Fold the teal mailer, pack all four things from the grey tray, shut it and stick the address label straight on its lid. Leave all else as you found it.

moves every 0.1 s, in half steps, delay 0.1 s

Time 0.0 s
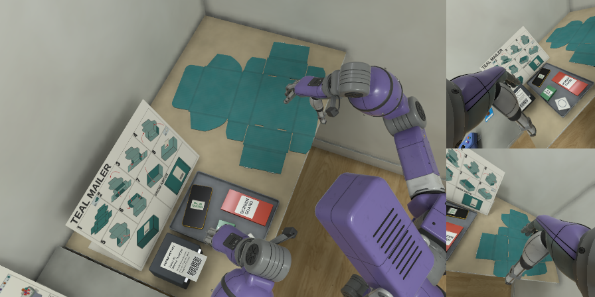C561 R537747418500600500423500564096t515488623i521606624m504606625r487607622e604754413 L486750323500600500577500436096t515512623i521394624m504394625r487393622e473745255

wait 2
R500502500 L500502500
Re504498499 Le501498496
hold
Re510492499 Le502492491
Re512490499 Le501490489
hold
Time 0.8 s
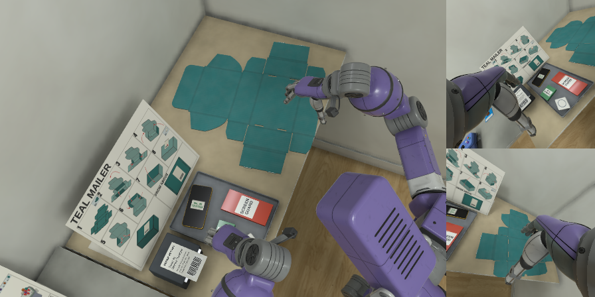C561 R537747418500600500423500564096t515488623i521606624m504606625r487607622e605753413 L487751323500600500577500436096t515512623i521394624m504394625r487393622e473744254

R500502500e516488497 Le502488487
Re516488497 Le504486486
Re520482496 Le504482484
Re518484497 L500504500e504484484
Re520480496 Le504480484
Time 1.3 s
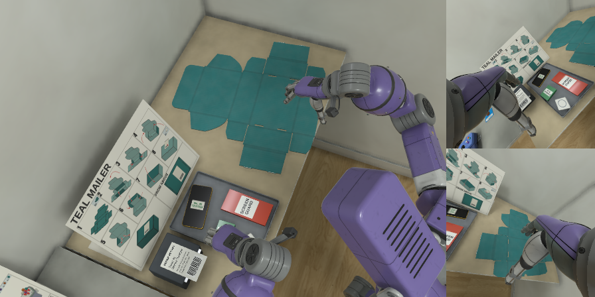C561 R537747418500600500423500564096t515488623i521606624m504606625r487607622e609750412 L486751323500600500577500436096t515512623i521394624m504394625r487393622e474741251

Re520482496 Le504480484
Re522478496 Le506478484
Re522478496 Le506480484
R500502500e519478494 Le506480484
Re519478494 Le506478484
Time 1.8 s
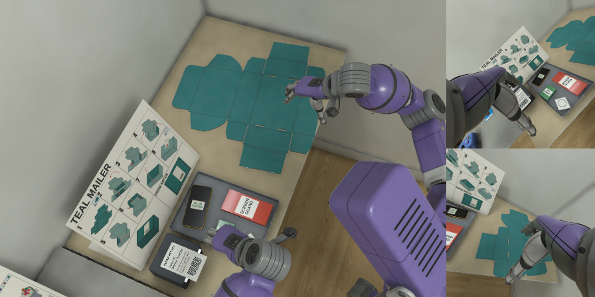C561 R537747418500600500423500564096t515488623i521606624m504606625r487607622e614745411 L487751323500600500577500436096t515512623i521394624m504394625r487393622e475736247

Re519476494 Le506476484
Re519474494 Le506476486
Re519474494 Le506476486
Re517474495 Le506478486
Re515476494 Le507480488
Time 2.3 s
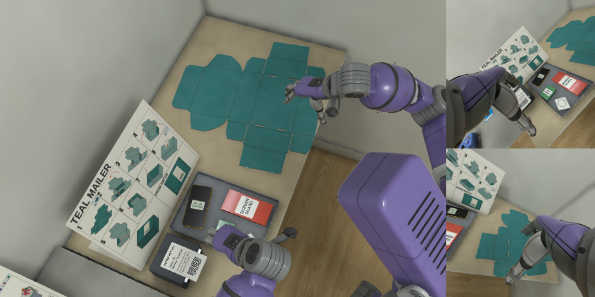C561 R537747418500600500423500564096t515488623i521606624m504606625r487607622e619738410 L486751323500600500577500436096t515512623i521394624m504394625r487393622e476730243

Re515474494 Le507476488
Re515472494 Le507474488
Re515476494 Le507478490
Re514474492 Le507478490
Re514470492 L500498500e509472487
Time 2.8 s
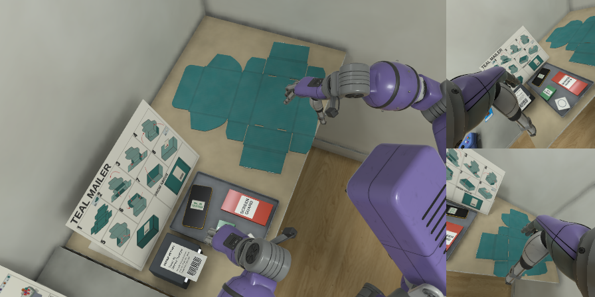C561 R537747418500600500423500564096t515488623i521606624m504606625r487607622e623732408 L486751323500600500577500436096t515512623i521394624m504394625r487393622e478724240

R500500500e514468492 Le509472489
Re512470490 Le509474489
R500498500e514468490 Le511470488
Re510472491 L500498500e510472491
Re508478493 Le508480493
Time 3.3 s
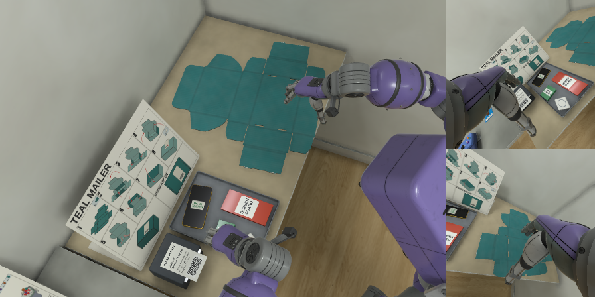C561 R537747418500600500423500564096t515488623i521606624m504606625r487607622e627724406 L486751323500600500577500436096t515512623i521394624m504394625r487393622e481717237

R500500500e505486494 Le507488494
Re503488495
L500498500
L500498500
hold
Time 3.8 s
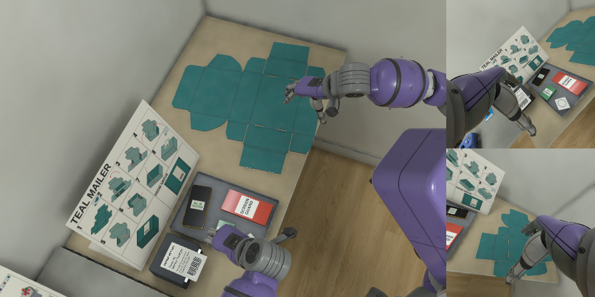C561 R537747418500600500423500564096t515488623i521606624m504606625r487607622e628720404 L487751323500600500577500436096t515512623i521394624m504394625r487393622e482713236

hold
hold
hold
hold
L497500505501500502500
L495506518499500504500
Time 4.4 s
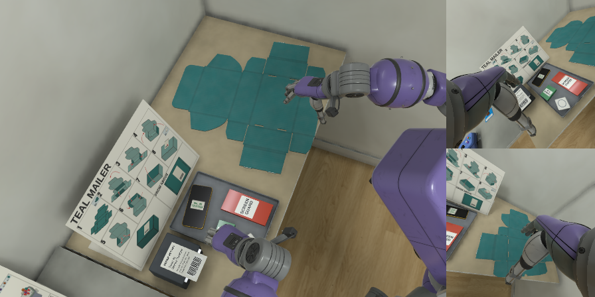C561 R537747418500600500423500564096t515488623i521606624m504606625r487607622e628721404 L486750323500600500577500436096t515512623i521394624m504394625r487393622e482713236

L491512534500500506500e499528538
L490520551500498508500e500552556
L491530561501496510500e506572571
L496544570500492508500e514592583
L501550568502486506500e531604585
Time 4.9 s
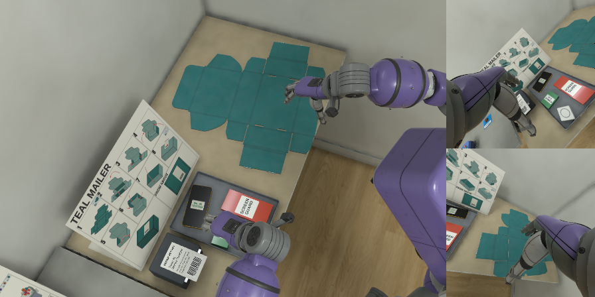C561 R537747418500600500423500564096t515488623i521606624m504606625r487607622e628720404 L484755333495600500578504437096t515512623i521394624m504394625r487393622e482723247

L509562560500480500500e549614583
L516576547496474495500e567620578
L524586533493470490500e581616570
L532590516490470486500e590606557
L538586501487470485500e592590544
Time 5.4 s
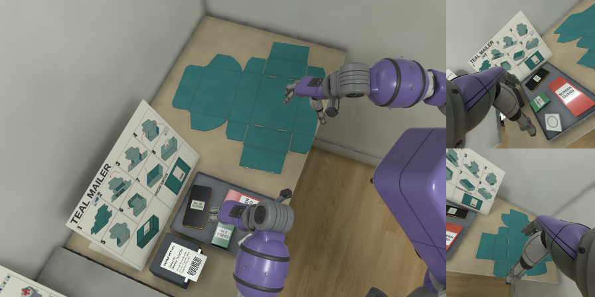C561 R537747418500600500423500564096t515488623i521606624m504606625r487607622e628720404 L487771346498600496588500452096t515512623i521394624m504394625r487393622e495750267

L538576493485474486500e582568532
L535562490486480487500e567550524
L524542491490486493500e546532514
L513520494e523514506
L504504499498498499500
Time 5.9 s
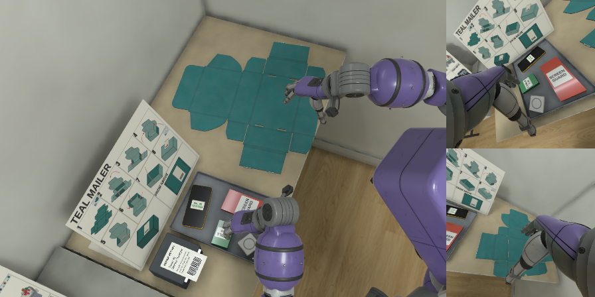C561 R537747418500600500423500564096t515488623i521606624m504606625r487607622e628720404 L496790345512598486595485473096t515512623i521394624m504394625r487393622e514767275

hold
hold
L500500500
R499500498
R498502494496500501500
R494506485488500503500
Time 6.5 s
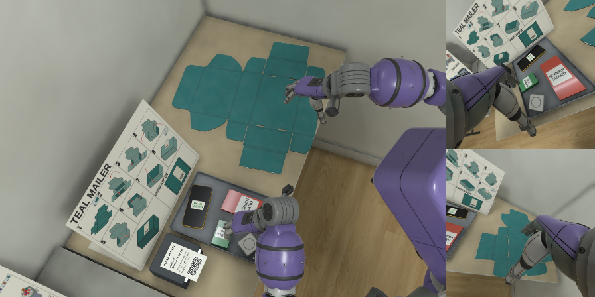C561 R537747418500600500423500564096t515488623i521606624m504606625r487607622e628720404 L496790345512598485595484473096t515512623i521394624m504394625r487393622e515767275

R489510476481500508500
R484514467476502509500e502502499
R481518458468502511500e504502499
R479516448460504514500e504506499
R476516438451506517500e503512497
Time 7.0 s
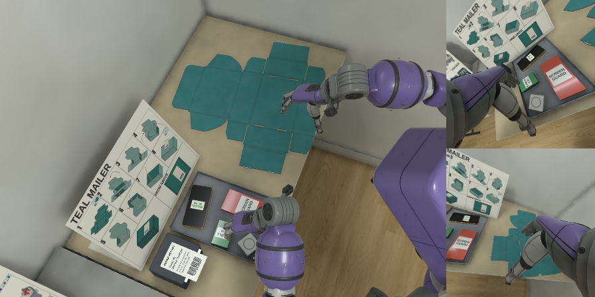C561 R533749410494598483424506564096t515488623i521606624m504606625r487607622e628721404 L496790345512598485595484473096t515512623i521394624m504394625r487393622e515767275

R474510433444510516500e503512497
R470502427436512517500e503512497
R470496425428516517500e503514497
R468482428420520517500e505516496
R468466434415524515500e505516494
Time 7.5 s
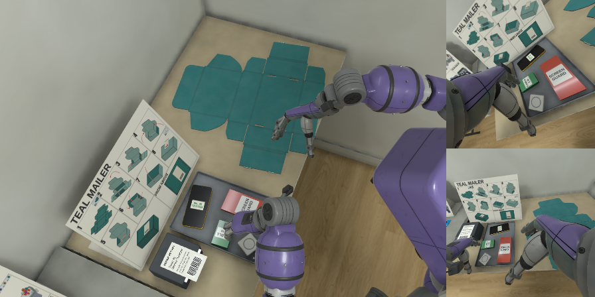C561 R525750391477575438427529562096t515488623i521606624m504606625r487607622e629724403 L496790345512598485595484473096t515512623i521394624m504394625r487393622e515767275

R467452445408528512500e505516494
R467442460401532510500e507516494
R467440480393536506500e508518493
R468436503388540502500e507518494
R469444528384540496500e507518494
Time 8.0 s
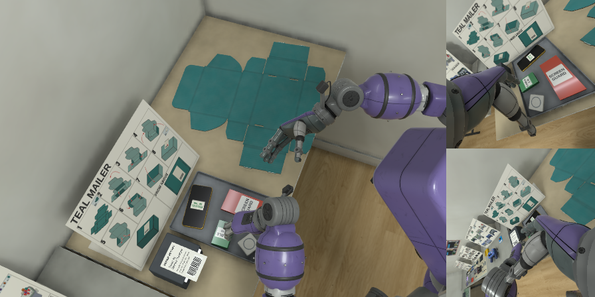C561 R517737377454513412435563543096t515488623i521606624m504606625r487607622e630728402 L496790345512598485595484473096t515512623i521394624m504394625r487393622e515767275

R470456553381542493500e508520493
R474472574378544490500e508520491
R479498594375546487500e510520491
R487522604374546483500e510518491
R494552608371546479500e510520491
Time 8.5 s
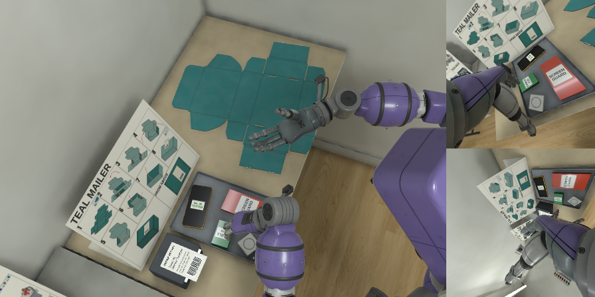C561 R508723394424441473446581477096t515488623i521606624m504606625r487607622e632733400 L496790345512598485595484473096t515512623i521394624m504394625r487393622e515767275

R504580607370548477500e510520491
R514608598372550477500e510518491
R526628582374550474500e510516491
R536642560376548474500e510516491
R546634543383548476500e510514491
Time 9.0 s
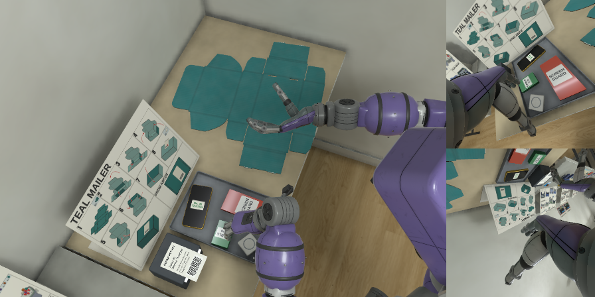C561 R510747423424480561436535431096t515488623i521606624m504606625r487607622e634737398 L496790345512598485595484473096t515512623i521394624m504394625r487393622e515767275

R558620535385552477500e514510492
R574604531391556478500e519508492
R583596520395560477500e521506492
R584584501401556477500e521506492
R584566488412552478500e521504492
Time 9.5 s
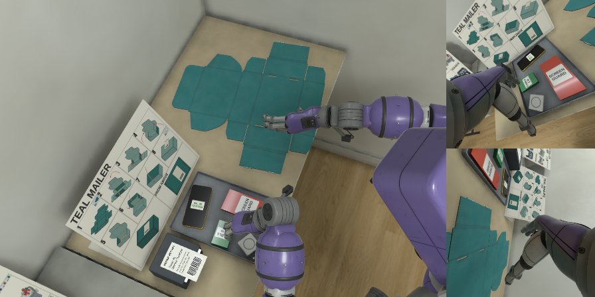C561 R527781433463565567409489460096t515488623i521606624m504606625r487607622e638740395 L496790345512598485595484473096t515512623i521394624m504394625r487393622e515767275

R593544498431548477500e529500492
R596516514451544477500e533494490
R595504520464538477500e533492492
R586500515471532479500e529492493
R573496508476528482500e526492495
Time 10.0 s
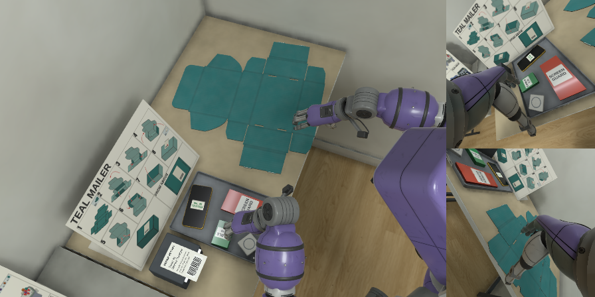C561 R550791432496595530400495503096t515488623i521606624m504606625r487607622e646740393 L496790345512598485595484473096t515512623i521394624m504394625r487393622e515767275

R562490505480524483500e519490494
R552492501483520486500e515492496
R542492502488514489500e513494496
R529496500491510492500e508498498
R519496501494506495500
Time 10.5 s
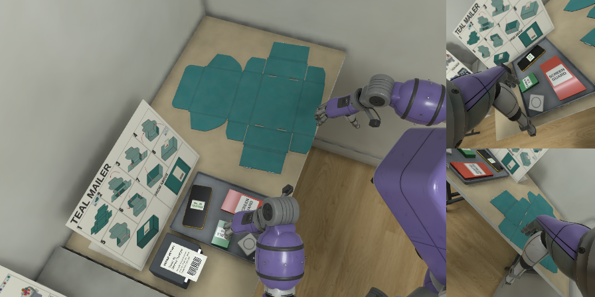C561 R568790432515598509404513525096t515488623i521606624m504606625r487607622e651738392 L496790345512598485595484473096t515512623i521394624m504394625r487393622e515767275

R508498500497504497500
hold
hold
R517530495t500504501i500497501m500496500r500496500 L519528494t500497501i500503501m500504500r500504500
R533554490t500509501i500491501m500490500r500491500 L535552490502500501500t500491501i500509501m500509500r500510500
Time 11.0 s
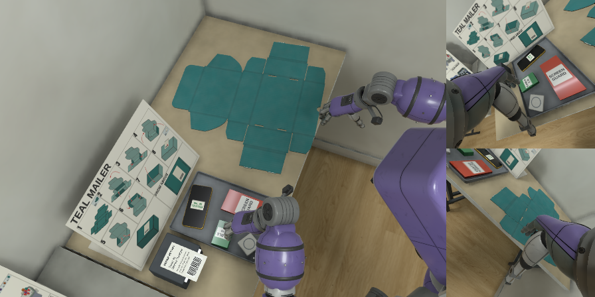C561 R571790432518598506405516528096t515488623i521606624m504606625r487607622e652737392 L496790345512598485595484473096t515512623i521394624m504394625r487393622e515767275

R531546491t500511501i500489501m500488500r500488500 L531546491t500488501i500511501m500512500r500512500
Rt500513500i500488500m500488500r500488500 L512516497t500488500i500512500m500512500r500512500
Rt500512500i500489500m500488500r500488500 Lt500489500i500511500m500512500r500512500
Rt500512500i500489500m500488500r500488500 Lt500488500i500511500m500512500r500512500
Rt500513500i500489500m500488500r500488500 Lt500487500i500511500m500512500r500512500
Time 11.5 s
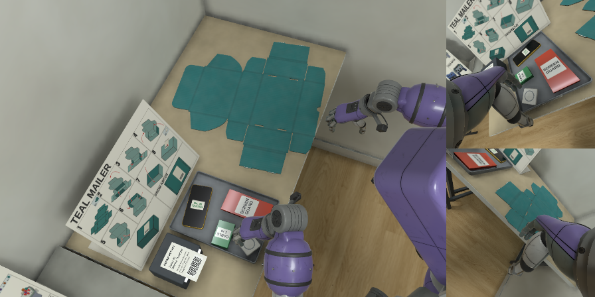C561 R576797431518598506405516527070t515505624i521589626m504590625r488590622e656737390 L501797343511598486595485472071t515496624i521411626m504410625r488410622e518771271

Rt500512500i500489500m500488500r500488500 Lt500488500i500511500m500512500r500512500
Rt500510500i500488500m500488500r500488500 Lt500490500i500512500m500512500r500512500
Rt500509500i500493500m500495500r500495500 Lt500491500i500507500m500507500r500505500 B502498500
Rt500502500i500494500m500495500r500495500 Lt500498500i500506500m500505500r500505500 B505495500
Rt500503500i500496500m500497500r500497500 L501500502t500497500i500504500m500503500 B510490500
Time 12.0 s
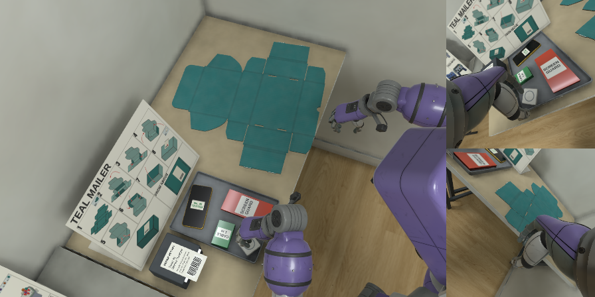C561 R576797431518598506405516527037t515520624i521573626m504572625r488573622e656737390 L501797343512598486595485473038t515480625i521427626m504428625r488428622e518771272

Rt500504499i500496499 Li500502500m500501500 B516485500
Rt499500500i500499500 Lt501487497i500507498m500504499 B522479500
Rt500503499i500498499m500499499 Lt500498500i500501500m500501500 B526475501
Rt501513497i500493498m500496498 Li500499500 B529471501
Rt500499500i500501500m499500500 B532468501
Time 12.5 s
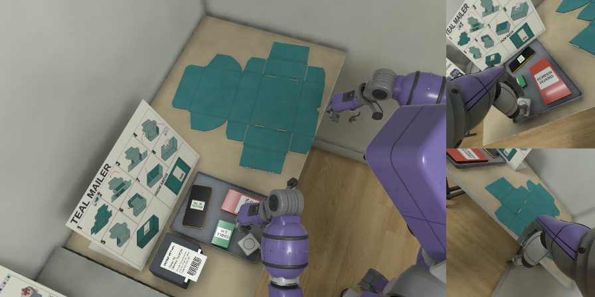C561 R574797443518598506405516527029t515525624i521568625m504569625r488569622e654737402 L500797355512598486595485473021t516470623i521435625m504433625r488431622e517771284

Rt500497501m500501501 B535465500
B538463500
B540461500
B541460501
B541460501
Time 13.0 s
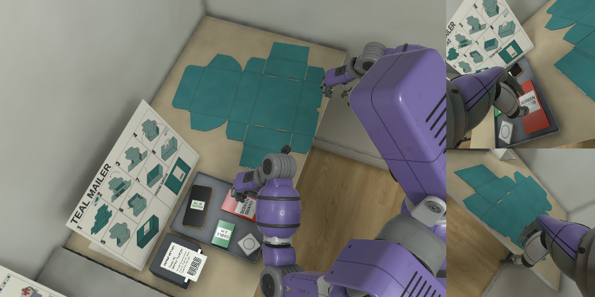C561 R572797468518598506405516527028t515526624i521568625m504568625r488569622e652737428 L497797381512598486595485473028t515475624i521432625m504432625r488431622e515771309

B540461501
B539462500
B536465500
B534467500
B531469501
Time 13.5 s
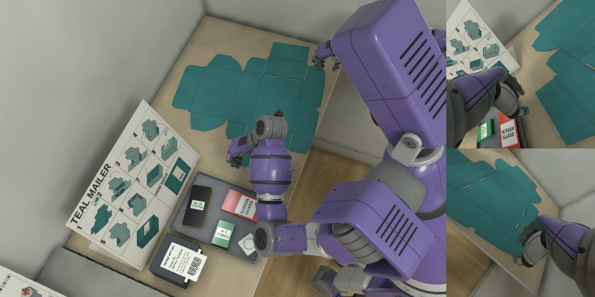C561 R568797497518598506405516527028t515526624i521568625m504568625r488569622e648737456 L494797409512598486595485473028t515475624i521432625m504432625r488431622e512771337

B528473501
B524477500
R499500498 B519482500
B514486500
B509491500
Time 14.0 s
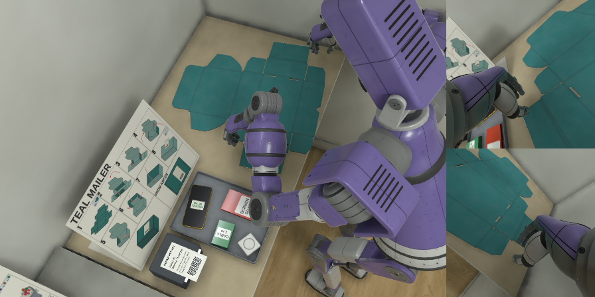C561 R566797516518598506405516527028t515526624i521568625m504568625r488569622e646737475 L492797428512598486595485473028t515475624i521432625m504432625r488431622e510771356

hold
hold
hold
hold
hold
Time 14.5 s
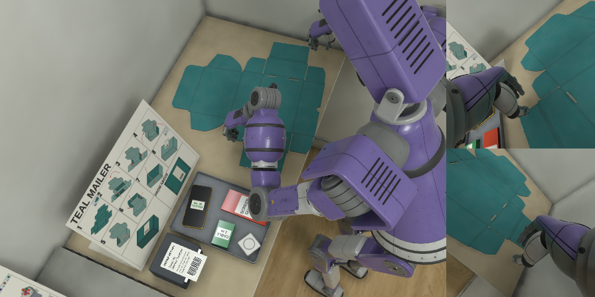C561 R566797518518598506405516527028t515526624i521568625m504568625r488569622e646737478 L492797430512598486595485473028t515475624i521432625m504432625r488431622e509771359

hold
hold
hold
R497532497 L502532499
R494564495 L502564499
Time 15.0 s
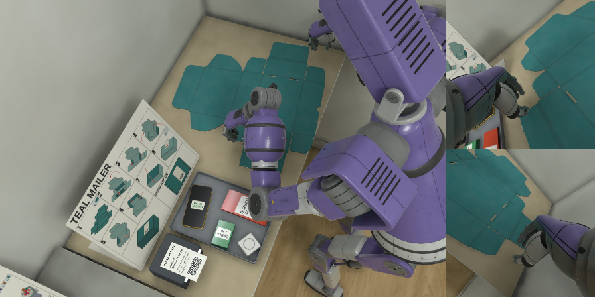C561 R566797518518598506405516527028t515526624i521568625m504568625r488569622e646737478 L492797430512598486595485473028t515475624i521432625m504432625r488431622e509771359

R494584493 L503584497
R494574495 L503574497500500500500
R496556495 L503556497
R499532498 L502532499
R500512500 L500514500
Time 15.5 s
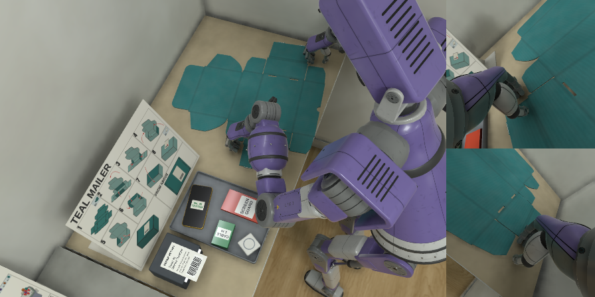C561 R564814517518598506405516527028t515526624i521568625m504568625r488569622e642746475 L493814430512598486595485473028t515475624i521432625m504432625r488431622e514774355

hold
hold
R494506495 L509506504i500498501
R490506488 L512504507
R497504476500508500500i501503501 L498504513498508499500
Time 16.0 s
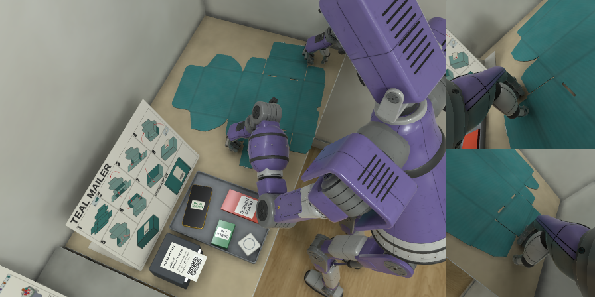C561 R563815517517598506405515527026t515526624i521566624m504568625r488569622e641747474 L493815431511598487595486473027t515475625i520433625m504432625r488431622e514774355

R511504466500516500500 L473506516498518499500i501498501
R518504461499522498500i501505502 L459504518499522498500i501496501e468482503
R519506459498522499500 L457504517499522498500i501493502
R517506458498522499500 L458504521499522498500i501492502
R518508455498522499500 L459504523500522500500i501491502
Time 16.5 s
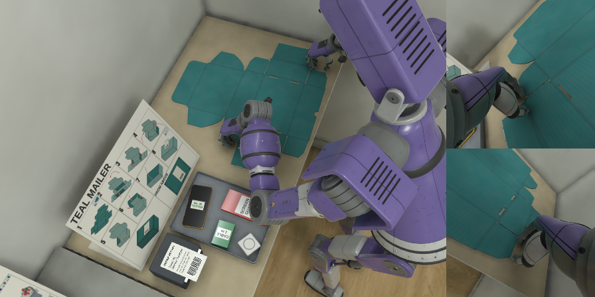C561 R565814510517598504409514540028t515526624i521569626m504568625r488569622e646747472 L487815434510598484591485461025t515475625i521437624m504432625r488431622e510771357

R516508454499522496500 L461504522500522500500i501489502
R513508452499522496500 L461504522500522500500i501489502
R513508450497522497500i501501500 L461504524500522500500i501489502
R510508449498522499500 L464504525500522500500i501489502
R510508449497522497500i501500500 L466504527500522500500i501489502
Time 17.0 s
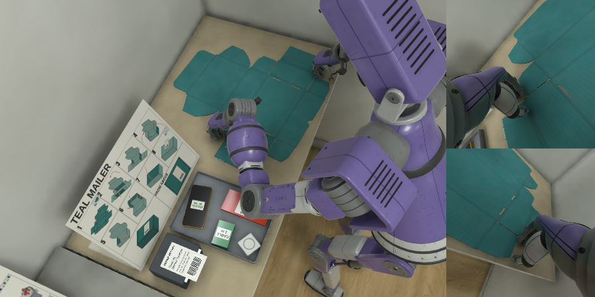C561 R569814497518598500420514558029t515525624i521570626m504568625r488569622e651748467 L476815441506598483580485442027t515475625i521434625m504432625r488431622e504767359

R509508454497520497500 L468504526500520500500i501489502
R511506468497514497500 L473502516498514499500i500489502
R513502486 L484498503
R513494496i500499500 L505482480500500500500
R512484499499500498500 L527470459504498501500i500494500
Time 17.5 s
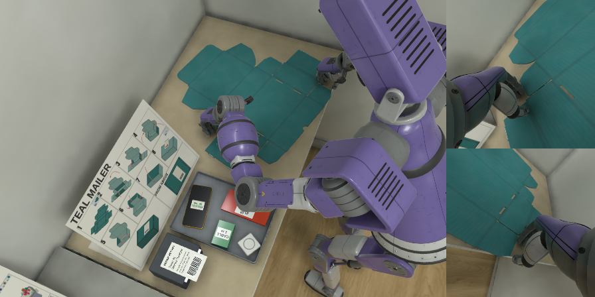C561 R571814490518598497427515567029t515525624i522570626m504568625r488569622e654751462 L470814444505598482573484433031t515475625i521426627m504432625r488431622e501763363

R510478499501498502500 L556472442506498500500i500504499e502520429
R511480501 L575488430504496501500i500508499
R509486504499498504500 L586500425504496499500i500507499
R509492502498496507500 L588502424504496499500i500504499
R507498502498496509500 L586502425504496499500
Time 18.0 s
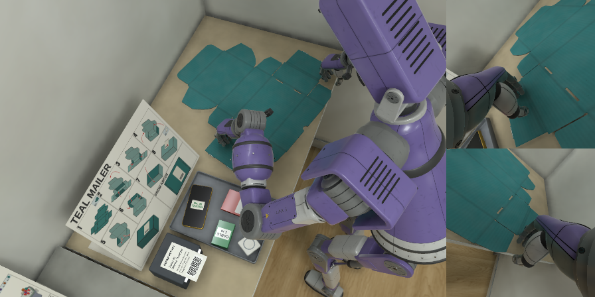C561 R574810490516599497426514566028t515525624i521569626m504568625r488569622e657746463 L486810429504599487575488435029t515475625i521430626m504432625r488431622e503769346

R507500502500496508500 L588502424504496501500e531514422
R507502502500496506500 L588502424504496501500
R505500503500496506500 L583502428504496499500
L554502455
hold
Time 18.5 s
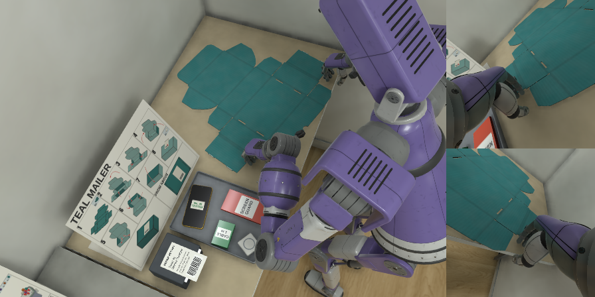C561 R575810491509600497423509563028t515525624i521569626m504568625r488569622e661742463 L508810410504600492577492437028t515475625i521431625m504432625r488431622e512773326

R500502500 L502500499500500500500
L498500501
hold
hold
hold
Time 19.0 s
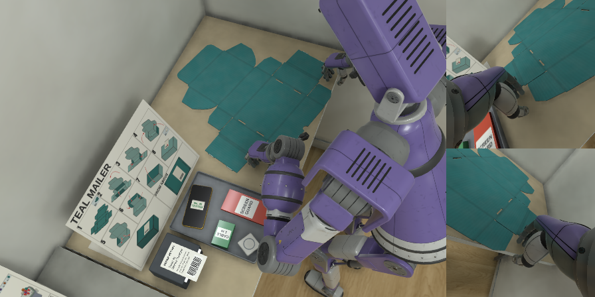C561 R575810491509600497423509563028t515525624i521569626m504568625r488569622e661742462 L509810410504600492577492437028t515475625i521431625m504432625r488431622e514773324

R500516494500502500500 L501518502500502500500
R499530488 L501530502
R496530487 L503530503
R495520491 L504520507
R493510492 L507512510
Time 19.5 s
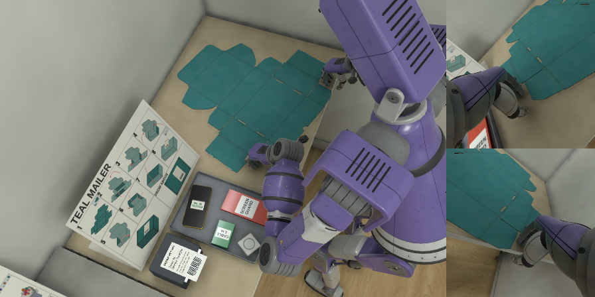C561 R575814489509600497423509564028t515525624i521569626m504568625r488569622e661746460 L509814410504600492577492436028t515475625i521431625m504432625r488431622e515773323

R493506490 L509506510
R492506488i500501500 L511504509i500499501
R495504491498500501500i500502500 L508502506499500498500
R498500494493502504500 L505500503504500493500i500498501
R501494496486502510500i501503501 L502494501511500488500
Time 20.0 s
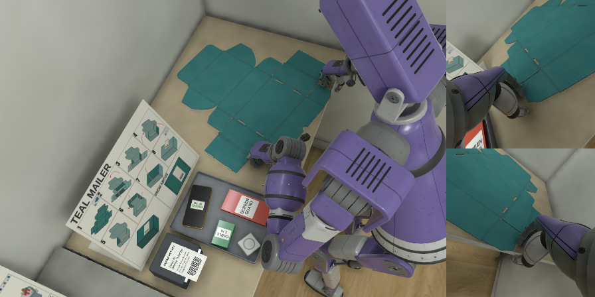C561 R573815487509600498424508564027t515525624i520566625m504568625r488569622e660748459 L510815412504600492577492437027t515475625i520433625m504432625r488431622e516774326

R501484498478502517500 L502484499520500482500
R499472498471502523500 L502472499529498477500i502498501e487480454
R496460495468502526500i502501500 L506460505532498474500i502498500
R490454486470502525500e516436527 L513452515532498474500i502499500
R478450473472502525500 L525448528528500475500
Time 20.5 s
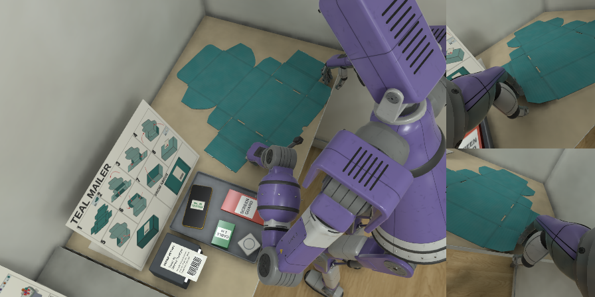C561 R573810487494598479424509564028t515525624i520569625m504568625r488569622e664738462 L510810412519598510577491437028t515475625i520432626m504432625r488431622e514771317

R467454460475502522500 L537452539525500478500i503498501
R459466445479500514500i503502501 L549464552518500484500
R452482437486500508500 L555482559511500488500i503497501
R449502434494500502500i501503502 L558502562501502496500
R452520437503498495500 L553520560492502502500
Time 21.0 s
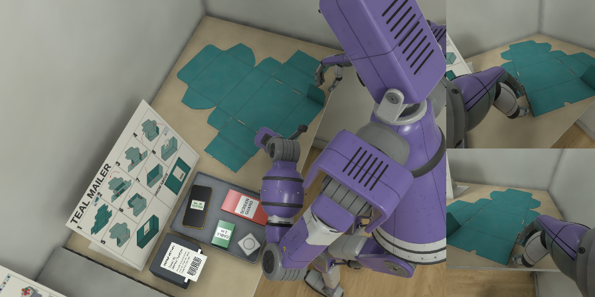C561 R564799477478590463424508564027t515525624i523567625m504568625r488569622e665735464 L519798423533590529577492436028t515475625i523432625m504432625r488431622e516774320

R457536446513498488500i500502501 L544538552484502511500
R465546458522496481500i500501500 L535546542478502519500e522514575
R475554472527496478500i499501500 L525556528475504522500i499499500
R488546489525498478500 L510546514475504522500
R511500516516498485500i499500499 L485500486481502514500i499500500
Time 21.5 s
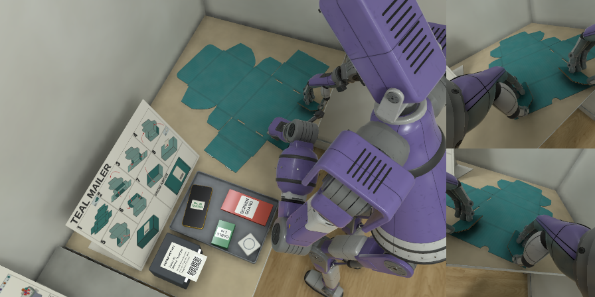C561 R555809465491597477424509564029t515525624i522570626m504568625r488569622e654755457 L529810434522597513576491436029t515475625i523430626m504432625r488431622e523779339

R532452545510498491500i499499499 L462452461490500509500i498500500
R544442571512498490500 L436442446490502509500i498501500
R540464586515498487500i500499500 L421464444483502513500i499501500
R512484599518498484500 L405484467480502516500e441472497
R482496603520498484500 L396494499480502516500
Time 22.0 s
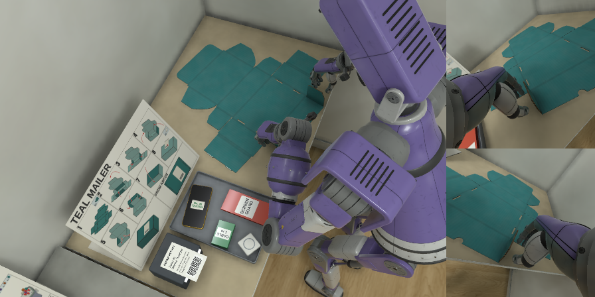C561 R563802480502599489424509564028t515525624i521569625m504568625r488569622e656747464 L515802423510599499577492436028t515475625i521431626m504432625r488431622e517777338

R453504597520498484500 L394502529479502514500
R438506593518498484500 L396506545481502514500
R430508589518498484500 L401508552484502515500
R430510587517498487500 L401510554486502515500
R429516585 L401516554e470468555
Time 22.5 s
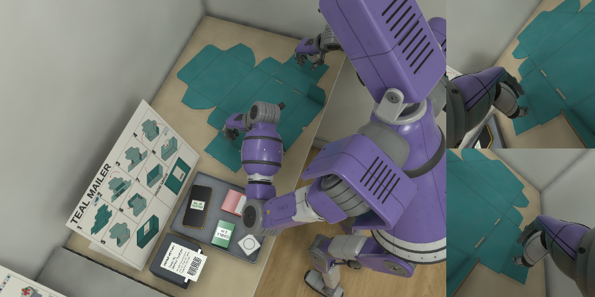C561 R550803506517598506424510564028t515525624i521568625m504568625r488569622e637753471 L488803432497598483577491436028t515475625i521431626m504432625r488431622e505770349

R429522583501500502500 L406522555502500499500
R430532581487502514500 L407530552516498489500
R437536570481502520500 L418534549524498483500
R461524545486502517500 L448526530519498488500
hold
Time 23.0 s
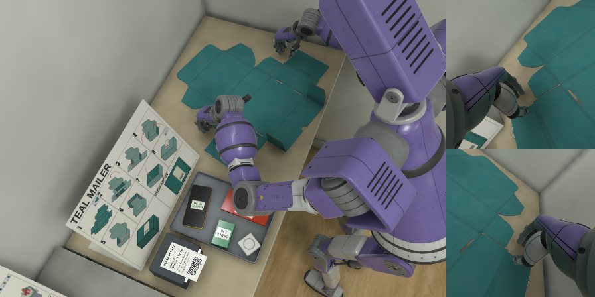C561 R533810525511599498424510564028t515525624i521568625m504568625r488569622e614757475 L466810445504599489576490436028t515475625i521431626m504432625r488431622e500763360

R498502501
R502502499501500502500
R500502500 L500500500502500499500
hold
hold
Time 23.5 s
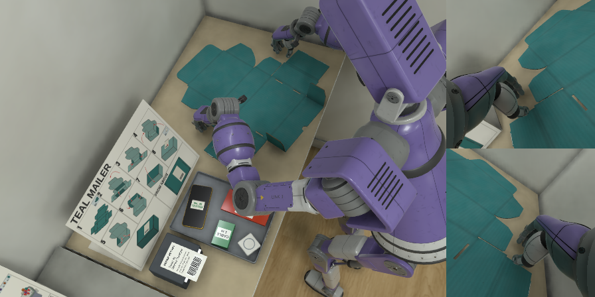C561 R532810526509600497424508564028t515525624i521568625m504568625r488569622e612757475 L465810445504600492577491436028t515475625i521431626m504432625r488431622e500763360

R497516497 L499516504
R494530495 L498530507500502500500
R491532492 L502532508
R492520494500502500500 L504520507
R491510490 L507510510
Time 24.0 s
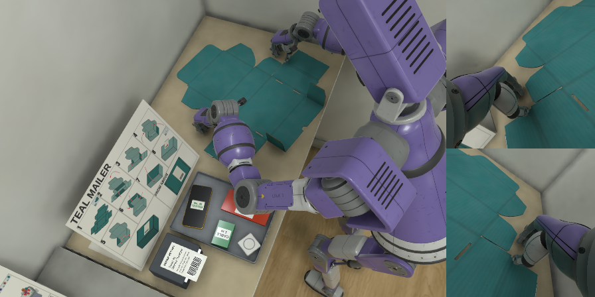C561 R531814525509600497424508564028t515525624i521568625m504568625r488569622e610758474 L465814447505600492576491436028t515475625i521431626m504432625r488431622e501764361

R493506490 L509506510
R493506490 L509506510
R495504491 L506504507i501499500
R496500495493500504500 L505500503505500494500
R499494496486500510500i501502501 L502494501511498488500i501498500
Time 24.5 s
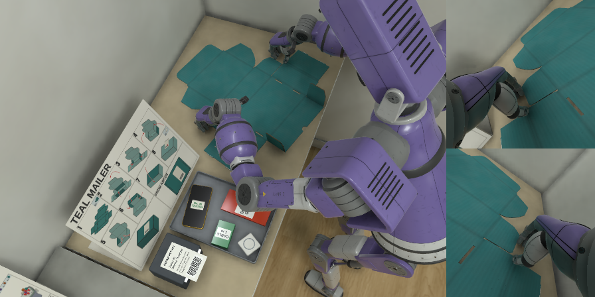C561 R530815523508600498424508565027t515525624i520567625m504568625r488569622e609759473 L466815449504600492576492436027t515475625i520433625m504432625r488431622e502764363

R499484498478500517500 L502484499522498481500
R499472498471502523500 L502472501529498477500
R494460493468502526500 L508460506532498474500i502499501
R487452485469502528500 L513450515532498474500e493498475
R475452472472502525500 L524450526528498475500
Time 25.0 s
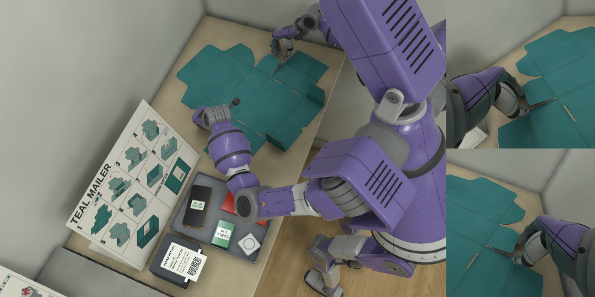C561 R530810523494598479425509565028t515525624i520569626m504568625r488569622e612757474 L466810449519598510577492436028t515475625i520432625m504432625r488431622e501765357

R467456460475502520500i502501500 L536454537523500479500i503498501
R457468446481500514500i502502500 L548468551516500483500
R450482437488498508500 L555482561509500489500
R447502432496498501500 L558502564501502496500i501497500
R448520438503498495500i501502501 L553520560495502504500
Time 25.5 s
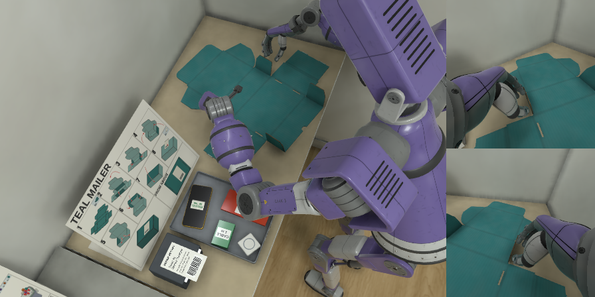C561 R519798511477590463424508565028t515525624i522568625m504568625r488569622e611758473 L477798461533590528576492436028t515475625i523432626m504432625r488431622e502765359

R458540448513498486500i500502501 L544540550484502511500
R463546459522498481500 L536548544478502519500i499499500
R475554472525496478500i499501500 L522554527475502522500i499500500
R487548485525496480500 L512546511475504522500i499500500
R515500516518498484500i499500500 L487498483482502516500i499501500
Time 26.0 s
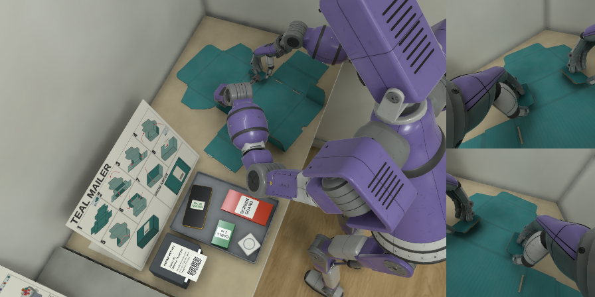C561 R511809501491597476424509564028t515525624i522569626m504568625r488569622e604762469 L485810471522597513576491436029t515475625i522430625m504432625r488431622e509764373

R542450544512500490500 L464450454488502510500i499501500
R567440564512498490500 L449442425488502510500i499501500e453494447
R581464564516498485500i500499500 L448464409483502513500e455496438
R593488554520498482500e566472526 L461486397478502517500e465502429
R604498541524498481500 L476498388476502519500
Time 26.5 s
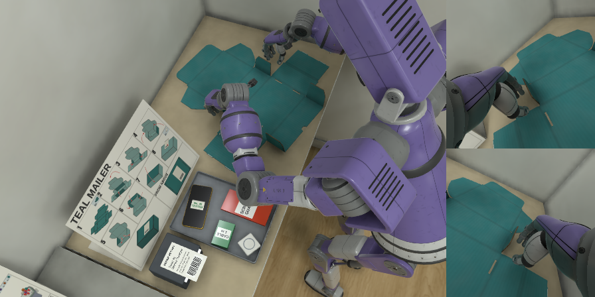C561 R523802512501599489424509565028t515525624i521569626m504568625r488569622e610758474 L477802457512599501576492436028t515475625i521431625m504432625r488431622e502763367

R614508527523496479500 L492508381475504520500
R615510516522496481500 L501512383476504517500
R616518518514498485500 L503518380482502511500
R610526520505500494500 L500524385493500504500
R601534525490502507500 L492534394508498491500
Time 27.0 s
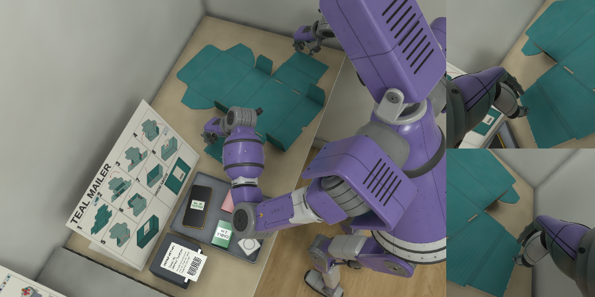C561 R552804520517598507424508564028t515525624i521569626m504568625r488569622e633751475 L473804428496598483576492435028t515475625i521431625m504432625r488431622e498765345

R589538526478502517500 L487538406520498482500e505484376
R556524521482502516500 L489526441516498485500
R519508509 L496508478
L500502500501500498500
hold
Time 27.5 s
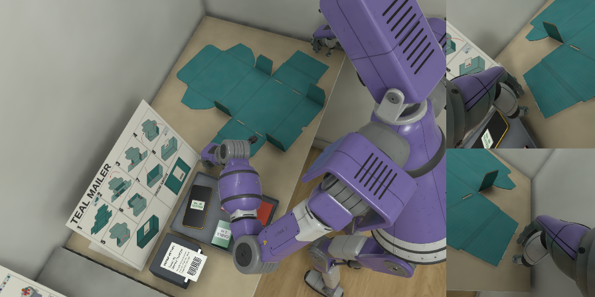C561 R569810524509600497424508564028t515525624i521569626m504568625r488569622e647743474 L472810409504600492576492436028t515475625i521431625m504432625r488431622e499763323

L500500500
hold
hold
R497516497 L501516502
R494530495 L501530504
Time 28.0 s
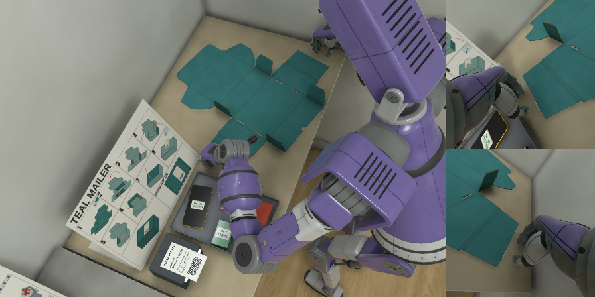C561 R569810524509600497424508564028t515525624i521569626m504568625r488569622e646743474 L472810410504600492576491436028t515475625i521431625m504432625r488431622e499763323

R494530493 L504530505
R493520492 L504520507
R493510490 L507510508
R492506488 L509506510
R493506490 L511504509
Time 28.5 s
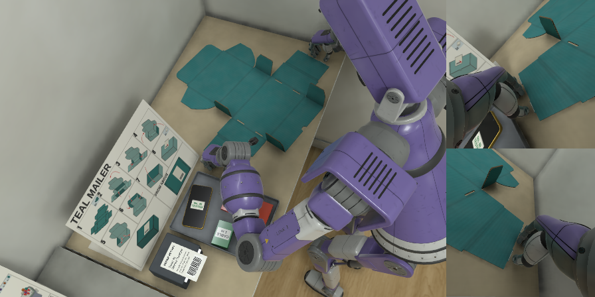C561 R567815523508600498424508564028t515525624i521568625m504568625r488569622e645746473 L472815411504600492576492436028t515475625i521432625m504432625r488431622e501765324

R495504491i500501500 L508504506
R498502494497496503500 L505500503504504499500
R501496496496492509500i501502500 L502494501510508497500i501498501
R503488497502488520500 L504486499520512505500i502498501
R503478495510488533500 L505478496530514516500
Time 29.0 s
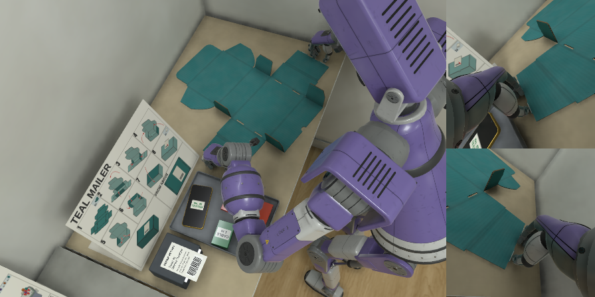C561 R567815522505600497422505562028t515525624i520568625m504568625r488569622e646746473 L473815412504600496574494433028t515475625i520432625m504432625r488431622e501765323

R502476491516492541500 L510476497536510525500
R500476487521500544500 L513476500539502526500i502499500
R496486485524512541500i502501501 L516484506538488529500
R495494483525526536500 L517492508532474532500
R498500486520540525500 L514500506522460525500
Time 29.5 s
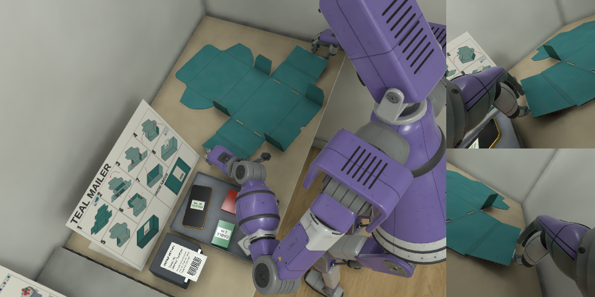C561 R566809521475596513425472559028t515525624i520568625m504568625r488569622e657746464 L473810412484596522571527435028t515475625i521432625m504432625r488431622e511767311

R501498496512546513500 L507498504512454513500i499500500e588554545
R497486497499534504500t506499501i499499500 L506484507506466500500t506500500i499501500
R490466493487516500500t508499501 L506464513503486489500t508500501
R481444485477500499500t509499501 L513442523503500476500t510501501
R472434475468492499500t510498501 L520432534505508467500t511501501
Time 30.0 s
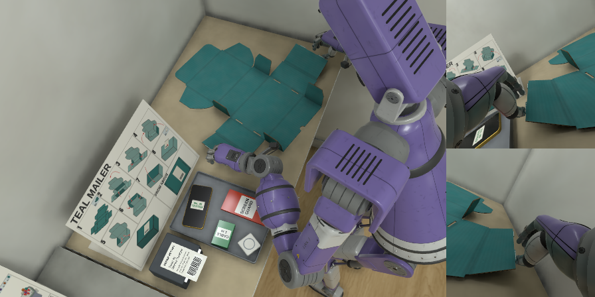C561 R565804520470592525447463576027t510527624i521568626m504568625r488569622e650768441 L475805414471592525584537460026t510473624i521432626m504432625r488431622e527777317

R461434466461490501500t509498501 L529432543508512462500t511502501
R457446459457488502500t508498500 L533444549509512460500t509502500
R451454452457486504500e480476554 L540454557511514459500t506502500
R452466449462484505500 L542464559512516463500t503502500
R467480464474488505500t502499500 L530480539508512477500t501502500
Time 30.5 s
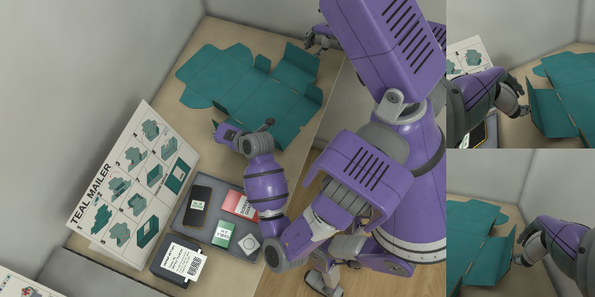C561 R556791510468595493440486579028t519525624i521568626m504568625r488569622e650760456 L483791424502594533588515454027t520474624i521432626m504432625r488431622e518776327

Rt500498501 L513494515t500502500
Lt499502500
R499500498t499498501 Lt498501501
Rt499499500 L500500500t498501501
Rt499499500
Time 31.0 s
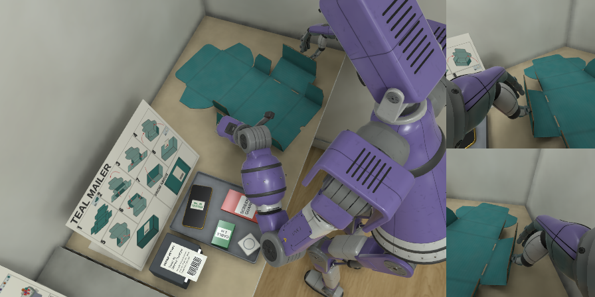C561 R552788505467592481436493577028t518525625i521568626m504568625r488569622e648759459 L487789429513593535586507450028t518475624i521432626m504432625r488431622e517776332

R500502500t499499500 Lt499501500
hold
R500522506487488498500 L493522498500512485500
R503552516467470493500 L481554491498532465500
R499566519470456496500 L477566492501546468500
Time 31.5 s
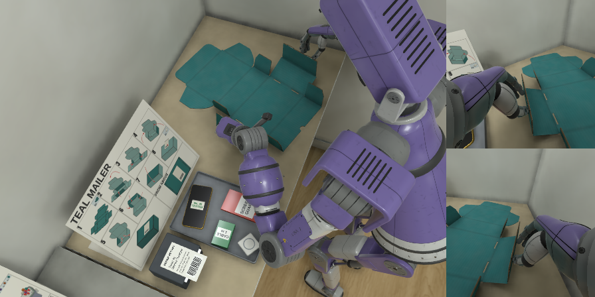C561 R552791505470591473432498573029t515525625i521568626m504568625r488569622e647758460 L487791429521592534583501445028t515475624i521432626m504432625r488431622e516776331

R493558506492452509500t500501500 L488558503512548492500
R485536486509452518500 L506536515517548514500t500499500
R475512472520452519500i501502500 L520514525517548522500
R460494457526450517500 L534492544514550527500i500498500
R447478449530448516500 L542478559511552532500
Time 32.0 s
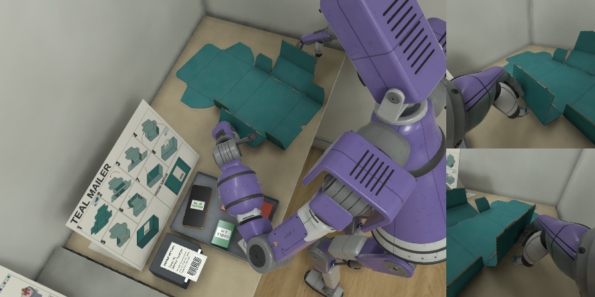C561 R549801504477590462408492538027t515525625i521567625m504568625r488569622e639758466 L488801432534590529552508415026t515475625i521434625m504432625r488431622e508770326

R451478448525458514500i500502500 L531476543508542527500i501496501
R464486456513478509500 L506486505i501496501
R470498455505492503500i500502500 L485498469503506503500
R465500446501496502500 L473500450502502501500
R461500437501496502500 L466500441502502501500
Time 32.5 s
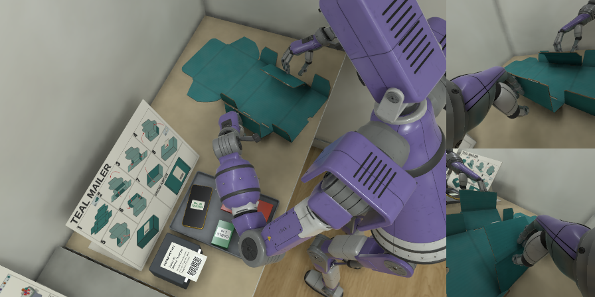C561 R538798491478593470403481513028t515525625i521569625m504568625r488569622e635761465 L490798434526593527529519406028t515475625i521431626m504432625r488431622e503767329

R461502437501496502500 L464502440501502502500
R461502437502496501500e480524481 L464502440501502502500
R459502439i500499500 L466502441501504502500i500501500
R466500447501496502500 L470500448
R473500458 L476500461i500502500
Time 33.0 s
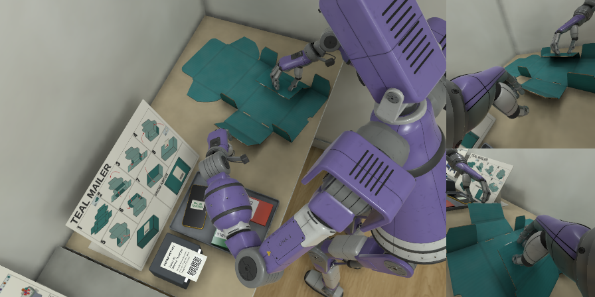C561 R528798475478593470403480510028t515525625i521569625m504568625r488569622e631766461 L481798419525593527526521406028t515475625i521430626m504432625r488431622e501761315

R482500474 L484500475500500500500
R492502488 L495502489
hold
hold
R499498498501504496500
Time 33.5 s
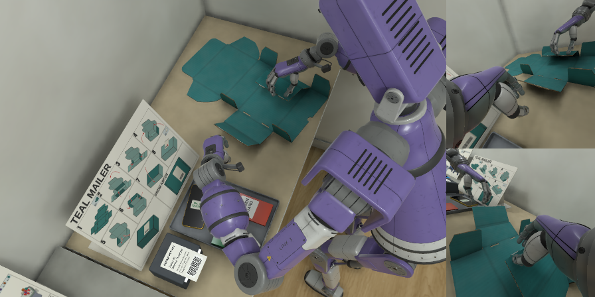C561 R525798471478593470403479508028t515526625i521569625m504568625r488569622e628768460 L479798415525593527526521406027t515475625i521432626m504432625r488431622e500759311

R497488484510522476500 L502506506499494496500
R494476473519542457500t499499499e462512497 L503510510498488492500
R496472466528558452500 L503514512497484488500
R501474466533562455500 L504514513495482489500
R519498474528554467500 L506514515495480489500
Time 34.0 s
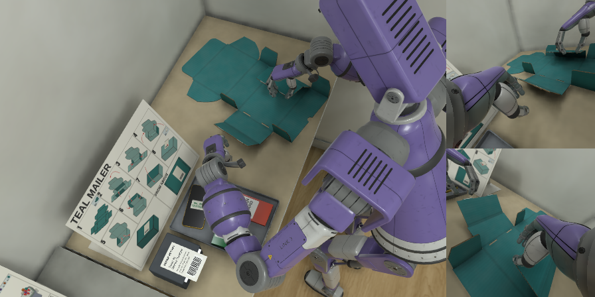C561 R525794466498599488407503537028t515525624i521568625m504568625r488569622e622770459 L479800417528592528535517408027t515475625i521432626m504432625r488431622e501760312

R537530485517544480500t500500501 L506514515495480491500
R551564497514528498500 L506514515497482490500
R556580507516516512500 L506514515497482488500
R549580511512508513500 L507514517495482489500
R535566513 L509514516495482489500
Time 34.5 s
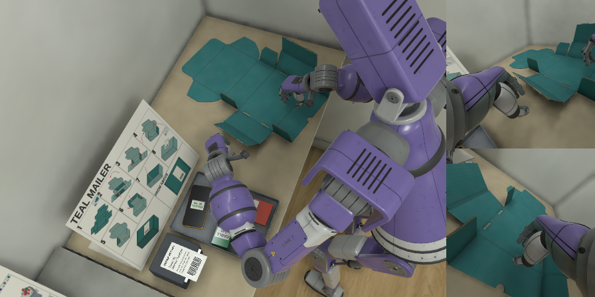C561 R536806465502600503422500563029t515525625i521568625m504568625r488569622e625774450 L481804421532590529551509415027t515475625i521432626m504432625r488431622e505765316

R517550510 L515516523495482491500
R507536504 L521518529495482491500
R500520500 L517512524
L507506510499496498500
Rt501501500
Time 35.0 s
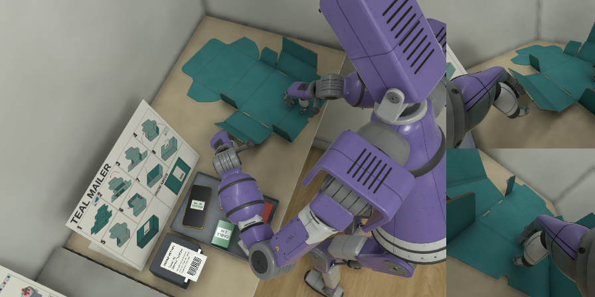C561 R539815466501600504423498564029t514525625i521568625m504568625r488569622e633774447 L485807426535589531562503422027t515475625i521432626m504432625r488431622e509770322

hold
R502510499 L501500502
L513500517
Rt502501500 L529500535
L540496551501502502500
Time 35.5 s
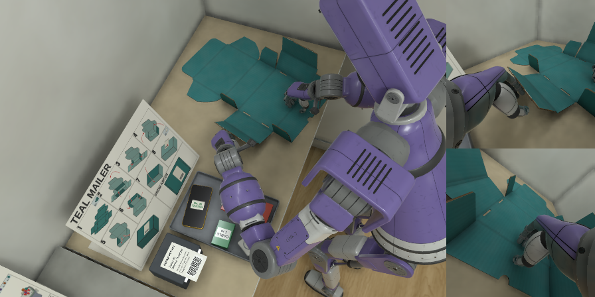C561 R539815466501600504423498564028t514525624i521568625m504568625r488569622e633774447 L486807428535589531562503422027t515475625i521432626m504432625r488431622e510771323

L543488556501506504500
Rt502501500 L541480555505518509500
L535472550509530516500i499499499
L538474551509540524500
Rt503501500 L539476555508544529500
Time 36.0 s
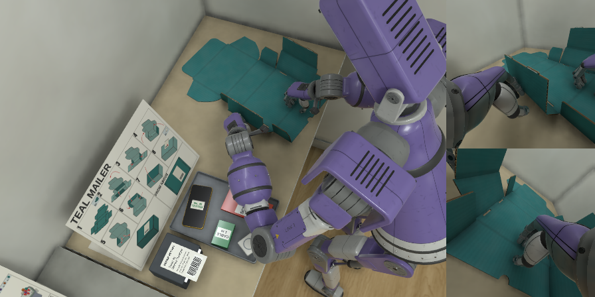C561 R539815466501600504423498564028t514525624i521568625m504568625r488569622e633774447 L496803441532590530549511414027t515475625i520433625m504432625r488431622e510773333

L537486556509548531500
L532494551511550532500i501498501
L503496516513548530500
Rt503502500 L467494472516546525500
L433494436515542523500
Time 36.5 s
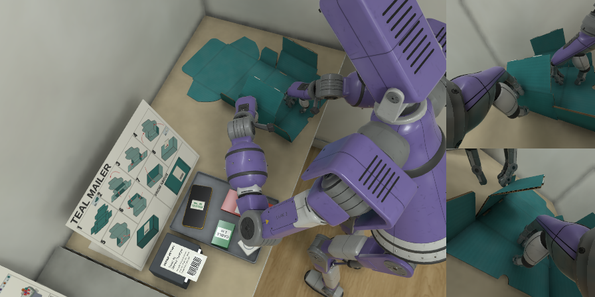C561 R540815466501600504423498564028t515525624i521568625m504568625r488569622e633774447 L502800450518594528504527404028t515475625i521432625m504432625r488431622e503769341

R500506500 L424494424513540521500
R512478505481500508500e521480523 L430490437508532519500
R528442509456502515500 L445484462501520512500i500501500
R554414515447502524500t499500500 L461480487496512509500i500501500
R583408520448502530500t498499500 L463476501491508511500
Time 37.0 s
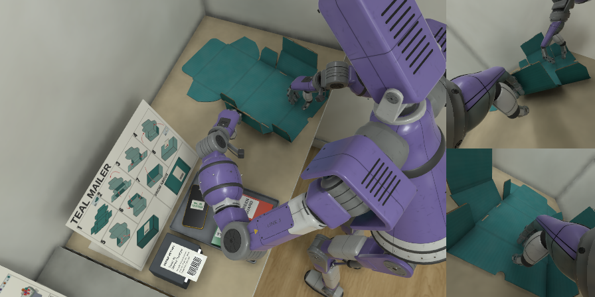C561 R542810467497599490423504564027t517527624i521568625m504568625r488569622e637770451 L487798437512594531476533409028t515475625i521431625m504432625r488431622e492758330

R597420524461492532500e635384521 L463476509489508512500
R596432530476478532500e626372509 L462474513487508514500
R577460534500464529500 L464478513487508514500
R557482539520454525500 L463474515488508516500
R543500541533450521500e526466495 L465478516487510514500
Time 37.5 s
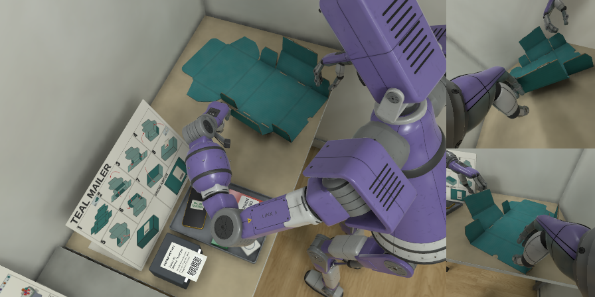C561 R564791473476590463413496549028t515526624i521568625m504568625r488569622e666743456 L476791438502598521465520409028t515475625i521432625m504432625r488431622e487752337

R539504541538450522500 L466476520488510516500
R537506535539452520500 L475480530490512515500
R533508528541454519500 L484486538492512515500
R525508520547458518500 L494490543494512514500
R515508510553464518500 L501494546497512511500
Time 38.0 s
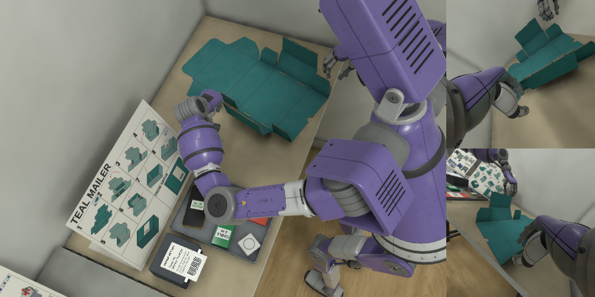C561 R573793482470594484405470503028t515526624i521568625m504568625r488569622e670742452 L469786445491599512454507412028t515475625i521432625m504432625r488431622e483746349

R507506502557470517500 L505496546499512511500
R503508497558474519500 L505498546499512511500
R500508494558478519500 L509500545500510508500
R498510492559480518500 L513506544502510506500
R495510491561482517500 L518510541505510503500
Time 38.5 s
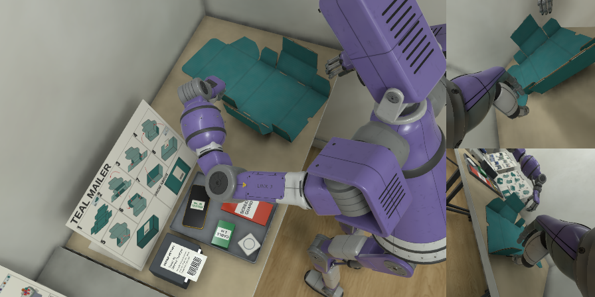C561 R574794484455587522414464464028t515526624i521568625m504568625r488569622e670751439 L470786457484598513445502417028t515475625i521432625m504432625r488431622e484743362

R495510489562484519500 L523516535506508500500
R495510489559484518500 L525520530508506498500
R495512491559484518500 L528522525509506495500
R493512492559484518500 L530524525510506493500
R491512492560484520500 L530524525510506493500
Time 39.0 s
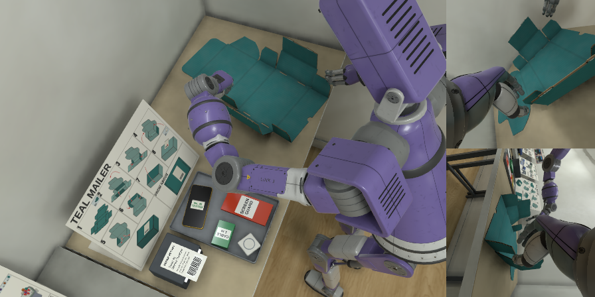C561 R572796483437557553426478436028t515526624i521568625m504568625r488569622e666761421 L476790466487597520439508421028t515475625i521432625m504432625r488431622e488745369

R494508495541488513500 L520516517507504496500
R498504499520494505500
hold
R500500500
R500502500500500500500t500501500i500499500m500498500r500498500 L500502500t500498500i500502500m500502500r500502500
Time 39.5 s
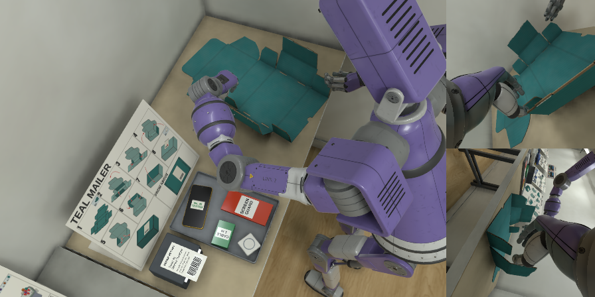C561 R570796482430538560432490427028t515526624i521568625m504568625r488569622e660766413 L480793469490597524437512423028t515475625i521432625m504432625r488431622e491748371

R488520503502500499500t500504500i500496500m500495500r500495500 L504516505498500501500t500494500i500505500m500505500r500505500
R473540508i500496500m500495500r500495500e480516516 L507534510497500503500i500505500m500505500r500505500
R465554510501500498500t499504500i500496500m500495500r500495500e471522521 L508548512t500495500i500505500m500505500r500505500
R468556511t499503500i500496500m500495500r500495500 L507552508t500495500i500505500m500505500r500505500
R479540506t500503500i500496500m500495500r500495500 L506538505t500495500i500505500m500505500r500505500
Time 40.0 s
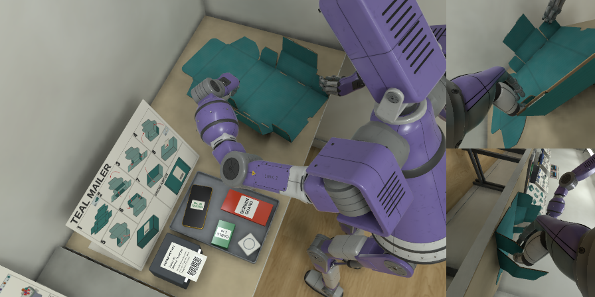C561 R566803484430538560432491427019t515530624i521564625m504563625r488564622e656769415 L481799470489597522437511423016t515469625i521437625m504437625r488436622e493749374

R490518503t500503500i500495500m500495500r500495500 L502518501498500501500t499495500i500505500m500505500r500505500
R494502495510500491500t500504500i500495500m500495500r500495500 L507500508490500507500t499495500i500506500m500505500r500505500
R490498488520500484500t500504500i500495500m500495500r500495500 L513498517482500516500t500495500i500506500m500505500r500505500
R492496488518500484500t500504500i500495500m500495500r500495500 L513496517483500513500t500495500i500506500m500505500r500505500
Rt500504500i500495500m500495500r500495500 L504496507492500507500t501495498i500503499m500501499r500507500
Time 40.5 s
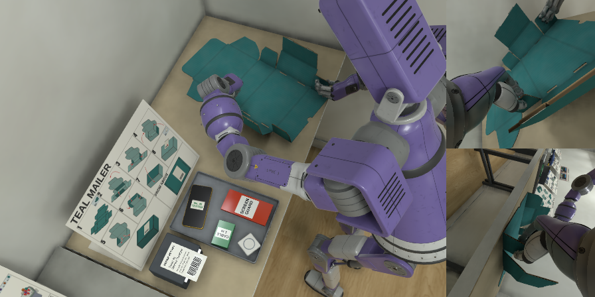C561 R562808483433537564432503427005t515535624i521556625m504554626r488555622e654771416 L483804473482597514437500423001t515462625i521446626m504446626r488445622e495748379

R496498495t500504500i500495500 L497498497t502482492i499509495m500504497
R493498490t500503499i500498499m500499499r500496500 L493498490t504471485i499515492m500507495r501505498
R485498477t501516494i499492496m500496497r500496500 L487500479t504467483i499517491m501508496r501507497
R479498464t503528487i499487493m501492495 L480500466
R471500452t504532484i499484492m501491495r501494497 L470500455i498517492
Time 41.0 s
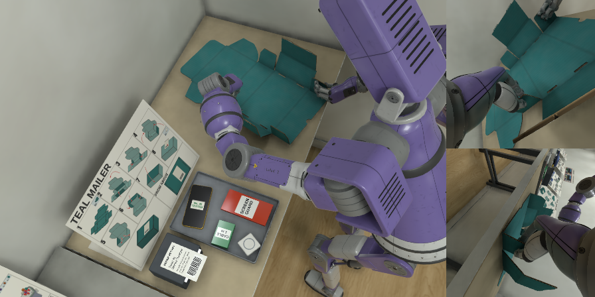C561 R560807480433537565432505427000t515538624i521552625m504551625r487549622e655770414 L481803470481597512437497423000t515460624i519448625m504447624r487448623e494747379

R465500444r501494497 L463498444e472502448
R461500437i500483492m500491495r501494497 L459500439r502508496
R458498435 L459500437
R458500433e494500473 L461500437
R458500433501502502500e498498480 L461498437500500500500i497515493m499506497
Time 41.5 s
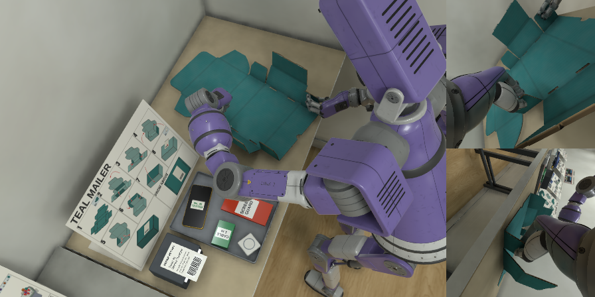C561 R551807465434538565432505427000t516539624i517552624m505550624r487547621e653771406 L472803455481597513437498423000t515461624i522449625m505448624r487448622e488748366

R461500438e501498489 L462500440
R465498444e497500488 L465502446
R472498454e496502493 L471500457499500498500
R480500466e498500499 L478500469
R488500481t502530485i502482492m500492496e501500504 L489500482
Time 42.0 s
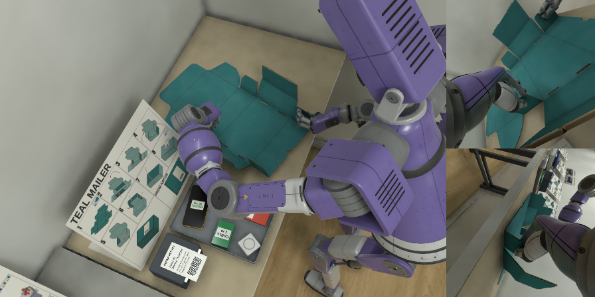C561 R542807451434537565431505428000t516539624i517552624m505550624r487547621e652771403 L463803442481597513436498423000t516461624i527450625m504448624r487449622e485748354

Re499500504 L496498493i492515492
hold
Ri499484492
hold
hold
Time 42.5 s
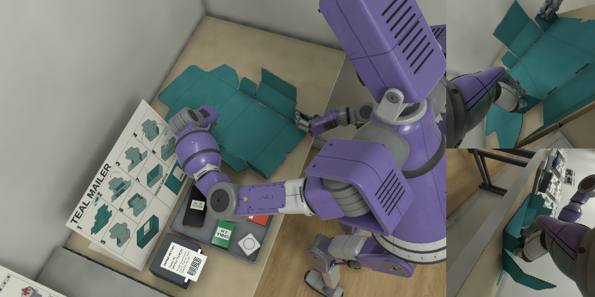C561 R541807449434537565431505427000t517539624i522551625m504550624r487547621e652771403 L462803440481597513436498423000t515461624i524449625m504448624r487448622e484748352

R500502500t498531484i494487494m501494497
hold
R498500499496500495500 L500500500501500502500t505467483i495517492r502509495
R493494498490500486500i499483491e477510484 L501502498
R484488503480502475500e457522490 L505502494506502507500
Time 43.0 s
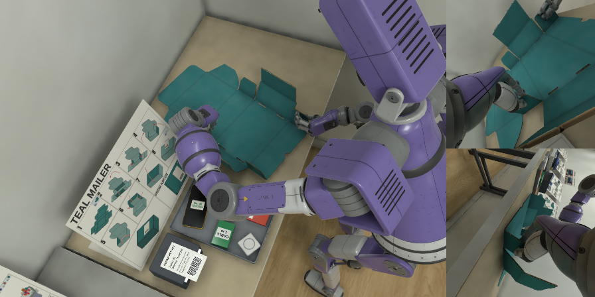C561 R541807449434538565432505427000t516539624i519552625m504550625r487547621e652771402 L462803440481597513436497423000t515461624i524449625m503448624r487448622e484748352

R476482511469504459500e433538522 L508500493512500511500
R470482519461506445500i497485493e414550575 L514500490516500518500
R464482527456508436500e393548640 L518498489519500524500
R462488534454508430500e367534658 L519498488522500525500
R459492537453506426500 L523498487524498526500
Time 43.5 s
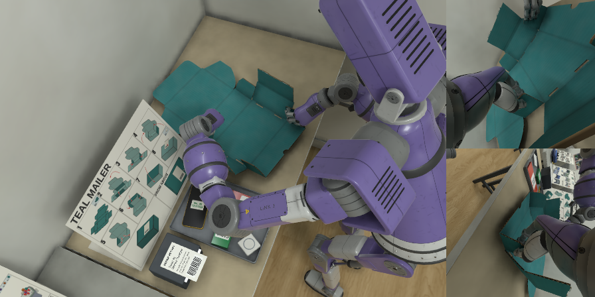C561 R535805452462579549433513427000t517538624i523551625m504549624r487547621e635780415 L464803438467591524436497424000t515460624i522449625m503448625r488448622e485751343

R458500533453502426500e337484633 L525500486525500528500
R457510529451500427500e353458633 L527504486527500529500
R461520530450498429500e373436627 L525504486527500529500
R469528528452498437500e392426600 L526506488525500528500
R478530523460500449500t500533484i497488494m500495498e412432570 L524506489524500526500
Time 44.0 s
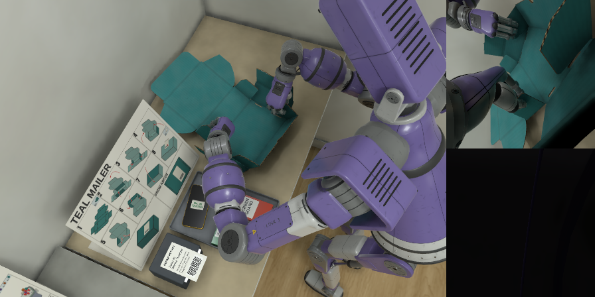C561 R526806459519597512444521420000t516537624i523550624m504549624r487547621e597775450 L469802435446573541437497423000t514460624i522449625m503447625r488447623e491756327

R487526514474500468500e443454540 L519510488524500524500
R494518508485500486500r502494497e470476517 L516508491518500520500i498516492r501511494
Rt505532484i500485492m501492495e489492505 L509504495510500512500
L504502501506500505500
Rr501495498 Li501513494r502512494
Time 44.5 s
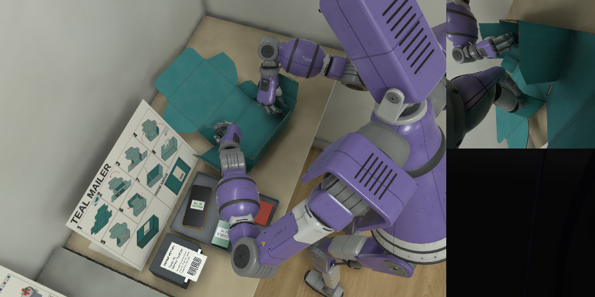C561 R524808461538592496448518416000t515537624i520550624m505549624r488548622e583764460 L472803433436558550437497423000t513460624i518449625m503447625r487447623e498761320

hold
R499510498500500500500 L503500497502498501500
R498512501499498498500 L506504492503496503500t508468484r504513493
R496512501499494498500e492490509 L507506488506492505500
R496514499499492498500e491486513 L506506486506490507500
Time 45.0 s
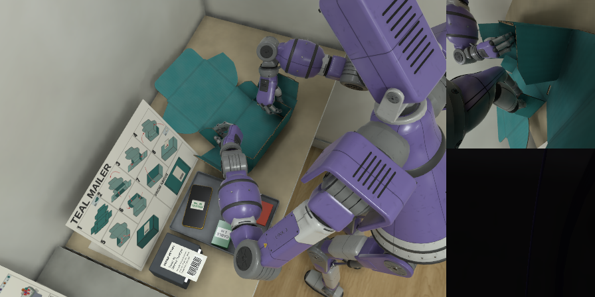C561 R524809461539592496449518416000t516537624i521550624m505549624r487548622e583763460 L472803432434556550438498422000t514460624i519448625m503447625r488447623e500762319

R496514501e495490510 L510512485504490505500i501514493m501506497r501511494
L514518485500494500500
Rt503532484i499486493m500492496r501494497 L518524484500496500500
L520532484503498503500i496516492r501509495
L520536484
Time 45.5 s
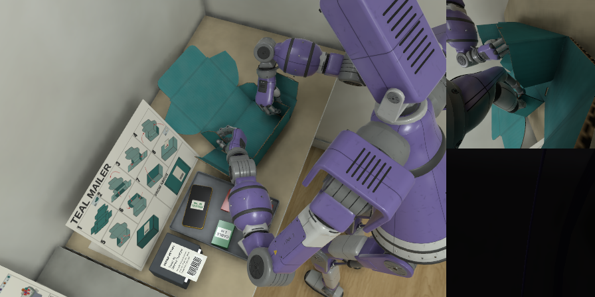C561 R523810461540592497452518414000t516537624i519549623m505550624r487548622e581761462 L475804429429552548442498418000t513460624i525449625m504448625r488448621e508767316

L516534485499498496500
L514532485492498488500t512468484i501514494r501509495
L513534486488498481500
L511538486485498477500t515468484i500516493r500508495
L507538490485498477500i496519491r500507496
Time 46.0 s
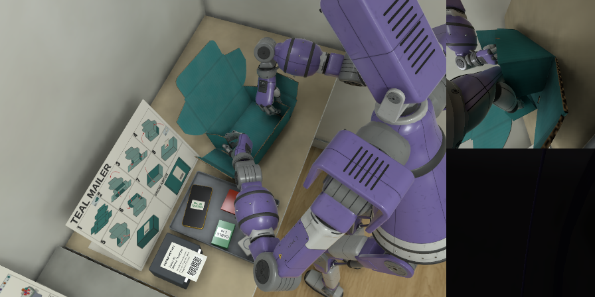C561 R523810461540592497452518414000t516537624i519549623m506550624r487548622e581761462 L479808426432556547443500418000t510459623i524447625m504447625r488448621e511768313

L504536493487500483500
L501526496493500492500
L497520497t511470484i498520490r501505498
hold
Rt502532484
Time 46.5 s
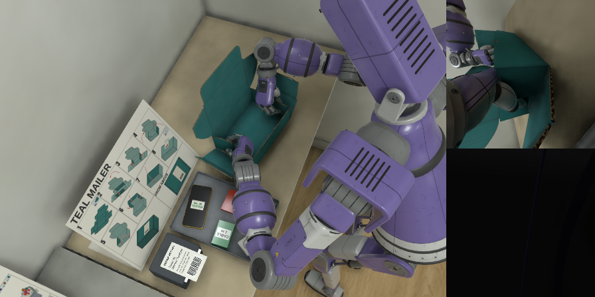C561 R523810461540592497452518414000t516537624i519549623m506550624r487548622e581761462 L481812425437564544443500418000t514458623i520446626m504447625r487448620e509767314

hold
hold
L496516495494496493500
L498518492493492490500
L498518492
L498518494497496497500
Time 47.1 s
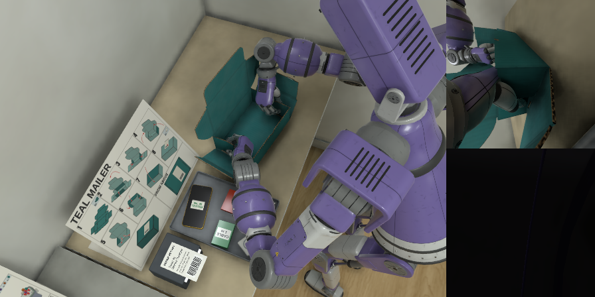C561 R523810461540592497452518414000t516537624i519549623m506550624r487548622e581761462 L481813424438568541445500416000t514458623i519446626m504447625r487448620e509767314

R500508500500500500500 Li500519491m501508497r501505498
hold
hold
Rt501532484r502493496 Lt508471485i498521489m500507496r501504498
Rt501525490i501488495m499493497r502495497
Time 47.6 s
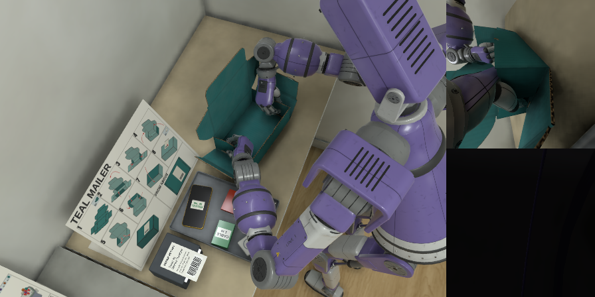C561 R523810461540591497452518414000t516537624i519550623m506550624r487548622e581761462 L481813424438568540446500416000t516458623i522446626m505447625r488448620e510767314

R500506500t500509497i501496499m500498499r500498499
R500504500t500499500i500501500m501500500r500501500 L499514496i500519491m501508496
Rt500499500m500502500r500502500
R501502502499500502500t500499500i499502500m500502500r500502500
R499486502501500512500t500499500i499502500m500503500r500503500 Li499520490r500503498
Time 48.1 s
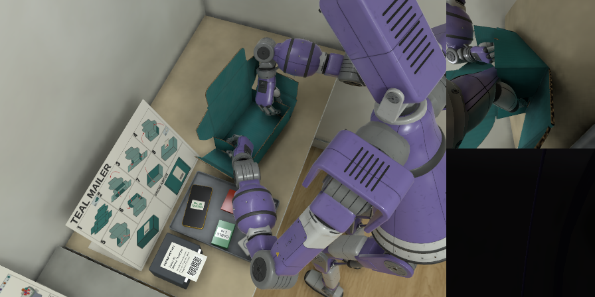C561 R523810461540592497452518414001t516535624i519551624m505551625r487550622e581761462 L481813424438568540446500416000t515458623i521446625m505447625r488447620e510767314

R497464505507502525500t500495499i499507500m501508500r500507500
R496442507511504538500t500490500i501514501m500513501r500516500
R495426510513504550500t500489500i501516501m499515501r500520501
R495424510514504556500t500493500i502511501m499511500r500513500
R493430506514504556500 Li499521490r501502499
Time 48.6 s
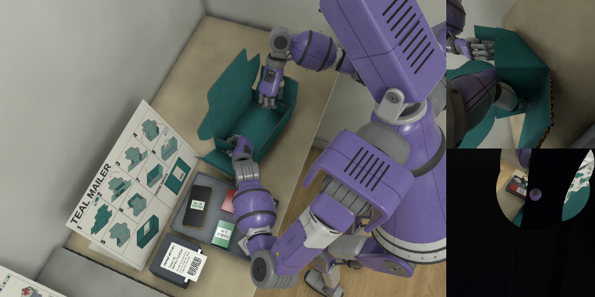C561 R522799463516599503447511416024t515526624i519564625m505565625r487565622e592764464 L481813424438568540446500416000t515458623i521446625m505447625r487447619e510767314

R492436502514502554500i501502500m499502500
R490438503514502554500
R490440503514504556500
R494444508514504556500
R505454526509504554500
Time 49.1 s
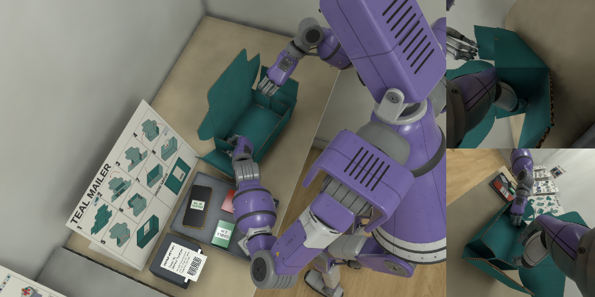C561 R517780465463591518443493418032t516523624i520570625m504570625r487571622e608768462 L481813424439568540446500416000t515458623i519446626m505447625r488447619e510767314

R519464551502506549500e560516470
R536478575492506544500e559512472 Lr500501500
R549496588483504536500e548506478
R554524593475506536500e534510473
R548548580469506536500e512518463
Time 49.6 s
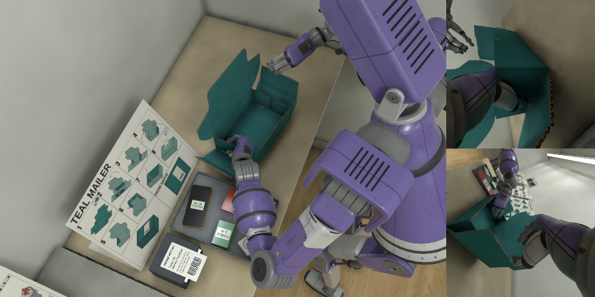C561 R524773481432571517447467422032t516523624i520570625m504570625r487571622e623771456 L481813424439568540446500416000t515458623i519446626m505446625r488446620e510767314

R523574541466504533500
R495582504471504527500
R465558475485502513500
R451518460502500499500
R445494454508500493500
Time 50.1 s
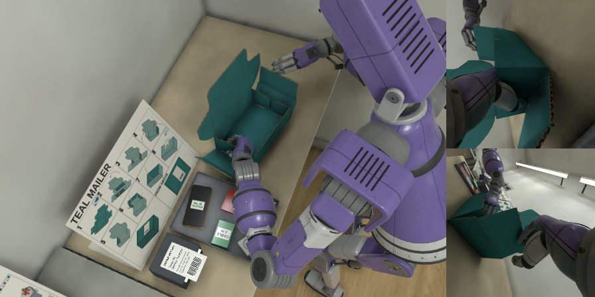C561 R524787485418556505455440433032t516523624i520570625m504570625r487571622e620777446 L481813424439568540446500416000t515458623i519446626m505446625r488446620e510767314

R451494452
R456502448505500496500
R463512452507500496500
R470528461
R475540466503500497500i501500501
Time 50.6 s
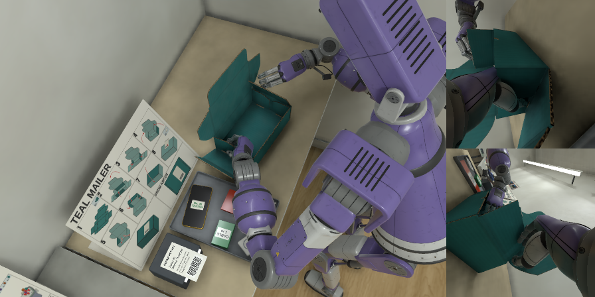C561 R513788473420559509452447430032t516523624i520570625m504570625r487571622e616779441 L481813424439568539446500416000t515458623i519446626m505446625r488446620e510767314

R484548475512500490500 Lt508472486i500521489m500509495r500501500
R489548482522500483500
R493544490531500478500i501499500
R496538493536500475500
R496532495538500472500
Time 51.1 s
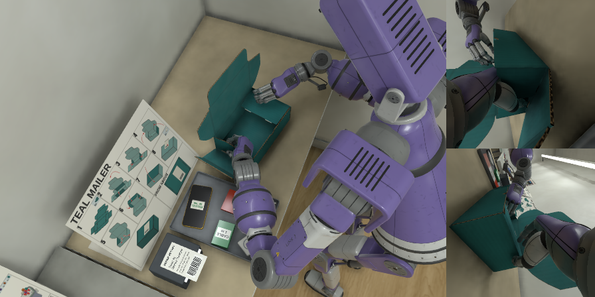C561 R510798468426565518448462424034t515522624i521572626m504570625r487571622e616780439 L481813424439568540446500416000t515458623i521446625m504447625r488446620e510767314

R494528495538500474500t500501501i500498499
R494538495536500475500i500498499
R496544495531500478500t500502500i500497499
R497532497519500486500t500502500
R500514500508500493500
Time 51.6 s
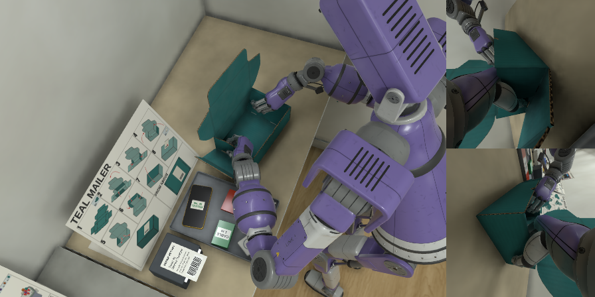C561 R510808468442570541443501418033t515522625i521571625m504570625r487571622e616780440 L481813424439568539446500416000t515458623i521446625m504447625r488446620e510767314

hold
hold
Ri501498500
Rt500502499i500501500m500496500r500495500
R503502503499500502500m500495500r500494500
R504500507499500504500m500495500r500494500
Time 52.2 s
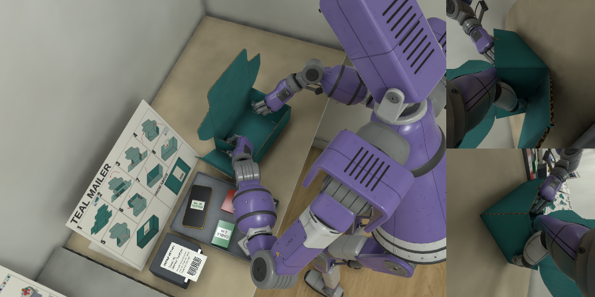C561 R510809468443571542443503418032t515523625i521572625m504568625r487568622e615780440 L481813424439568540446500416000t515458623i521446625m504447625r488446620e510767314

R505500509497500505500t501500500i500501500m500495500r501494499
R505500509497500505500t501509498i500495499m500497498r500499500
R505500509497500503500t502524493i500486497m500492497r500501500
R502500508495500504500t504536485i499478494m501488495
R501498504492500507500m501489495
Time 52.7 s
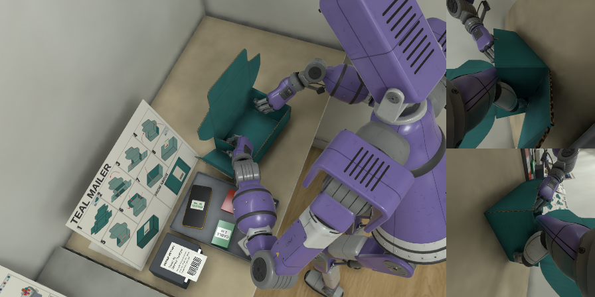C561 R511809469440570540443499418019t515533622i521568624m504565625r487564622e617779440 L481813424439568539446500416000t515458623i521446625m504447625r488446620e510767314

R501498504490500507500t503523491i500485496m500489496r500498500e500502494
R501498504486500510500t502520493i500487497m500490497 Lt507472486i499522489
R501498504484502511500t503524491i500485496m500488496
R501500504484502511500t504528487i499483494m501487494r501494498
R501498504484500511500t505529486i499481493m501485494
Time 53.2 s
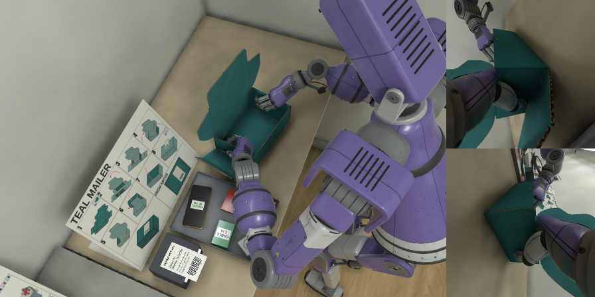C561 R512809470436569533444487418016t514535622i521567625m504565626r487563622e618780440 L481813424439568540446500416000t515458623i520446625m504447625r488446620e510767314

R501498504488500510500
Rt506531485i499482493m500484493r501492497
R500502500506502498500i500485495m500485494
R499504498517502493500 Lr500500501
R499508496528502490500t506528486i500490497m501487495r500492497 Lr500502500
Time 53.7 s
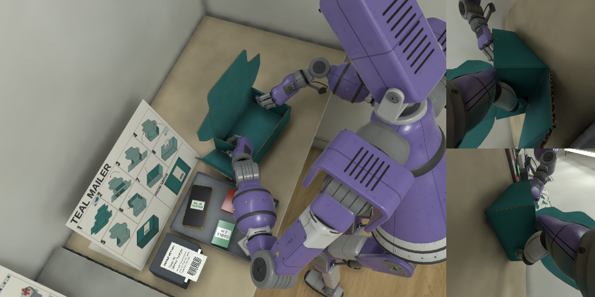C561 R512809470433567531444482419004t515539621i521557622m504559624r488562622e618780439 L481813424439568540446500416000t515458623i520446625m504447624r488447620e510767314

R496514495532500489500
R498518494527500492500t505530485i499488496m500487495
R499526496518500497500
R499526496510500499500 Lt506472486r500503499
Rt504531484i499486494m501489495r500498500
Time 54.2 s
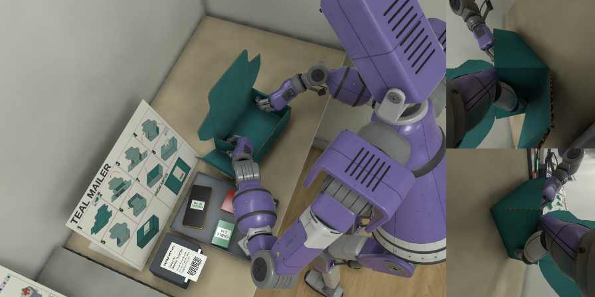C561 R512809470437563545443502418003t516539622i521557623m503557625r488558620e619780439 L481813424439568539446500416000t515458623i520446625m504447625r488447621e510767314

R499524498
hold
Rr501497499
R498526499t503518493i500492497m501494498r500498499
R498530499502500499500t500502500i500499500m500499500r499500500
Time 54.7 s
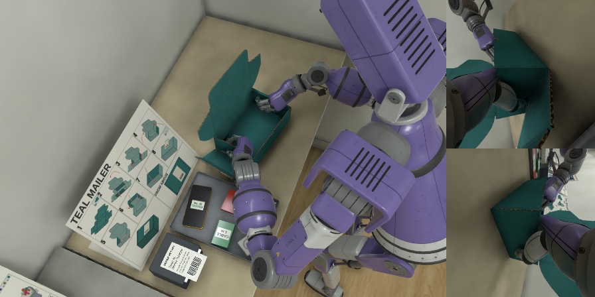C561 R512810470438564545443503418004t515539622i520557623m504557625r488558621e619780438 L481813424439568539446500416000t515458623i520446625m504447624r487447621e510767314

R498534501499500498500t500499500i500501500m500501500r500501500
R498532501t501499500i500502500m500502500r500502500 Li499523488r501504498
R501528502t501500499i500503500m500503500r500503500
R501528502i500502500
Rt501502499i500499500
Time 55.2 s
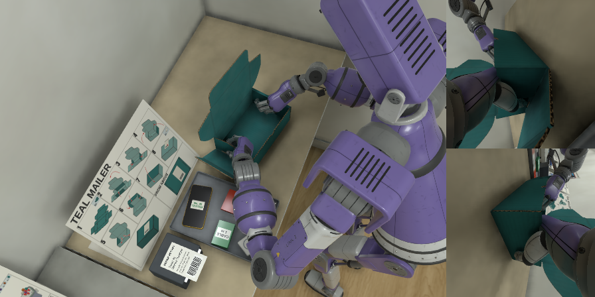C561 R512811470441567545442503418011t514534623i521560623m504560625r487560620e618780438 L481813424438568539446500416000t515458623i522446625m504447624r488447621e510767314

Rt502502499i500497500
R501526504t502503499
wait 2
R501526504507496508500t501504499 L499512498t503484494i498513495m500505498r500502499
L499510498t500498500i500501500m500501500r500501500
Lt500501500i500499500m500499500r500499500
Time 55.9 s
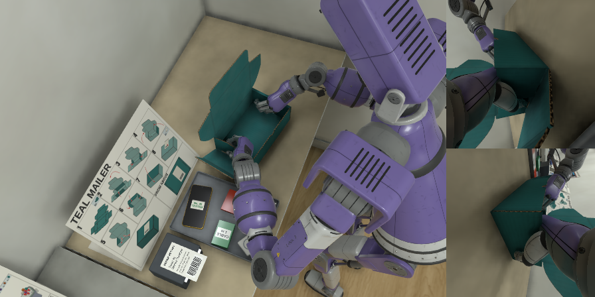C561 R512811470441567545442503419010t515534622i521557623m504560625r487561620e618780438 L481813424438568539446500416000t515459624i521446626m504447625r488447621e510768314

L498506499t501501500i501498500m500498500r500498500
Rt501504498 L499486496498502494500t501501499i500498499m500498499r500497500
Rt502505498 L500458492494502485500t501501500i500497500m500497500r500497500
Rt502505498 L499422488491504476500t500508500i500492500m500492500r500492500
Rt502506498 L497402482486504467500t500513500i500487500m500487501r500487500
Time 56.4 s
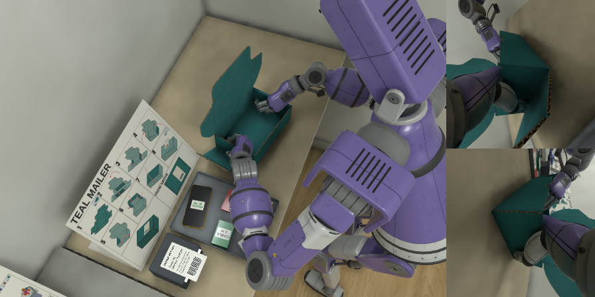C561 R512812470441567545442504419009t515534622i521557623m504560625r487561620e618780438 L482810422442572538446501416003t515462624i522443625m504444624r488444621e507765313

Rt502507498 L488398472481506456500t500512500i500489500m500488501
L476400461479506448500t500508500r500492501
Rt501508497 L464408454477508444500
Ri500499500 L456416448482508445500
Rt501508497 L446444437498506457500
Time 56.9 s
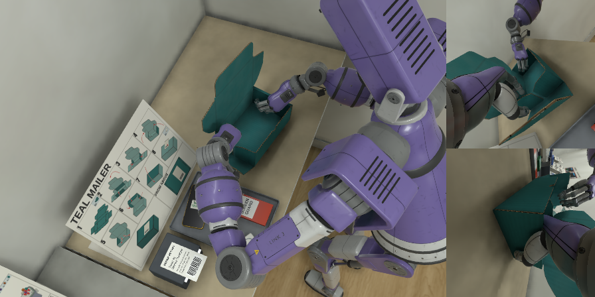C561 R512812470441567545442504418009t515535621i521558624m504560625r487561620e618780439 L478784412480595525443510418031t515476624i522430625m504430626r488430622e490747311

Rt501508497i500498499 L431474422514502471500
Rt501509497 L427510413528498483500i499500500e534494438
L428530417540494493500
Ri500497499 L447554432549488498500
Rt501510497 L466570454555484503500
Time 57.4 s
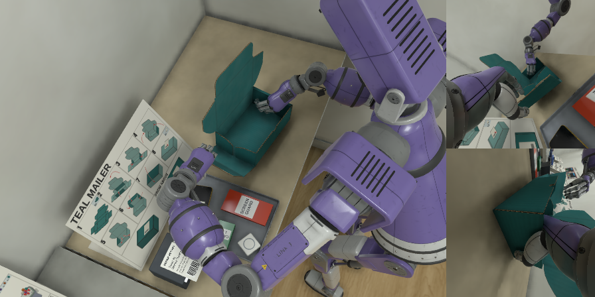C561 R512812470441567545442504418008t515536621i521558623m504560625r487561620e618780439 L465780395498591541446534423031t515476624i521430625m504430626r488430622e493742300

L497580488555478509500
L519570524548474515500
Rt501510496 L535534550532476518500
Rt501510496 L538492564517480522500
Rt501510496i499496499 L537468568506484521500e527512494
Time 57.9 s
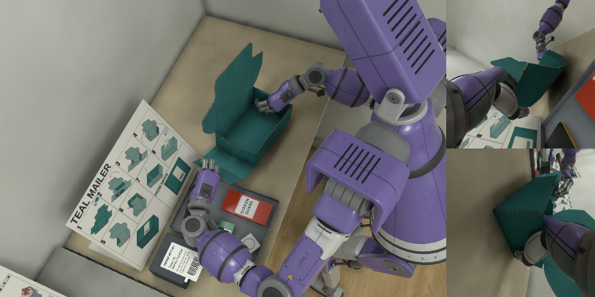C561 R512812470441567545442504419008t515536621i521558623m504560625r487561620e618780439 L465793397479564574454561435031t515477624i521430625m504430626r488430622e514761299

Rt501510496 L537468570504486520500e514508498
L537474570502490514500e498506509
L538482574500494508500e484504517
Rt501511496 L536496567497498505500
Ri501495498 L530514554495500504500
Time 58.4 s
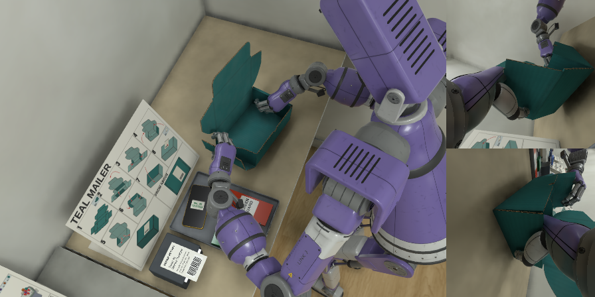C561 R512812470441567545442504419008t515536621i520557624m504560625r487561620e618780439 L474786415464559572453556431033t515478624i521430625m504430626r488430622e515763301

L526530547495502504500
L522542539497502503500t501497500
L517550530488502508500t502496500
Rt502514496 L512552519477502515500
Ri500498499 L510556512470504519500t506494500m500501500r500501500
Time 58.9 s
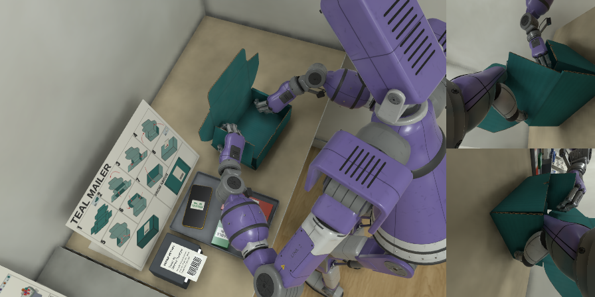C561 R512812470442567547440505420009t515534622i521556623m504560625r487561620e617780438 L479793423460562567451547427040t507484624i520429626m504430626r488430622e511764306

Rt502515495 L513550515472506519500t510486499i500505499m500503499r500506500
L514540519472504519500i500506499r500502499
Rt502517494i499499500 L516538518468504520500t514481500r500503499
Rt502518494i499500500 L513544517464504519500t515479500i500503500m500501500r500503499
L511554516466504518500t516477500i500503500m500501500r500502499
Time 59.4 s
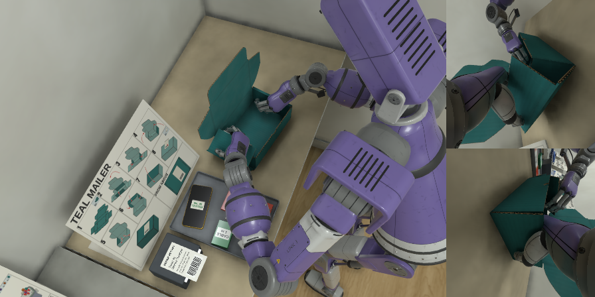C561 R512812470442567547440505420010t515533622i521555622m504560625r487561620e618780438 L480800423447568550445518418042t499490622i520433625m504432625r488430622e509765310

Rt502518493 L508554514475504514500t517475499i500503499r500502499
Rt502519493i500501500 L507542510487504504500t518473499m500501499r500500499
Ri500502501 Lt519471499i500502499m500501499r500501500
Rt502520493 Lt520469499m500502499
Lt520468499i500502500
L505516509501504489500t520467499r500501500
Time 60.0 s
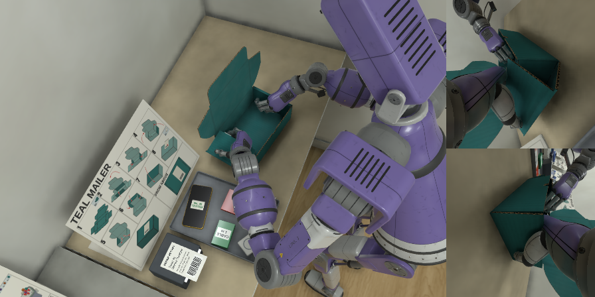C561 R512812471442567547440505420011t515533623i520557623m504560625r487561620e618780438 L480806424437568538445494417042t495493621i520438624m504434624r488433621e512770316

Rt502521493 L505498509502504487500t521466498i500502499m500501500r500501500
Rt502521492 L505478509510504485500t520465498i500503499r500501500
L505464509523504479500t518466496m500501500r500502500e488484481
Rt502522492 L504464507530504475500t517468495i500503499
L502478501530504475500t516471495i500504499m500503500
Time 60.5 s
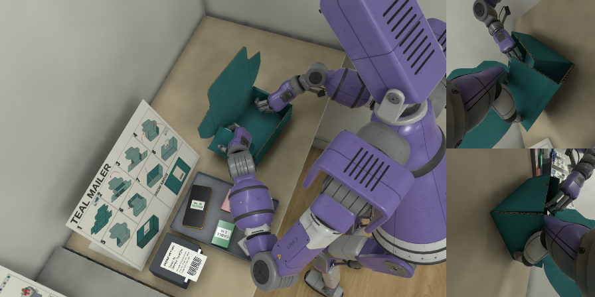C561 R512812471443567548440505420010t515533623i520557623m504560625r487561620e618780438 L480799425443569545444508418028t501481623i520440623m504436624r488432622e510768314

L499490498528504475500t514480497i500501500m500501500e470462469
L499496496528502475500t512486499i500498501m500499500r500502500e464454469
L499498496527502478500t512489500i501497502m500498501e465458475
Rt502522492 L496502493525502478500t511492500i501497501m500498501r499501500e486476479
L494506487523502479500t511493501i500498501m500498501e514504485
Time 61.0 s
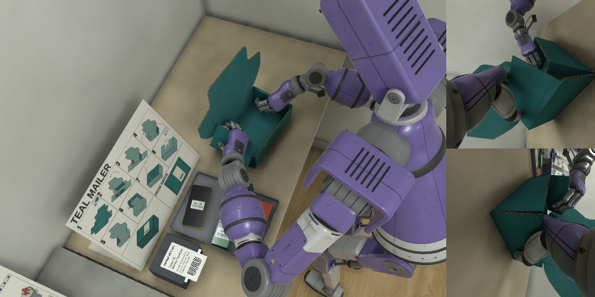C561 R512812471443567548440505420010t515534623i520557623m504560625r487561620e618780438 L480794425456565562447537423028t503479623i521437624m504436624r488432622e504760307

L493506483521504479500t512494501i500499500e550534494
L494506481521504479500t512495501i500499500r500501500e570552503
L494504481522504477500t512495501i500499500m500499500e574554510
L487512468522506475500t511496501e564546512
L477522449520510469500
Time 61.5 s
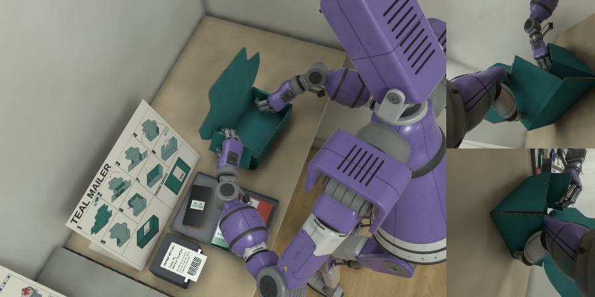C561 R512812471442567548440505420009t515535623i520557623m504560625r487561620e618780438 L479793420467559573453557433031t503480623i521434625m504434625r488431622e513765305

Rt502520492 L471534438518512470500
L473542443511514474500i500499500
L479536463505512482500
Rt502517493i501498499 L489518482t507498500
L497506497r500502499
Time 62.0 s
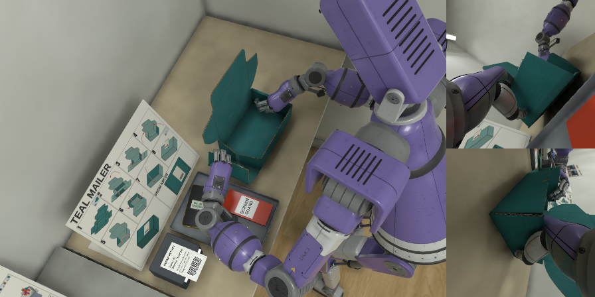C561 R512812471442567547441505419007t514538622i520558624m504560625r487561620e618780438 L473800407486557581460572443029t511477624i521433625m504434625r488432622e518769307

Rt502516493 Lt503499500m500499500
Rt502515494
Ri500497499 L499500502500498500500r499500500
Rt502514494 L503492512497490503500
Ri499497499 L511482522492482507500
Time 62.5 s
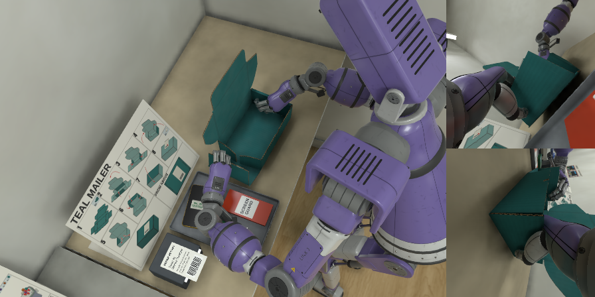C561 R512812471442567546441505419007t514538622i521558623m504560625r487561620e618780438 L473800407486557581460572443029t513477624i521433625m504433625r487433621e518769307

Rt502513494i499496499 L519474528487482512500r501500500e501482468
L525470530483490513500
Rt502513495 L524466526482496516500
Rt502512495 L522466519480498516500
L515456508480498516500
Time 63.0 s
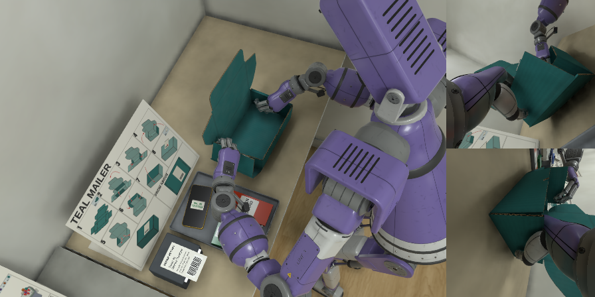C561 R512812470441567546442504419007t514538621i520558624m504560625r487561620e618780438 L478793413470565570459557429030t512478624i521433625m504433625r488431622e515763300

L507448496479500514500
Ri500495498 L500452487484500509500i500498500m500497500r500498500
L498462486489500505500i500497500e439398491
Rt503511496 L500466485490502503500
L497474484492502502500r500499500
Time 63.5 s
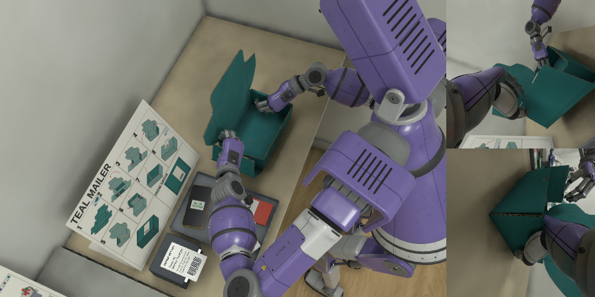C561 R512812470441567545442504419006t514538621i520558623m504561625r487561621e618780439 L479782410462571559455542421031t515476624i521430625m504430625r488430622e495737294

Rt503510496i500494498 L494488481
L490496480497500497500e506488486
L490498480t500501500e514498483
Rt503510496 L490498480501502496500e518504482
L490496480501502496500e518506484
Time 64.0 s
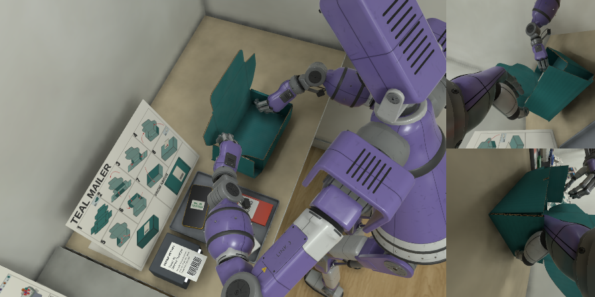C561 R512812470441567545442504418007t515538621i521558623m504561625r487561621e618780439 L477779404463573557454540420031t515476624i521430625m504430625r488429622e495729290

Rt503509496 L492498488
Ri500494498
hold
Ri499493498
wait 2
L499502502
Ri500494497
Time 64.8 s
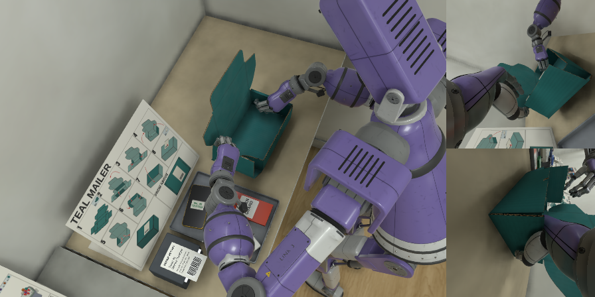C561 R511812470441567545442504418007t515537621i520557624m504561625r487561621e618780439 L476779402465574558455541421032t515477624i521430625m504430625r488429622e497730288

hold
L499502502
Rt503509497
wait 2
Ri500493498 Le512520499
Le524538497
Le530548497
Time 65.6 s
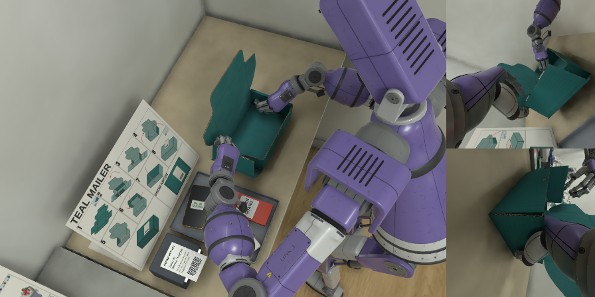C561 R511812470441567545442504418007t515537621i520557623m504561625r487561621e618780439 L476779402465574558454541421032t515477624i521430625m504430625r488429622e498731288

Ri500493497 Le534554503
Le541562505
Le549572511
Le554578520
Le557580529
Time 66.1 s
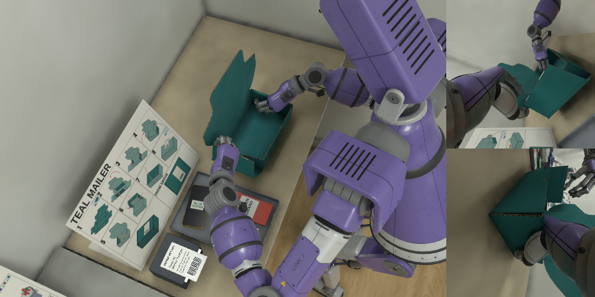C561 R511812470440567545442504418007t515537621i521557623m504561625r487561621e618780439 L476779402465574558455541421032t515477624i521430625m504430625r488429622e508746289

Le549566532
hold
hold
L498502501
hold
hold
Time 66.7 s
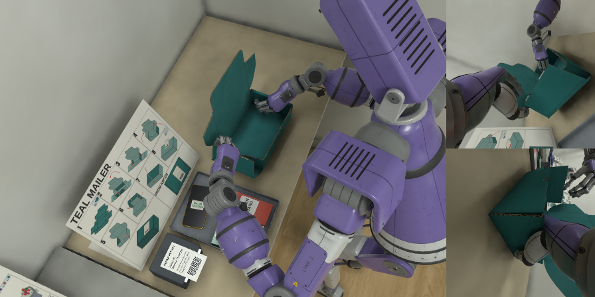C561 R511812470441567545442504418007t515537621i521557623m504561625r487561621e618780439 L476779402465574558455541421032t515477624i521430625m504430625r488429622e517758294

L499518484509498495500
L498542459524494489500
L499564454535492484500
L502576470539494482500
L509578502535496485500
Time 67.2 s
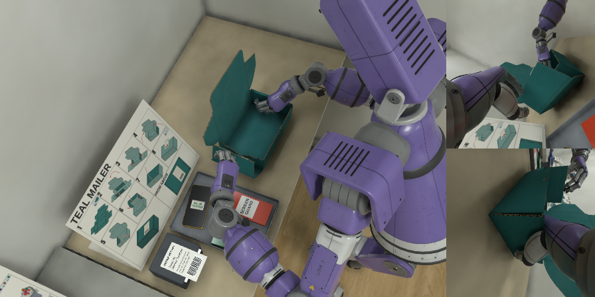C561 R511812470440567545442504418007t515537621i521557623m504561625r487561621e618780439 L476786396468567567460554426032t515477624i521430625m504430625r488429622e529764294

L517572528526498488500
L522556548514500492500
L522536554507500496500
L520516555
L520504555501498502500
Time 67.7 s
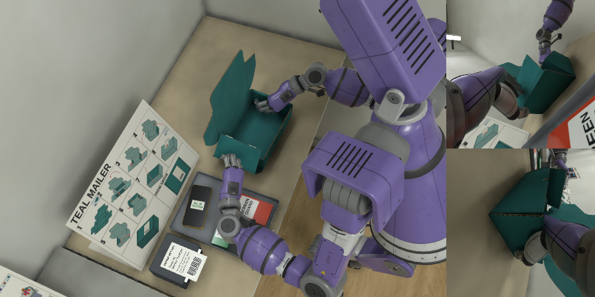C561 R511812470441567545442504418007t515537621i521557623m504561625r487561621e618780439 L481801404472554579467572439032t515477624i521429625m504430625r488429622e540776309

Rt503510497 L516494556495496506500i500501501
L514492554489494512500
L511492553479492521500
L512494547471492527500i501502500
L508494533475494522500e465488481
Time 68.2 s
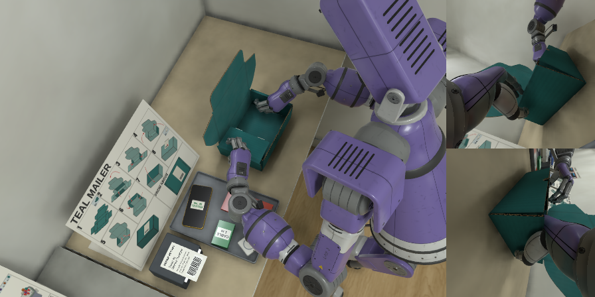C561 R511812470441567545442504418007t515537622i521557623m504561625r487561621e618780439 L485799417463558572463562431032t515477624i521429626m504430625r488429622e541778313

L503496516489496512500e478492488
L499500504
Lt500499500
Rt503509496
R502520499504496507500 L500504506489500505500t501498500i500500499
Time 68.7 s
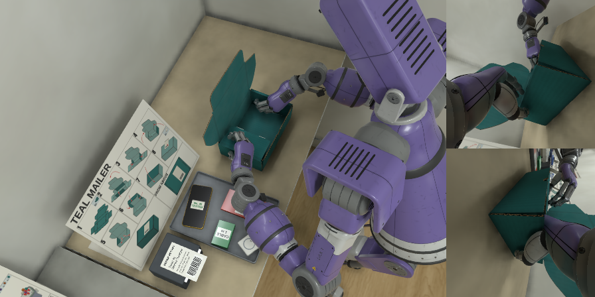C561 R511812470441567545442504418007t515537622i521557623m504561625r487561621e618780439 L485799420456561566460553425033t515478624i522430626m504430625r488429622e536776311

R504520499504492507500 L503506510475500516500
R504520499504490505500 L503508512466500520500e490504515
R504520499504490505500 L503514512463500521500i499501500e510516533
R504520501502488508500 L501520512461500522500
R504520501502488508500t503511496 L500526508461500522500
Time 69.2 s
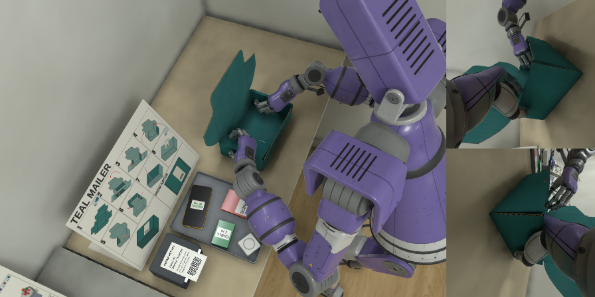C561 R511812470439567543446504416008t515535622i521556623m504561625r487561621e618779440 L486801421447568551454528416032t515476624i521429625m504430625r488429622e534777313

R504520501502488508500 L500536506462498519500t500500501
R504520501502486508500 L500544506466498518500i501502500
Rt503512496 L499536504475500514500t500501500i501503500
Rt502512496i499495499 L499518502
Rt502512496 Lt500499499
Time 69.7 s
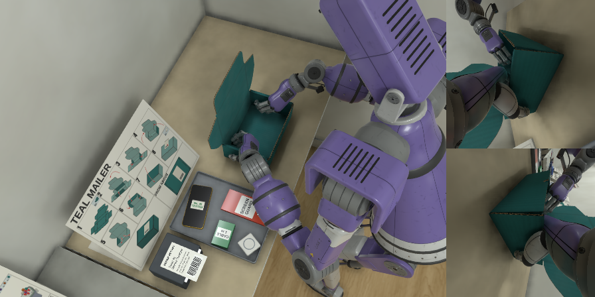C561 R511812470437566540450504413007t515536621i521556623m504561625r487561621e618779443 L486809422437570532453498412033t515477625i521429625m504430625r488429622e537781322

Ri500495499
Ri500495498 L501502502r500501500
Rt503512496 L509502495500494500500i500501500m500504501r500505500
Ri500496498 L523502485502486501500t499500500
L522502481504486501500m500505500r500505500
Rt503511496 L511500486506492500500m500506500r500505500
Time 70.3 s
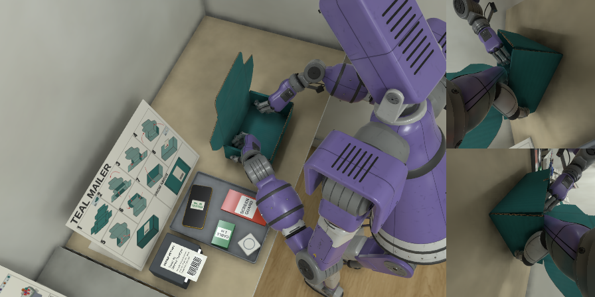C561 R511812470436567539451504413007t515537621i520557624m504561625r487561621e618779443 L487809420435570530456497410031t515477624i521429626m504433626r488433622e541781322

L498500492504498499500t501500500m500506499r500505500
L494502495504500499500t501490498i500508498m500503498r500502500
Rt502510496i500493497 L494500495508502498500t503475493i499516496m500507496e499496490
Rt502509496 L497500497511500495500t504464485i499522493m501511495e497494484
Rm500499499r501500500 L497500497515500494500i499520493
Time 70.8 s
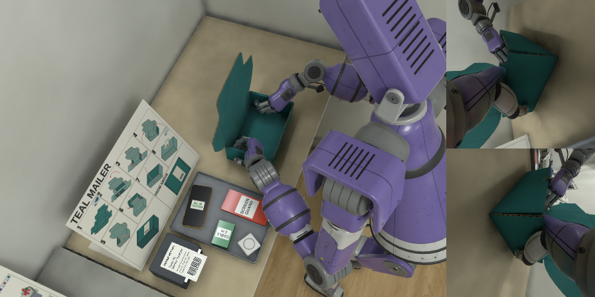C561 R511812470436567538451504413006t515538621i520558624m504561625r487561621e618778443 L489809418435569530459502409023t515472623i521432625m504436625r488438622e545780319

L498500499515500494500t503477492i500517495r500502500
L498498499517500493500t503481493i500515495
Rt502508497i499492498m499499500 L498498499519500492500t503478492i500517495m500512496r500506498
Rr499500500 L497498497517500493500t504474489i499519494m500513495r500507497
Ri500492497 L497498497513500494500t505470486i499520492m500514494r500508497e491492484
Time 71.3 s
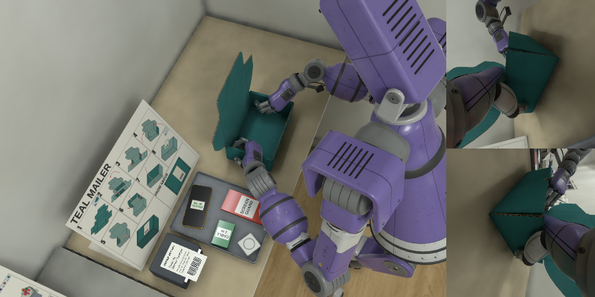C561 R511812470436567538452504412006t515538621i521558623m503561625r488561621e618778443 L488809418439568541460518410016t514467622i521435625m505436625r488438622e542778313

L498500499502500499500
Ri500492497 L498502501490500509500t506468485i499522491m500517493
Ri500491497m501499500 L499504502480498516500
Rt503507497 L499510502473498521500
Ri499491497m501498499 L499516502475498522500
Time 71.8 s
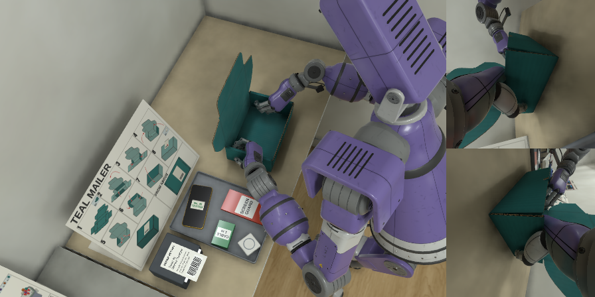C561 R511812469436567538452504412006t515538621i521558623m503561625r487561621e618778443 L488809417437567539459514410015t516467623i523436625m504438626r487440622e544779314

L500524500481498520500
L499528498489498512500t503466484m500513494r501502499
Rt502507497 Lt503465483i498522492r501503499
L497526497494500500500
Ri500491496
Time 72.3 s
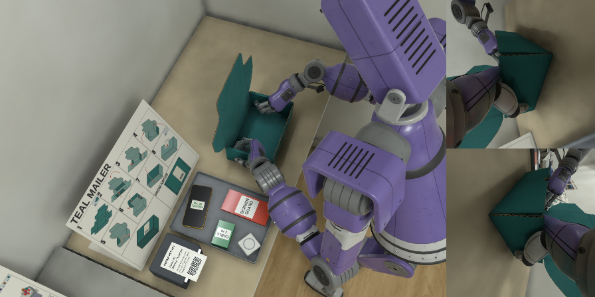C561 R511812469436567538452504413006t515537621i520557623m504560625r487561621e617778443 L489809418428562531459499409015t517468623i522436624m503440625r488444620e549780318

Rm500499500
L495518497492500494500
L493508498491500484500
Rt502508498 L493502496499500482500
L493498496509500487500
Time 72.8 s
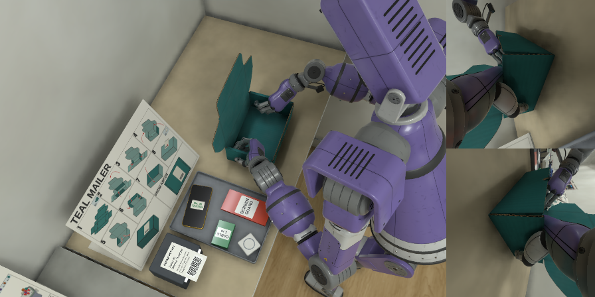C561 R511812469436567538452504412007t515537621i520557623m504560625r487561621e618778443 L489809418430565531459499409015t516468623i521436625m503440625r488444620e546781319

L494498495521498487500e493492475
L494496495530498487500
Rt502507498i500490497m499500500 L497496497530500487500
L498496499524500489500t504467484i499517493r500506498
L498498499516498491500i499513494r501508497
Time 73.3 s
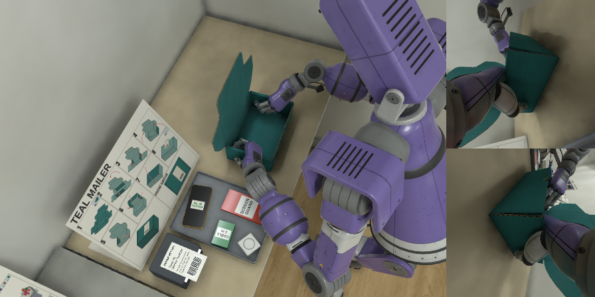C561 R511812469436567538452504412006t515537621i520557623m504560625r487561621e618778443 L488808417440568543459520411009t515465622i521442624m503441625r488440621e542778312

Rt501507497 Lt506468484i499511496m501512496r501510496
Ri500491496m501500500 L501500502495500506500
L501504504481500514500
Rt501508497 L502506506474498518500
L502510506471498521500e545518545
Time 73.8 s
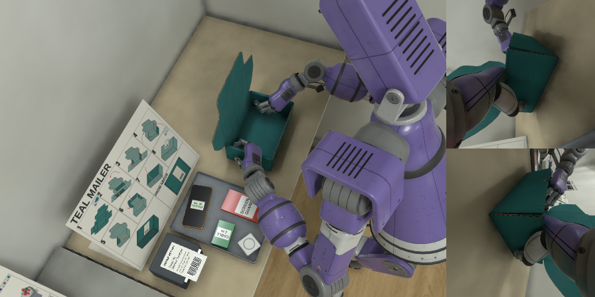C561 R511812469436566538452503412007t515537621i521556623m504560625r487561621e618778443 L488809417440567543459520411004t515463622i521445623m503443625r488441621e542778312

L504518505475498522500e540514536
L503524503483498520500
L502526501489498514500
Lt504467483i498515493r500502500
L502524499
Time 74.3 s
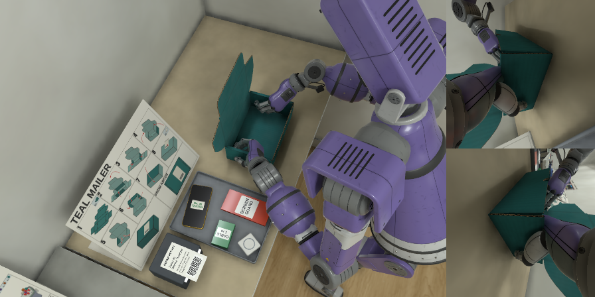C561 R511812469436566538452504413007t515537621i521556623m504560625r487561621e618778443 L488810417429564530459498409003t516463622i521445623m503445625r488445620e549781320

hold
Lt505470486m501509495r500503499
Rt501509497 L500524500499502504500t502486495i501507498m501504498r500501499
L500528500499502502500t501500500i501500500m501500500r500499500
L500532500t501501500i501499500m500499500
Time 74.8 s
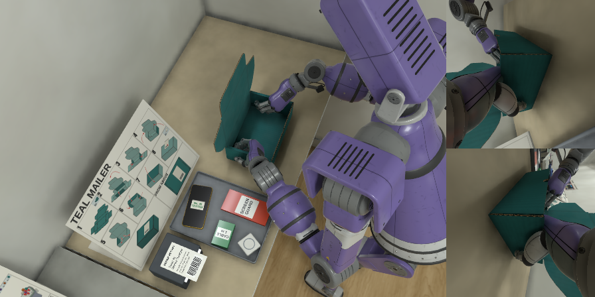C561 R511812469436567538452504413007t515537621i521556623m504560625r487561621e618778443 L488810417430565529459497409004t514464623i518445623m503445625r488445620e549781320

L498532501t501501500i500498500m499498500r500498500
Ri499492496 L498530499t501500499i500497500m499497500r500497500
Rt501509496 L497530497t501500499i500497500m500496500r500496500
Li500499500
Lt502499499i500501500m500499500
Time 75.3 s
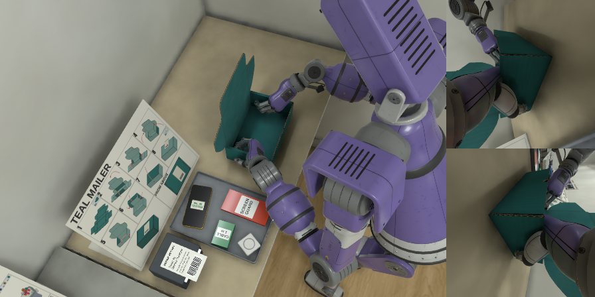C561 R511812470436567538451504413007t515537621i520557623m504560625r487561621e618778443 L489811418432567528460498409011t513468623i518442623m503442625r488442620e548781321

Li500502500
Ri500491497
R502518501 Lt501501501i501498501m501500501r500499501
R502512501502488508500 L502520493503500510500t500505502i503499502m501504501r500503501
R502504501502476508500t502509497 L509512489503494510500
R502500501502476508500 L510506491i501502501m500506500r500505500e524494483
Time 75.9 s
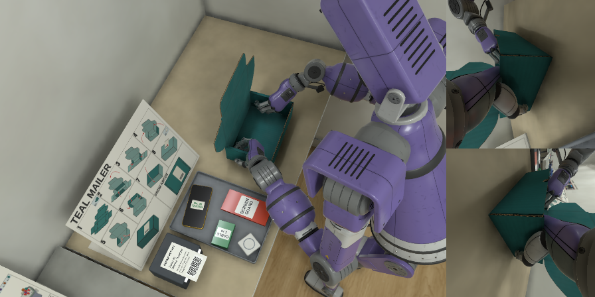C561 R511812469436567538452504413007t515537621i520557623m504560625r487561621e618778444 L489811418432568528460497408013t515470623i519442624m503441625r488439621e549781321

R504498505t501511497 L507504494i500504500m500506499r500505500e503492476
R504498505502494508500i500494498 L498504499503504510500i500505500m500501499r500505500e483492476
R504500505500500506500t500512496 L488506501502508508500i500505500r500504500
R502502508499508504500t499512496 L476508511502514506500t500498500i500503500m501502499r500504500
R502502508499516504500i499494497 L464510519501522504500t501493499i500503498m501503499r500501499
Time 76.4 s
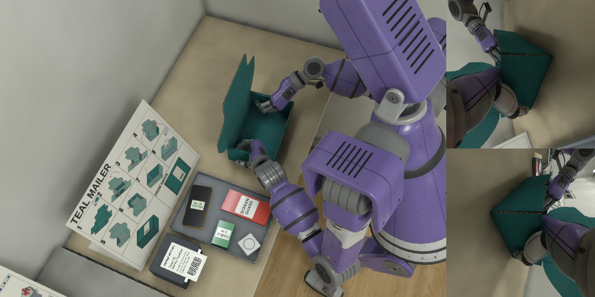C561 R512811469432565533460505409007t517536622i521556623m504560625r487561621e618777446 L490810417429566527462497408013t515474624i521445626m504445625r488447622e549781319

R502502508499520504500 L453508524501526504500t501487497i499505497m500505499r500502499
R502502506499522504500e506512465 L449508525501528502500t501483495i499508496m500505498r500503499
R501502504501520504500t498511495 L455510524501524502500m500505498r500502499
R502502501501516504500 L463510517501520502500t501486496i500509497m501506498r500503499
R502502501501508504500 L476508509501514502500t501486496
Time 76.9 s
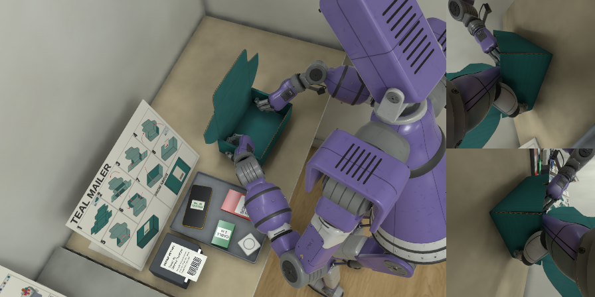C561 R512811471439565545443504418007t517536622i520556623m504560625r487561621e619780439 L481810424435565540445496417005t515468623i521447625m504448625r487449622e527777319

Rt498512495i500494498 Li499509497m500507497
L491508498r501503499
Rt498511495
Ri500494498m500501500 Lt501487496i499508497m501506497
R502502501499492504500t497502498i501503499m500509500r500508501 L500508492501496502500t500494499i500504499m501503499r500501499
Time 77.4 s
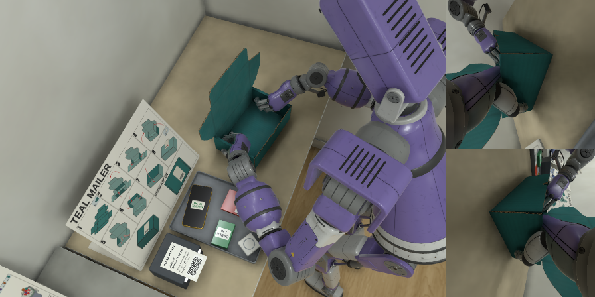C561 R512811471442565549439504421007t515537621i520557623m504560625r487561621e619780437 L478810426438565543440496420004t515468624i521448625m503449625r488449622e521775319

R502500499499488504500t497498500i501508500m500510500r500509501 L510506485501492502500t500501500i501500500m500499500r499500500
R502500501501488504500t498495501i501510501 L512504484502492501500t500501500i500499500r500499500
R502500501501490502500t499492503i500509502 Lt500501500i500498500m500498500r500498500
Rt501490503i500506502 Lt500502500i500498500m500498500r500497500
R501502502t502492502 L499502498t500504500i500496500m500496500r500496500
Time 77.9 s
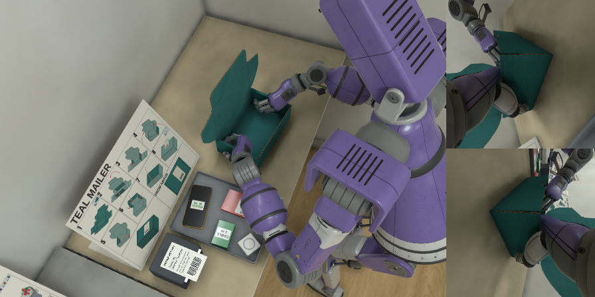C561 R512810471438565545444504418022t513532622i521567624m504570625r487570622e619779440 L480810424435565541444497417008t515470624i521446626m504447626r487448622e526776318

Rt502495501 Lt500509500i500487500m500487500r500486500
Rr501501500 Lt500510500i500485500m500487499r501488500
R502502501 Lt500506501i500488500m500487500r501491499
L500504500500500500500t500501500r500492500
Lt500498500
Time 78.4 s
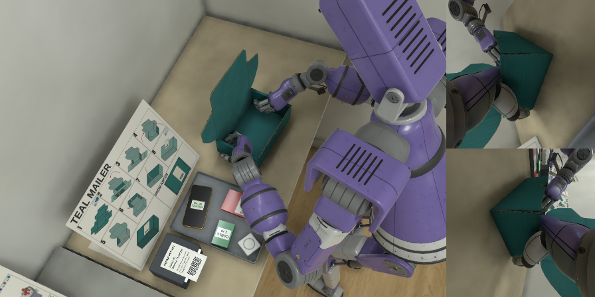C561 R512810471438565545444504417031t514524624i521570625m504570625r488571622e619779440 L480810424435564541445497417035t515480624i521430626m504430625r488433621e526776318

hold
L499500498
R498478501497498497500 L500464500499492490500t500506500i500494500m500494500r500494500
R498444501492496488500 L498410501497478474500t500511500i500488500m500488500r500488500e504512536
R501422504485502484500 L493388490494466458500t500516500i500484500m500484500r500485500e496512551
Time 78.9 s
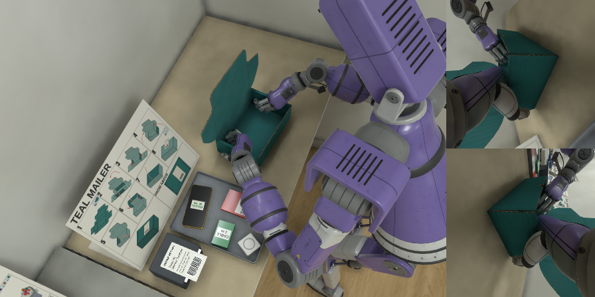C561 R512809471439566544444504417031t515524624i521570625m504570625r488571622e619779441 L480808423436566539446497416037t515479624i521427626m504427626r487427622e526777319

R507422508478514481500 L487402468491458448500t500516500i500484500m500485500r500485500e485508550
R512436511474524483500 L480442447490454445500r500490500e482502532
R517444514472530483500 L476468432489452441500e485498519
R520458517473534485500 L474490424489452443500e490496507
R520464519473536487500 L473498422490450445500
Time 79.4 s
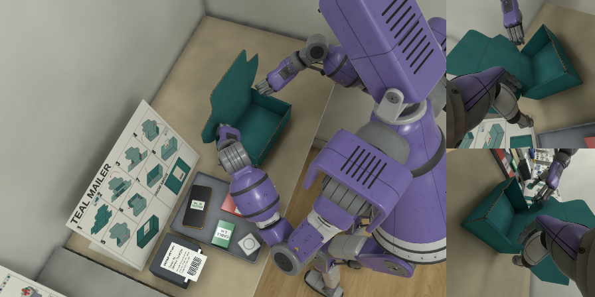C561 R515791473457583536432497427031t515524624i521570625m504570625r488571622e613777448 L477789411466593512485507401077t515499624i521407626m504408626r487407622e523778328

R520466519473536487500 L469506424494444450500
R521466521476536488500 L466512433496438459500
R520470519476536488500 L463522444498432473500
R521468521476538488500e474498505 L461526451499428484500e539514512
R521468521475536486500e471496507 L461530459498426492500e547518519
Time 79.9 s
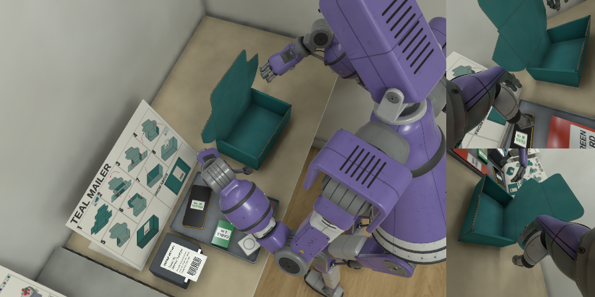C561 R521783478475593528413492451031t515524624i521570625m504570625r488571622e609776450 L471791395497600501533502406077t515499624i521407626m504408626r487407622e525779327

R521468521475536486500 L463532465498426499500e543514519
R521468521475536486500 L461534468498426501500e532508503
R523470520476536488500 L461536468499428502500e517502493
R523470520476536488500e489482528 L457544459499428502500e513500488
R523470522476536488500e505474544 L456554448499430502500e511500486
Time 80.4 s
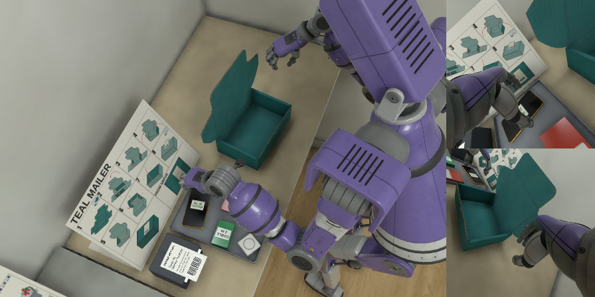C561 R528774483494599510401495487031t515524624i521570625m504570625r488571622e602774452 L460800384501600500588499452077t515499624i521407626m504408626r487407622e534781330

R515478516483526490500e510478541 L467544458501452502500e508500493
R509490508 L483524478499478502500e505502496
hold
R500500500500500500500
hold
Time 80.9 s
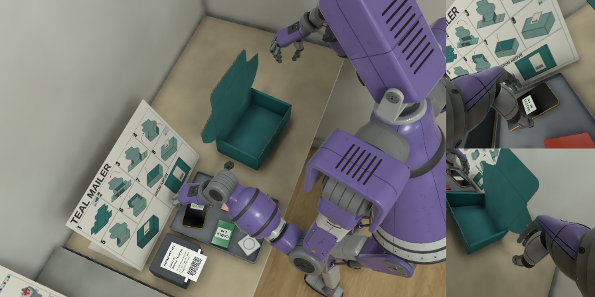C561 R531771485500600500400500502031t515524624i521570625m504570625r488571622e603770459 L454807377500600500598500478077t515499624i521407626m504408626r487407622e535781328

L501500502500500500500
L502506501
L509524502
L513538500
L508536500
L504524499
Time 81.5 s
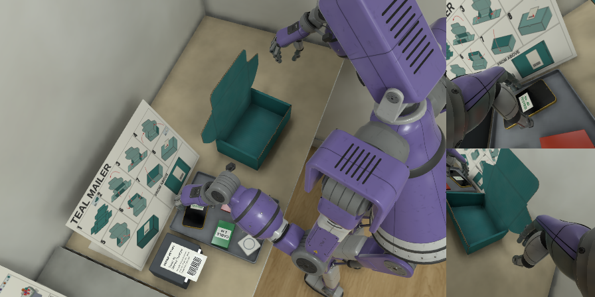C561 R531771485500600500400500502031t515524624i521570625m504570625r488571622e603770459 L455812377500600500598500478077t515499624i521407626m504408626r487407622e537782328

L508514498e506498486
L514508498i500501500e505496480
L506506498m501501500
L498506501
hold
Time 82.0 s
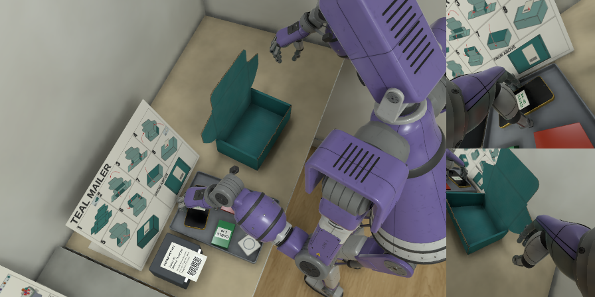C561 R531771485500600500400500502031t515524624i521570625m504570625r488571622e603770459 L457815377499600500598501478078t515499624i521407626m504406625r487407622e539781325

hold
hold
L498506501t500495500i500503500m500504500r500503500
L498508501t500494500i500504500m500505500r500504500
L498508501m500505500r500504500
L498506501t500493501i500504500m500505501r500504500
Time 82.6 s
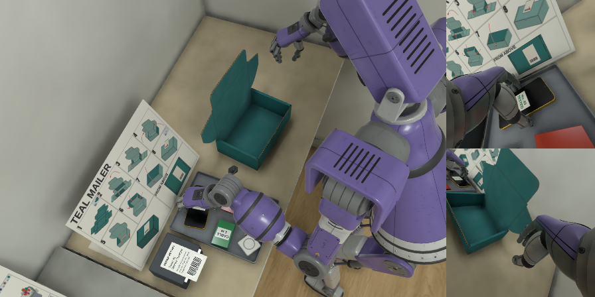C561 R531771485500600500400500502031t515524624i521570625m504570625r488571622e603770459 L456815377499600500598501478074t515499624i521410626m504409625r487409622e538781326

Li500504500m500505501r500504500
Lt500494500i500504500m500505500r500504500
Lt500501500i500499500m500505500r500505500
Li500499500m500505500r500499500
Lt500495500i500502500m500501500r500500499
Lt501485500i500507500m500502500r500501500
Lt501477499i500512500m500505500r500503500
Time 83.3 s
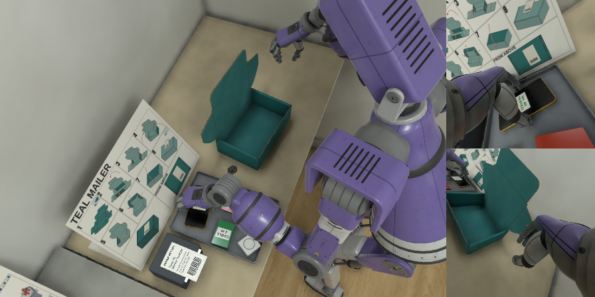C561 R531771485500600500400500502031t515524624i521570625m504570625r488571622e603770459 L456815377499600500598501478068t515496624i521413625m504413625r487414621e538781326

Lt501476499i500512500m500507500r500504500
Lt501477498i500513499m500508499
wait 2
L500498500t501477498
L500488500
L500464500
L501440502500502500500
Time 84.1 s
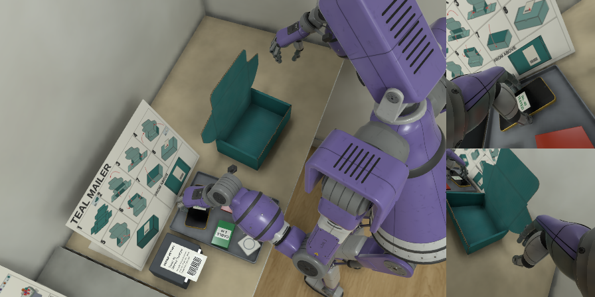C561 R531771485500600500400500502031t515524624i521570625m504570625r488571622e603770459 L456813377500600500598500478065t515494625i521414625m504414625r487416621e537781326

L517418522500506500500
L536410546500514500500r500503500
L558420564500528500500
L574440574500540500500
L579458585500540500500i499513499r500503500
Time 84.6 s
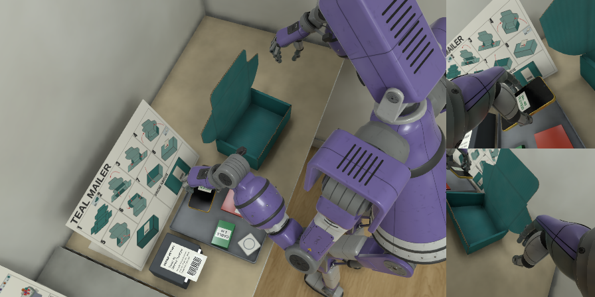C561 R531771485500600500400500502031t515524624i521570625m504570625r488571622e603770459 L464794387499600500594500465065t515494625i521414625m504414625r487419621e533781329

L579474593499532498500e493504540
L570486598499516498500e481500543
L567494601501506498500e474496545
L564498606e467492551
L564500606e454486555
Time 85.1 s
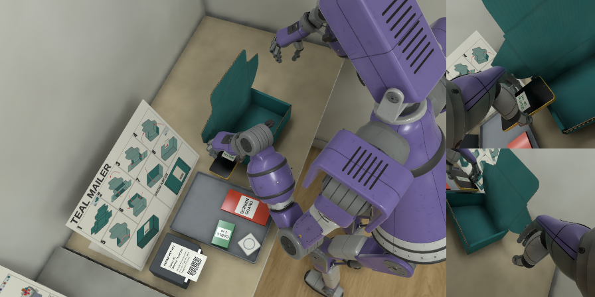C561 R531771485500600500400500502031t515524624i521570625m504570625r488571622e603770459 L483789411500600500586500448064t515494625i521414625m504414625r487419622e529781338

L564498606e440478559
L564502604e442472567
L564512604e476478576
L560520597e510488576
L539514562t499477498r501503500
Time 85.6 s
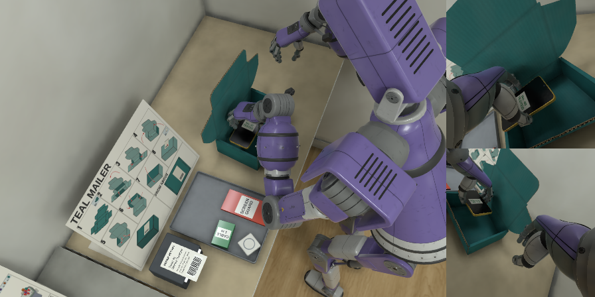C561 R531771485500600500400500502031t515524624i521570625m504570625r488571622e603770459 L498790435500600500586500449064t515494625i521414625m504414625r487419622e518776355

L516504525
hold
L499500498
hold
hold
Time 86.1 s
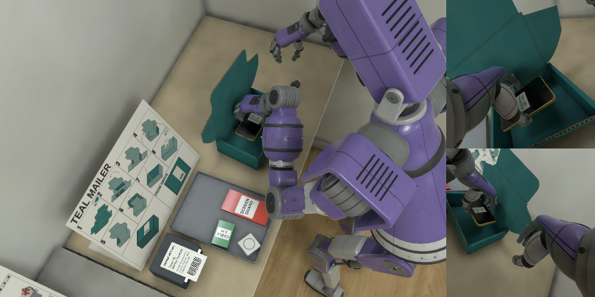C561 R531771485500600500400500502031t515524624i521570625m504570625r488571622e603770459 L503792443500600500586500448064t515494624i521414625m504414625r488419622e521776361

hold
L499498498
hold
hold
hold
L500536500
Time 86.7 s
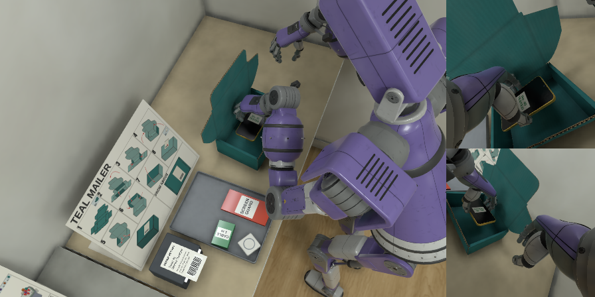C561 R531771485500600500400500502031t515524624i521570625m504570625r488571622e603770459 L503792443500600500586500448064t515494624i521414625m504414625r488419622e521776361

L500574500
L501594498
L499588498
L500570500
L500546500
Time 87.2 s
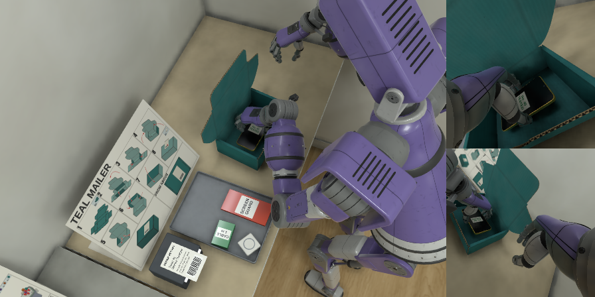C561 R531771485500600500400500502031t515524624i521570625m504570625r488571622e603770459 L502811443500600500586500448064t515494624i521414625m504414625r488419622e524778356

L502522499
Lt502477497i500512499m501508500r500503499
Lr500503500
hold
L501512498t501484498i500510499m500507499
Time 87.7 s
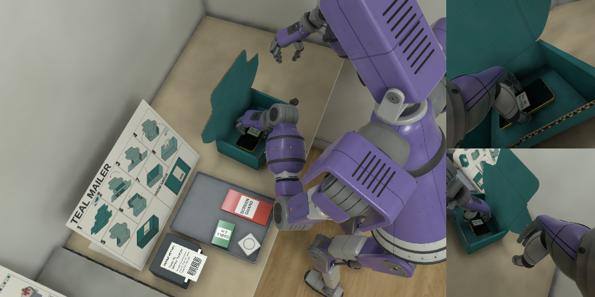C561 R531771485500600500400500502031t515524624i521570625m504570625r488571622e603770459 L503813443499600501586502448059t515490624i521417625m504414625r488423621e525779355

Lt500495500i500503500m500503500r500499500
L501510498t500501500i500499500m500499500r500498500
Lt500501500i500498500m500498500r500497500
L501500498t500501500i500497500m500497500r500497500
L499456498t500502500i500496500m500496500r500496500e484492511
L497404497t500506500i500492500m500493501r500492500e473486522
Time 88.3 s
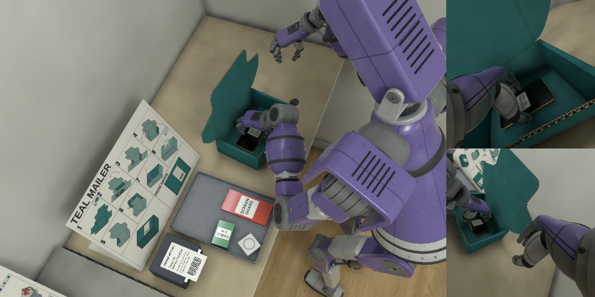C561 R531771485500600500400500502031t515524624i521570625m504570625r488571622e603770459 L503813443499600501586501448062t515491624i521416625m504413624r488421622e525779355

L489380482498506499500t500510500i500490500m500491501r500485500
L479390463498512499500t500508500m500495501r500487500
L456428429498520501500e440482445
L440464401500528500500e433480392
L430492383498532501500e440474359
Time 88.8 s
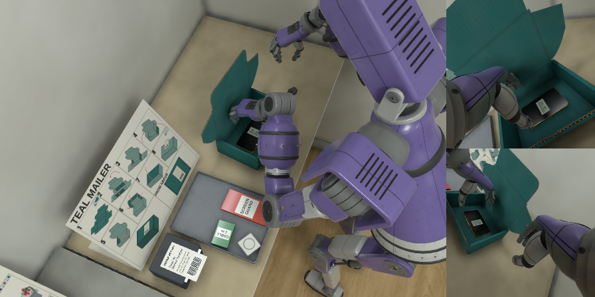C561 R531771485500600500400500502031t515524624i521570625m504570625r488571622e603770459 L498790436500600501581501442082t515501624i521405625m504405625r488405622e516775353

R499500498 L430498381499534498500
L432502382499536498500
L441504384500540500500
L473514395498552501500
L508524408498566501500
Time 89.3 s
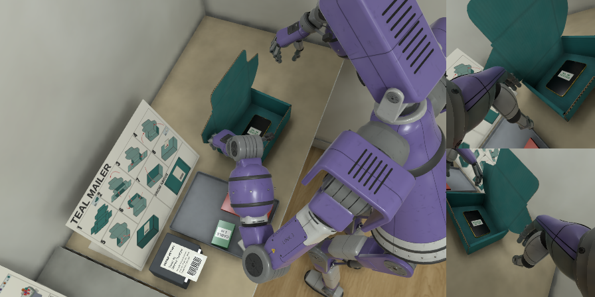C561 R531771485500600500400500502031t515524624i521570625m504570625r488571622e603770459 L481789406500600500559500419082t515502624i521405625m504405626r488405622e505764315

L538532422500574500500
L552536437501572498500
L557540444499572498500
L554544443499574498500
L533554436499570498500
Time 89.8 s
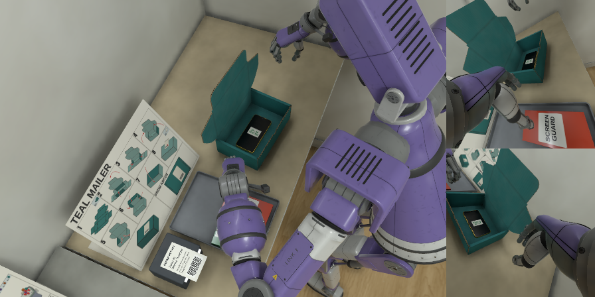C561 R531771485500600500400500502031t515524624i521570625m504570625r488571622e603770459 L490797387499600500501500400082t515502624i521405625m504405626r488405622e502742290

L513560432499562498500
L504546451499540498500
L503518480
hold
hold
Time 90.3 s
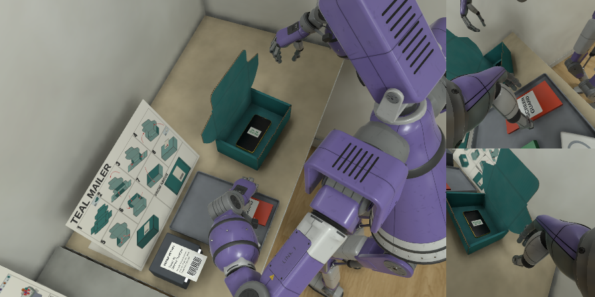C561 R531771485500600500400500502031t515524624i521570625m504570625r488571622e603770459 L494807374500600501460501408082t515502624i521405625m504405626r488405622e501734287

L496520495
L495540491500502500500
L498540492
L499528496
L497514497
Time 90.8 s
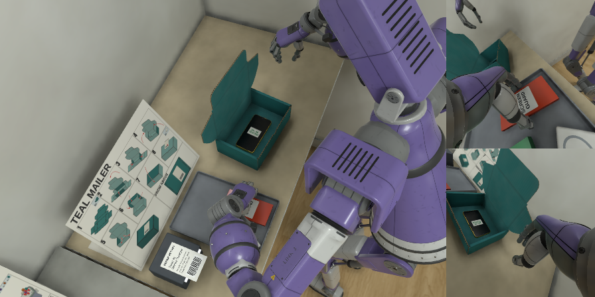C561 R531771485500600500400500502031t515524624i521570625m504570625r488571622e603770459 L494813373500600500459501409082t515502624i521405625m504405626r488405622e502737287

L496506495
L499504496
L500506500
hold
L500504500498500501500
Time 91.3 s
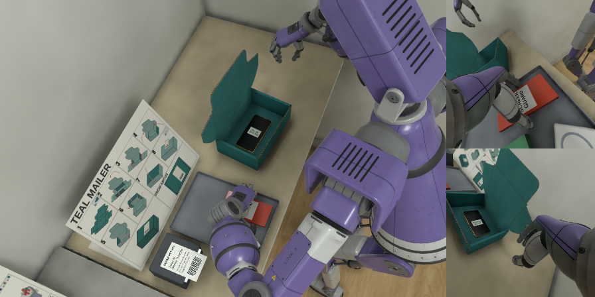C561 R531771485500600500400500502031t515524624i521570625m504570625r488571622e603770459 L493815373500600501459501409082t515502624i521405625m504405625r488405622e502738288

hold
hold
L502506499t500498500i500504500m500503500r500503500
L502508501t500495500i500506500m500505500r500505500
Li500506500m500505500
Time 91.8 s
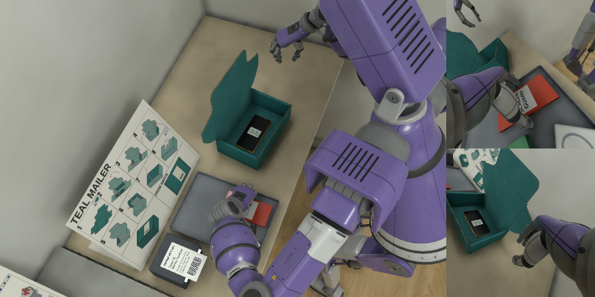C561 R531771485500600500400500502031t515524624i521570625m504570625r488571622e603770459 L493815373500600501459501409081t515502624i521406625m504405625r488405622e502738288

L501506502t500494500i500507500m500506500r500505500
Lt501494500i500507500r500505500
Lt500494501i500507501m500506501r500505500
Lt500498501i500502501m500505501r500505500
Lm500505500r500505500
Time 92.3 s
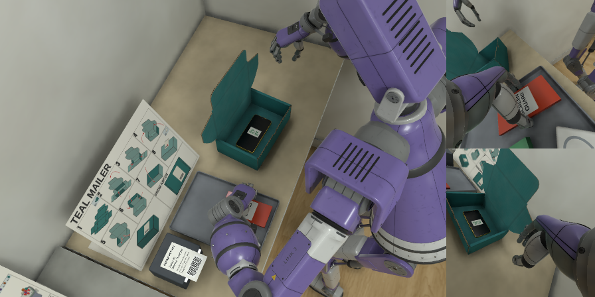C561 R531771485500600500400500502031t515524624i521570625m504570625r488571622e603770459 L493815374500600501459501409072t515499624i521413625m504411625r488413622e502739288

Lt500499500i500499500m500505500r500499500
Lt500501500m500505500
Lt500492501i500503500m500501500r500501500
Lt501483501i500508500m500503500
Lt501475500i500512500m500505500r500503500
Lt501477500m500506500r500503500
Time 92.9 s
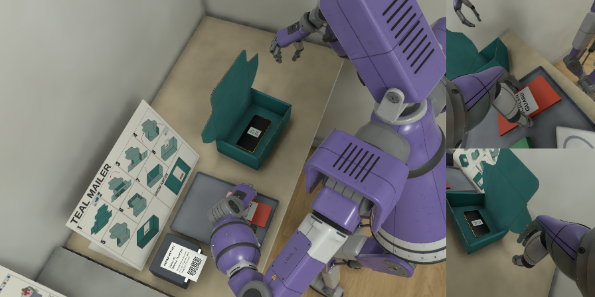C561 R531771485500600500400500502031t515524624i521570625m504570625r488571622e603770459 L493815373500600501459501409070t515499625i521414626m504414625r488415622e502739288

Lt501478499i500512499m500507499
L501506498r500504500
L501500498i500513499
L501488498
L499466498
L499444502500498500500
L497426520500480500500
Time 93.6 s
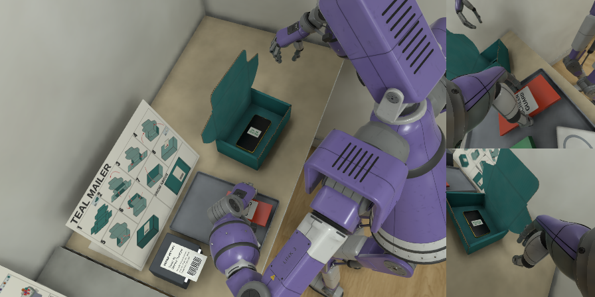C561 R531771485500600500400500502031t515524624i521570625m504570625r488571622e603770459 L493812373500600500459500409068t515497625i521414625m504414625r488415622e502736287

L495418539500460500500
L484432546500446500500
L474458539500440500500e507518502
L468476532501434498500e516540504
L465484529502432499500t499479499e522556510
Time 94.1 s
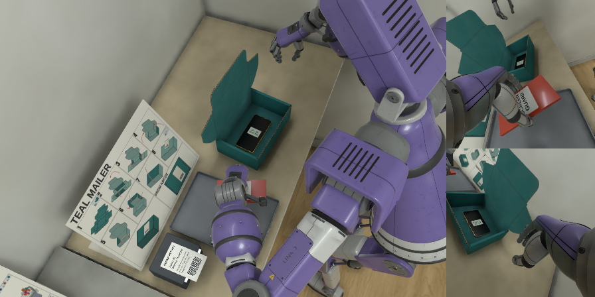C561 R531771485500600500400500502031t515524624i521570625m504570625r488571622e603770459 L490795381499600499492499400068t515497625i521414625m504414625r488416622e499731286

L464488527500432500500e525570520
L464486525500434500500e526578532
L466490527500434500500e522582546
L467490529500434500500e517584560
L471490538500434500500
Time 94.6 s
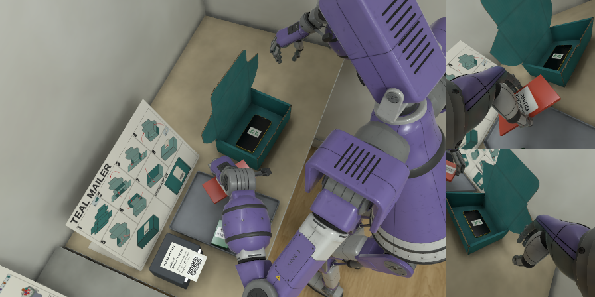C561 R531771485500600500400500502031t515524624i521570625m504570625r488571622e603770459 L480791389500600500555500416068t515497625i521414625m504414625r488416622e505748293

L479490548500438500500
L505492576498450501500
L534496601498464501500
L557498617
L568500618498496501500
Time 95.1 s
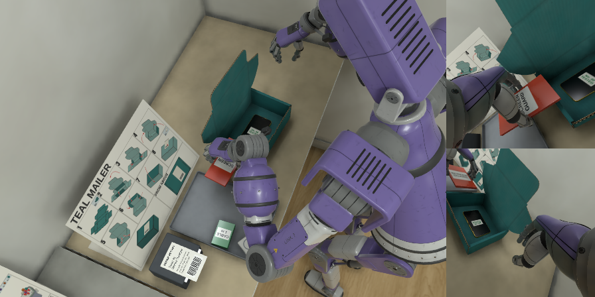C561 R531771485500600500400500502031t515524624i521570625m504570625r488571622e603770459 L481789407500600500585500448068t515497625i521414625m504414625r488416622e507768320

L571500615
L571502615500500500500
L571510615e530504610
L567520609
L546516572
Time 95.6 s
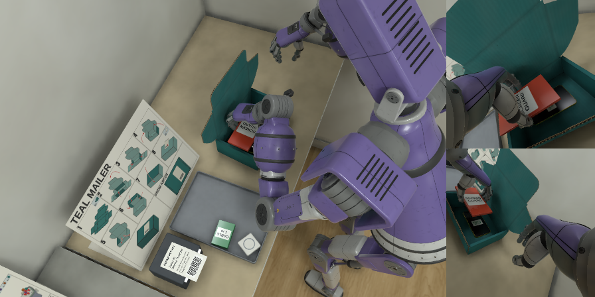C561 R531771485500600500400500502031t515524624i521570625m504570625r488571622e603770459 L499791437500600499586500448068t515497625i521414625m504414625r488416622e514774353

hold
L501502502
hold
hold
L500532500
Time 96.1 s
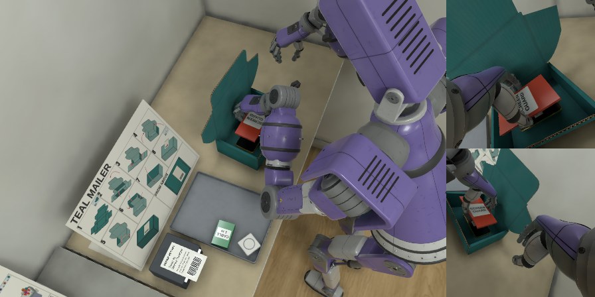C561 R531771485500600500400500502031t515524624i521570625m504570625r488571622e603770459 L503792443500600500586500448068t515497625i521414625m504414625r488416622e517774361

L499566498
L499584498
L500580500
L500564500e508506483
L500546500e502504487
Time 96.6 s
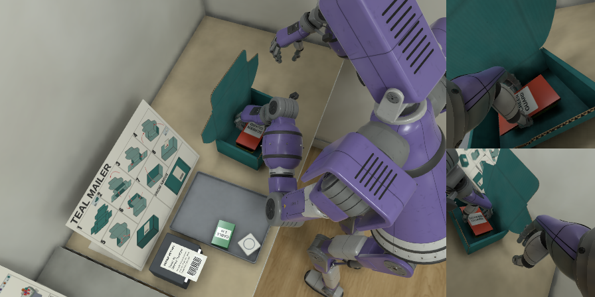C561 R531771485500600500400500502031t515524624i521570625m504570625r488571622e603770459 L503809443500600499585499448068t515497625i521414625m504414625r488416622e520777357

L500520500
L502508499
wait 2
L500502500t500489500i499506500m500503500r500502500
L500504500t501500500i500501500m500501500r500501500
Lt500501500i500499500m500499500r500499500
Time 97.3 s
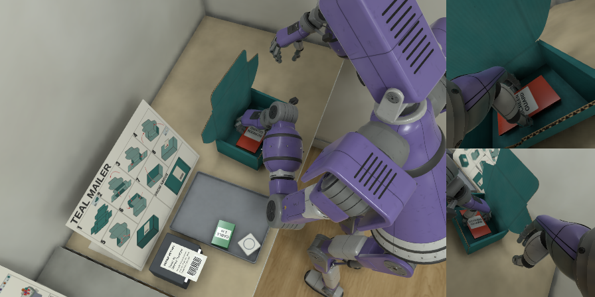C561 R531771485500600500400500502031t515524624i521570625m504570625r488571622e603770459 L503813443500600500585500448068t514498624i521414625m504414625r488415622e521777355

L499496498t500501500i500498500m500498500r500498500
L500452500t500501500i500497500m500497500r500497500
L497402497t500501500i500497500m500497500r500497500
L488380481t500502500i500495500m500494500r500494500e469482515
L473396458500498500500t500500501i500495500r500493500
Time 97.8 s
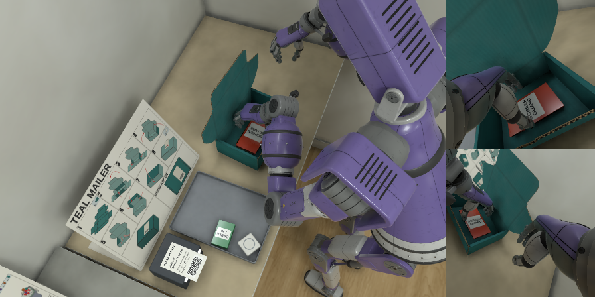C561 R531771485500600500400500502031t515524624i521570625m504570625r488571622e603770459 L502803443500600500586500448075t515501624i521411625m504411625r488412622e519776357

L453430426500496500500t500499500
L440470401498496501500t500498500
L431494385498496501500
L430498383500494500500e472486383
L433500384500494500500
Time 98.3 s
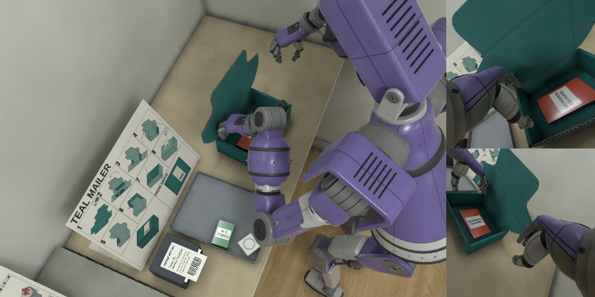C561 R531771485500600500400500502031t515524624i521570625m504570625r488571622e603770459 L489789420500600501587501451079t515500624i521406625m504407625r488406622e512774343

L438502387498494501500
L453510381498494501500
L470520375500492500500
L491528376500490500500
L500532373498488501500
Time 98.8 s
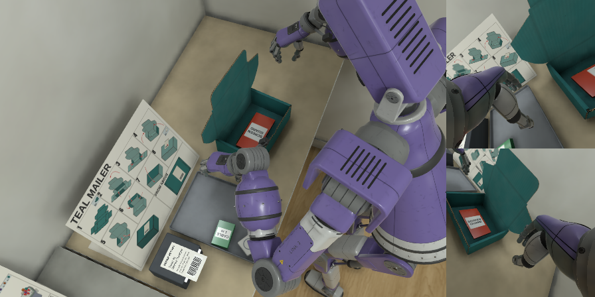C561 R531771485500600500400500502031t515524624i521570625m504570625r488571622e603770459 L477791390500600501590501456079t515500624i521406625m504407625r488406622e511767311

L505532376498488501500
L503536376500488500500
L494550381499488498500
L484558394498490499500
L484542432e535470469
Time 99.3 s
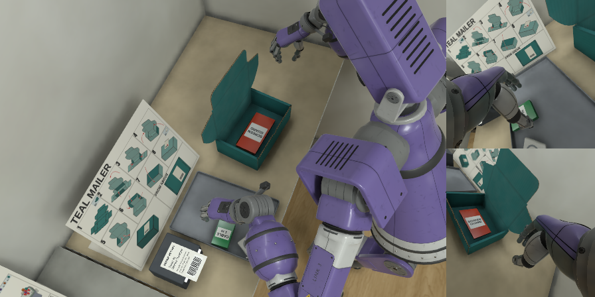C561 R531771485500600500400500502031t515524624i521570625m504570625r488571622e603770459 L477801359500600501594500465079t515500624i521406625m504407625r488406622e525749281

Le513488488
L499502496
L502502499500498500500
hold
L500500500
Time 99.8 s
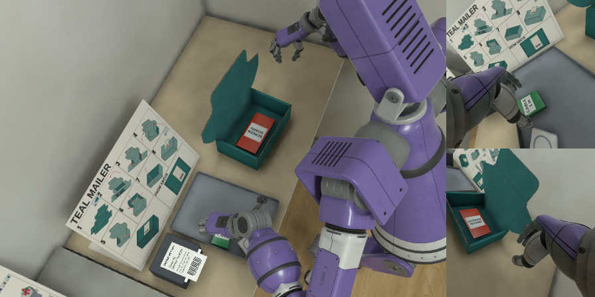C561 R531771485500600500400500502031t515524624i521570625m504570625r488571622e603770459 L475805353500600500595500467079t515500624i521406625m504407625r488406622e530745276

L500504500t500497500i500503500m500503501r500502500
L499530502t500495500i500505500m500506501r500505500
L499556502500502500500t500495500i500505500
L499550502t500495500i500505500m500505500r500505500
L500530500t500495500i500505500m500504500r500505500
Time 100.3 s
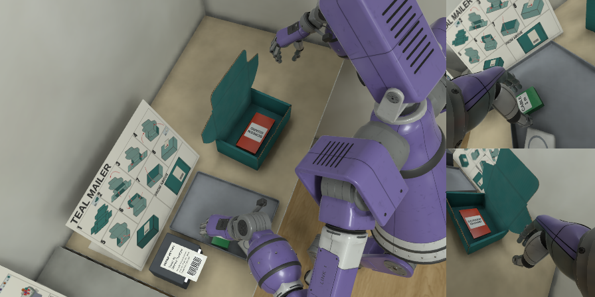C561 R531771485500600500400500502031t515524624i521570625m504570625r488571622e603770459 L475811353500600500594500467070t515496624i521411625m504412626r488410622e531748278

L500512500t500497500i500502500m500501499
L500504500t500490500i500505500m500503499
Lt500498500i500502500m500501500
Lt500501500i501500500
Lt500499500i500503500m500502500r500503500
L500504500t500496500i500505500m500505500r500505500
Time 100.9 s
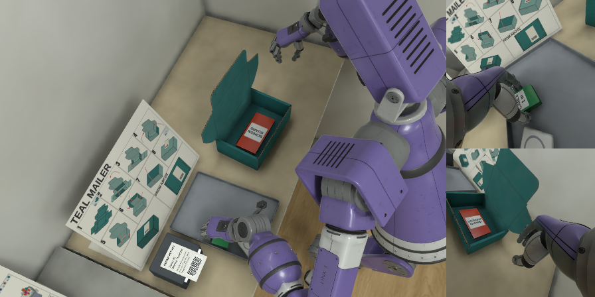C561 R531771485500600500400500502031t515524624i521570625m504570625r488571622e603770459 L475815353500600500594500467058t515490624i521416625m504416625r488415622e532750279

Lr500505500
Li500505500m500505500r500505500
Lt500496500i500505500m500505500r500505500
Lt500495500i500505500m500505500r500505500
Lt501500500i500505500m500500501r500505500
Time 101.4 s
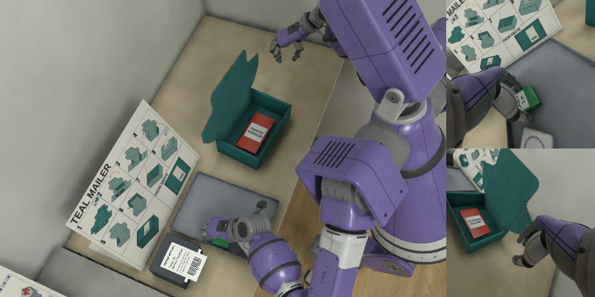C561 R531771485500600500400500502031t515524624i521570625m504570625r488571622e603770459 L475815353500600500594500467050t515488625i521423625m504423625r488423622e532750279

Lt500498500i500501500m501500500r500505500
Lt501490499i500504499m500502499r500501500
Lt501481498i500508499m500504499r500502499
Lt501475496i500511498m500506499r500503499
Lt501477496
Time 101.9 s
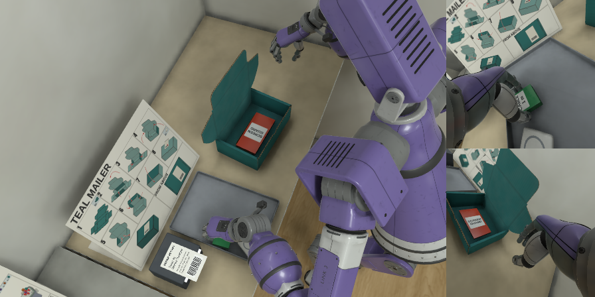C561 R531771485500600500400500502031t515524624i521570625m504570625r488571622e603770459 L475815353500600500594500467047t516487624i521424625m504424625r487425622e532750279

L500496500t500477496i499513498m500507499e493494498
L500484500
L500462500
L502442506
L506422536500504500500
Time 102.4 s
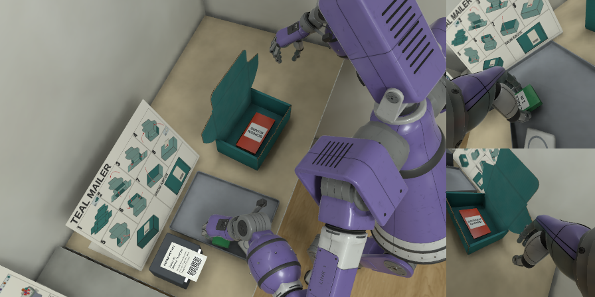C561 R531771485500600500400500502031t515524624i521570625m504570625r488571622e603770459 L475810353500600500594500467046t515486624i520425625m504425625r487425622e531748278

L513416571500506500500
L511430603498510501500
L507454623498516501500
L501470633500518500500
L502478635502518499500
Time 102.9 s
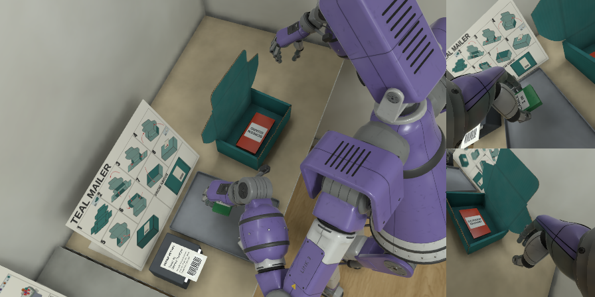C561 R531771485500600500400500502031t515524624i521570625m504570625r488571622e603770459 L477793376500600499591500459046t515486624i520425625m504425625r487425622e516753289

L508480635502516499500
L519482636502514499500
L538488629500510500500t499477496
L554494622
L566496620
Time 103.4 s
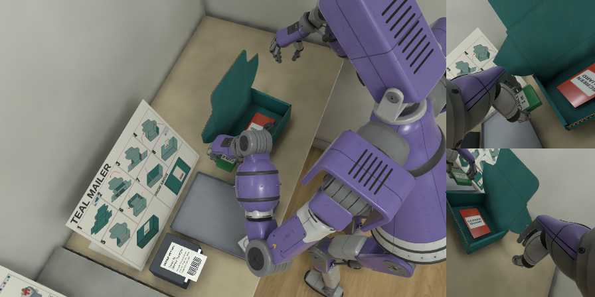C561 R531771485500600500400500502031t515524624i521570625m504570625r488571622e603770459 L483790409500600499586499448046t515486624i520425625m504425625r487425622e507769323

L570498619e519518624
L572500618e525508620
L569502613e533502613
L572512617e542498609
L564520606502500499500e542494592
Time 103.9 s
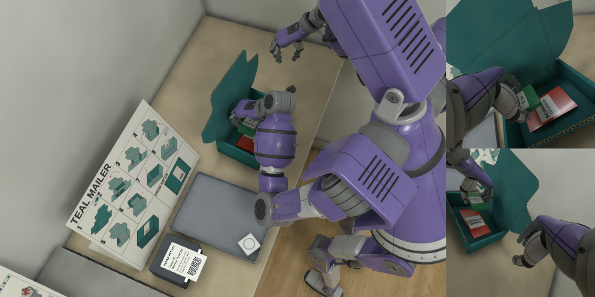C561 R531771485500600500400500502031t515524624i521570625m504570625r488571622e603770459 L500790439500600499586500448046t515486624i520425625m504425625r487425622e513773356

L543516569
L516506527
hold
hold
L499502498
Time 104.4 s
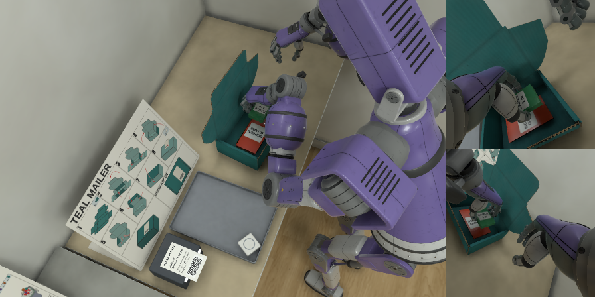C561 R531771485500600500400500502031t515524624i521570625m504570625r488571622e603770459 L507792451500600500586500448046t515486624i520425625m504425625r487425622e519772369

hold
L500516500
L500542500
L500564500
L499572498
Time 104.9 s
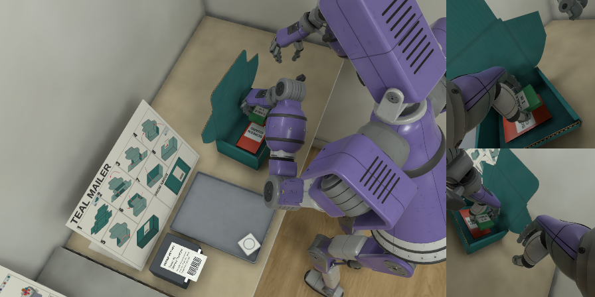C561 R531771485500600500400500502031t515524624i521570625m504570625r488571622e603770459 L508798451500600500586500448046t515486624i520425625m504425625r487425622e520773367

L500562500
L502550499
L500532500
hold
hold
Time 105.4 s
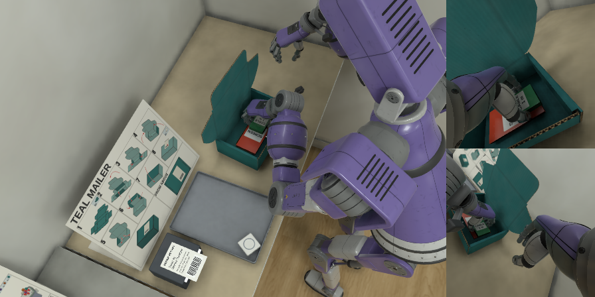C561 R531771485500600500400500502031t515524624i521570625m504570625r488571622e603770459 L508810451500600500586500448046t515486624i520425625m504425625r487425622e522776364

hold
L500504500t499488499i500506499m500504499r500502500
Lt500501500i500501500m500501500r500501500
Li500499500m500499500r500499500
L500496500t500501500i500498500m500498500r500498500e492496500
L500450500t500501500i500497500m500497500r500497500e484490511
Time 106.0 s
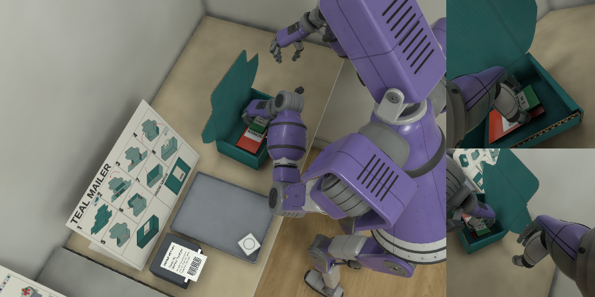C561 R531771485500600500400500502031t515524624i521570625m504570625r488571622e603770459 L507811451500600500586500448049t514489625i520425625m504425625r487425622e523776363

L496400495i500497500m500497500r500497500e478484519
L482386468500502500500t500504500i500493500m500493500r500492500e469486501
L462408436500506500500t500502500e457490469
L441450407498508501500t501500500e453498426
L433480391498508501500e455498395
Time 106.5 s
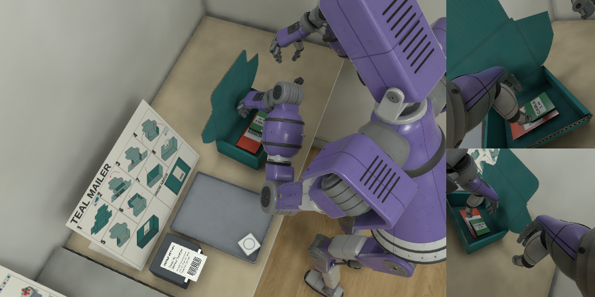C561 R531771485500600500400500502031t515524624i521570625m504570625r488571622e603770459 L504791445500600501585501447059t514492625i521417625m504417625r487417622e516773362

L427498380498506499500
L427500380499508498500
L428500383500508500500
L432500380500508500500
L451506375500510500500e490448351
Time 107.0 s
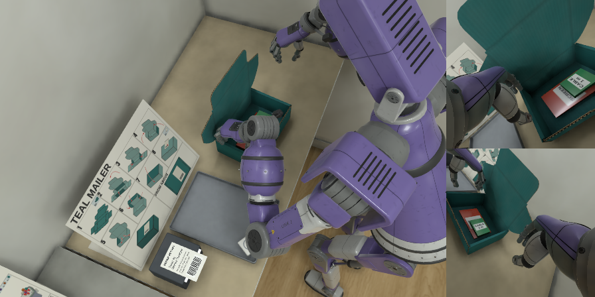C561 R531771485500600500400500502031t515524624i521570625m504570625r488571622e603770459 L486789416500600500581500441060t515491625i521416625m504416625r487415622e507770331

L473514371498512501500e503430341
L505524376498514501500
L526528382500514500500
L534534394500514500500e524386374
L528530411500512500500
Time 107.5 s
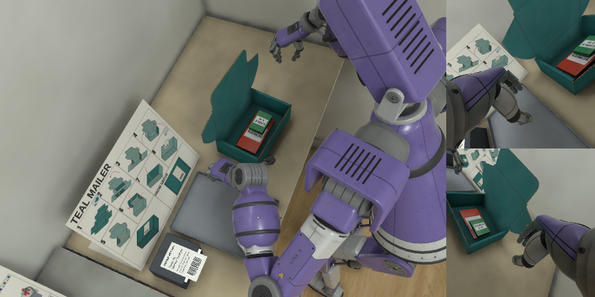C561 R531771485500600500400500502031t515524624i521570625m504570625r488571622e603770459 L482793384500600500574500433060t515491625i521416625m504416625r487415622e510752293

L525528422499512498500e525408430
L528526423499512498500e558442441
L532526418498512499500e592470444
L533524413498510501500e613482450
L527530407498512501500e607470458
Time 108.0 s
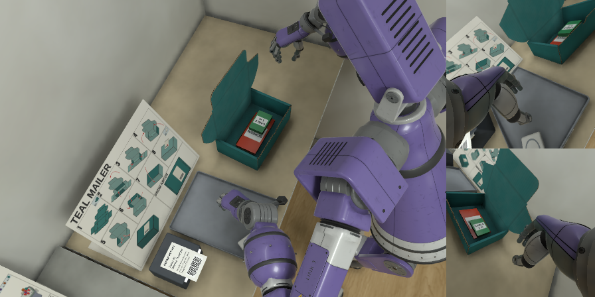C561 R531771485500600500400500502031t515524624i521570625m504570625r488571622e603770459 L489800363500600501566500425060t515491625i521416625m504416625r487415622e522732273

L518540397498514501500e575444465
L506534419498510501500
L502520458
L500504492
hold
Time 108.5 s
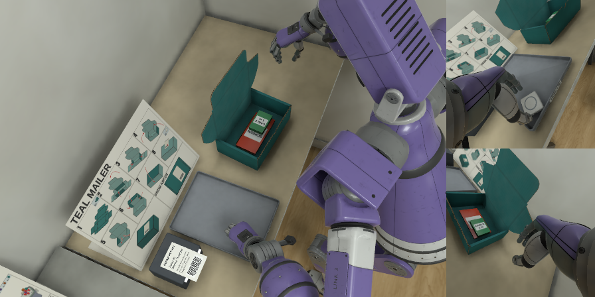C561 R531771485500600500400500502031t515524624i521570625m504570625r488571622e603770459 L493807343499600500559501419060t515491625i521416625m504416625r487415622e537722266

hold
L499516502
L495542506
L493548504500502500500
L496534501
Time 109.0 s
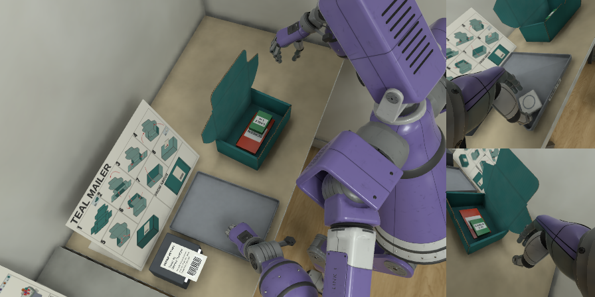C561 R531771485500600500400500502031t515524624i521570625m504570625r488571622e603770459 L492810344500600500559500419060t515491625i521416625m504416625r487415622e537725266

L500516500
hold
L502504499t500499500
hold
Lr500501500
Lt500495500i500505500m500505500r500505500
L501506498
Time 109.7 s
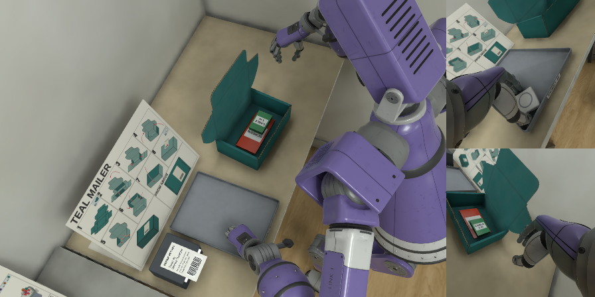C561 R531771485500600500400500502031t515524624i521570625m504570625r488571622e603770459 L492815344499600500558500419060t515491624i521416625m504416625r487416622e535728267

L501508498r500505500
Lt500495500i501505500m500505500r500505500
L501508496m500505500r500505500
Lm500505500r500505500
Lt500495500i500505500m500505500r500505500
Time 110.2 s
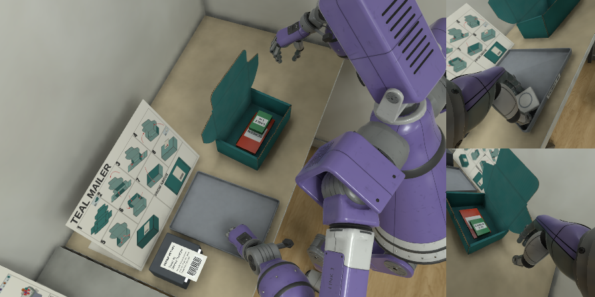C561 R531771485500600500400500502031t515524624i521570625m504570625r488571622e603770459 L492815344500600500558500419053t515490624i521420625m504424625r487424622e535728267

Lt500499500i500505500m500499500r500506500
Li500505500m500499500r500506500
Li500505500r500506500
Li500505500r500506500
Li500506500r500506500
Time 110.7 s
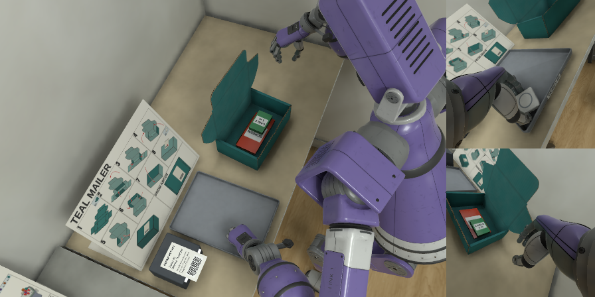C561 R531771485500600500400500502031t515524624i521570625m504570625r488571622e603770459 L492815344499600500558501419051t515490624i521424626m504424625r487434622e535728267

L503508495r500506500
Li500506500r500506500
Li500507499r500506500
Lt501490500i499506499m500502500r500491500
L503504495t501481498i499510498m500505499
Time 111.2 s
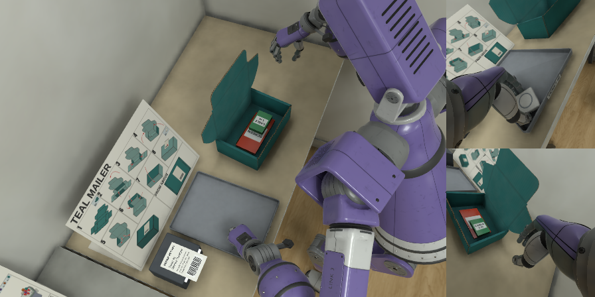C561 R531771485500600500400500502031t515524624i521570625m504570625r488571622e603770459 L492815344499600501558501419051t515490624i522425626m504424625r487442622e536728267

L503496497t502474496i499513497m501506498
L501478498t502477496i500514497
L500452500t501477496i500517496m500509498r500501500
L495434520500496500500
L487428554500492500500
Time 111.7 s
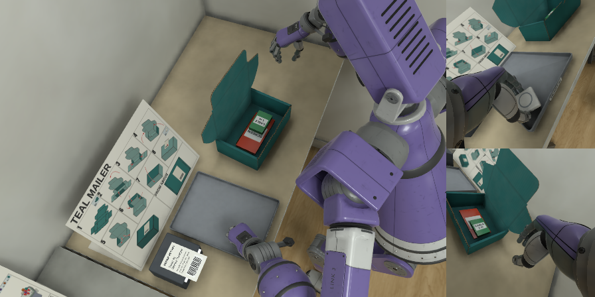C561 R531771485500600500400500502031t515524624i521570625m504570625r488571622e603770459 L492808344500600500559500419046t515487624i522426626m504425625r487432622e536725266

L477440580500488500500e448534521
L473462587499486498500e420542534
L473480585500484500500e413548546
L474486583500484500500e422556554
L479482583500484500500e437570562
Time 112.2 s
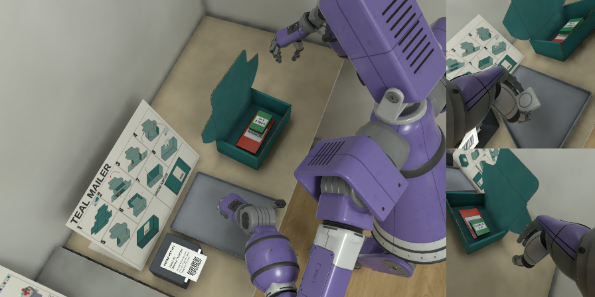C561 R531771485500600500400500502031t515524624i521570625m504570625r488571622e603770459 L486798364500600499568499427046t515487624i522426626m504425625r487433622e522732273

L483478584502482501500e468598576
L487478589502482501500e493624596
L482476603502480499500e488630629
L481474620500476500500e473610658
L489478634500478500500e470586674
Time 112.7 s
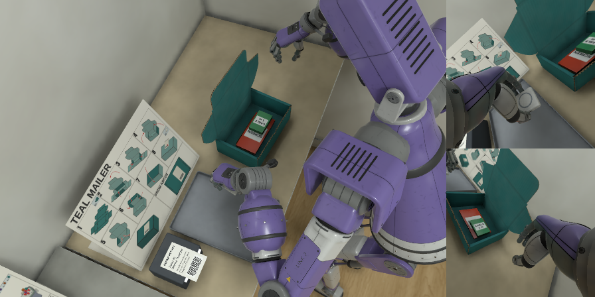C561 R531771485500600500400500502031t515524624i521570625m504570625r488571622e603770459 L482792387501600500579500439046t515487624i522426626m504425625r487433622e514758295

L507482638501484502500
L534492632500490500500
L556496621
L570510617
L567518609
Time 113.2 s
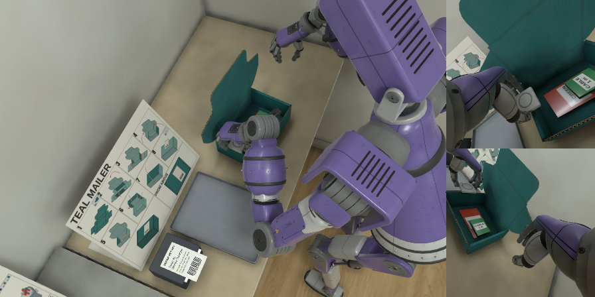C561 R531771485500600500400500502031t515524624i521570625m504570625r488571622e603770459 L489790420500600499586499448046t515487624i522426626m504425625r487433622e511773336

L544516571
L516506527502500501500
Lt502476496i499516497
hold
hold
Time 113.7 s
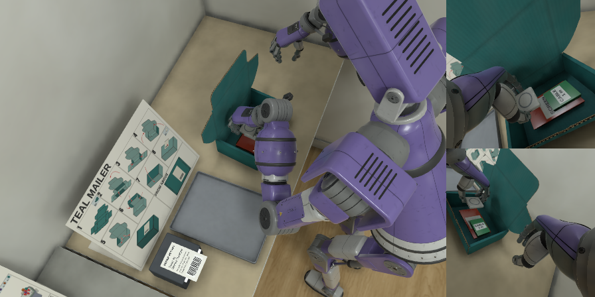C561 R531771485500600500400500502031t515524624i521570625m504570625r488571622e603770459 L496792432500600500586500448046t515487624i521426626m504425625r487433622e516776351

hold
L499528498e500502487
L499556498e506506477
L500572500
L500568500
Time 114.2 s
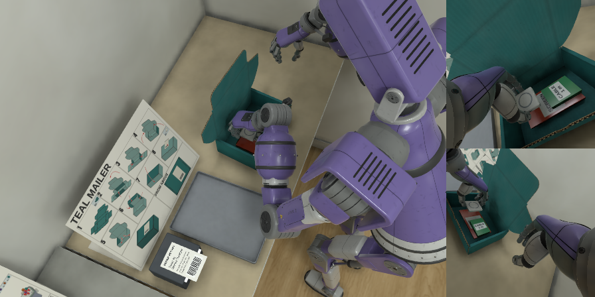C561 R531771485500600500400500502031t515524624i521570625m504570625r488571622e603770459 L496800432500600500586500448046t515487624i521426626m503425625r487433622e516776348

L500556500
L500542500
L500522500
hold
hold
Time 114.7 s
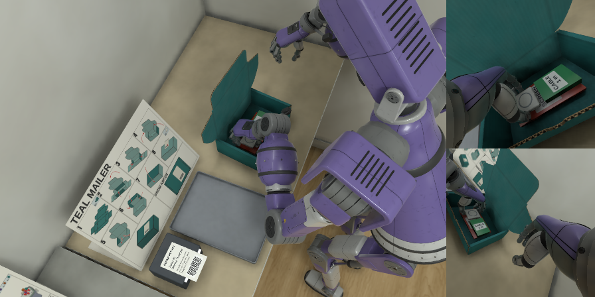C561 R531771485500600500400500502031t515524624i521570625m504570625r488571622e603770459 L496810432500600500586500448046t515487624i521426626m503425625r487433622e519778345

Rt500503500i500497500m500498500r500497500 L500502500t502482498i499512498m501506499
Rt501503500i500498500m501500500r500496500 L500504500t501494500i500504500m500502500
Rt501508499i500496499m500498500 Lt500501500i500499500m500499500r500499500
R498494499500502500500t501500500i500499500m500500501 L499496498t500501500i500498500r500498500
R486456487502512506500t500505499i500496499m500498500e505480530 L499452498t500501500i500497500m500498500r500497500
R472412475503522512500t499498500i500500501e509456558 L495404491502498499500t500501500i500497500m500497500r500497500
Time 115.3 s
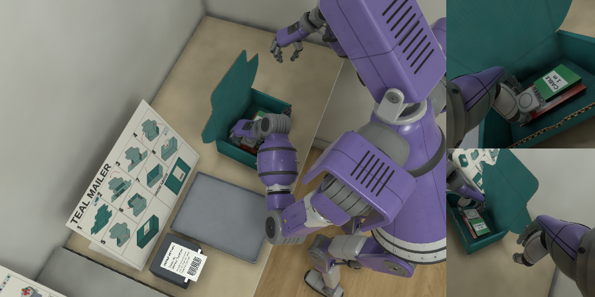C561 R530770485500600500400500504024t516529624i521567625m504569625r488567622e603770459 L496810432500600500586500448051t515490624i521424626m504424626r487432622e520778345

R465386466504528515500t500503500i500499500e496440570 L481388464511496495500t500503500i500494500m500494500r500494500
R462386463505528517500t501508498i500496499m500497499e480432568 L467410429520492490500t500501500r500490500
R455394459505528517500t500498501i500501500m500499500e464430561 L452440399528488488500t500498500r500489500
R445402456503530518500e452420556 L445458385533486486500
R425432451503528516500i500503501e431436528 L440468382535484485500
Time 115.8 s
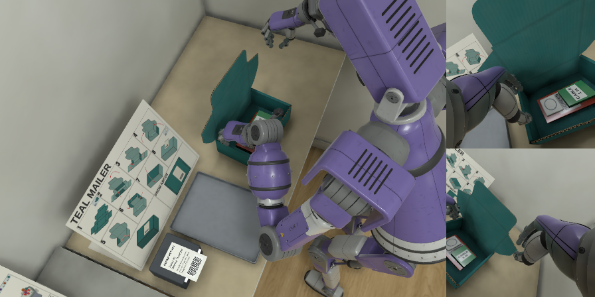C561 R520742476487599507405486527019t515532624i521565625m504566625r488567622e599755475 L489788417506599516589502454057t515490625i521418626m504418626r487420622e515776335

R407460446502526514500e409462495 L435468392537484485500
R395482441502524514500t500499500 L421462429542482481500t500499500
R390492438504522513500 L404458470548480480500
R396506437503518512500 L394456514551478481500
R405514438502512508500e425490457 L400460536547480482500
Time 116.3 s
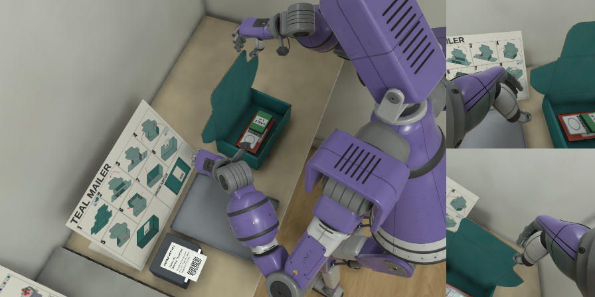C561 R498734463478597512414475545024t515527625i521567626m504566625r488567622e577745473 L472779400515586549595502468056t515489624i521418626m504418626r487418622e519768306

R440514459e458490477 L436474531530486489500
R477506484 L475490514
R499500498
L502500501
R500506500t500504500i500496500m500498500r500497500 Lt500497500i500502500m500503500r500503500
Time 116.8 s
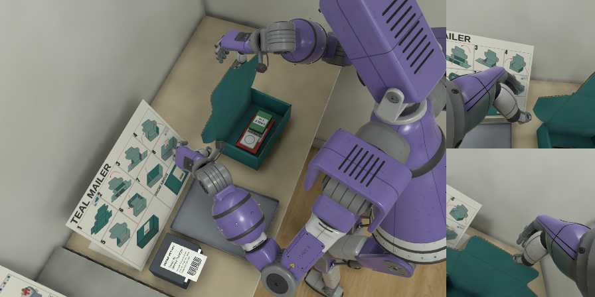C561 R485736455476596515418472550024t515527625i521567626m504566625r488567622e566743468 L458773406516572568597500477055t515488624i521418626m504418626r487418622e516770313

R501528498501500504500t500506500i500494500m500496501r500495500 Lt500492500i500507500m500509500r500509500
R507548494504500505500i500494500r500495500 Lt500488500i500511500m500512500r500512500
R507554496504500507500t500505500i500494500m500495500r500495500 Lt500489500i500513500m500513500r500513500
R506544498505500509500t500505500i500494500m500494500r500495500 Lt500490500i500508500m500506500r500506500
R504526499508500514500t500505500i500494500m500494500r500495500 Lt500497500i500507500m500506500r500505500
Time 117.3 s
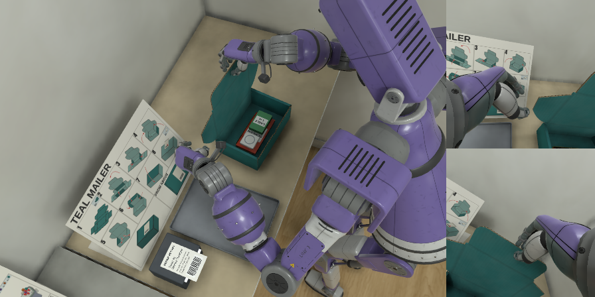C561 R486745454472595517419467549011t515534625i521559626m504561626r488561622e571749467 L458773406515572568597500477030t515476625i521431626m504432626r487432622e516771313

R505510496514500521500t500505500i500493500m500494500r500495500 Lt500496500
R514504490520500532500t500505500m500494500r500495500 Lt500497499i500505499m500503499
R527506484524500539500t500501500i500496499r500494500e565538502 Lt501490498i500506498m500503499
R536512479529500548500t501510496i499491496m500498498r500493500e582546497 Lt500499500i500500499m501500500
R539516478533500555500t502520492i499487494m500498497r500498499e595550489 Lm500499500
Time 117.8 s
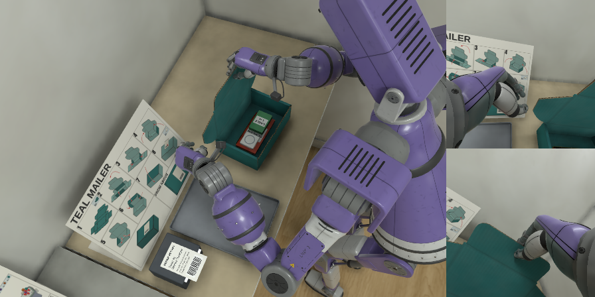C561 R488747453453583529429445543004t515536626i522556627m504553626r488554622e582757467 L458773406515572568597500477017t515469624i521438625m504437625r487435622e516770313

R539522478536500560500t503528489i498485494m500497497r500497499e598550478 Li500497501
R538526481538500564500t503526490e595546470
R537532479539500563500t503524491m500495498r501495498e578536469
R534540480538500560500i500485494r501494497e552524472
R529548479531498547500e529518479
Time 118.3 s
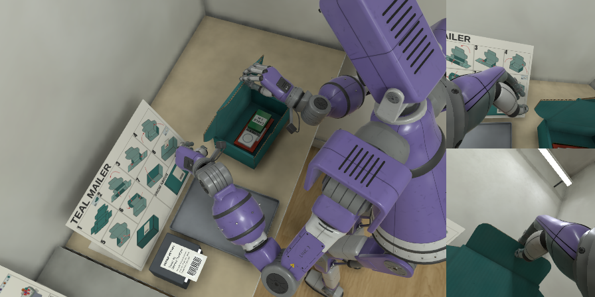C561 R497750448421538548468407520002t514537625i520555626m504553625r487554623e605768462 L458773406515572568597500477020t515471624i521436626m504436625r487435622e516771313

R524554483520498534500e514514483
R514556490509500518500e504510484
R505554496504500507500
R498540501
R496522501
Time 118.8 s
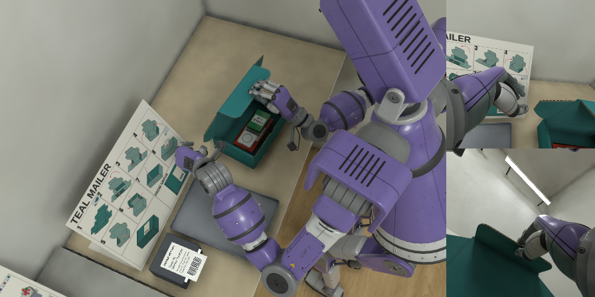C561 R502761444415508551493400504000t514540624i521552626m504553624r487552622e609771458 L458773406515572568597501477020t515471624i521436626m504436625r487435622e516770313

hold
hold
R496506501t503517493i499491496r501497499
R498510501t501506498i500496499m500498499r500499500
R500514500497500497500t500499500i500501500m500501500r500501500
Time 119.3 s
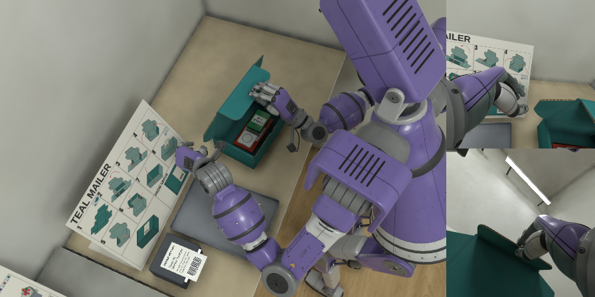C561 R502763444415508551493400504000t514539624i521552625m504553624r488552622e609772457 L458773406515572568597500477020t515471624i521436626m504436625r487435622e516770313

R501520498493500492500t500499500i500501500r500501500
R500528500490500486500t500498500i500501500m500502500r500502500
R498538501488500481500t500498500i500501500m500502500r500502499
R492542507484502473500t500495500i500505499m500504499r500504499
R482544511480502466500t501491499i500510498m501508499r500510499
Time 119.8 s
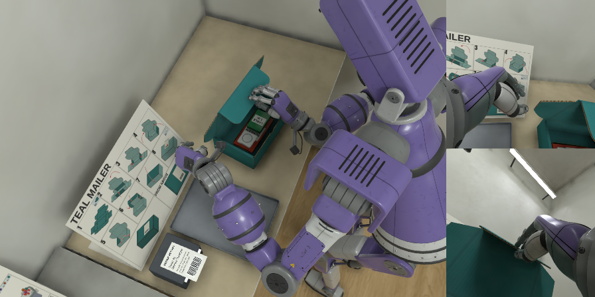C561 R502769444416520550483402510009t514535625i522558627m503559626r487556622e611772456 L458773406515572568597500477020t515471624i521436626m504436625r487435622e516770313

R472538519476500461500t501492499i499509498m501506499r500510500
R475532520476500459500t501495500m501503499r500506500e492496509
R523524500481500470500t500501500i499500500r500501500e522494510
R578520488488500481500m500498499e566488512
R597514526482496480500t500502500i500497501m500497500e594460543
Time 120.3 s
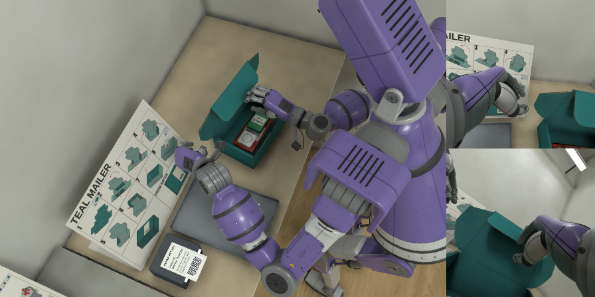C561 R500778446426550545457413526026t515527624i521567625m504569625r487566622e612772456 L458773406515572568597500477020t515471624i521436626m504436625r487435622e516771313

R588504579470490475500m500497500e598418580
R566496612457480475500e595378604
R552492614450474479500e586356596
R546492616446472480500m500499501e577346578
R543490612445474483500e561358553
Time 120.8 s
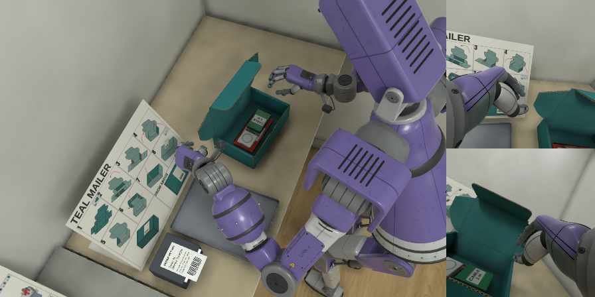C561 R522780465435575512435436542021t515529624i521564626m504565625r487565621e636750475 L458773406515572568597500477020t515471624i521436626m504436625r487435622e516771313

R528490596450482485500
R515492579456488486500
R503490568459494489500
R487486562459504489500
R470486553461512488500e450458529
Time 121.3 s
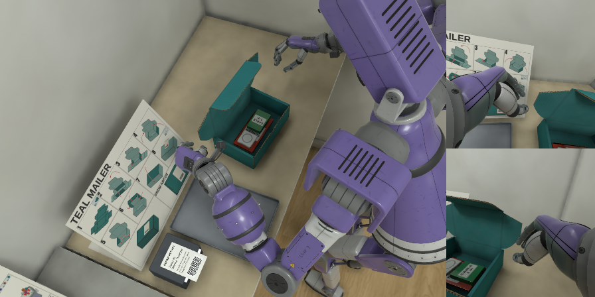C561 R527778484444579475424462552020t515529624i521564626m504564626r487565621e643725484 L458773406515572568597500477020t515471624i521436626m504436625r487435622e516771313

R457482546463518486500e446460528
R443480548455526482500e431464528
R439480547455528482500e424468524
R458486529471518488500e450478515
R486494510490508495500
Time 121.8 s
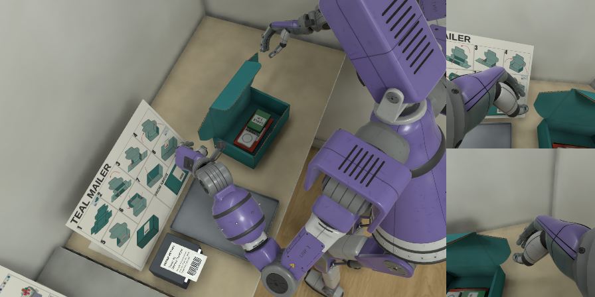C561 R515773497447572455433498574020t515529624i521564626m504564626r487565621e627715491 L458773406515572568597501477020t515471624i521436626m504436625r487435622e516771313

hold
hold
R488500495500504500500t500503500i500495500m500496500r500497500 L491500526500506500500t500496500i500504500m500503500r500505500
R476500490500506500500t500505500i500494500m500494500r500495500 L484502551499510498500t500495500i500506500m500504500r500506500
R471502479500506500500i500493499m500494499r500495500 L495500556t500495500i500506500m500504500r500506499
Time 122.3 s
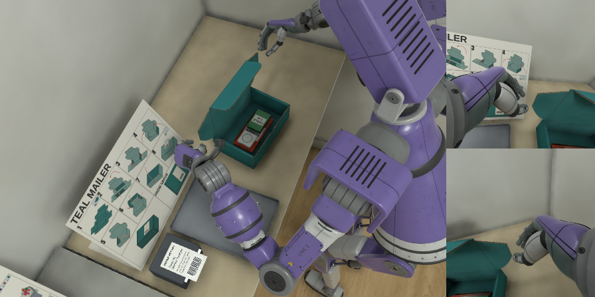C561 R513773497447572456436500577017t515530624i521562626m504562626r487563622e625714492 L457773409517572567597500475016t515469624i521438626m504437625r487437622e515771314

R471500467t500504500i500493499m500494499r500495500 L515500550500502500500t500495500i500506500m500505500r500506499
R472500454t500504500i500494500m500495500r500495500 L530500545t500495500i500506500m500505500r500506500
R471498452t500504500m500496500r500495500 L534500544t500495500i500506500m500505500
R480500466500506500500t500504500i500496500m499500500r500495500 L522500531500494500500t500495500i500505499m500505500r501505500
R492500486500512500500t500501500i500499500m500499500 L510500514500488500500t501496498m500501499r500505500
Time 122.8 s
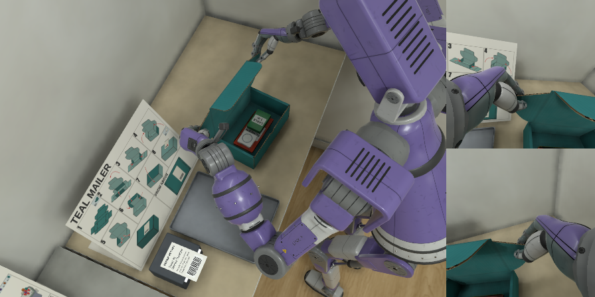C561 R506773488446572457438500578003t515536625i521553626m504555626r487556622e620720492 L462773421518572567596500474002t515462625i521447626m504443626r487446622e512773325

R500502494498520501500t501510497i500495498m500497499r501497499 L505500503500480500500t502486494i499508496m501503497r501503499
R503502495498526501500t503518493i500491496m501495498r501495498 L506500498500474500500t503477489i498512494m501506496r501505498
R508502491500536500500t504526489i499487494m500493497r501494497 L512500497502464499500t503475489i498512494r501505498
R513500486500544500500t504524489m500493496e494526493 L521500492502456499500
R520500477500548500500t504524489i499487494 L530500489500454500500r501506497
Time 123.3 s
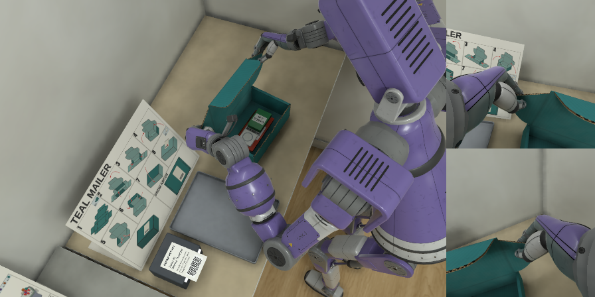C561 R505773486439572468453500589000t514538624i521550625m504553625r487556622e620726490 L463773422505572569600500492000t515461624i519449625m504445624r487447622e519777331

R523500470500548500500 L537502491500452500500i501512495e557520538
R520500461500544500500t504524490m501493497 L545502497501456498500r502507497e540512530
R515500450500538500500i496489495 L551502504501462498500e526508526
R506502442498526501500 L554502513501472498500e516504525
R498504438498518501500i495486493r501497499 L552502522502480499500e506502521
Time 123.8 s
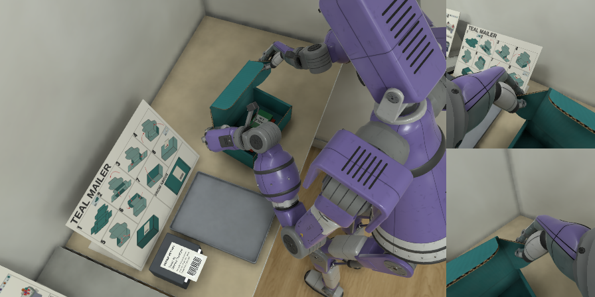C561 R511772479431572496494499600000t515539624i524551625m504552625r487554621e614734488 L473773420477572565595500533000t516459623i521447625m504445624r488449621e531782339

R493506442498510501500 L550506527502488499500t502479490i498516492r500501500e496498516
R491510448499504502500i497483492r500499500 L541510527502496499500t500479490i499516493m500501500e492498509
R492510465 L526510519e493498504
Ri499483492m500496498r500499500 L516508512t498481491i501520492r500501500e496500501
Lt494482492i498522492
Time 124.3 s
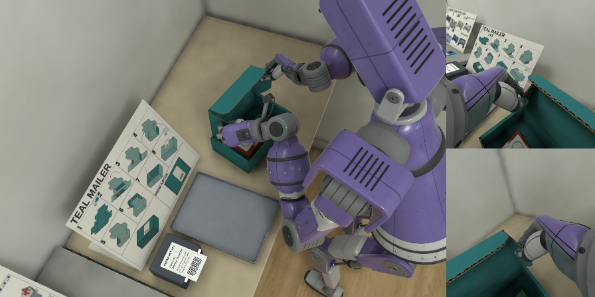C561 R511773469429570502502499600000t516539624i519554626m504551624r488552621e605741485 L481774424470571563591501542000t521458623i522440627m504447624r488452620e531782342

L507504510501506498500
hold
R493504490499496498500t501521491i498481492r500499500 Lt494483492i500523491
hold
Rt499520491m500497499 L507504508t493484493
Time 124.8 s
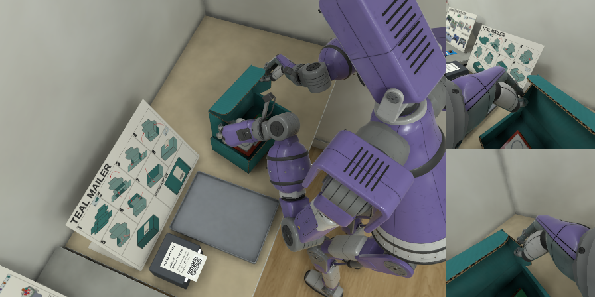C561 R511774469430571503503499600000t519540624i526555626m504550624r488550621e605741485 L481774424469571563590501543000t520458623i520440627m504446624r488453620e531782343

R494504479497502505500t495517493i493482492m500501500 L508510498506514500500t491488495i500520493m500502499
R499508461499512511500t494514495i492484494m500502501 L511516482511526503500t490491496i500519494m500501500
R511520451502510520500t493512496 L521530473521526506500t490492496i500517494m500499500r500499500
R522532454503502530500t494511496i493485494e532556468 L529540471529516508500t493493497i500517495m500500499
R532542461502498537500t497509497i496485495r500501500e565562460 L536554473536510510500t493493497i500516495m500501499
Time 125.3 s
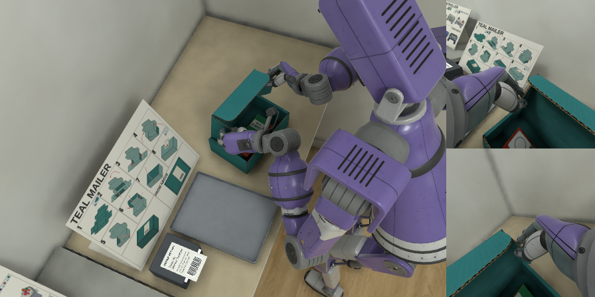C561 R512775465425565510512499599000t516539624i523556627m504552625r488550621e602747482 L482776421473566571594501535001t517459624i521439627m504446624r488453620e532781330

R534550467503496539500t498508497i497485494e578560452 L534562475539506512500t495493497r500499501
R530554475504494536500t499507498i498486495m501497499e576550453 L524566476536506510500i499515495
R528554481503494530500m501496498e569538459 L515564475531506507500m500500501
R523546487501494518500t498507497r500501500e546524472 L509548481520506505500t497492498i498513496
R512524492e523508487 Lt504498500i499502499m500498501
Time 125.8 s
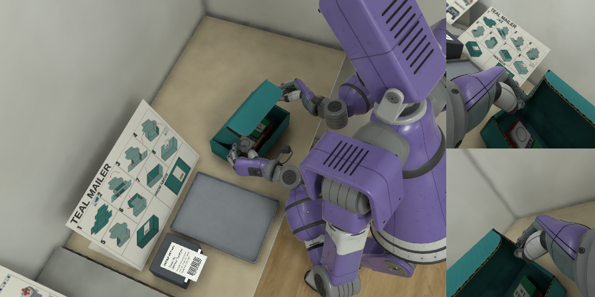C561 R519784459408537512513500599002t516538624i522556627m504554626r488551621e619760471 L488788414470538587595500532000t512458622i521450625m504447624r488451621e549777309

Rt498508497m500498499 Lt504497500m500499500
Lt504497499i500502499m500501500
Lm500501500
Rm500499500r500501500
R497502497 L497498503
R494496495e504506493 L493496504
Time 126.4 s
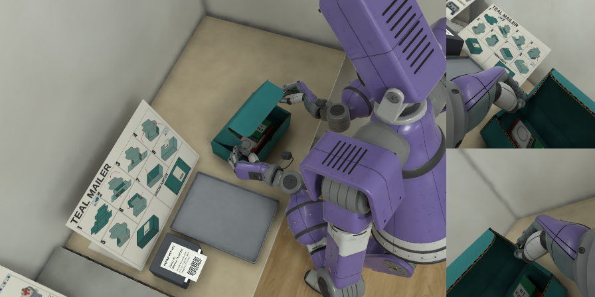C561 R521785458406533511512500599001t516537624i522554626m505553625r488552621e622761469 L489790413471534589595500531000t513457623i521449625m504446625r488451621e550776307

R487496485e502518479 L493496504t502500500i499502500m500499500r499500500
R483502478r500501500e497528470
R489514476e500526471 L500500500
R499524482t498508498e507520475 L501502498i500502499
R507528488e515512479 L503502495
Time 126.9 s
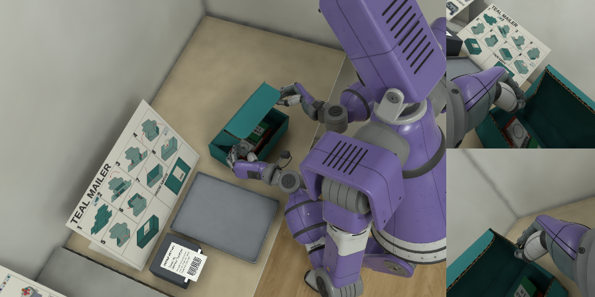C561 R519785455406534511512500599001t515537624i522554626m505553625r488553621e622766464 L488790413471535589595500531000t513458623i521449625m504445625r487451621e549776307

R508530491e518510482 L500502494
R510528497e519506486 L498502494t503497500i500503499m500501500r500501500
R511526501e518504489 L498500494t503496499r500499500
Rt499510497m500498499r500501500 Lt503495499i500504499
L500500500t503494498i499505498m500502499r501501500
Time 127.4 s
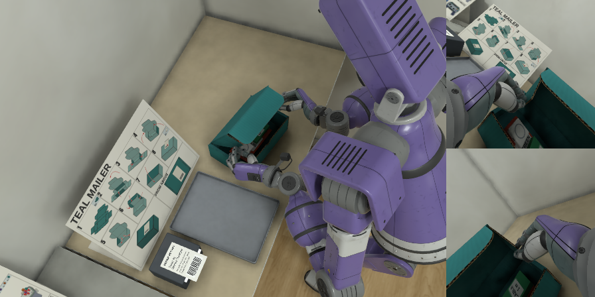C561 R520790454406533511512500599002t515536625i521552626m505552625r488553621e626768460 L488790411471534589595500531000t513457623i521449625m504446625r487452621e550775306

Lt503494498i499505498r501500500
Lt503496499r500501500
Lt503499500i500502499m500500501
Lt503500500
L497500497t502504501i500498501m500496501r500495501
L493498490t502516502i500485502m500485501r499485502
L488498481t502529502i501472501m500477501r499468501
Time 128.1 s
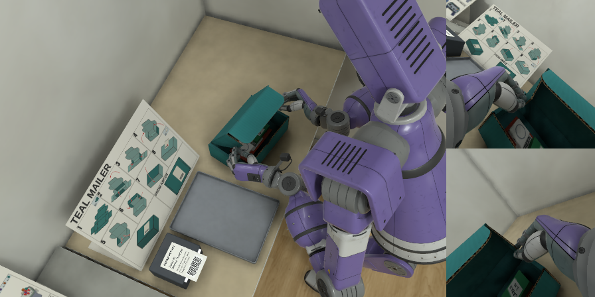C561 R521790454406533511511500599001t516535625i521552626m505551624r488554621e626768460 L488790411471534589595500531000t513458623i521448625m504445625r487451622e550775306

L484500473t501529501i500472500m500475500r500474500
L486498467t501520499i500484498m500484499r501485499e490482467
L493494460t500509499i499492499m500492499r501491499e493476462
L494482450492512500500e459452433
L488468439479530498500t500501500r500496499e404406399
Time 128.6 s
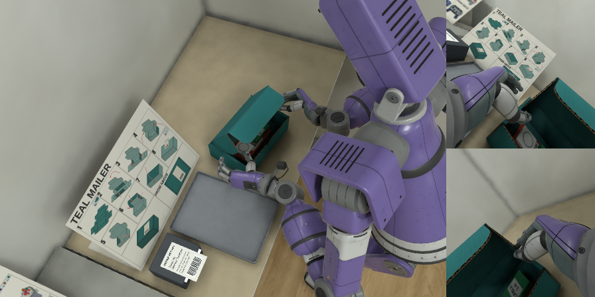C561 R521790454406533511511500599001t516535625i521552626m505551624r488554621e626768460 L485789404471534589595500530058t515490624i521418626m504416625r487419622e548771299

L483454449466544497500e352372400
L479446477460546499500t500499500e328354438
L474444505457546502500
L469440522456544507500
L468444526454540507500
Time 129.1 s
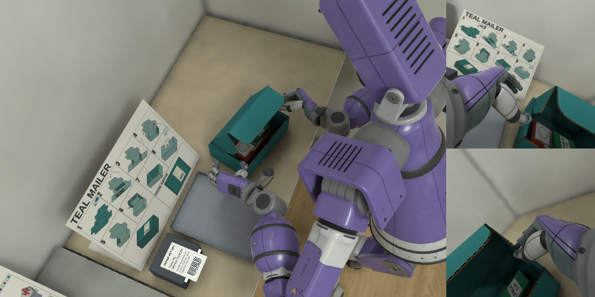C561 R521790454406533511511500599001t516535625i521551626m505551624r488554621e626768460 L481779395501559581600503496060t515491624i521416626m504416625r487415621e513741282

L466444527455538509500
L472448531456538507500
L482452539456540507500
L503458551454542507500
Rt497511496i499492497r500501500 L522468562454542505500
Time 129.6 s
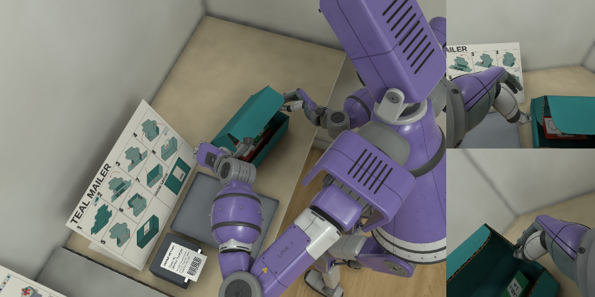C561 R521790454406533511511500599001t516535625i521551626m505551624r488554621e626768460 L475768400518583553594502465060t515491624i521416626m504416625r487415621e492728292

L540478572452540506500
L547484576452540506500
L554488578452538506500
L559492581452538506500
L567500587460530505500e482464658
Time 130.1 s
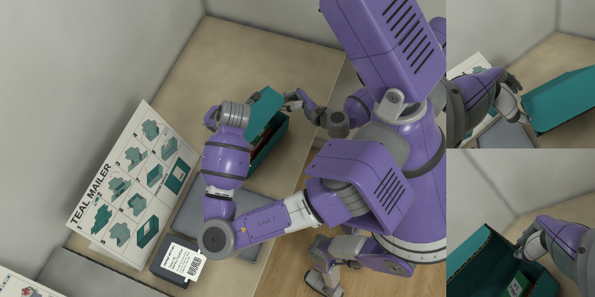C561 R521790454406533511512500599001t516535625i521551626m505551624r488555621e626768460 L485762417524597501574483435060t515491624i521416626m504416625r487415621e479739331

L574514591476520503500e496464635
L563518571488510503500e509482595
L536512537
hold
hold
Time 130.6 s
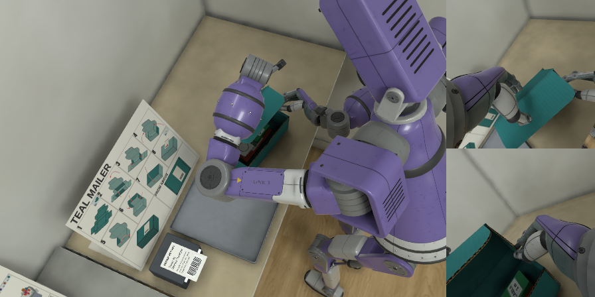C561 R521790454406533511511500599001t515535625i521551626m505551624r488555621e626768460 L499764434519596477563470428060t515491624i521416626m504416625r487415621e479734360

hold
R499504498t499506499i499496499 L505522496
R499500496t500499500i500499500e505508490 L508540493505500503500
R498500492i500501500m500501500r500501500e508512483 L507542494510500507500
R495500489t500498499i500501499m500502500r500502500e505512482 L501526498517498514500
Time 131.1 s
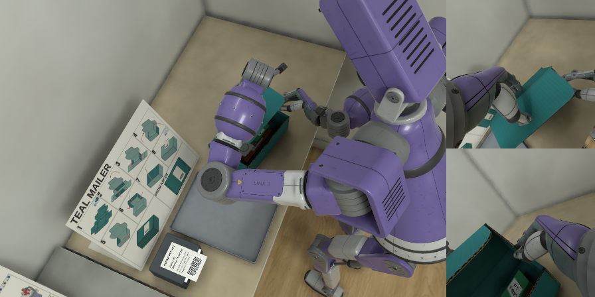C561 R521790454406534511511500599002t515535625i521552626m505551624r488555621e627769459 L500768433518596479563472428060t515491624i521416626m504416625r487415621e479736359

R493500490i500502499m500503500r500503500 L508524493520500517500
R496500493t500497500i500502499m500504500r500504500 L515526487520500517500
R500500494t500493500i500513500m500510501r500509501 L518528482520500517500i501501499
R506500492t500495500i500512499m500510501r500507501 L518524484517500516500
R516500491t500499500i500510499r500503501 L511516488511500509500
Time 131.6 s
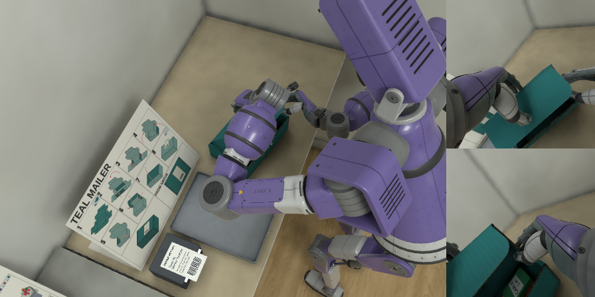C561 R520790452407534510511500599009t515532624i521556626m505555624r488559621e627770456 L502774432506600493566491426060t515491624i521415626m504416625r487415621e480742351

R533498490i500502500
R547498484i500498501m500501500 L502504499
R558498483 Li500502501
R564498511r500501500e552464520
R564496542i500499500e555446540
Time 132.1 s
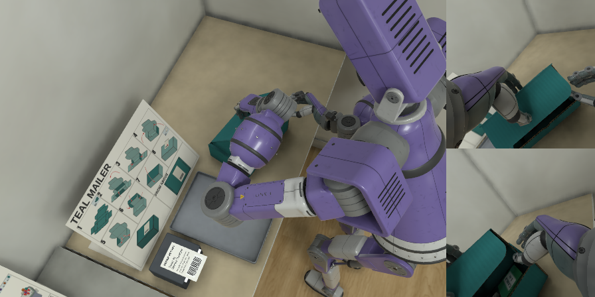C561 R529790449407534510511500599020t515529625i521565626m504564625r488564622e635769455 L503776431500600500567500425061t515491624i521414625m504416625r487415621e481744349

R541496540 L500502500i500503500
R515500516
R501500502 Li500503500
Lt501498501
L500504500501500502500t500499500i500501500m500503500r500503500
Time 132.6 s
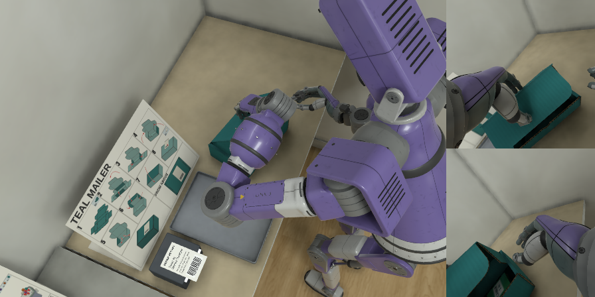C561 R538789455407534510511500599020t515529625i521565626m504564625r488565622e642761461 L503776431500600500567500425061t515491624i521415625m504416625r487415621e481744349

L503508497509500510500m500505500r500505500
L504514493520500519500t500501500m500505500r500505500
L504516493525500522500t500499500m500501500r500504500e507516469
L502516493525500522500t500494500i500503500
L504522493528500525500t500490500i500504500
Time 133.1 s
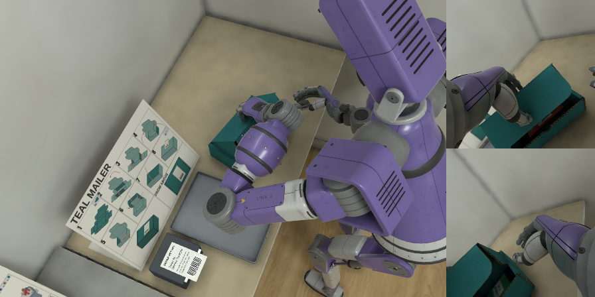C561 R538789455407534510511500599020t515529625i521565626m504564625r488565622e642761461 L504778430490599511566515426060t515492624i521416625m504419625r488421621e482746345

L509530489531500528500t500493500m500501500
L513532486531500528500t501494500i500506500m500505499r500503500
L511532488531500526500i499506500m500506499
L511532488528500523500t501496500i499506500r500504500e525526472
L511534488523500522500t501495500i500506500m500504500
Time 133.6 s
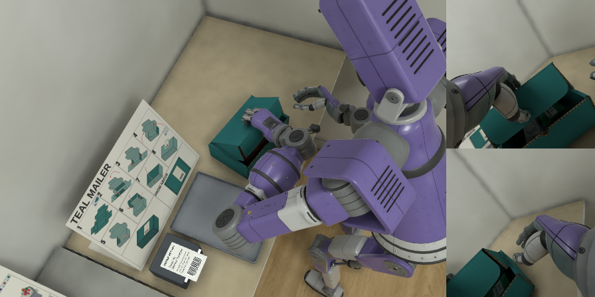C561 R538789455407534510511500599020t515529625i521565626m504564625r488565622e642761461 L505784429468588535559547434050t515485624i521419625m504421625r488424622e488754335

L513536488523500520500m500504500r500503500
L513536488523500520500t501494499i500505499
L510522491517500514500r500501500
Lt500495499m500504499r500501500
Lt500495499i500505499m500505499r500502500
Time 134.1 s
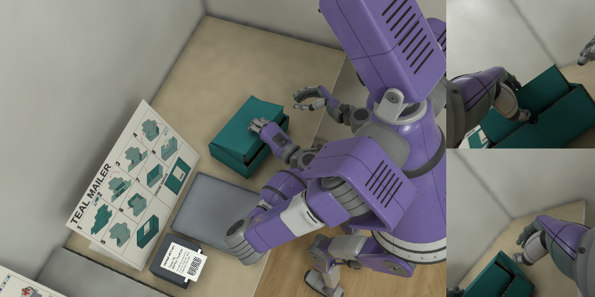C561 R538789455407534510511500599020t515529625i521565626m504564625r488565622e642761461 L507790427455573551549568445045t516483624i521422625m504423625r488426622e494760330

L500502500i500505500
L500502500494500495500t500496500i500504500m500503500r500501500
L498500499472498477500t500499500i500501500m500501500e504502493
L498496499450498456500t500501500i500498500m500498500r500499500e511510495
L503502497446500451500t500502500i500497500m500497500r500497500
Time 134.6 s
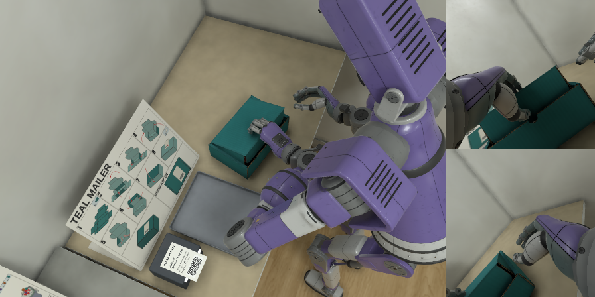C561 R538789455407534510511500599020t515529625i521565626m504564625r488565622e642761461 L507791426459579545553561441043t516482624i521424625m504425625r487427622e494760330

L507512496454502457500t500502500i500497500m500498500r500496500
L507522496468502470500i500498500m500499500
L506526498479500479500
L506528498488500489500t500501500i500501500
L504526499492500494500i500501500
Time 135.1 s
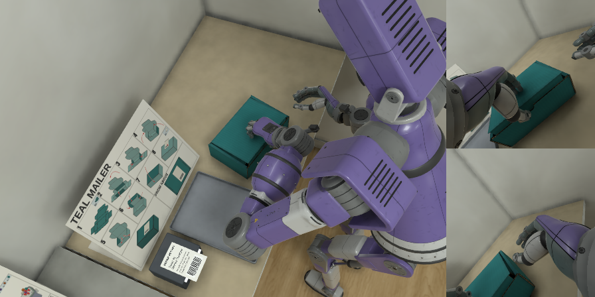C561 R538789455407534510511500599020t515529625i521565626m504564625r488565622e642761461 L510795424488598514566518427050t516485624i521420625m504419625r487423622e494760334

L502520499
hold
Lm501502500
hold
R498500501499500498500 L501504496t499498500i500501500r500502500
R496496507497492482500 L495484474507494510500t499493500i500507500m500507500r500508500
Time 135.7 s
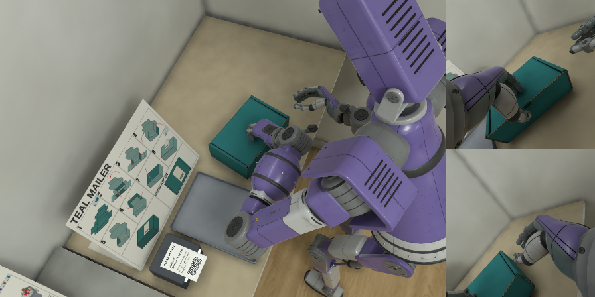C561 R538789455407534510511500599020t515529625i521565626m504564625r488565622e642761461 L510798424490599511566515426050t516485624i521421625m504419625r487423622e494761334

R494490514498482463500 L482460445521484527500t499488500i500512500m500512500r500511500
R493486519496476451500 L466460414527480536500t500489500i500511500m500511500r500506500
R490486517494474445500e478450559 L455482395525482534500t500499500i499500500m500499500r500501500
R488486516496472445500e467452558 L449500384522484531500t500496499i499502500m500501500r500502500
R488490516497472447500 L447506384522484531500t500499500i500503500m500504500
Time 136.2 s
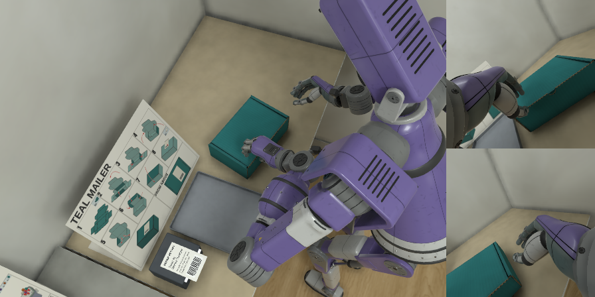C561 R537788458421561496496502600020t515529625i521564626m504564625r488565622e640753470 L503791409468592523568539438028t515474624i521432625m504430625r487432622e496758317

R486490517497468447500 L446506380524482533500t500497500m500504500e513432400
R486490515499466448500 L449506382524482531500m500504500e510434420
R484490515504462451500 L451508381521484529500t500497500i500502500m499500500e510438435
R481494514506458457500 L457514381518486526500t500501500i500501500e510446449
R477492513510454462500 L462514378516488525500t500499500m500501500
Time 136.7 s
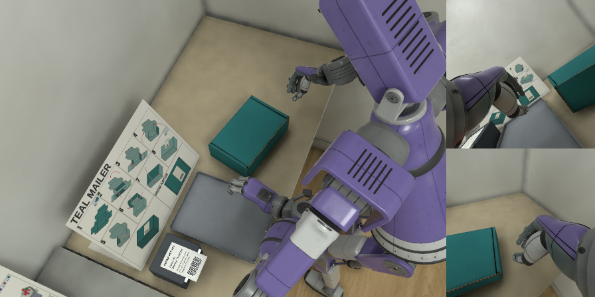C561 R535786461464591479468509594020t515529625i521564626m504564625r488565622e629744481 L488792376440573533561569460022t515471624i521435625m504433625r487434622e499742293

R476494509511450468500 L470518377512490519500t500495499i500503499m501502500
R476496509513446473500 L473520372511490518500t500501500i500499500m501500500
R475496507515444479500 L474520374511490516500t500501500m500501500
R477496507516444483500 L473518379511490516500
R474496505516444485500 L470518377511490516500
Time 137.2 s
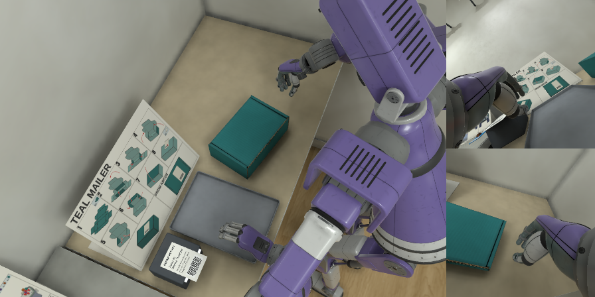C561 R530785464497598481432512572020t515529625i521564626m504564625r488565622e618739486 L480796345426558536551582473021t515471624i521435625m504434625r487434622e501731285

R474496505515444487500 L461516380508492512500
R474496505513444488500e472480510 L450514385504494507500
R485498504510462491500 L459508424
R492498502505482496500 L480504466
R500500500 L496502495
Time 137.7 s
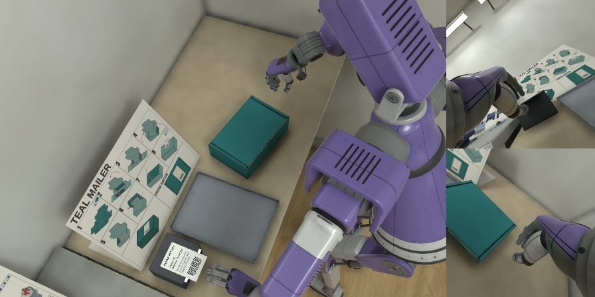C561 R525784465513599494410514541020t515529625i521564626m504564625r488565622e611735488 L471799320421550536546587479021t515471624i521435625m504435625r487434622e503728282

L500502500500498500500
hold
hold
R494500500501482502500t500499500i500501500m500502501r500501500 L476502511i500501500m500501500r500502500
R487500500499464504500t500495500i500505500m500506501r500505500 L452502522t500497500i500504500m500504500r500506500
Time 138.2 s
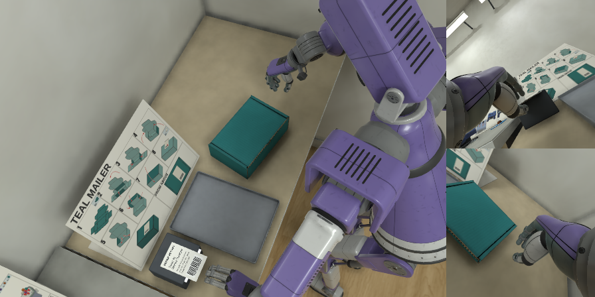C561 R525784465513599495409514538020t515529625i521565626m504564625r488565622e611735488 L470799319421550535546586480021t515471624i521435625m504435625r487434622e503728282

R484500501500456506500m500505500 L445500525m500504500
R484500501500454506500 L456500519i500504500m500504500r500506500
R483498499500454506500 L474498512t500497500i500504500m500504500r500506500
R483498499500454506500 Li500504500m500504500r500506500
R483500499498454507500 Lt500497500i500505500m500505500r500506500
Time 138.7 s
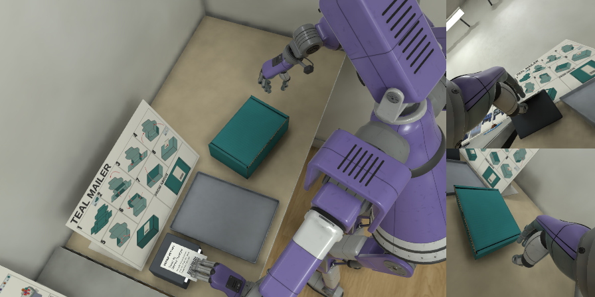C561 R521784466510600499401510503030t515524625i521569626m504569625r488570622e612733489 L460799324421550535546587480013t515468624i521440625m504440625r487443622e501727283

R485500500498454507500 Lt500497500i500505500m500505500
R485500500500454506500 Lt500497500i500505500m500505500
R483500499500454506500 L500498500t500497501i500505500m500505500
R483500499500454506500 L500490500t500497501i500504500
R484498501500454506500e475496501 L498480501t500499500i500501500m500501500r500502500
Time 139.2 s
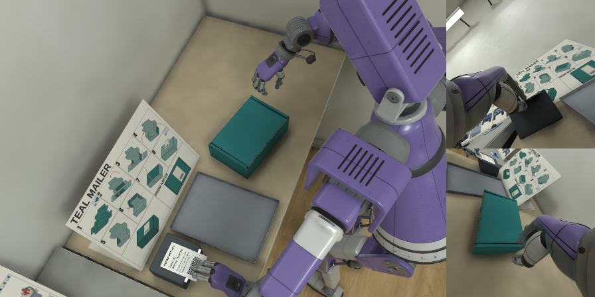C561 R516784465504600501409504459030t515524625i521569626m504569625r488570622e609732489 L460799324421550535546587480002t515464625i521447626m504448626r487448622e501727283

R484498503500454506500 L496460501t500494498i500503499m500501499r500505500
R484500501500454506500 L493438504501500502500t501489496i499506497m500503498
R483500499500454506500 L498414515504500505500t501487495i499507497r501504498
R485500500500456506500 L510406533505502509500m500503498r501503498
R492498500501472504500 L529428564505504509500t502488496i500507498m501504499
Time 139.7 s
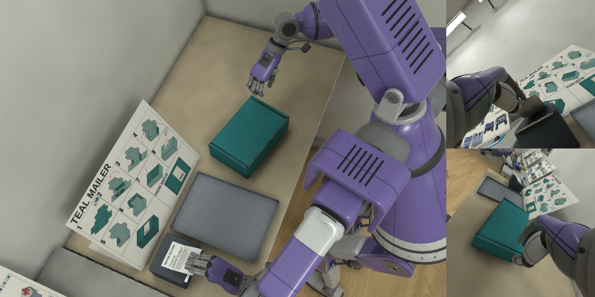C561 R512784465498600501432499426030t515524625i521569626m504569625r488570622e601733488 L459784326420548535544588481000t515461624i521450625m504449625r488454621e499716282

R498500501501490502500 L540464595502508506500
L548486613501508504500i499508497
L550494615503508503500m500504498
L553494616502510501500
L553496616501510502500e497574526
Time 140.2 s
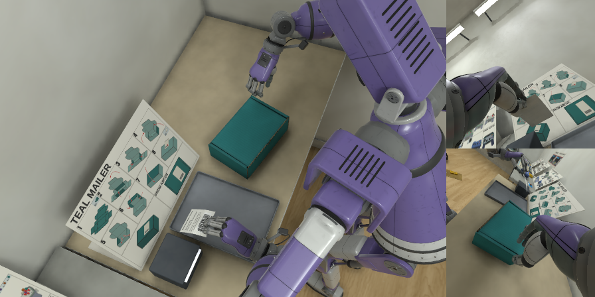C561 R511784465496600500439498421030t515524625i521569626m504569625r488570622e598733488 L469776348420544539540590480000t515461624i521450625m505450625r488455621e499719283

L551494618501510502500
L548496615502508501500
L550498615502508501500
L552500612501510502500
L553502616500510500500e509590572
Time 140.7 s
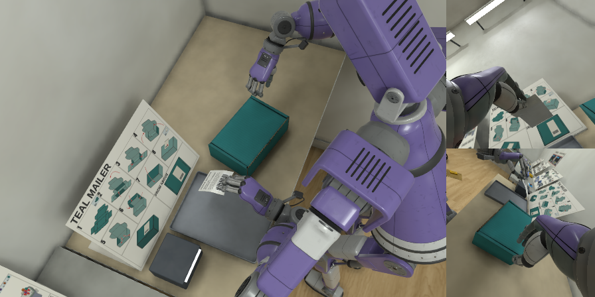C561 R511784465496600501439498421030t515524625i521569626m504569625r488570622e598733488 L483775381422543546537590479000t515461624i520450625m504450625r488455621e500740292

L551502616500508500500e512588582
L551504616501508502500e517582587
L552504614501510502500e523574591
L552504614502510501500e524564595
R500500500 L550504613502510499500e527556598
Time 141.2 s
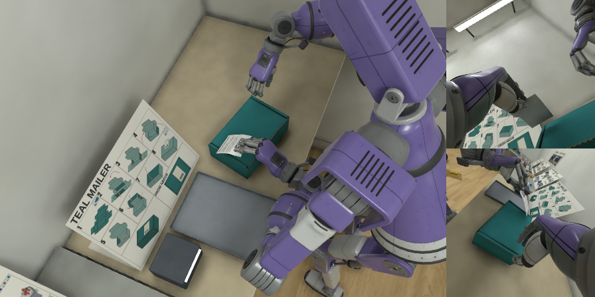C561 R511784465496600501438498421030t515524625i521569626m504569625r488570622e598733488 L495775408424541551534591476000t515461624i520450625m504450625r488455621e504763313

L551504616500508500500e532548601
L549504609500508500500e532536597
L533502570500506500500
L511500524
L500500500
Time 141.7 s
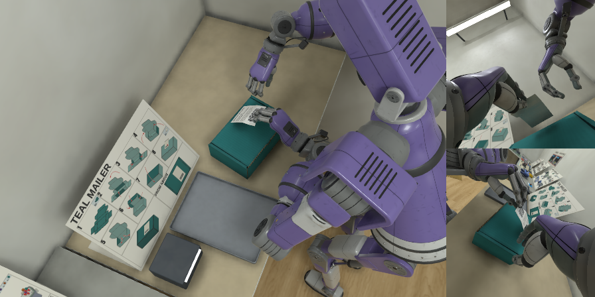C561 R511784466496600500438498421030t515524625i521569626m504569625r488570622e598733488 L507776435427540556532591475000t515461624i520450625m504450625r488455621e511774336

hold
R496500501 L499504498
R485500506 L503518495500504500500
R471500507 L504530491500506500500
R466502489 L502530491
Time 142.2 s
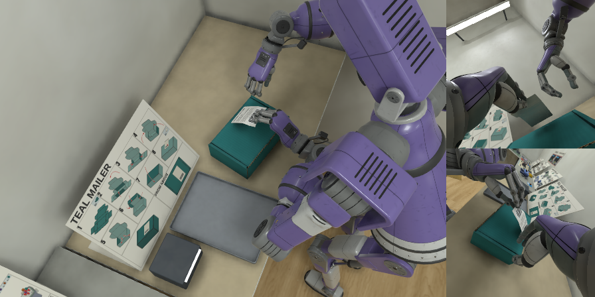C561 R510784466496600500438498421030t515524625i521569626m504569625r488570622e597733487 L507777435428541557532591475000t515461624i520450625m504450625r488455621e511774336

R466504470 L501524496
R461508453 L505522496
R454512443e451506483 L509524495
R449518434e446508478 L512530492
R450520435 L512534490
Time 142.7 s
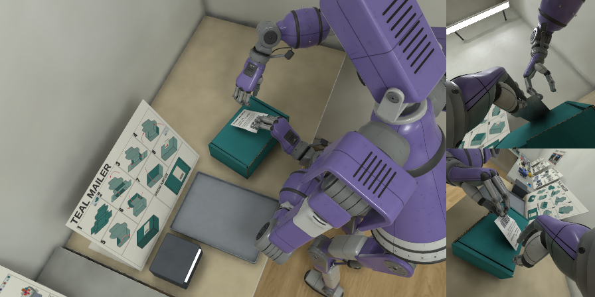C561 R499786456496600500439498421030t515524625i521569626m504569625r488570622e587735484 L509785433429541558531591474000t515461624i520450625m504450625r488455621e513774334

R460532447 L508532491
R473544464 L505528494
R488546481 L503518497t501488495i500506497m500504497
R498540492
R501524498
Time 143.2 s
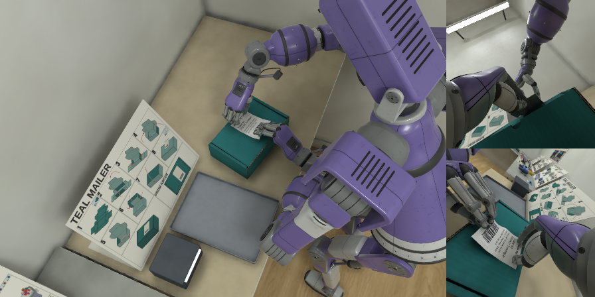C561 R491795446496600500438498421030t515524625i521569626m504569625r488570622e577740478 L510791431429540558531591474000t515461624i521450625m504450624r488455621e515776333

hold
hold
Rt500501500
Lt501491497i499505498m500503498
Lt500497499i500502499m500501499
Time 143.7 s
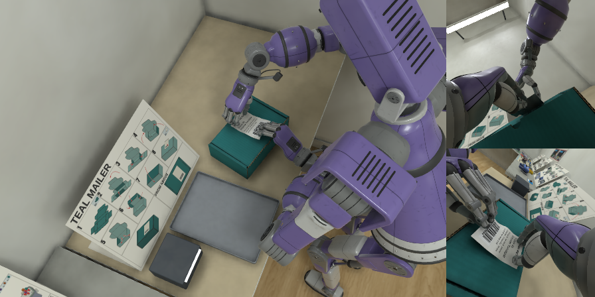C561 R491795446496600501438499421031t515523624i521569626m504569625r488570622e577740477 L510792431429541558531591474000t515461624i521450625m504450624r488455621e515776334

Rt500502500 L499498502t500501500i500499500m500499500r500499500
Lt500501500i500499500m500499500r500498500
Lt500502500i500498500m500498500r500497500
Lt500502500i500497500m500497500r500497500
Lt500506500i500492500m500492500r500493500
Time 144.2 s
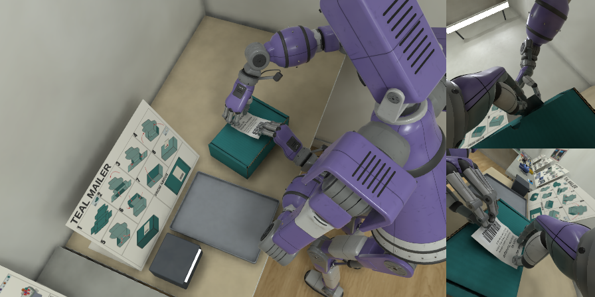C561 R491795446496600501438499421031t515523624i521569626m504569625r488570622e577740477 L510791431429541558531591474000t515463624i521448625m504448624r488452620e515776334

Lt500514500i500486500m500486501r500487501
Rt500503500i500500499 Lt501520500i500484501m500485501r500482501
Lt501518500i500488501m500488501r500487501
Rt500503501 Lt500513499r499489500
Ri500500501 Li500498500
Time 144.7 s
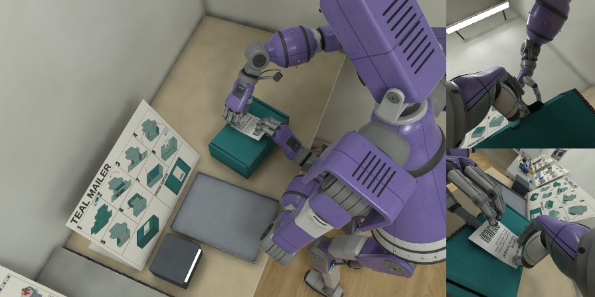C561 R491795446496600501438499421031t515524624i521569625m504569625r488570622e577740477 L510791432429540558531592475035t515480624i521430626m504430625r488433622e515776334

hold
hold
L527506478t500510501e505502490
Rt500503499 L549508454494500495500t500511501
L554522422474498468500t499510501
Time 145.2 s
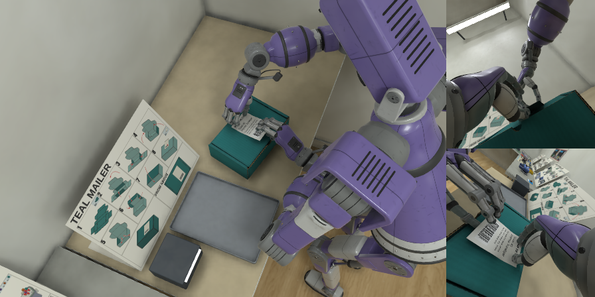C561 R491795446497600501438499421028t517526625i521569626m504569625r488570622e577740477 L513791429429541558532591474037t516481623i521429626m504429625r487428621e515776333

Rt498500499 L536538408455494445500e510488420
L512556440464496454500t499498501
R501514502t498499500 L494568485t500490500
L488554508t500490500
R504514501i500501500 L488528510t500493500
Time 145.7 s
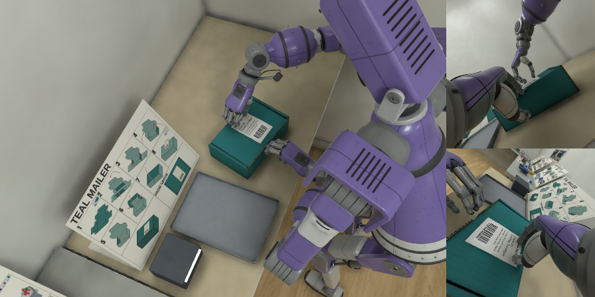C561 R491795446496600501438498421028t516526624i521569626m504569625r488570622e577740477 L519804415444571543556571456038t515482625i521429626m504429625r487428621e518774321

R516514491t497499501 L492508507
R530514481i500501499
R538514474t500498501
R542514471t505497501
R541514469t508497501e528504511 Lm501499501
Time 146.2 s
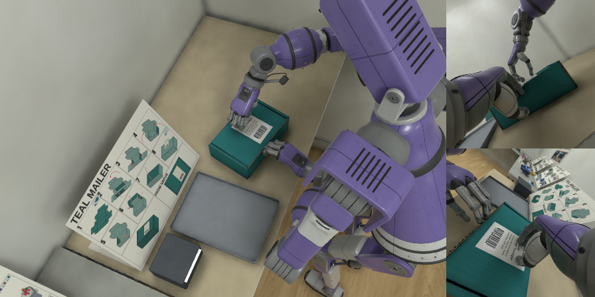C561 R496796442495600501439498421028t508526624i521570625m504569625r488570622e581741479 L518806416444570544555571457033t515478625i521429626m504429625r487428621e518775322

R542514471t509497502i500500501
R542514471t510497502
R542514471t511498501
R542514471t511498501i500499500
R540514472t511498501
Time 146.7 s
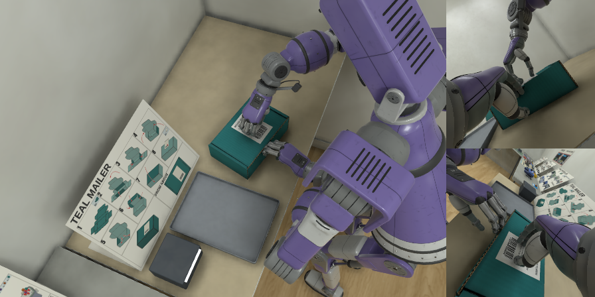C561 R505796435495600502439498421030t513524624i521570626m504569625r488570622e587741481 L518806416444570544556571457034t515478625i521429626m504429626r487428621e518775322

R527514484 Lm500499500
R514514492t508498500
R508514498
hold
R509506502 L499498498
R512472513t507499501 L505482474
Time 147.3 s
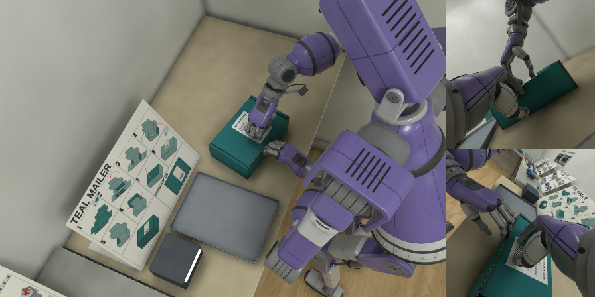C561 R508796432496600501439498421030t516524624i521569626m504569625r488570622e590742482 L518806416444570543556571457034t515478625i521429626m504429625r487428621e518775322

R519434528 L508464448
R537422554t497501500 L488456431e470462440
R557442573t494501500 L462458428e454448436
R566460585t494501500 L444460431e449436434
R568464589 L442460431e455428432
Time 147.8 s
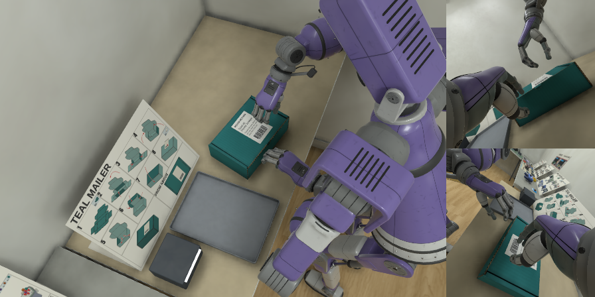C561 R516784442496600501438498421031t519524625i521569626m504569625r488570622e600735487 L515798404444571543556571456034t515478625i521429626m504428625r487428621e513768311

R567464587 L442460431e458420435
R563466581 L445464435
R542478552 L465476458
R516494520 L487492485
hold
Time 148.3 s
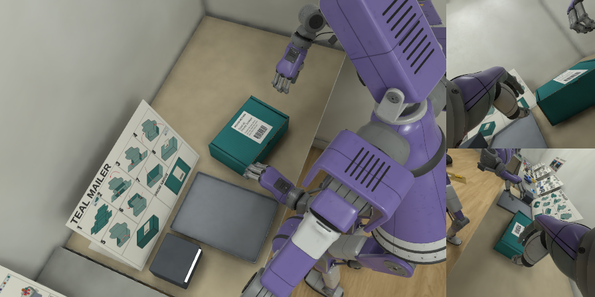C561 R532775462495600500438497421030t516524625i521569626m504569625r488570622e619726490 L502788388444571543556571456034t515478625i521429626m504428625r487428621e503749296

hold
hold
hold
hold
hold
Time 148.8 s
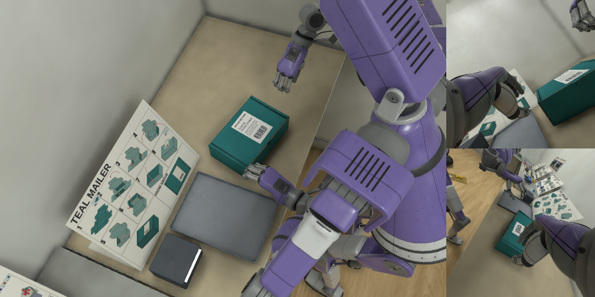C561 R532775462496600501438498421030t516524625i521569626m504569625r488570622e619726490 L502788388444571543556571457034t515478625i521429626m504428625r487428621e503749295

hold
hold
hold
hold
hold
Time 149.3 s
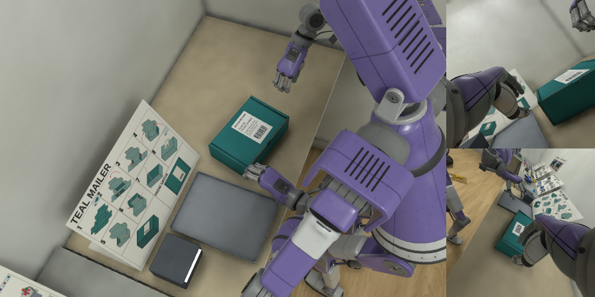C561 R532775462496600501438498421030t516524625i521569626m504569625r488570622e619726490 L502788388444571543556571457034t515478625i521429626m504428625r487428621e503749296

done
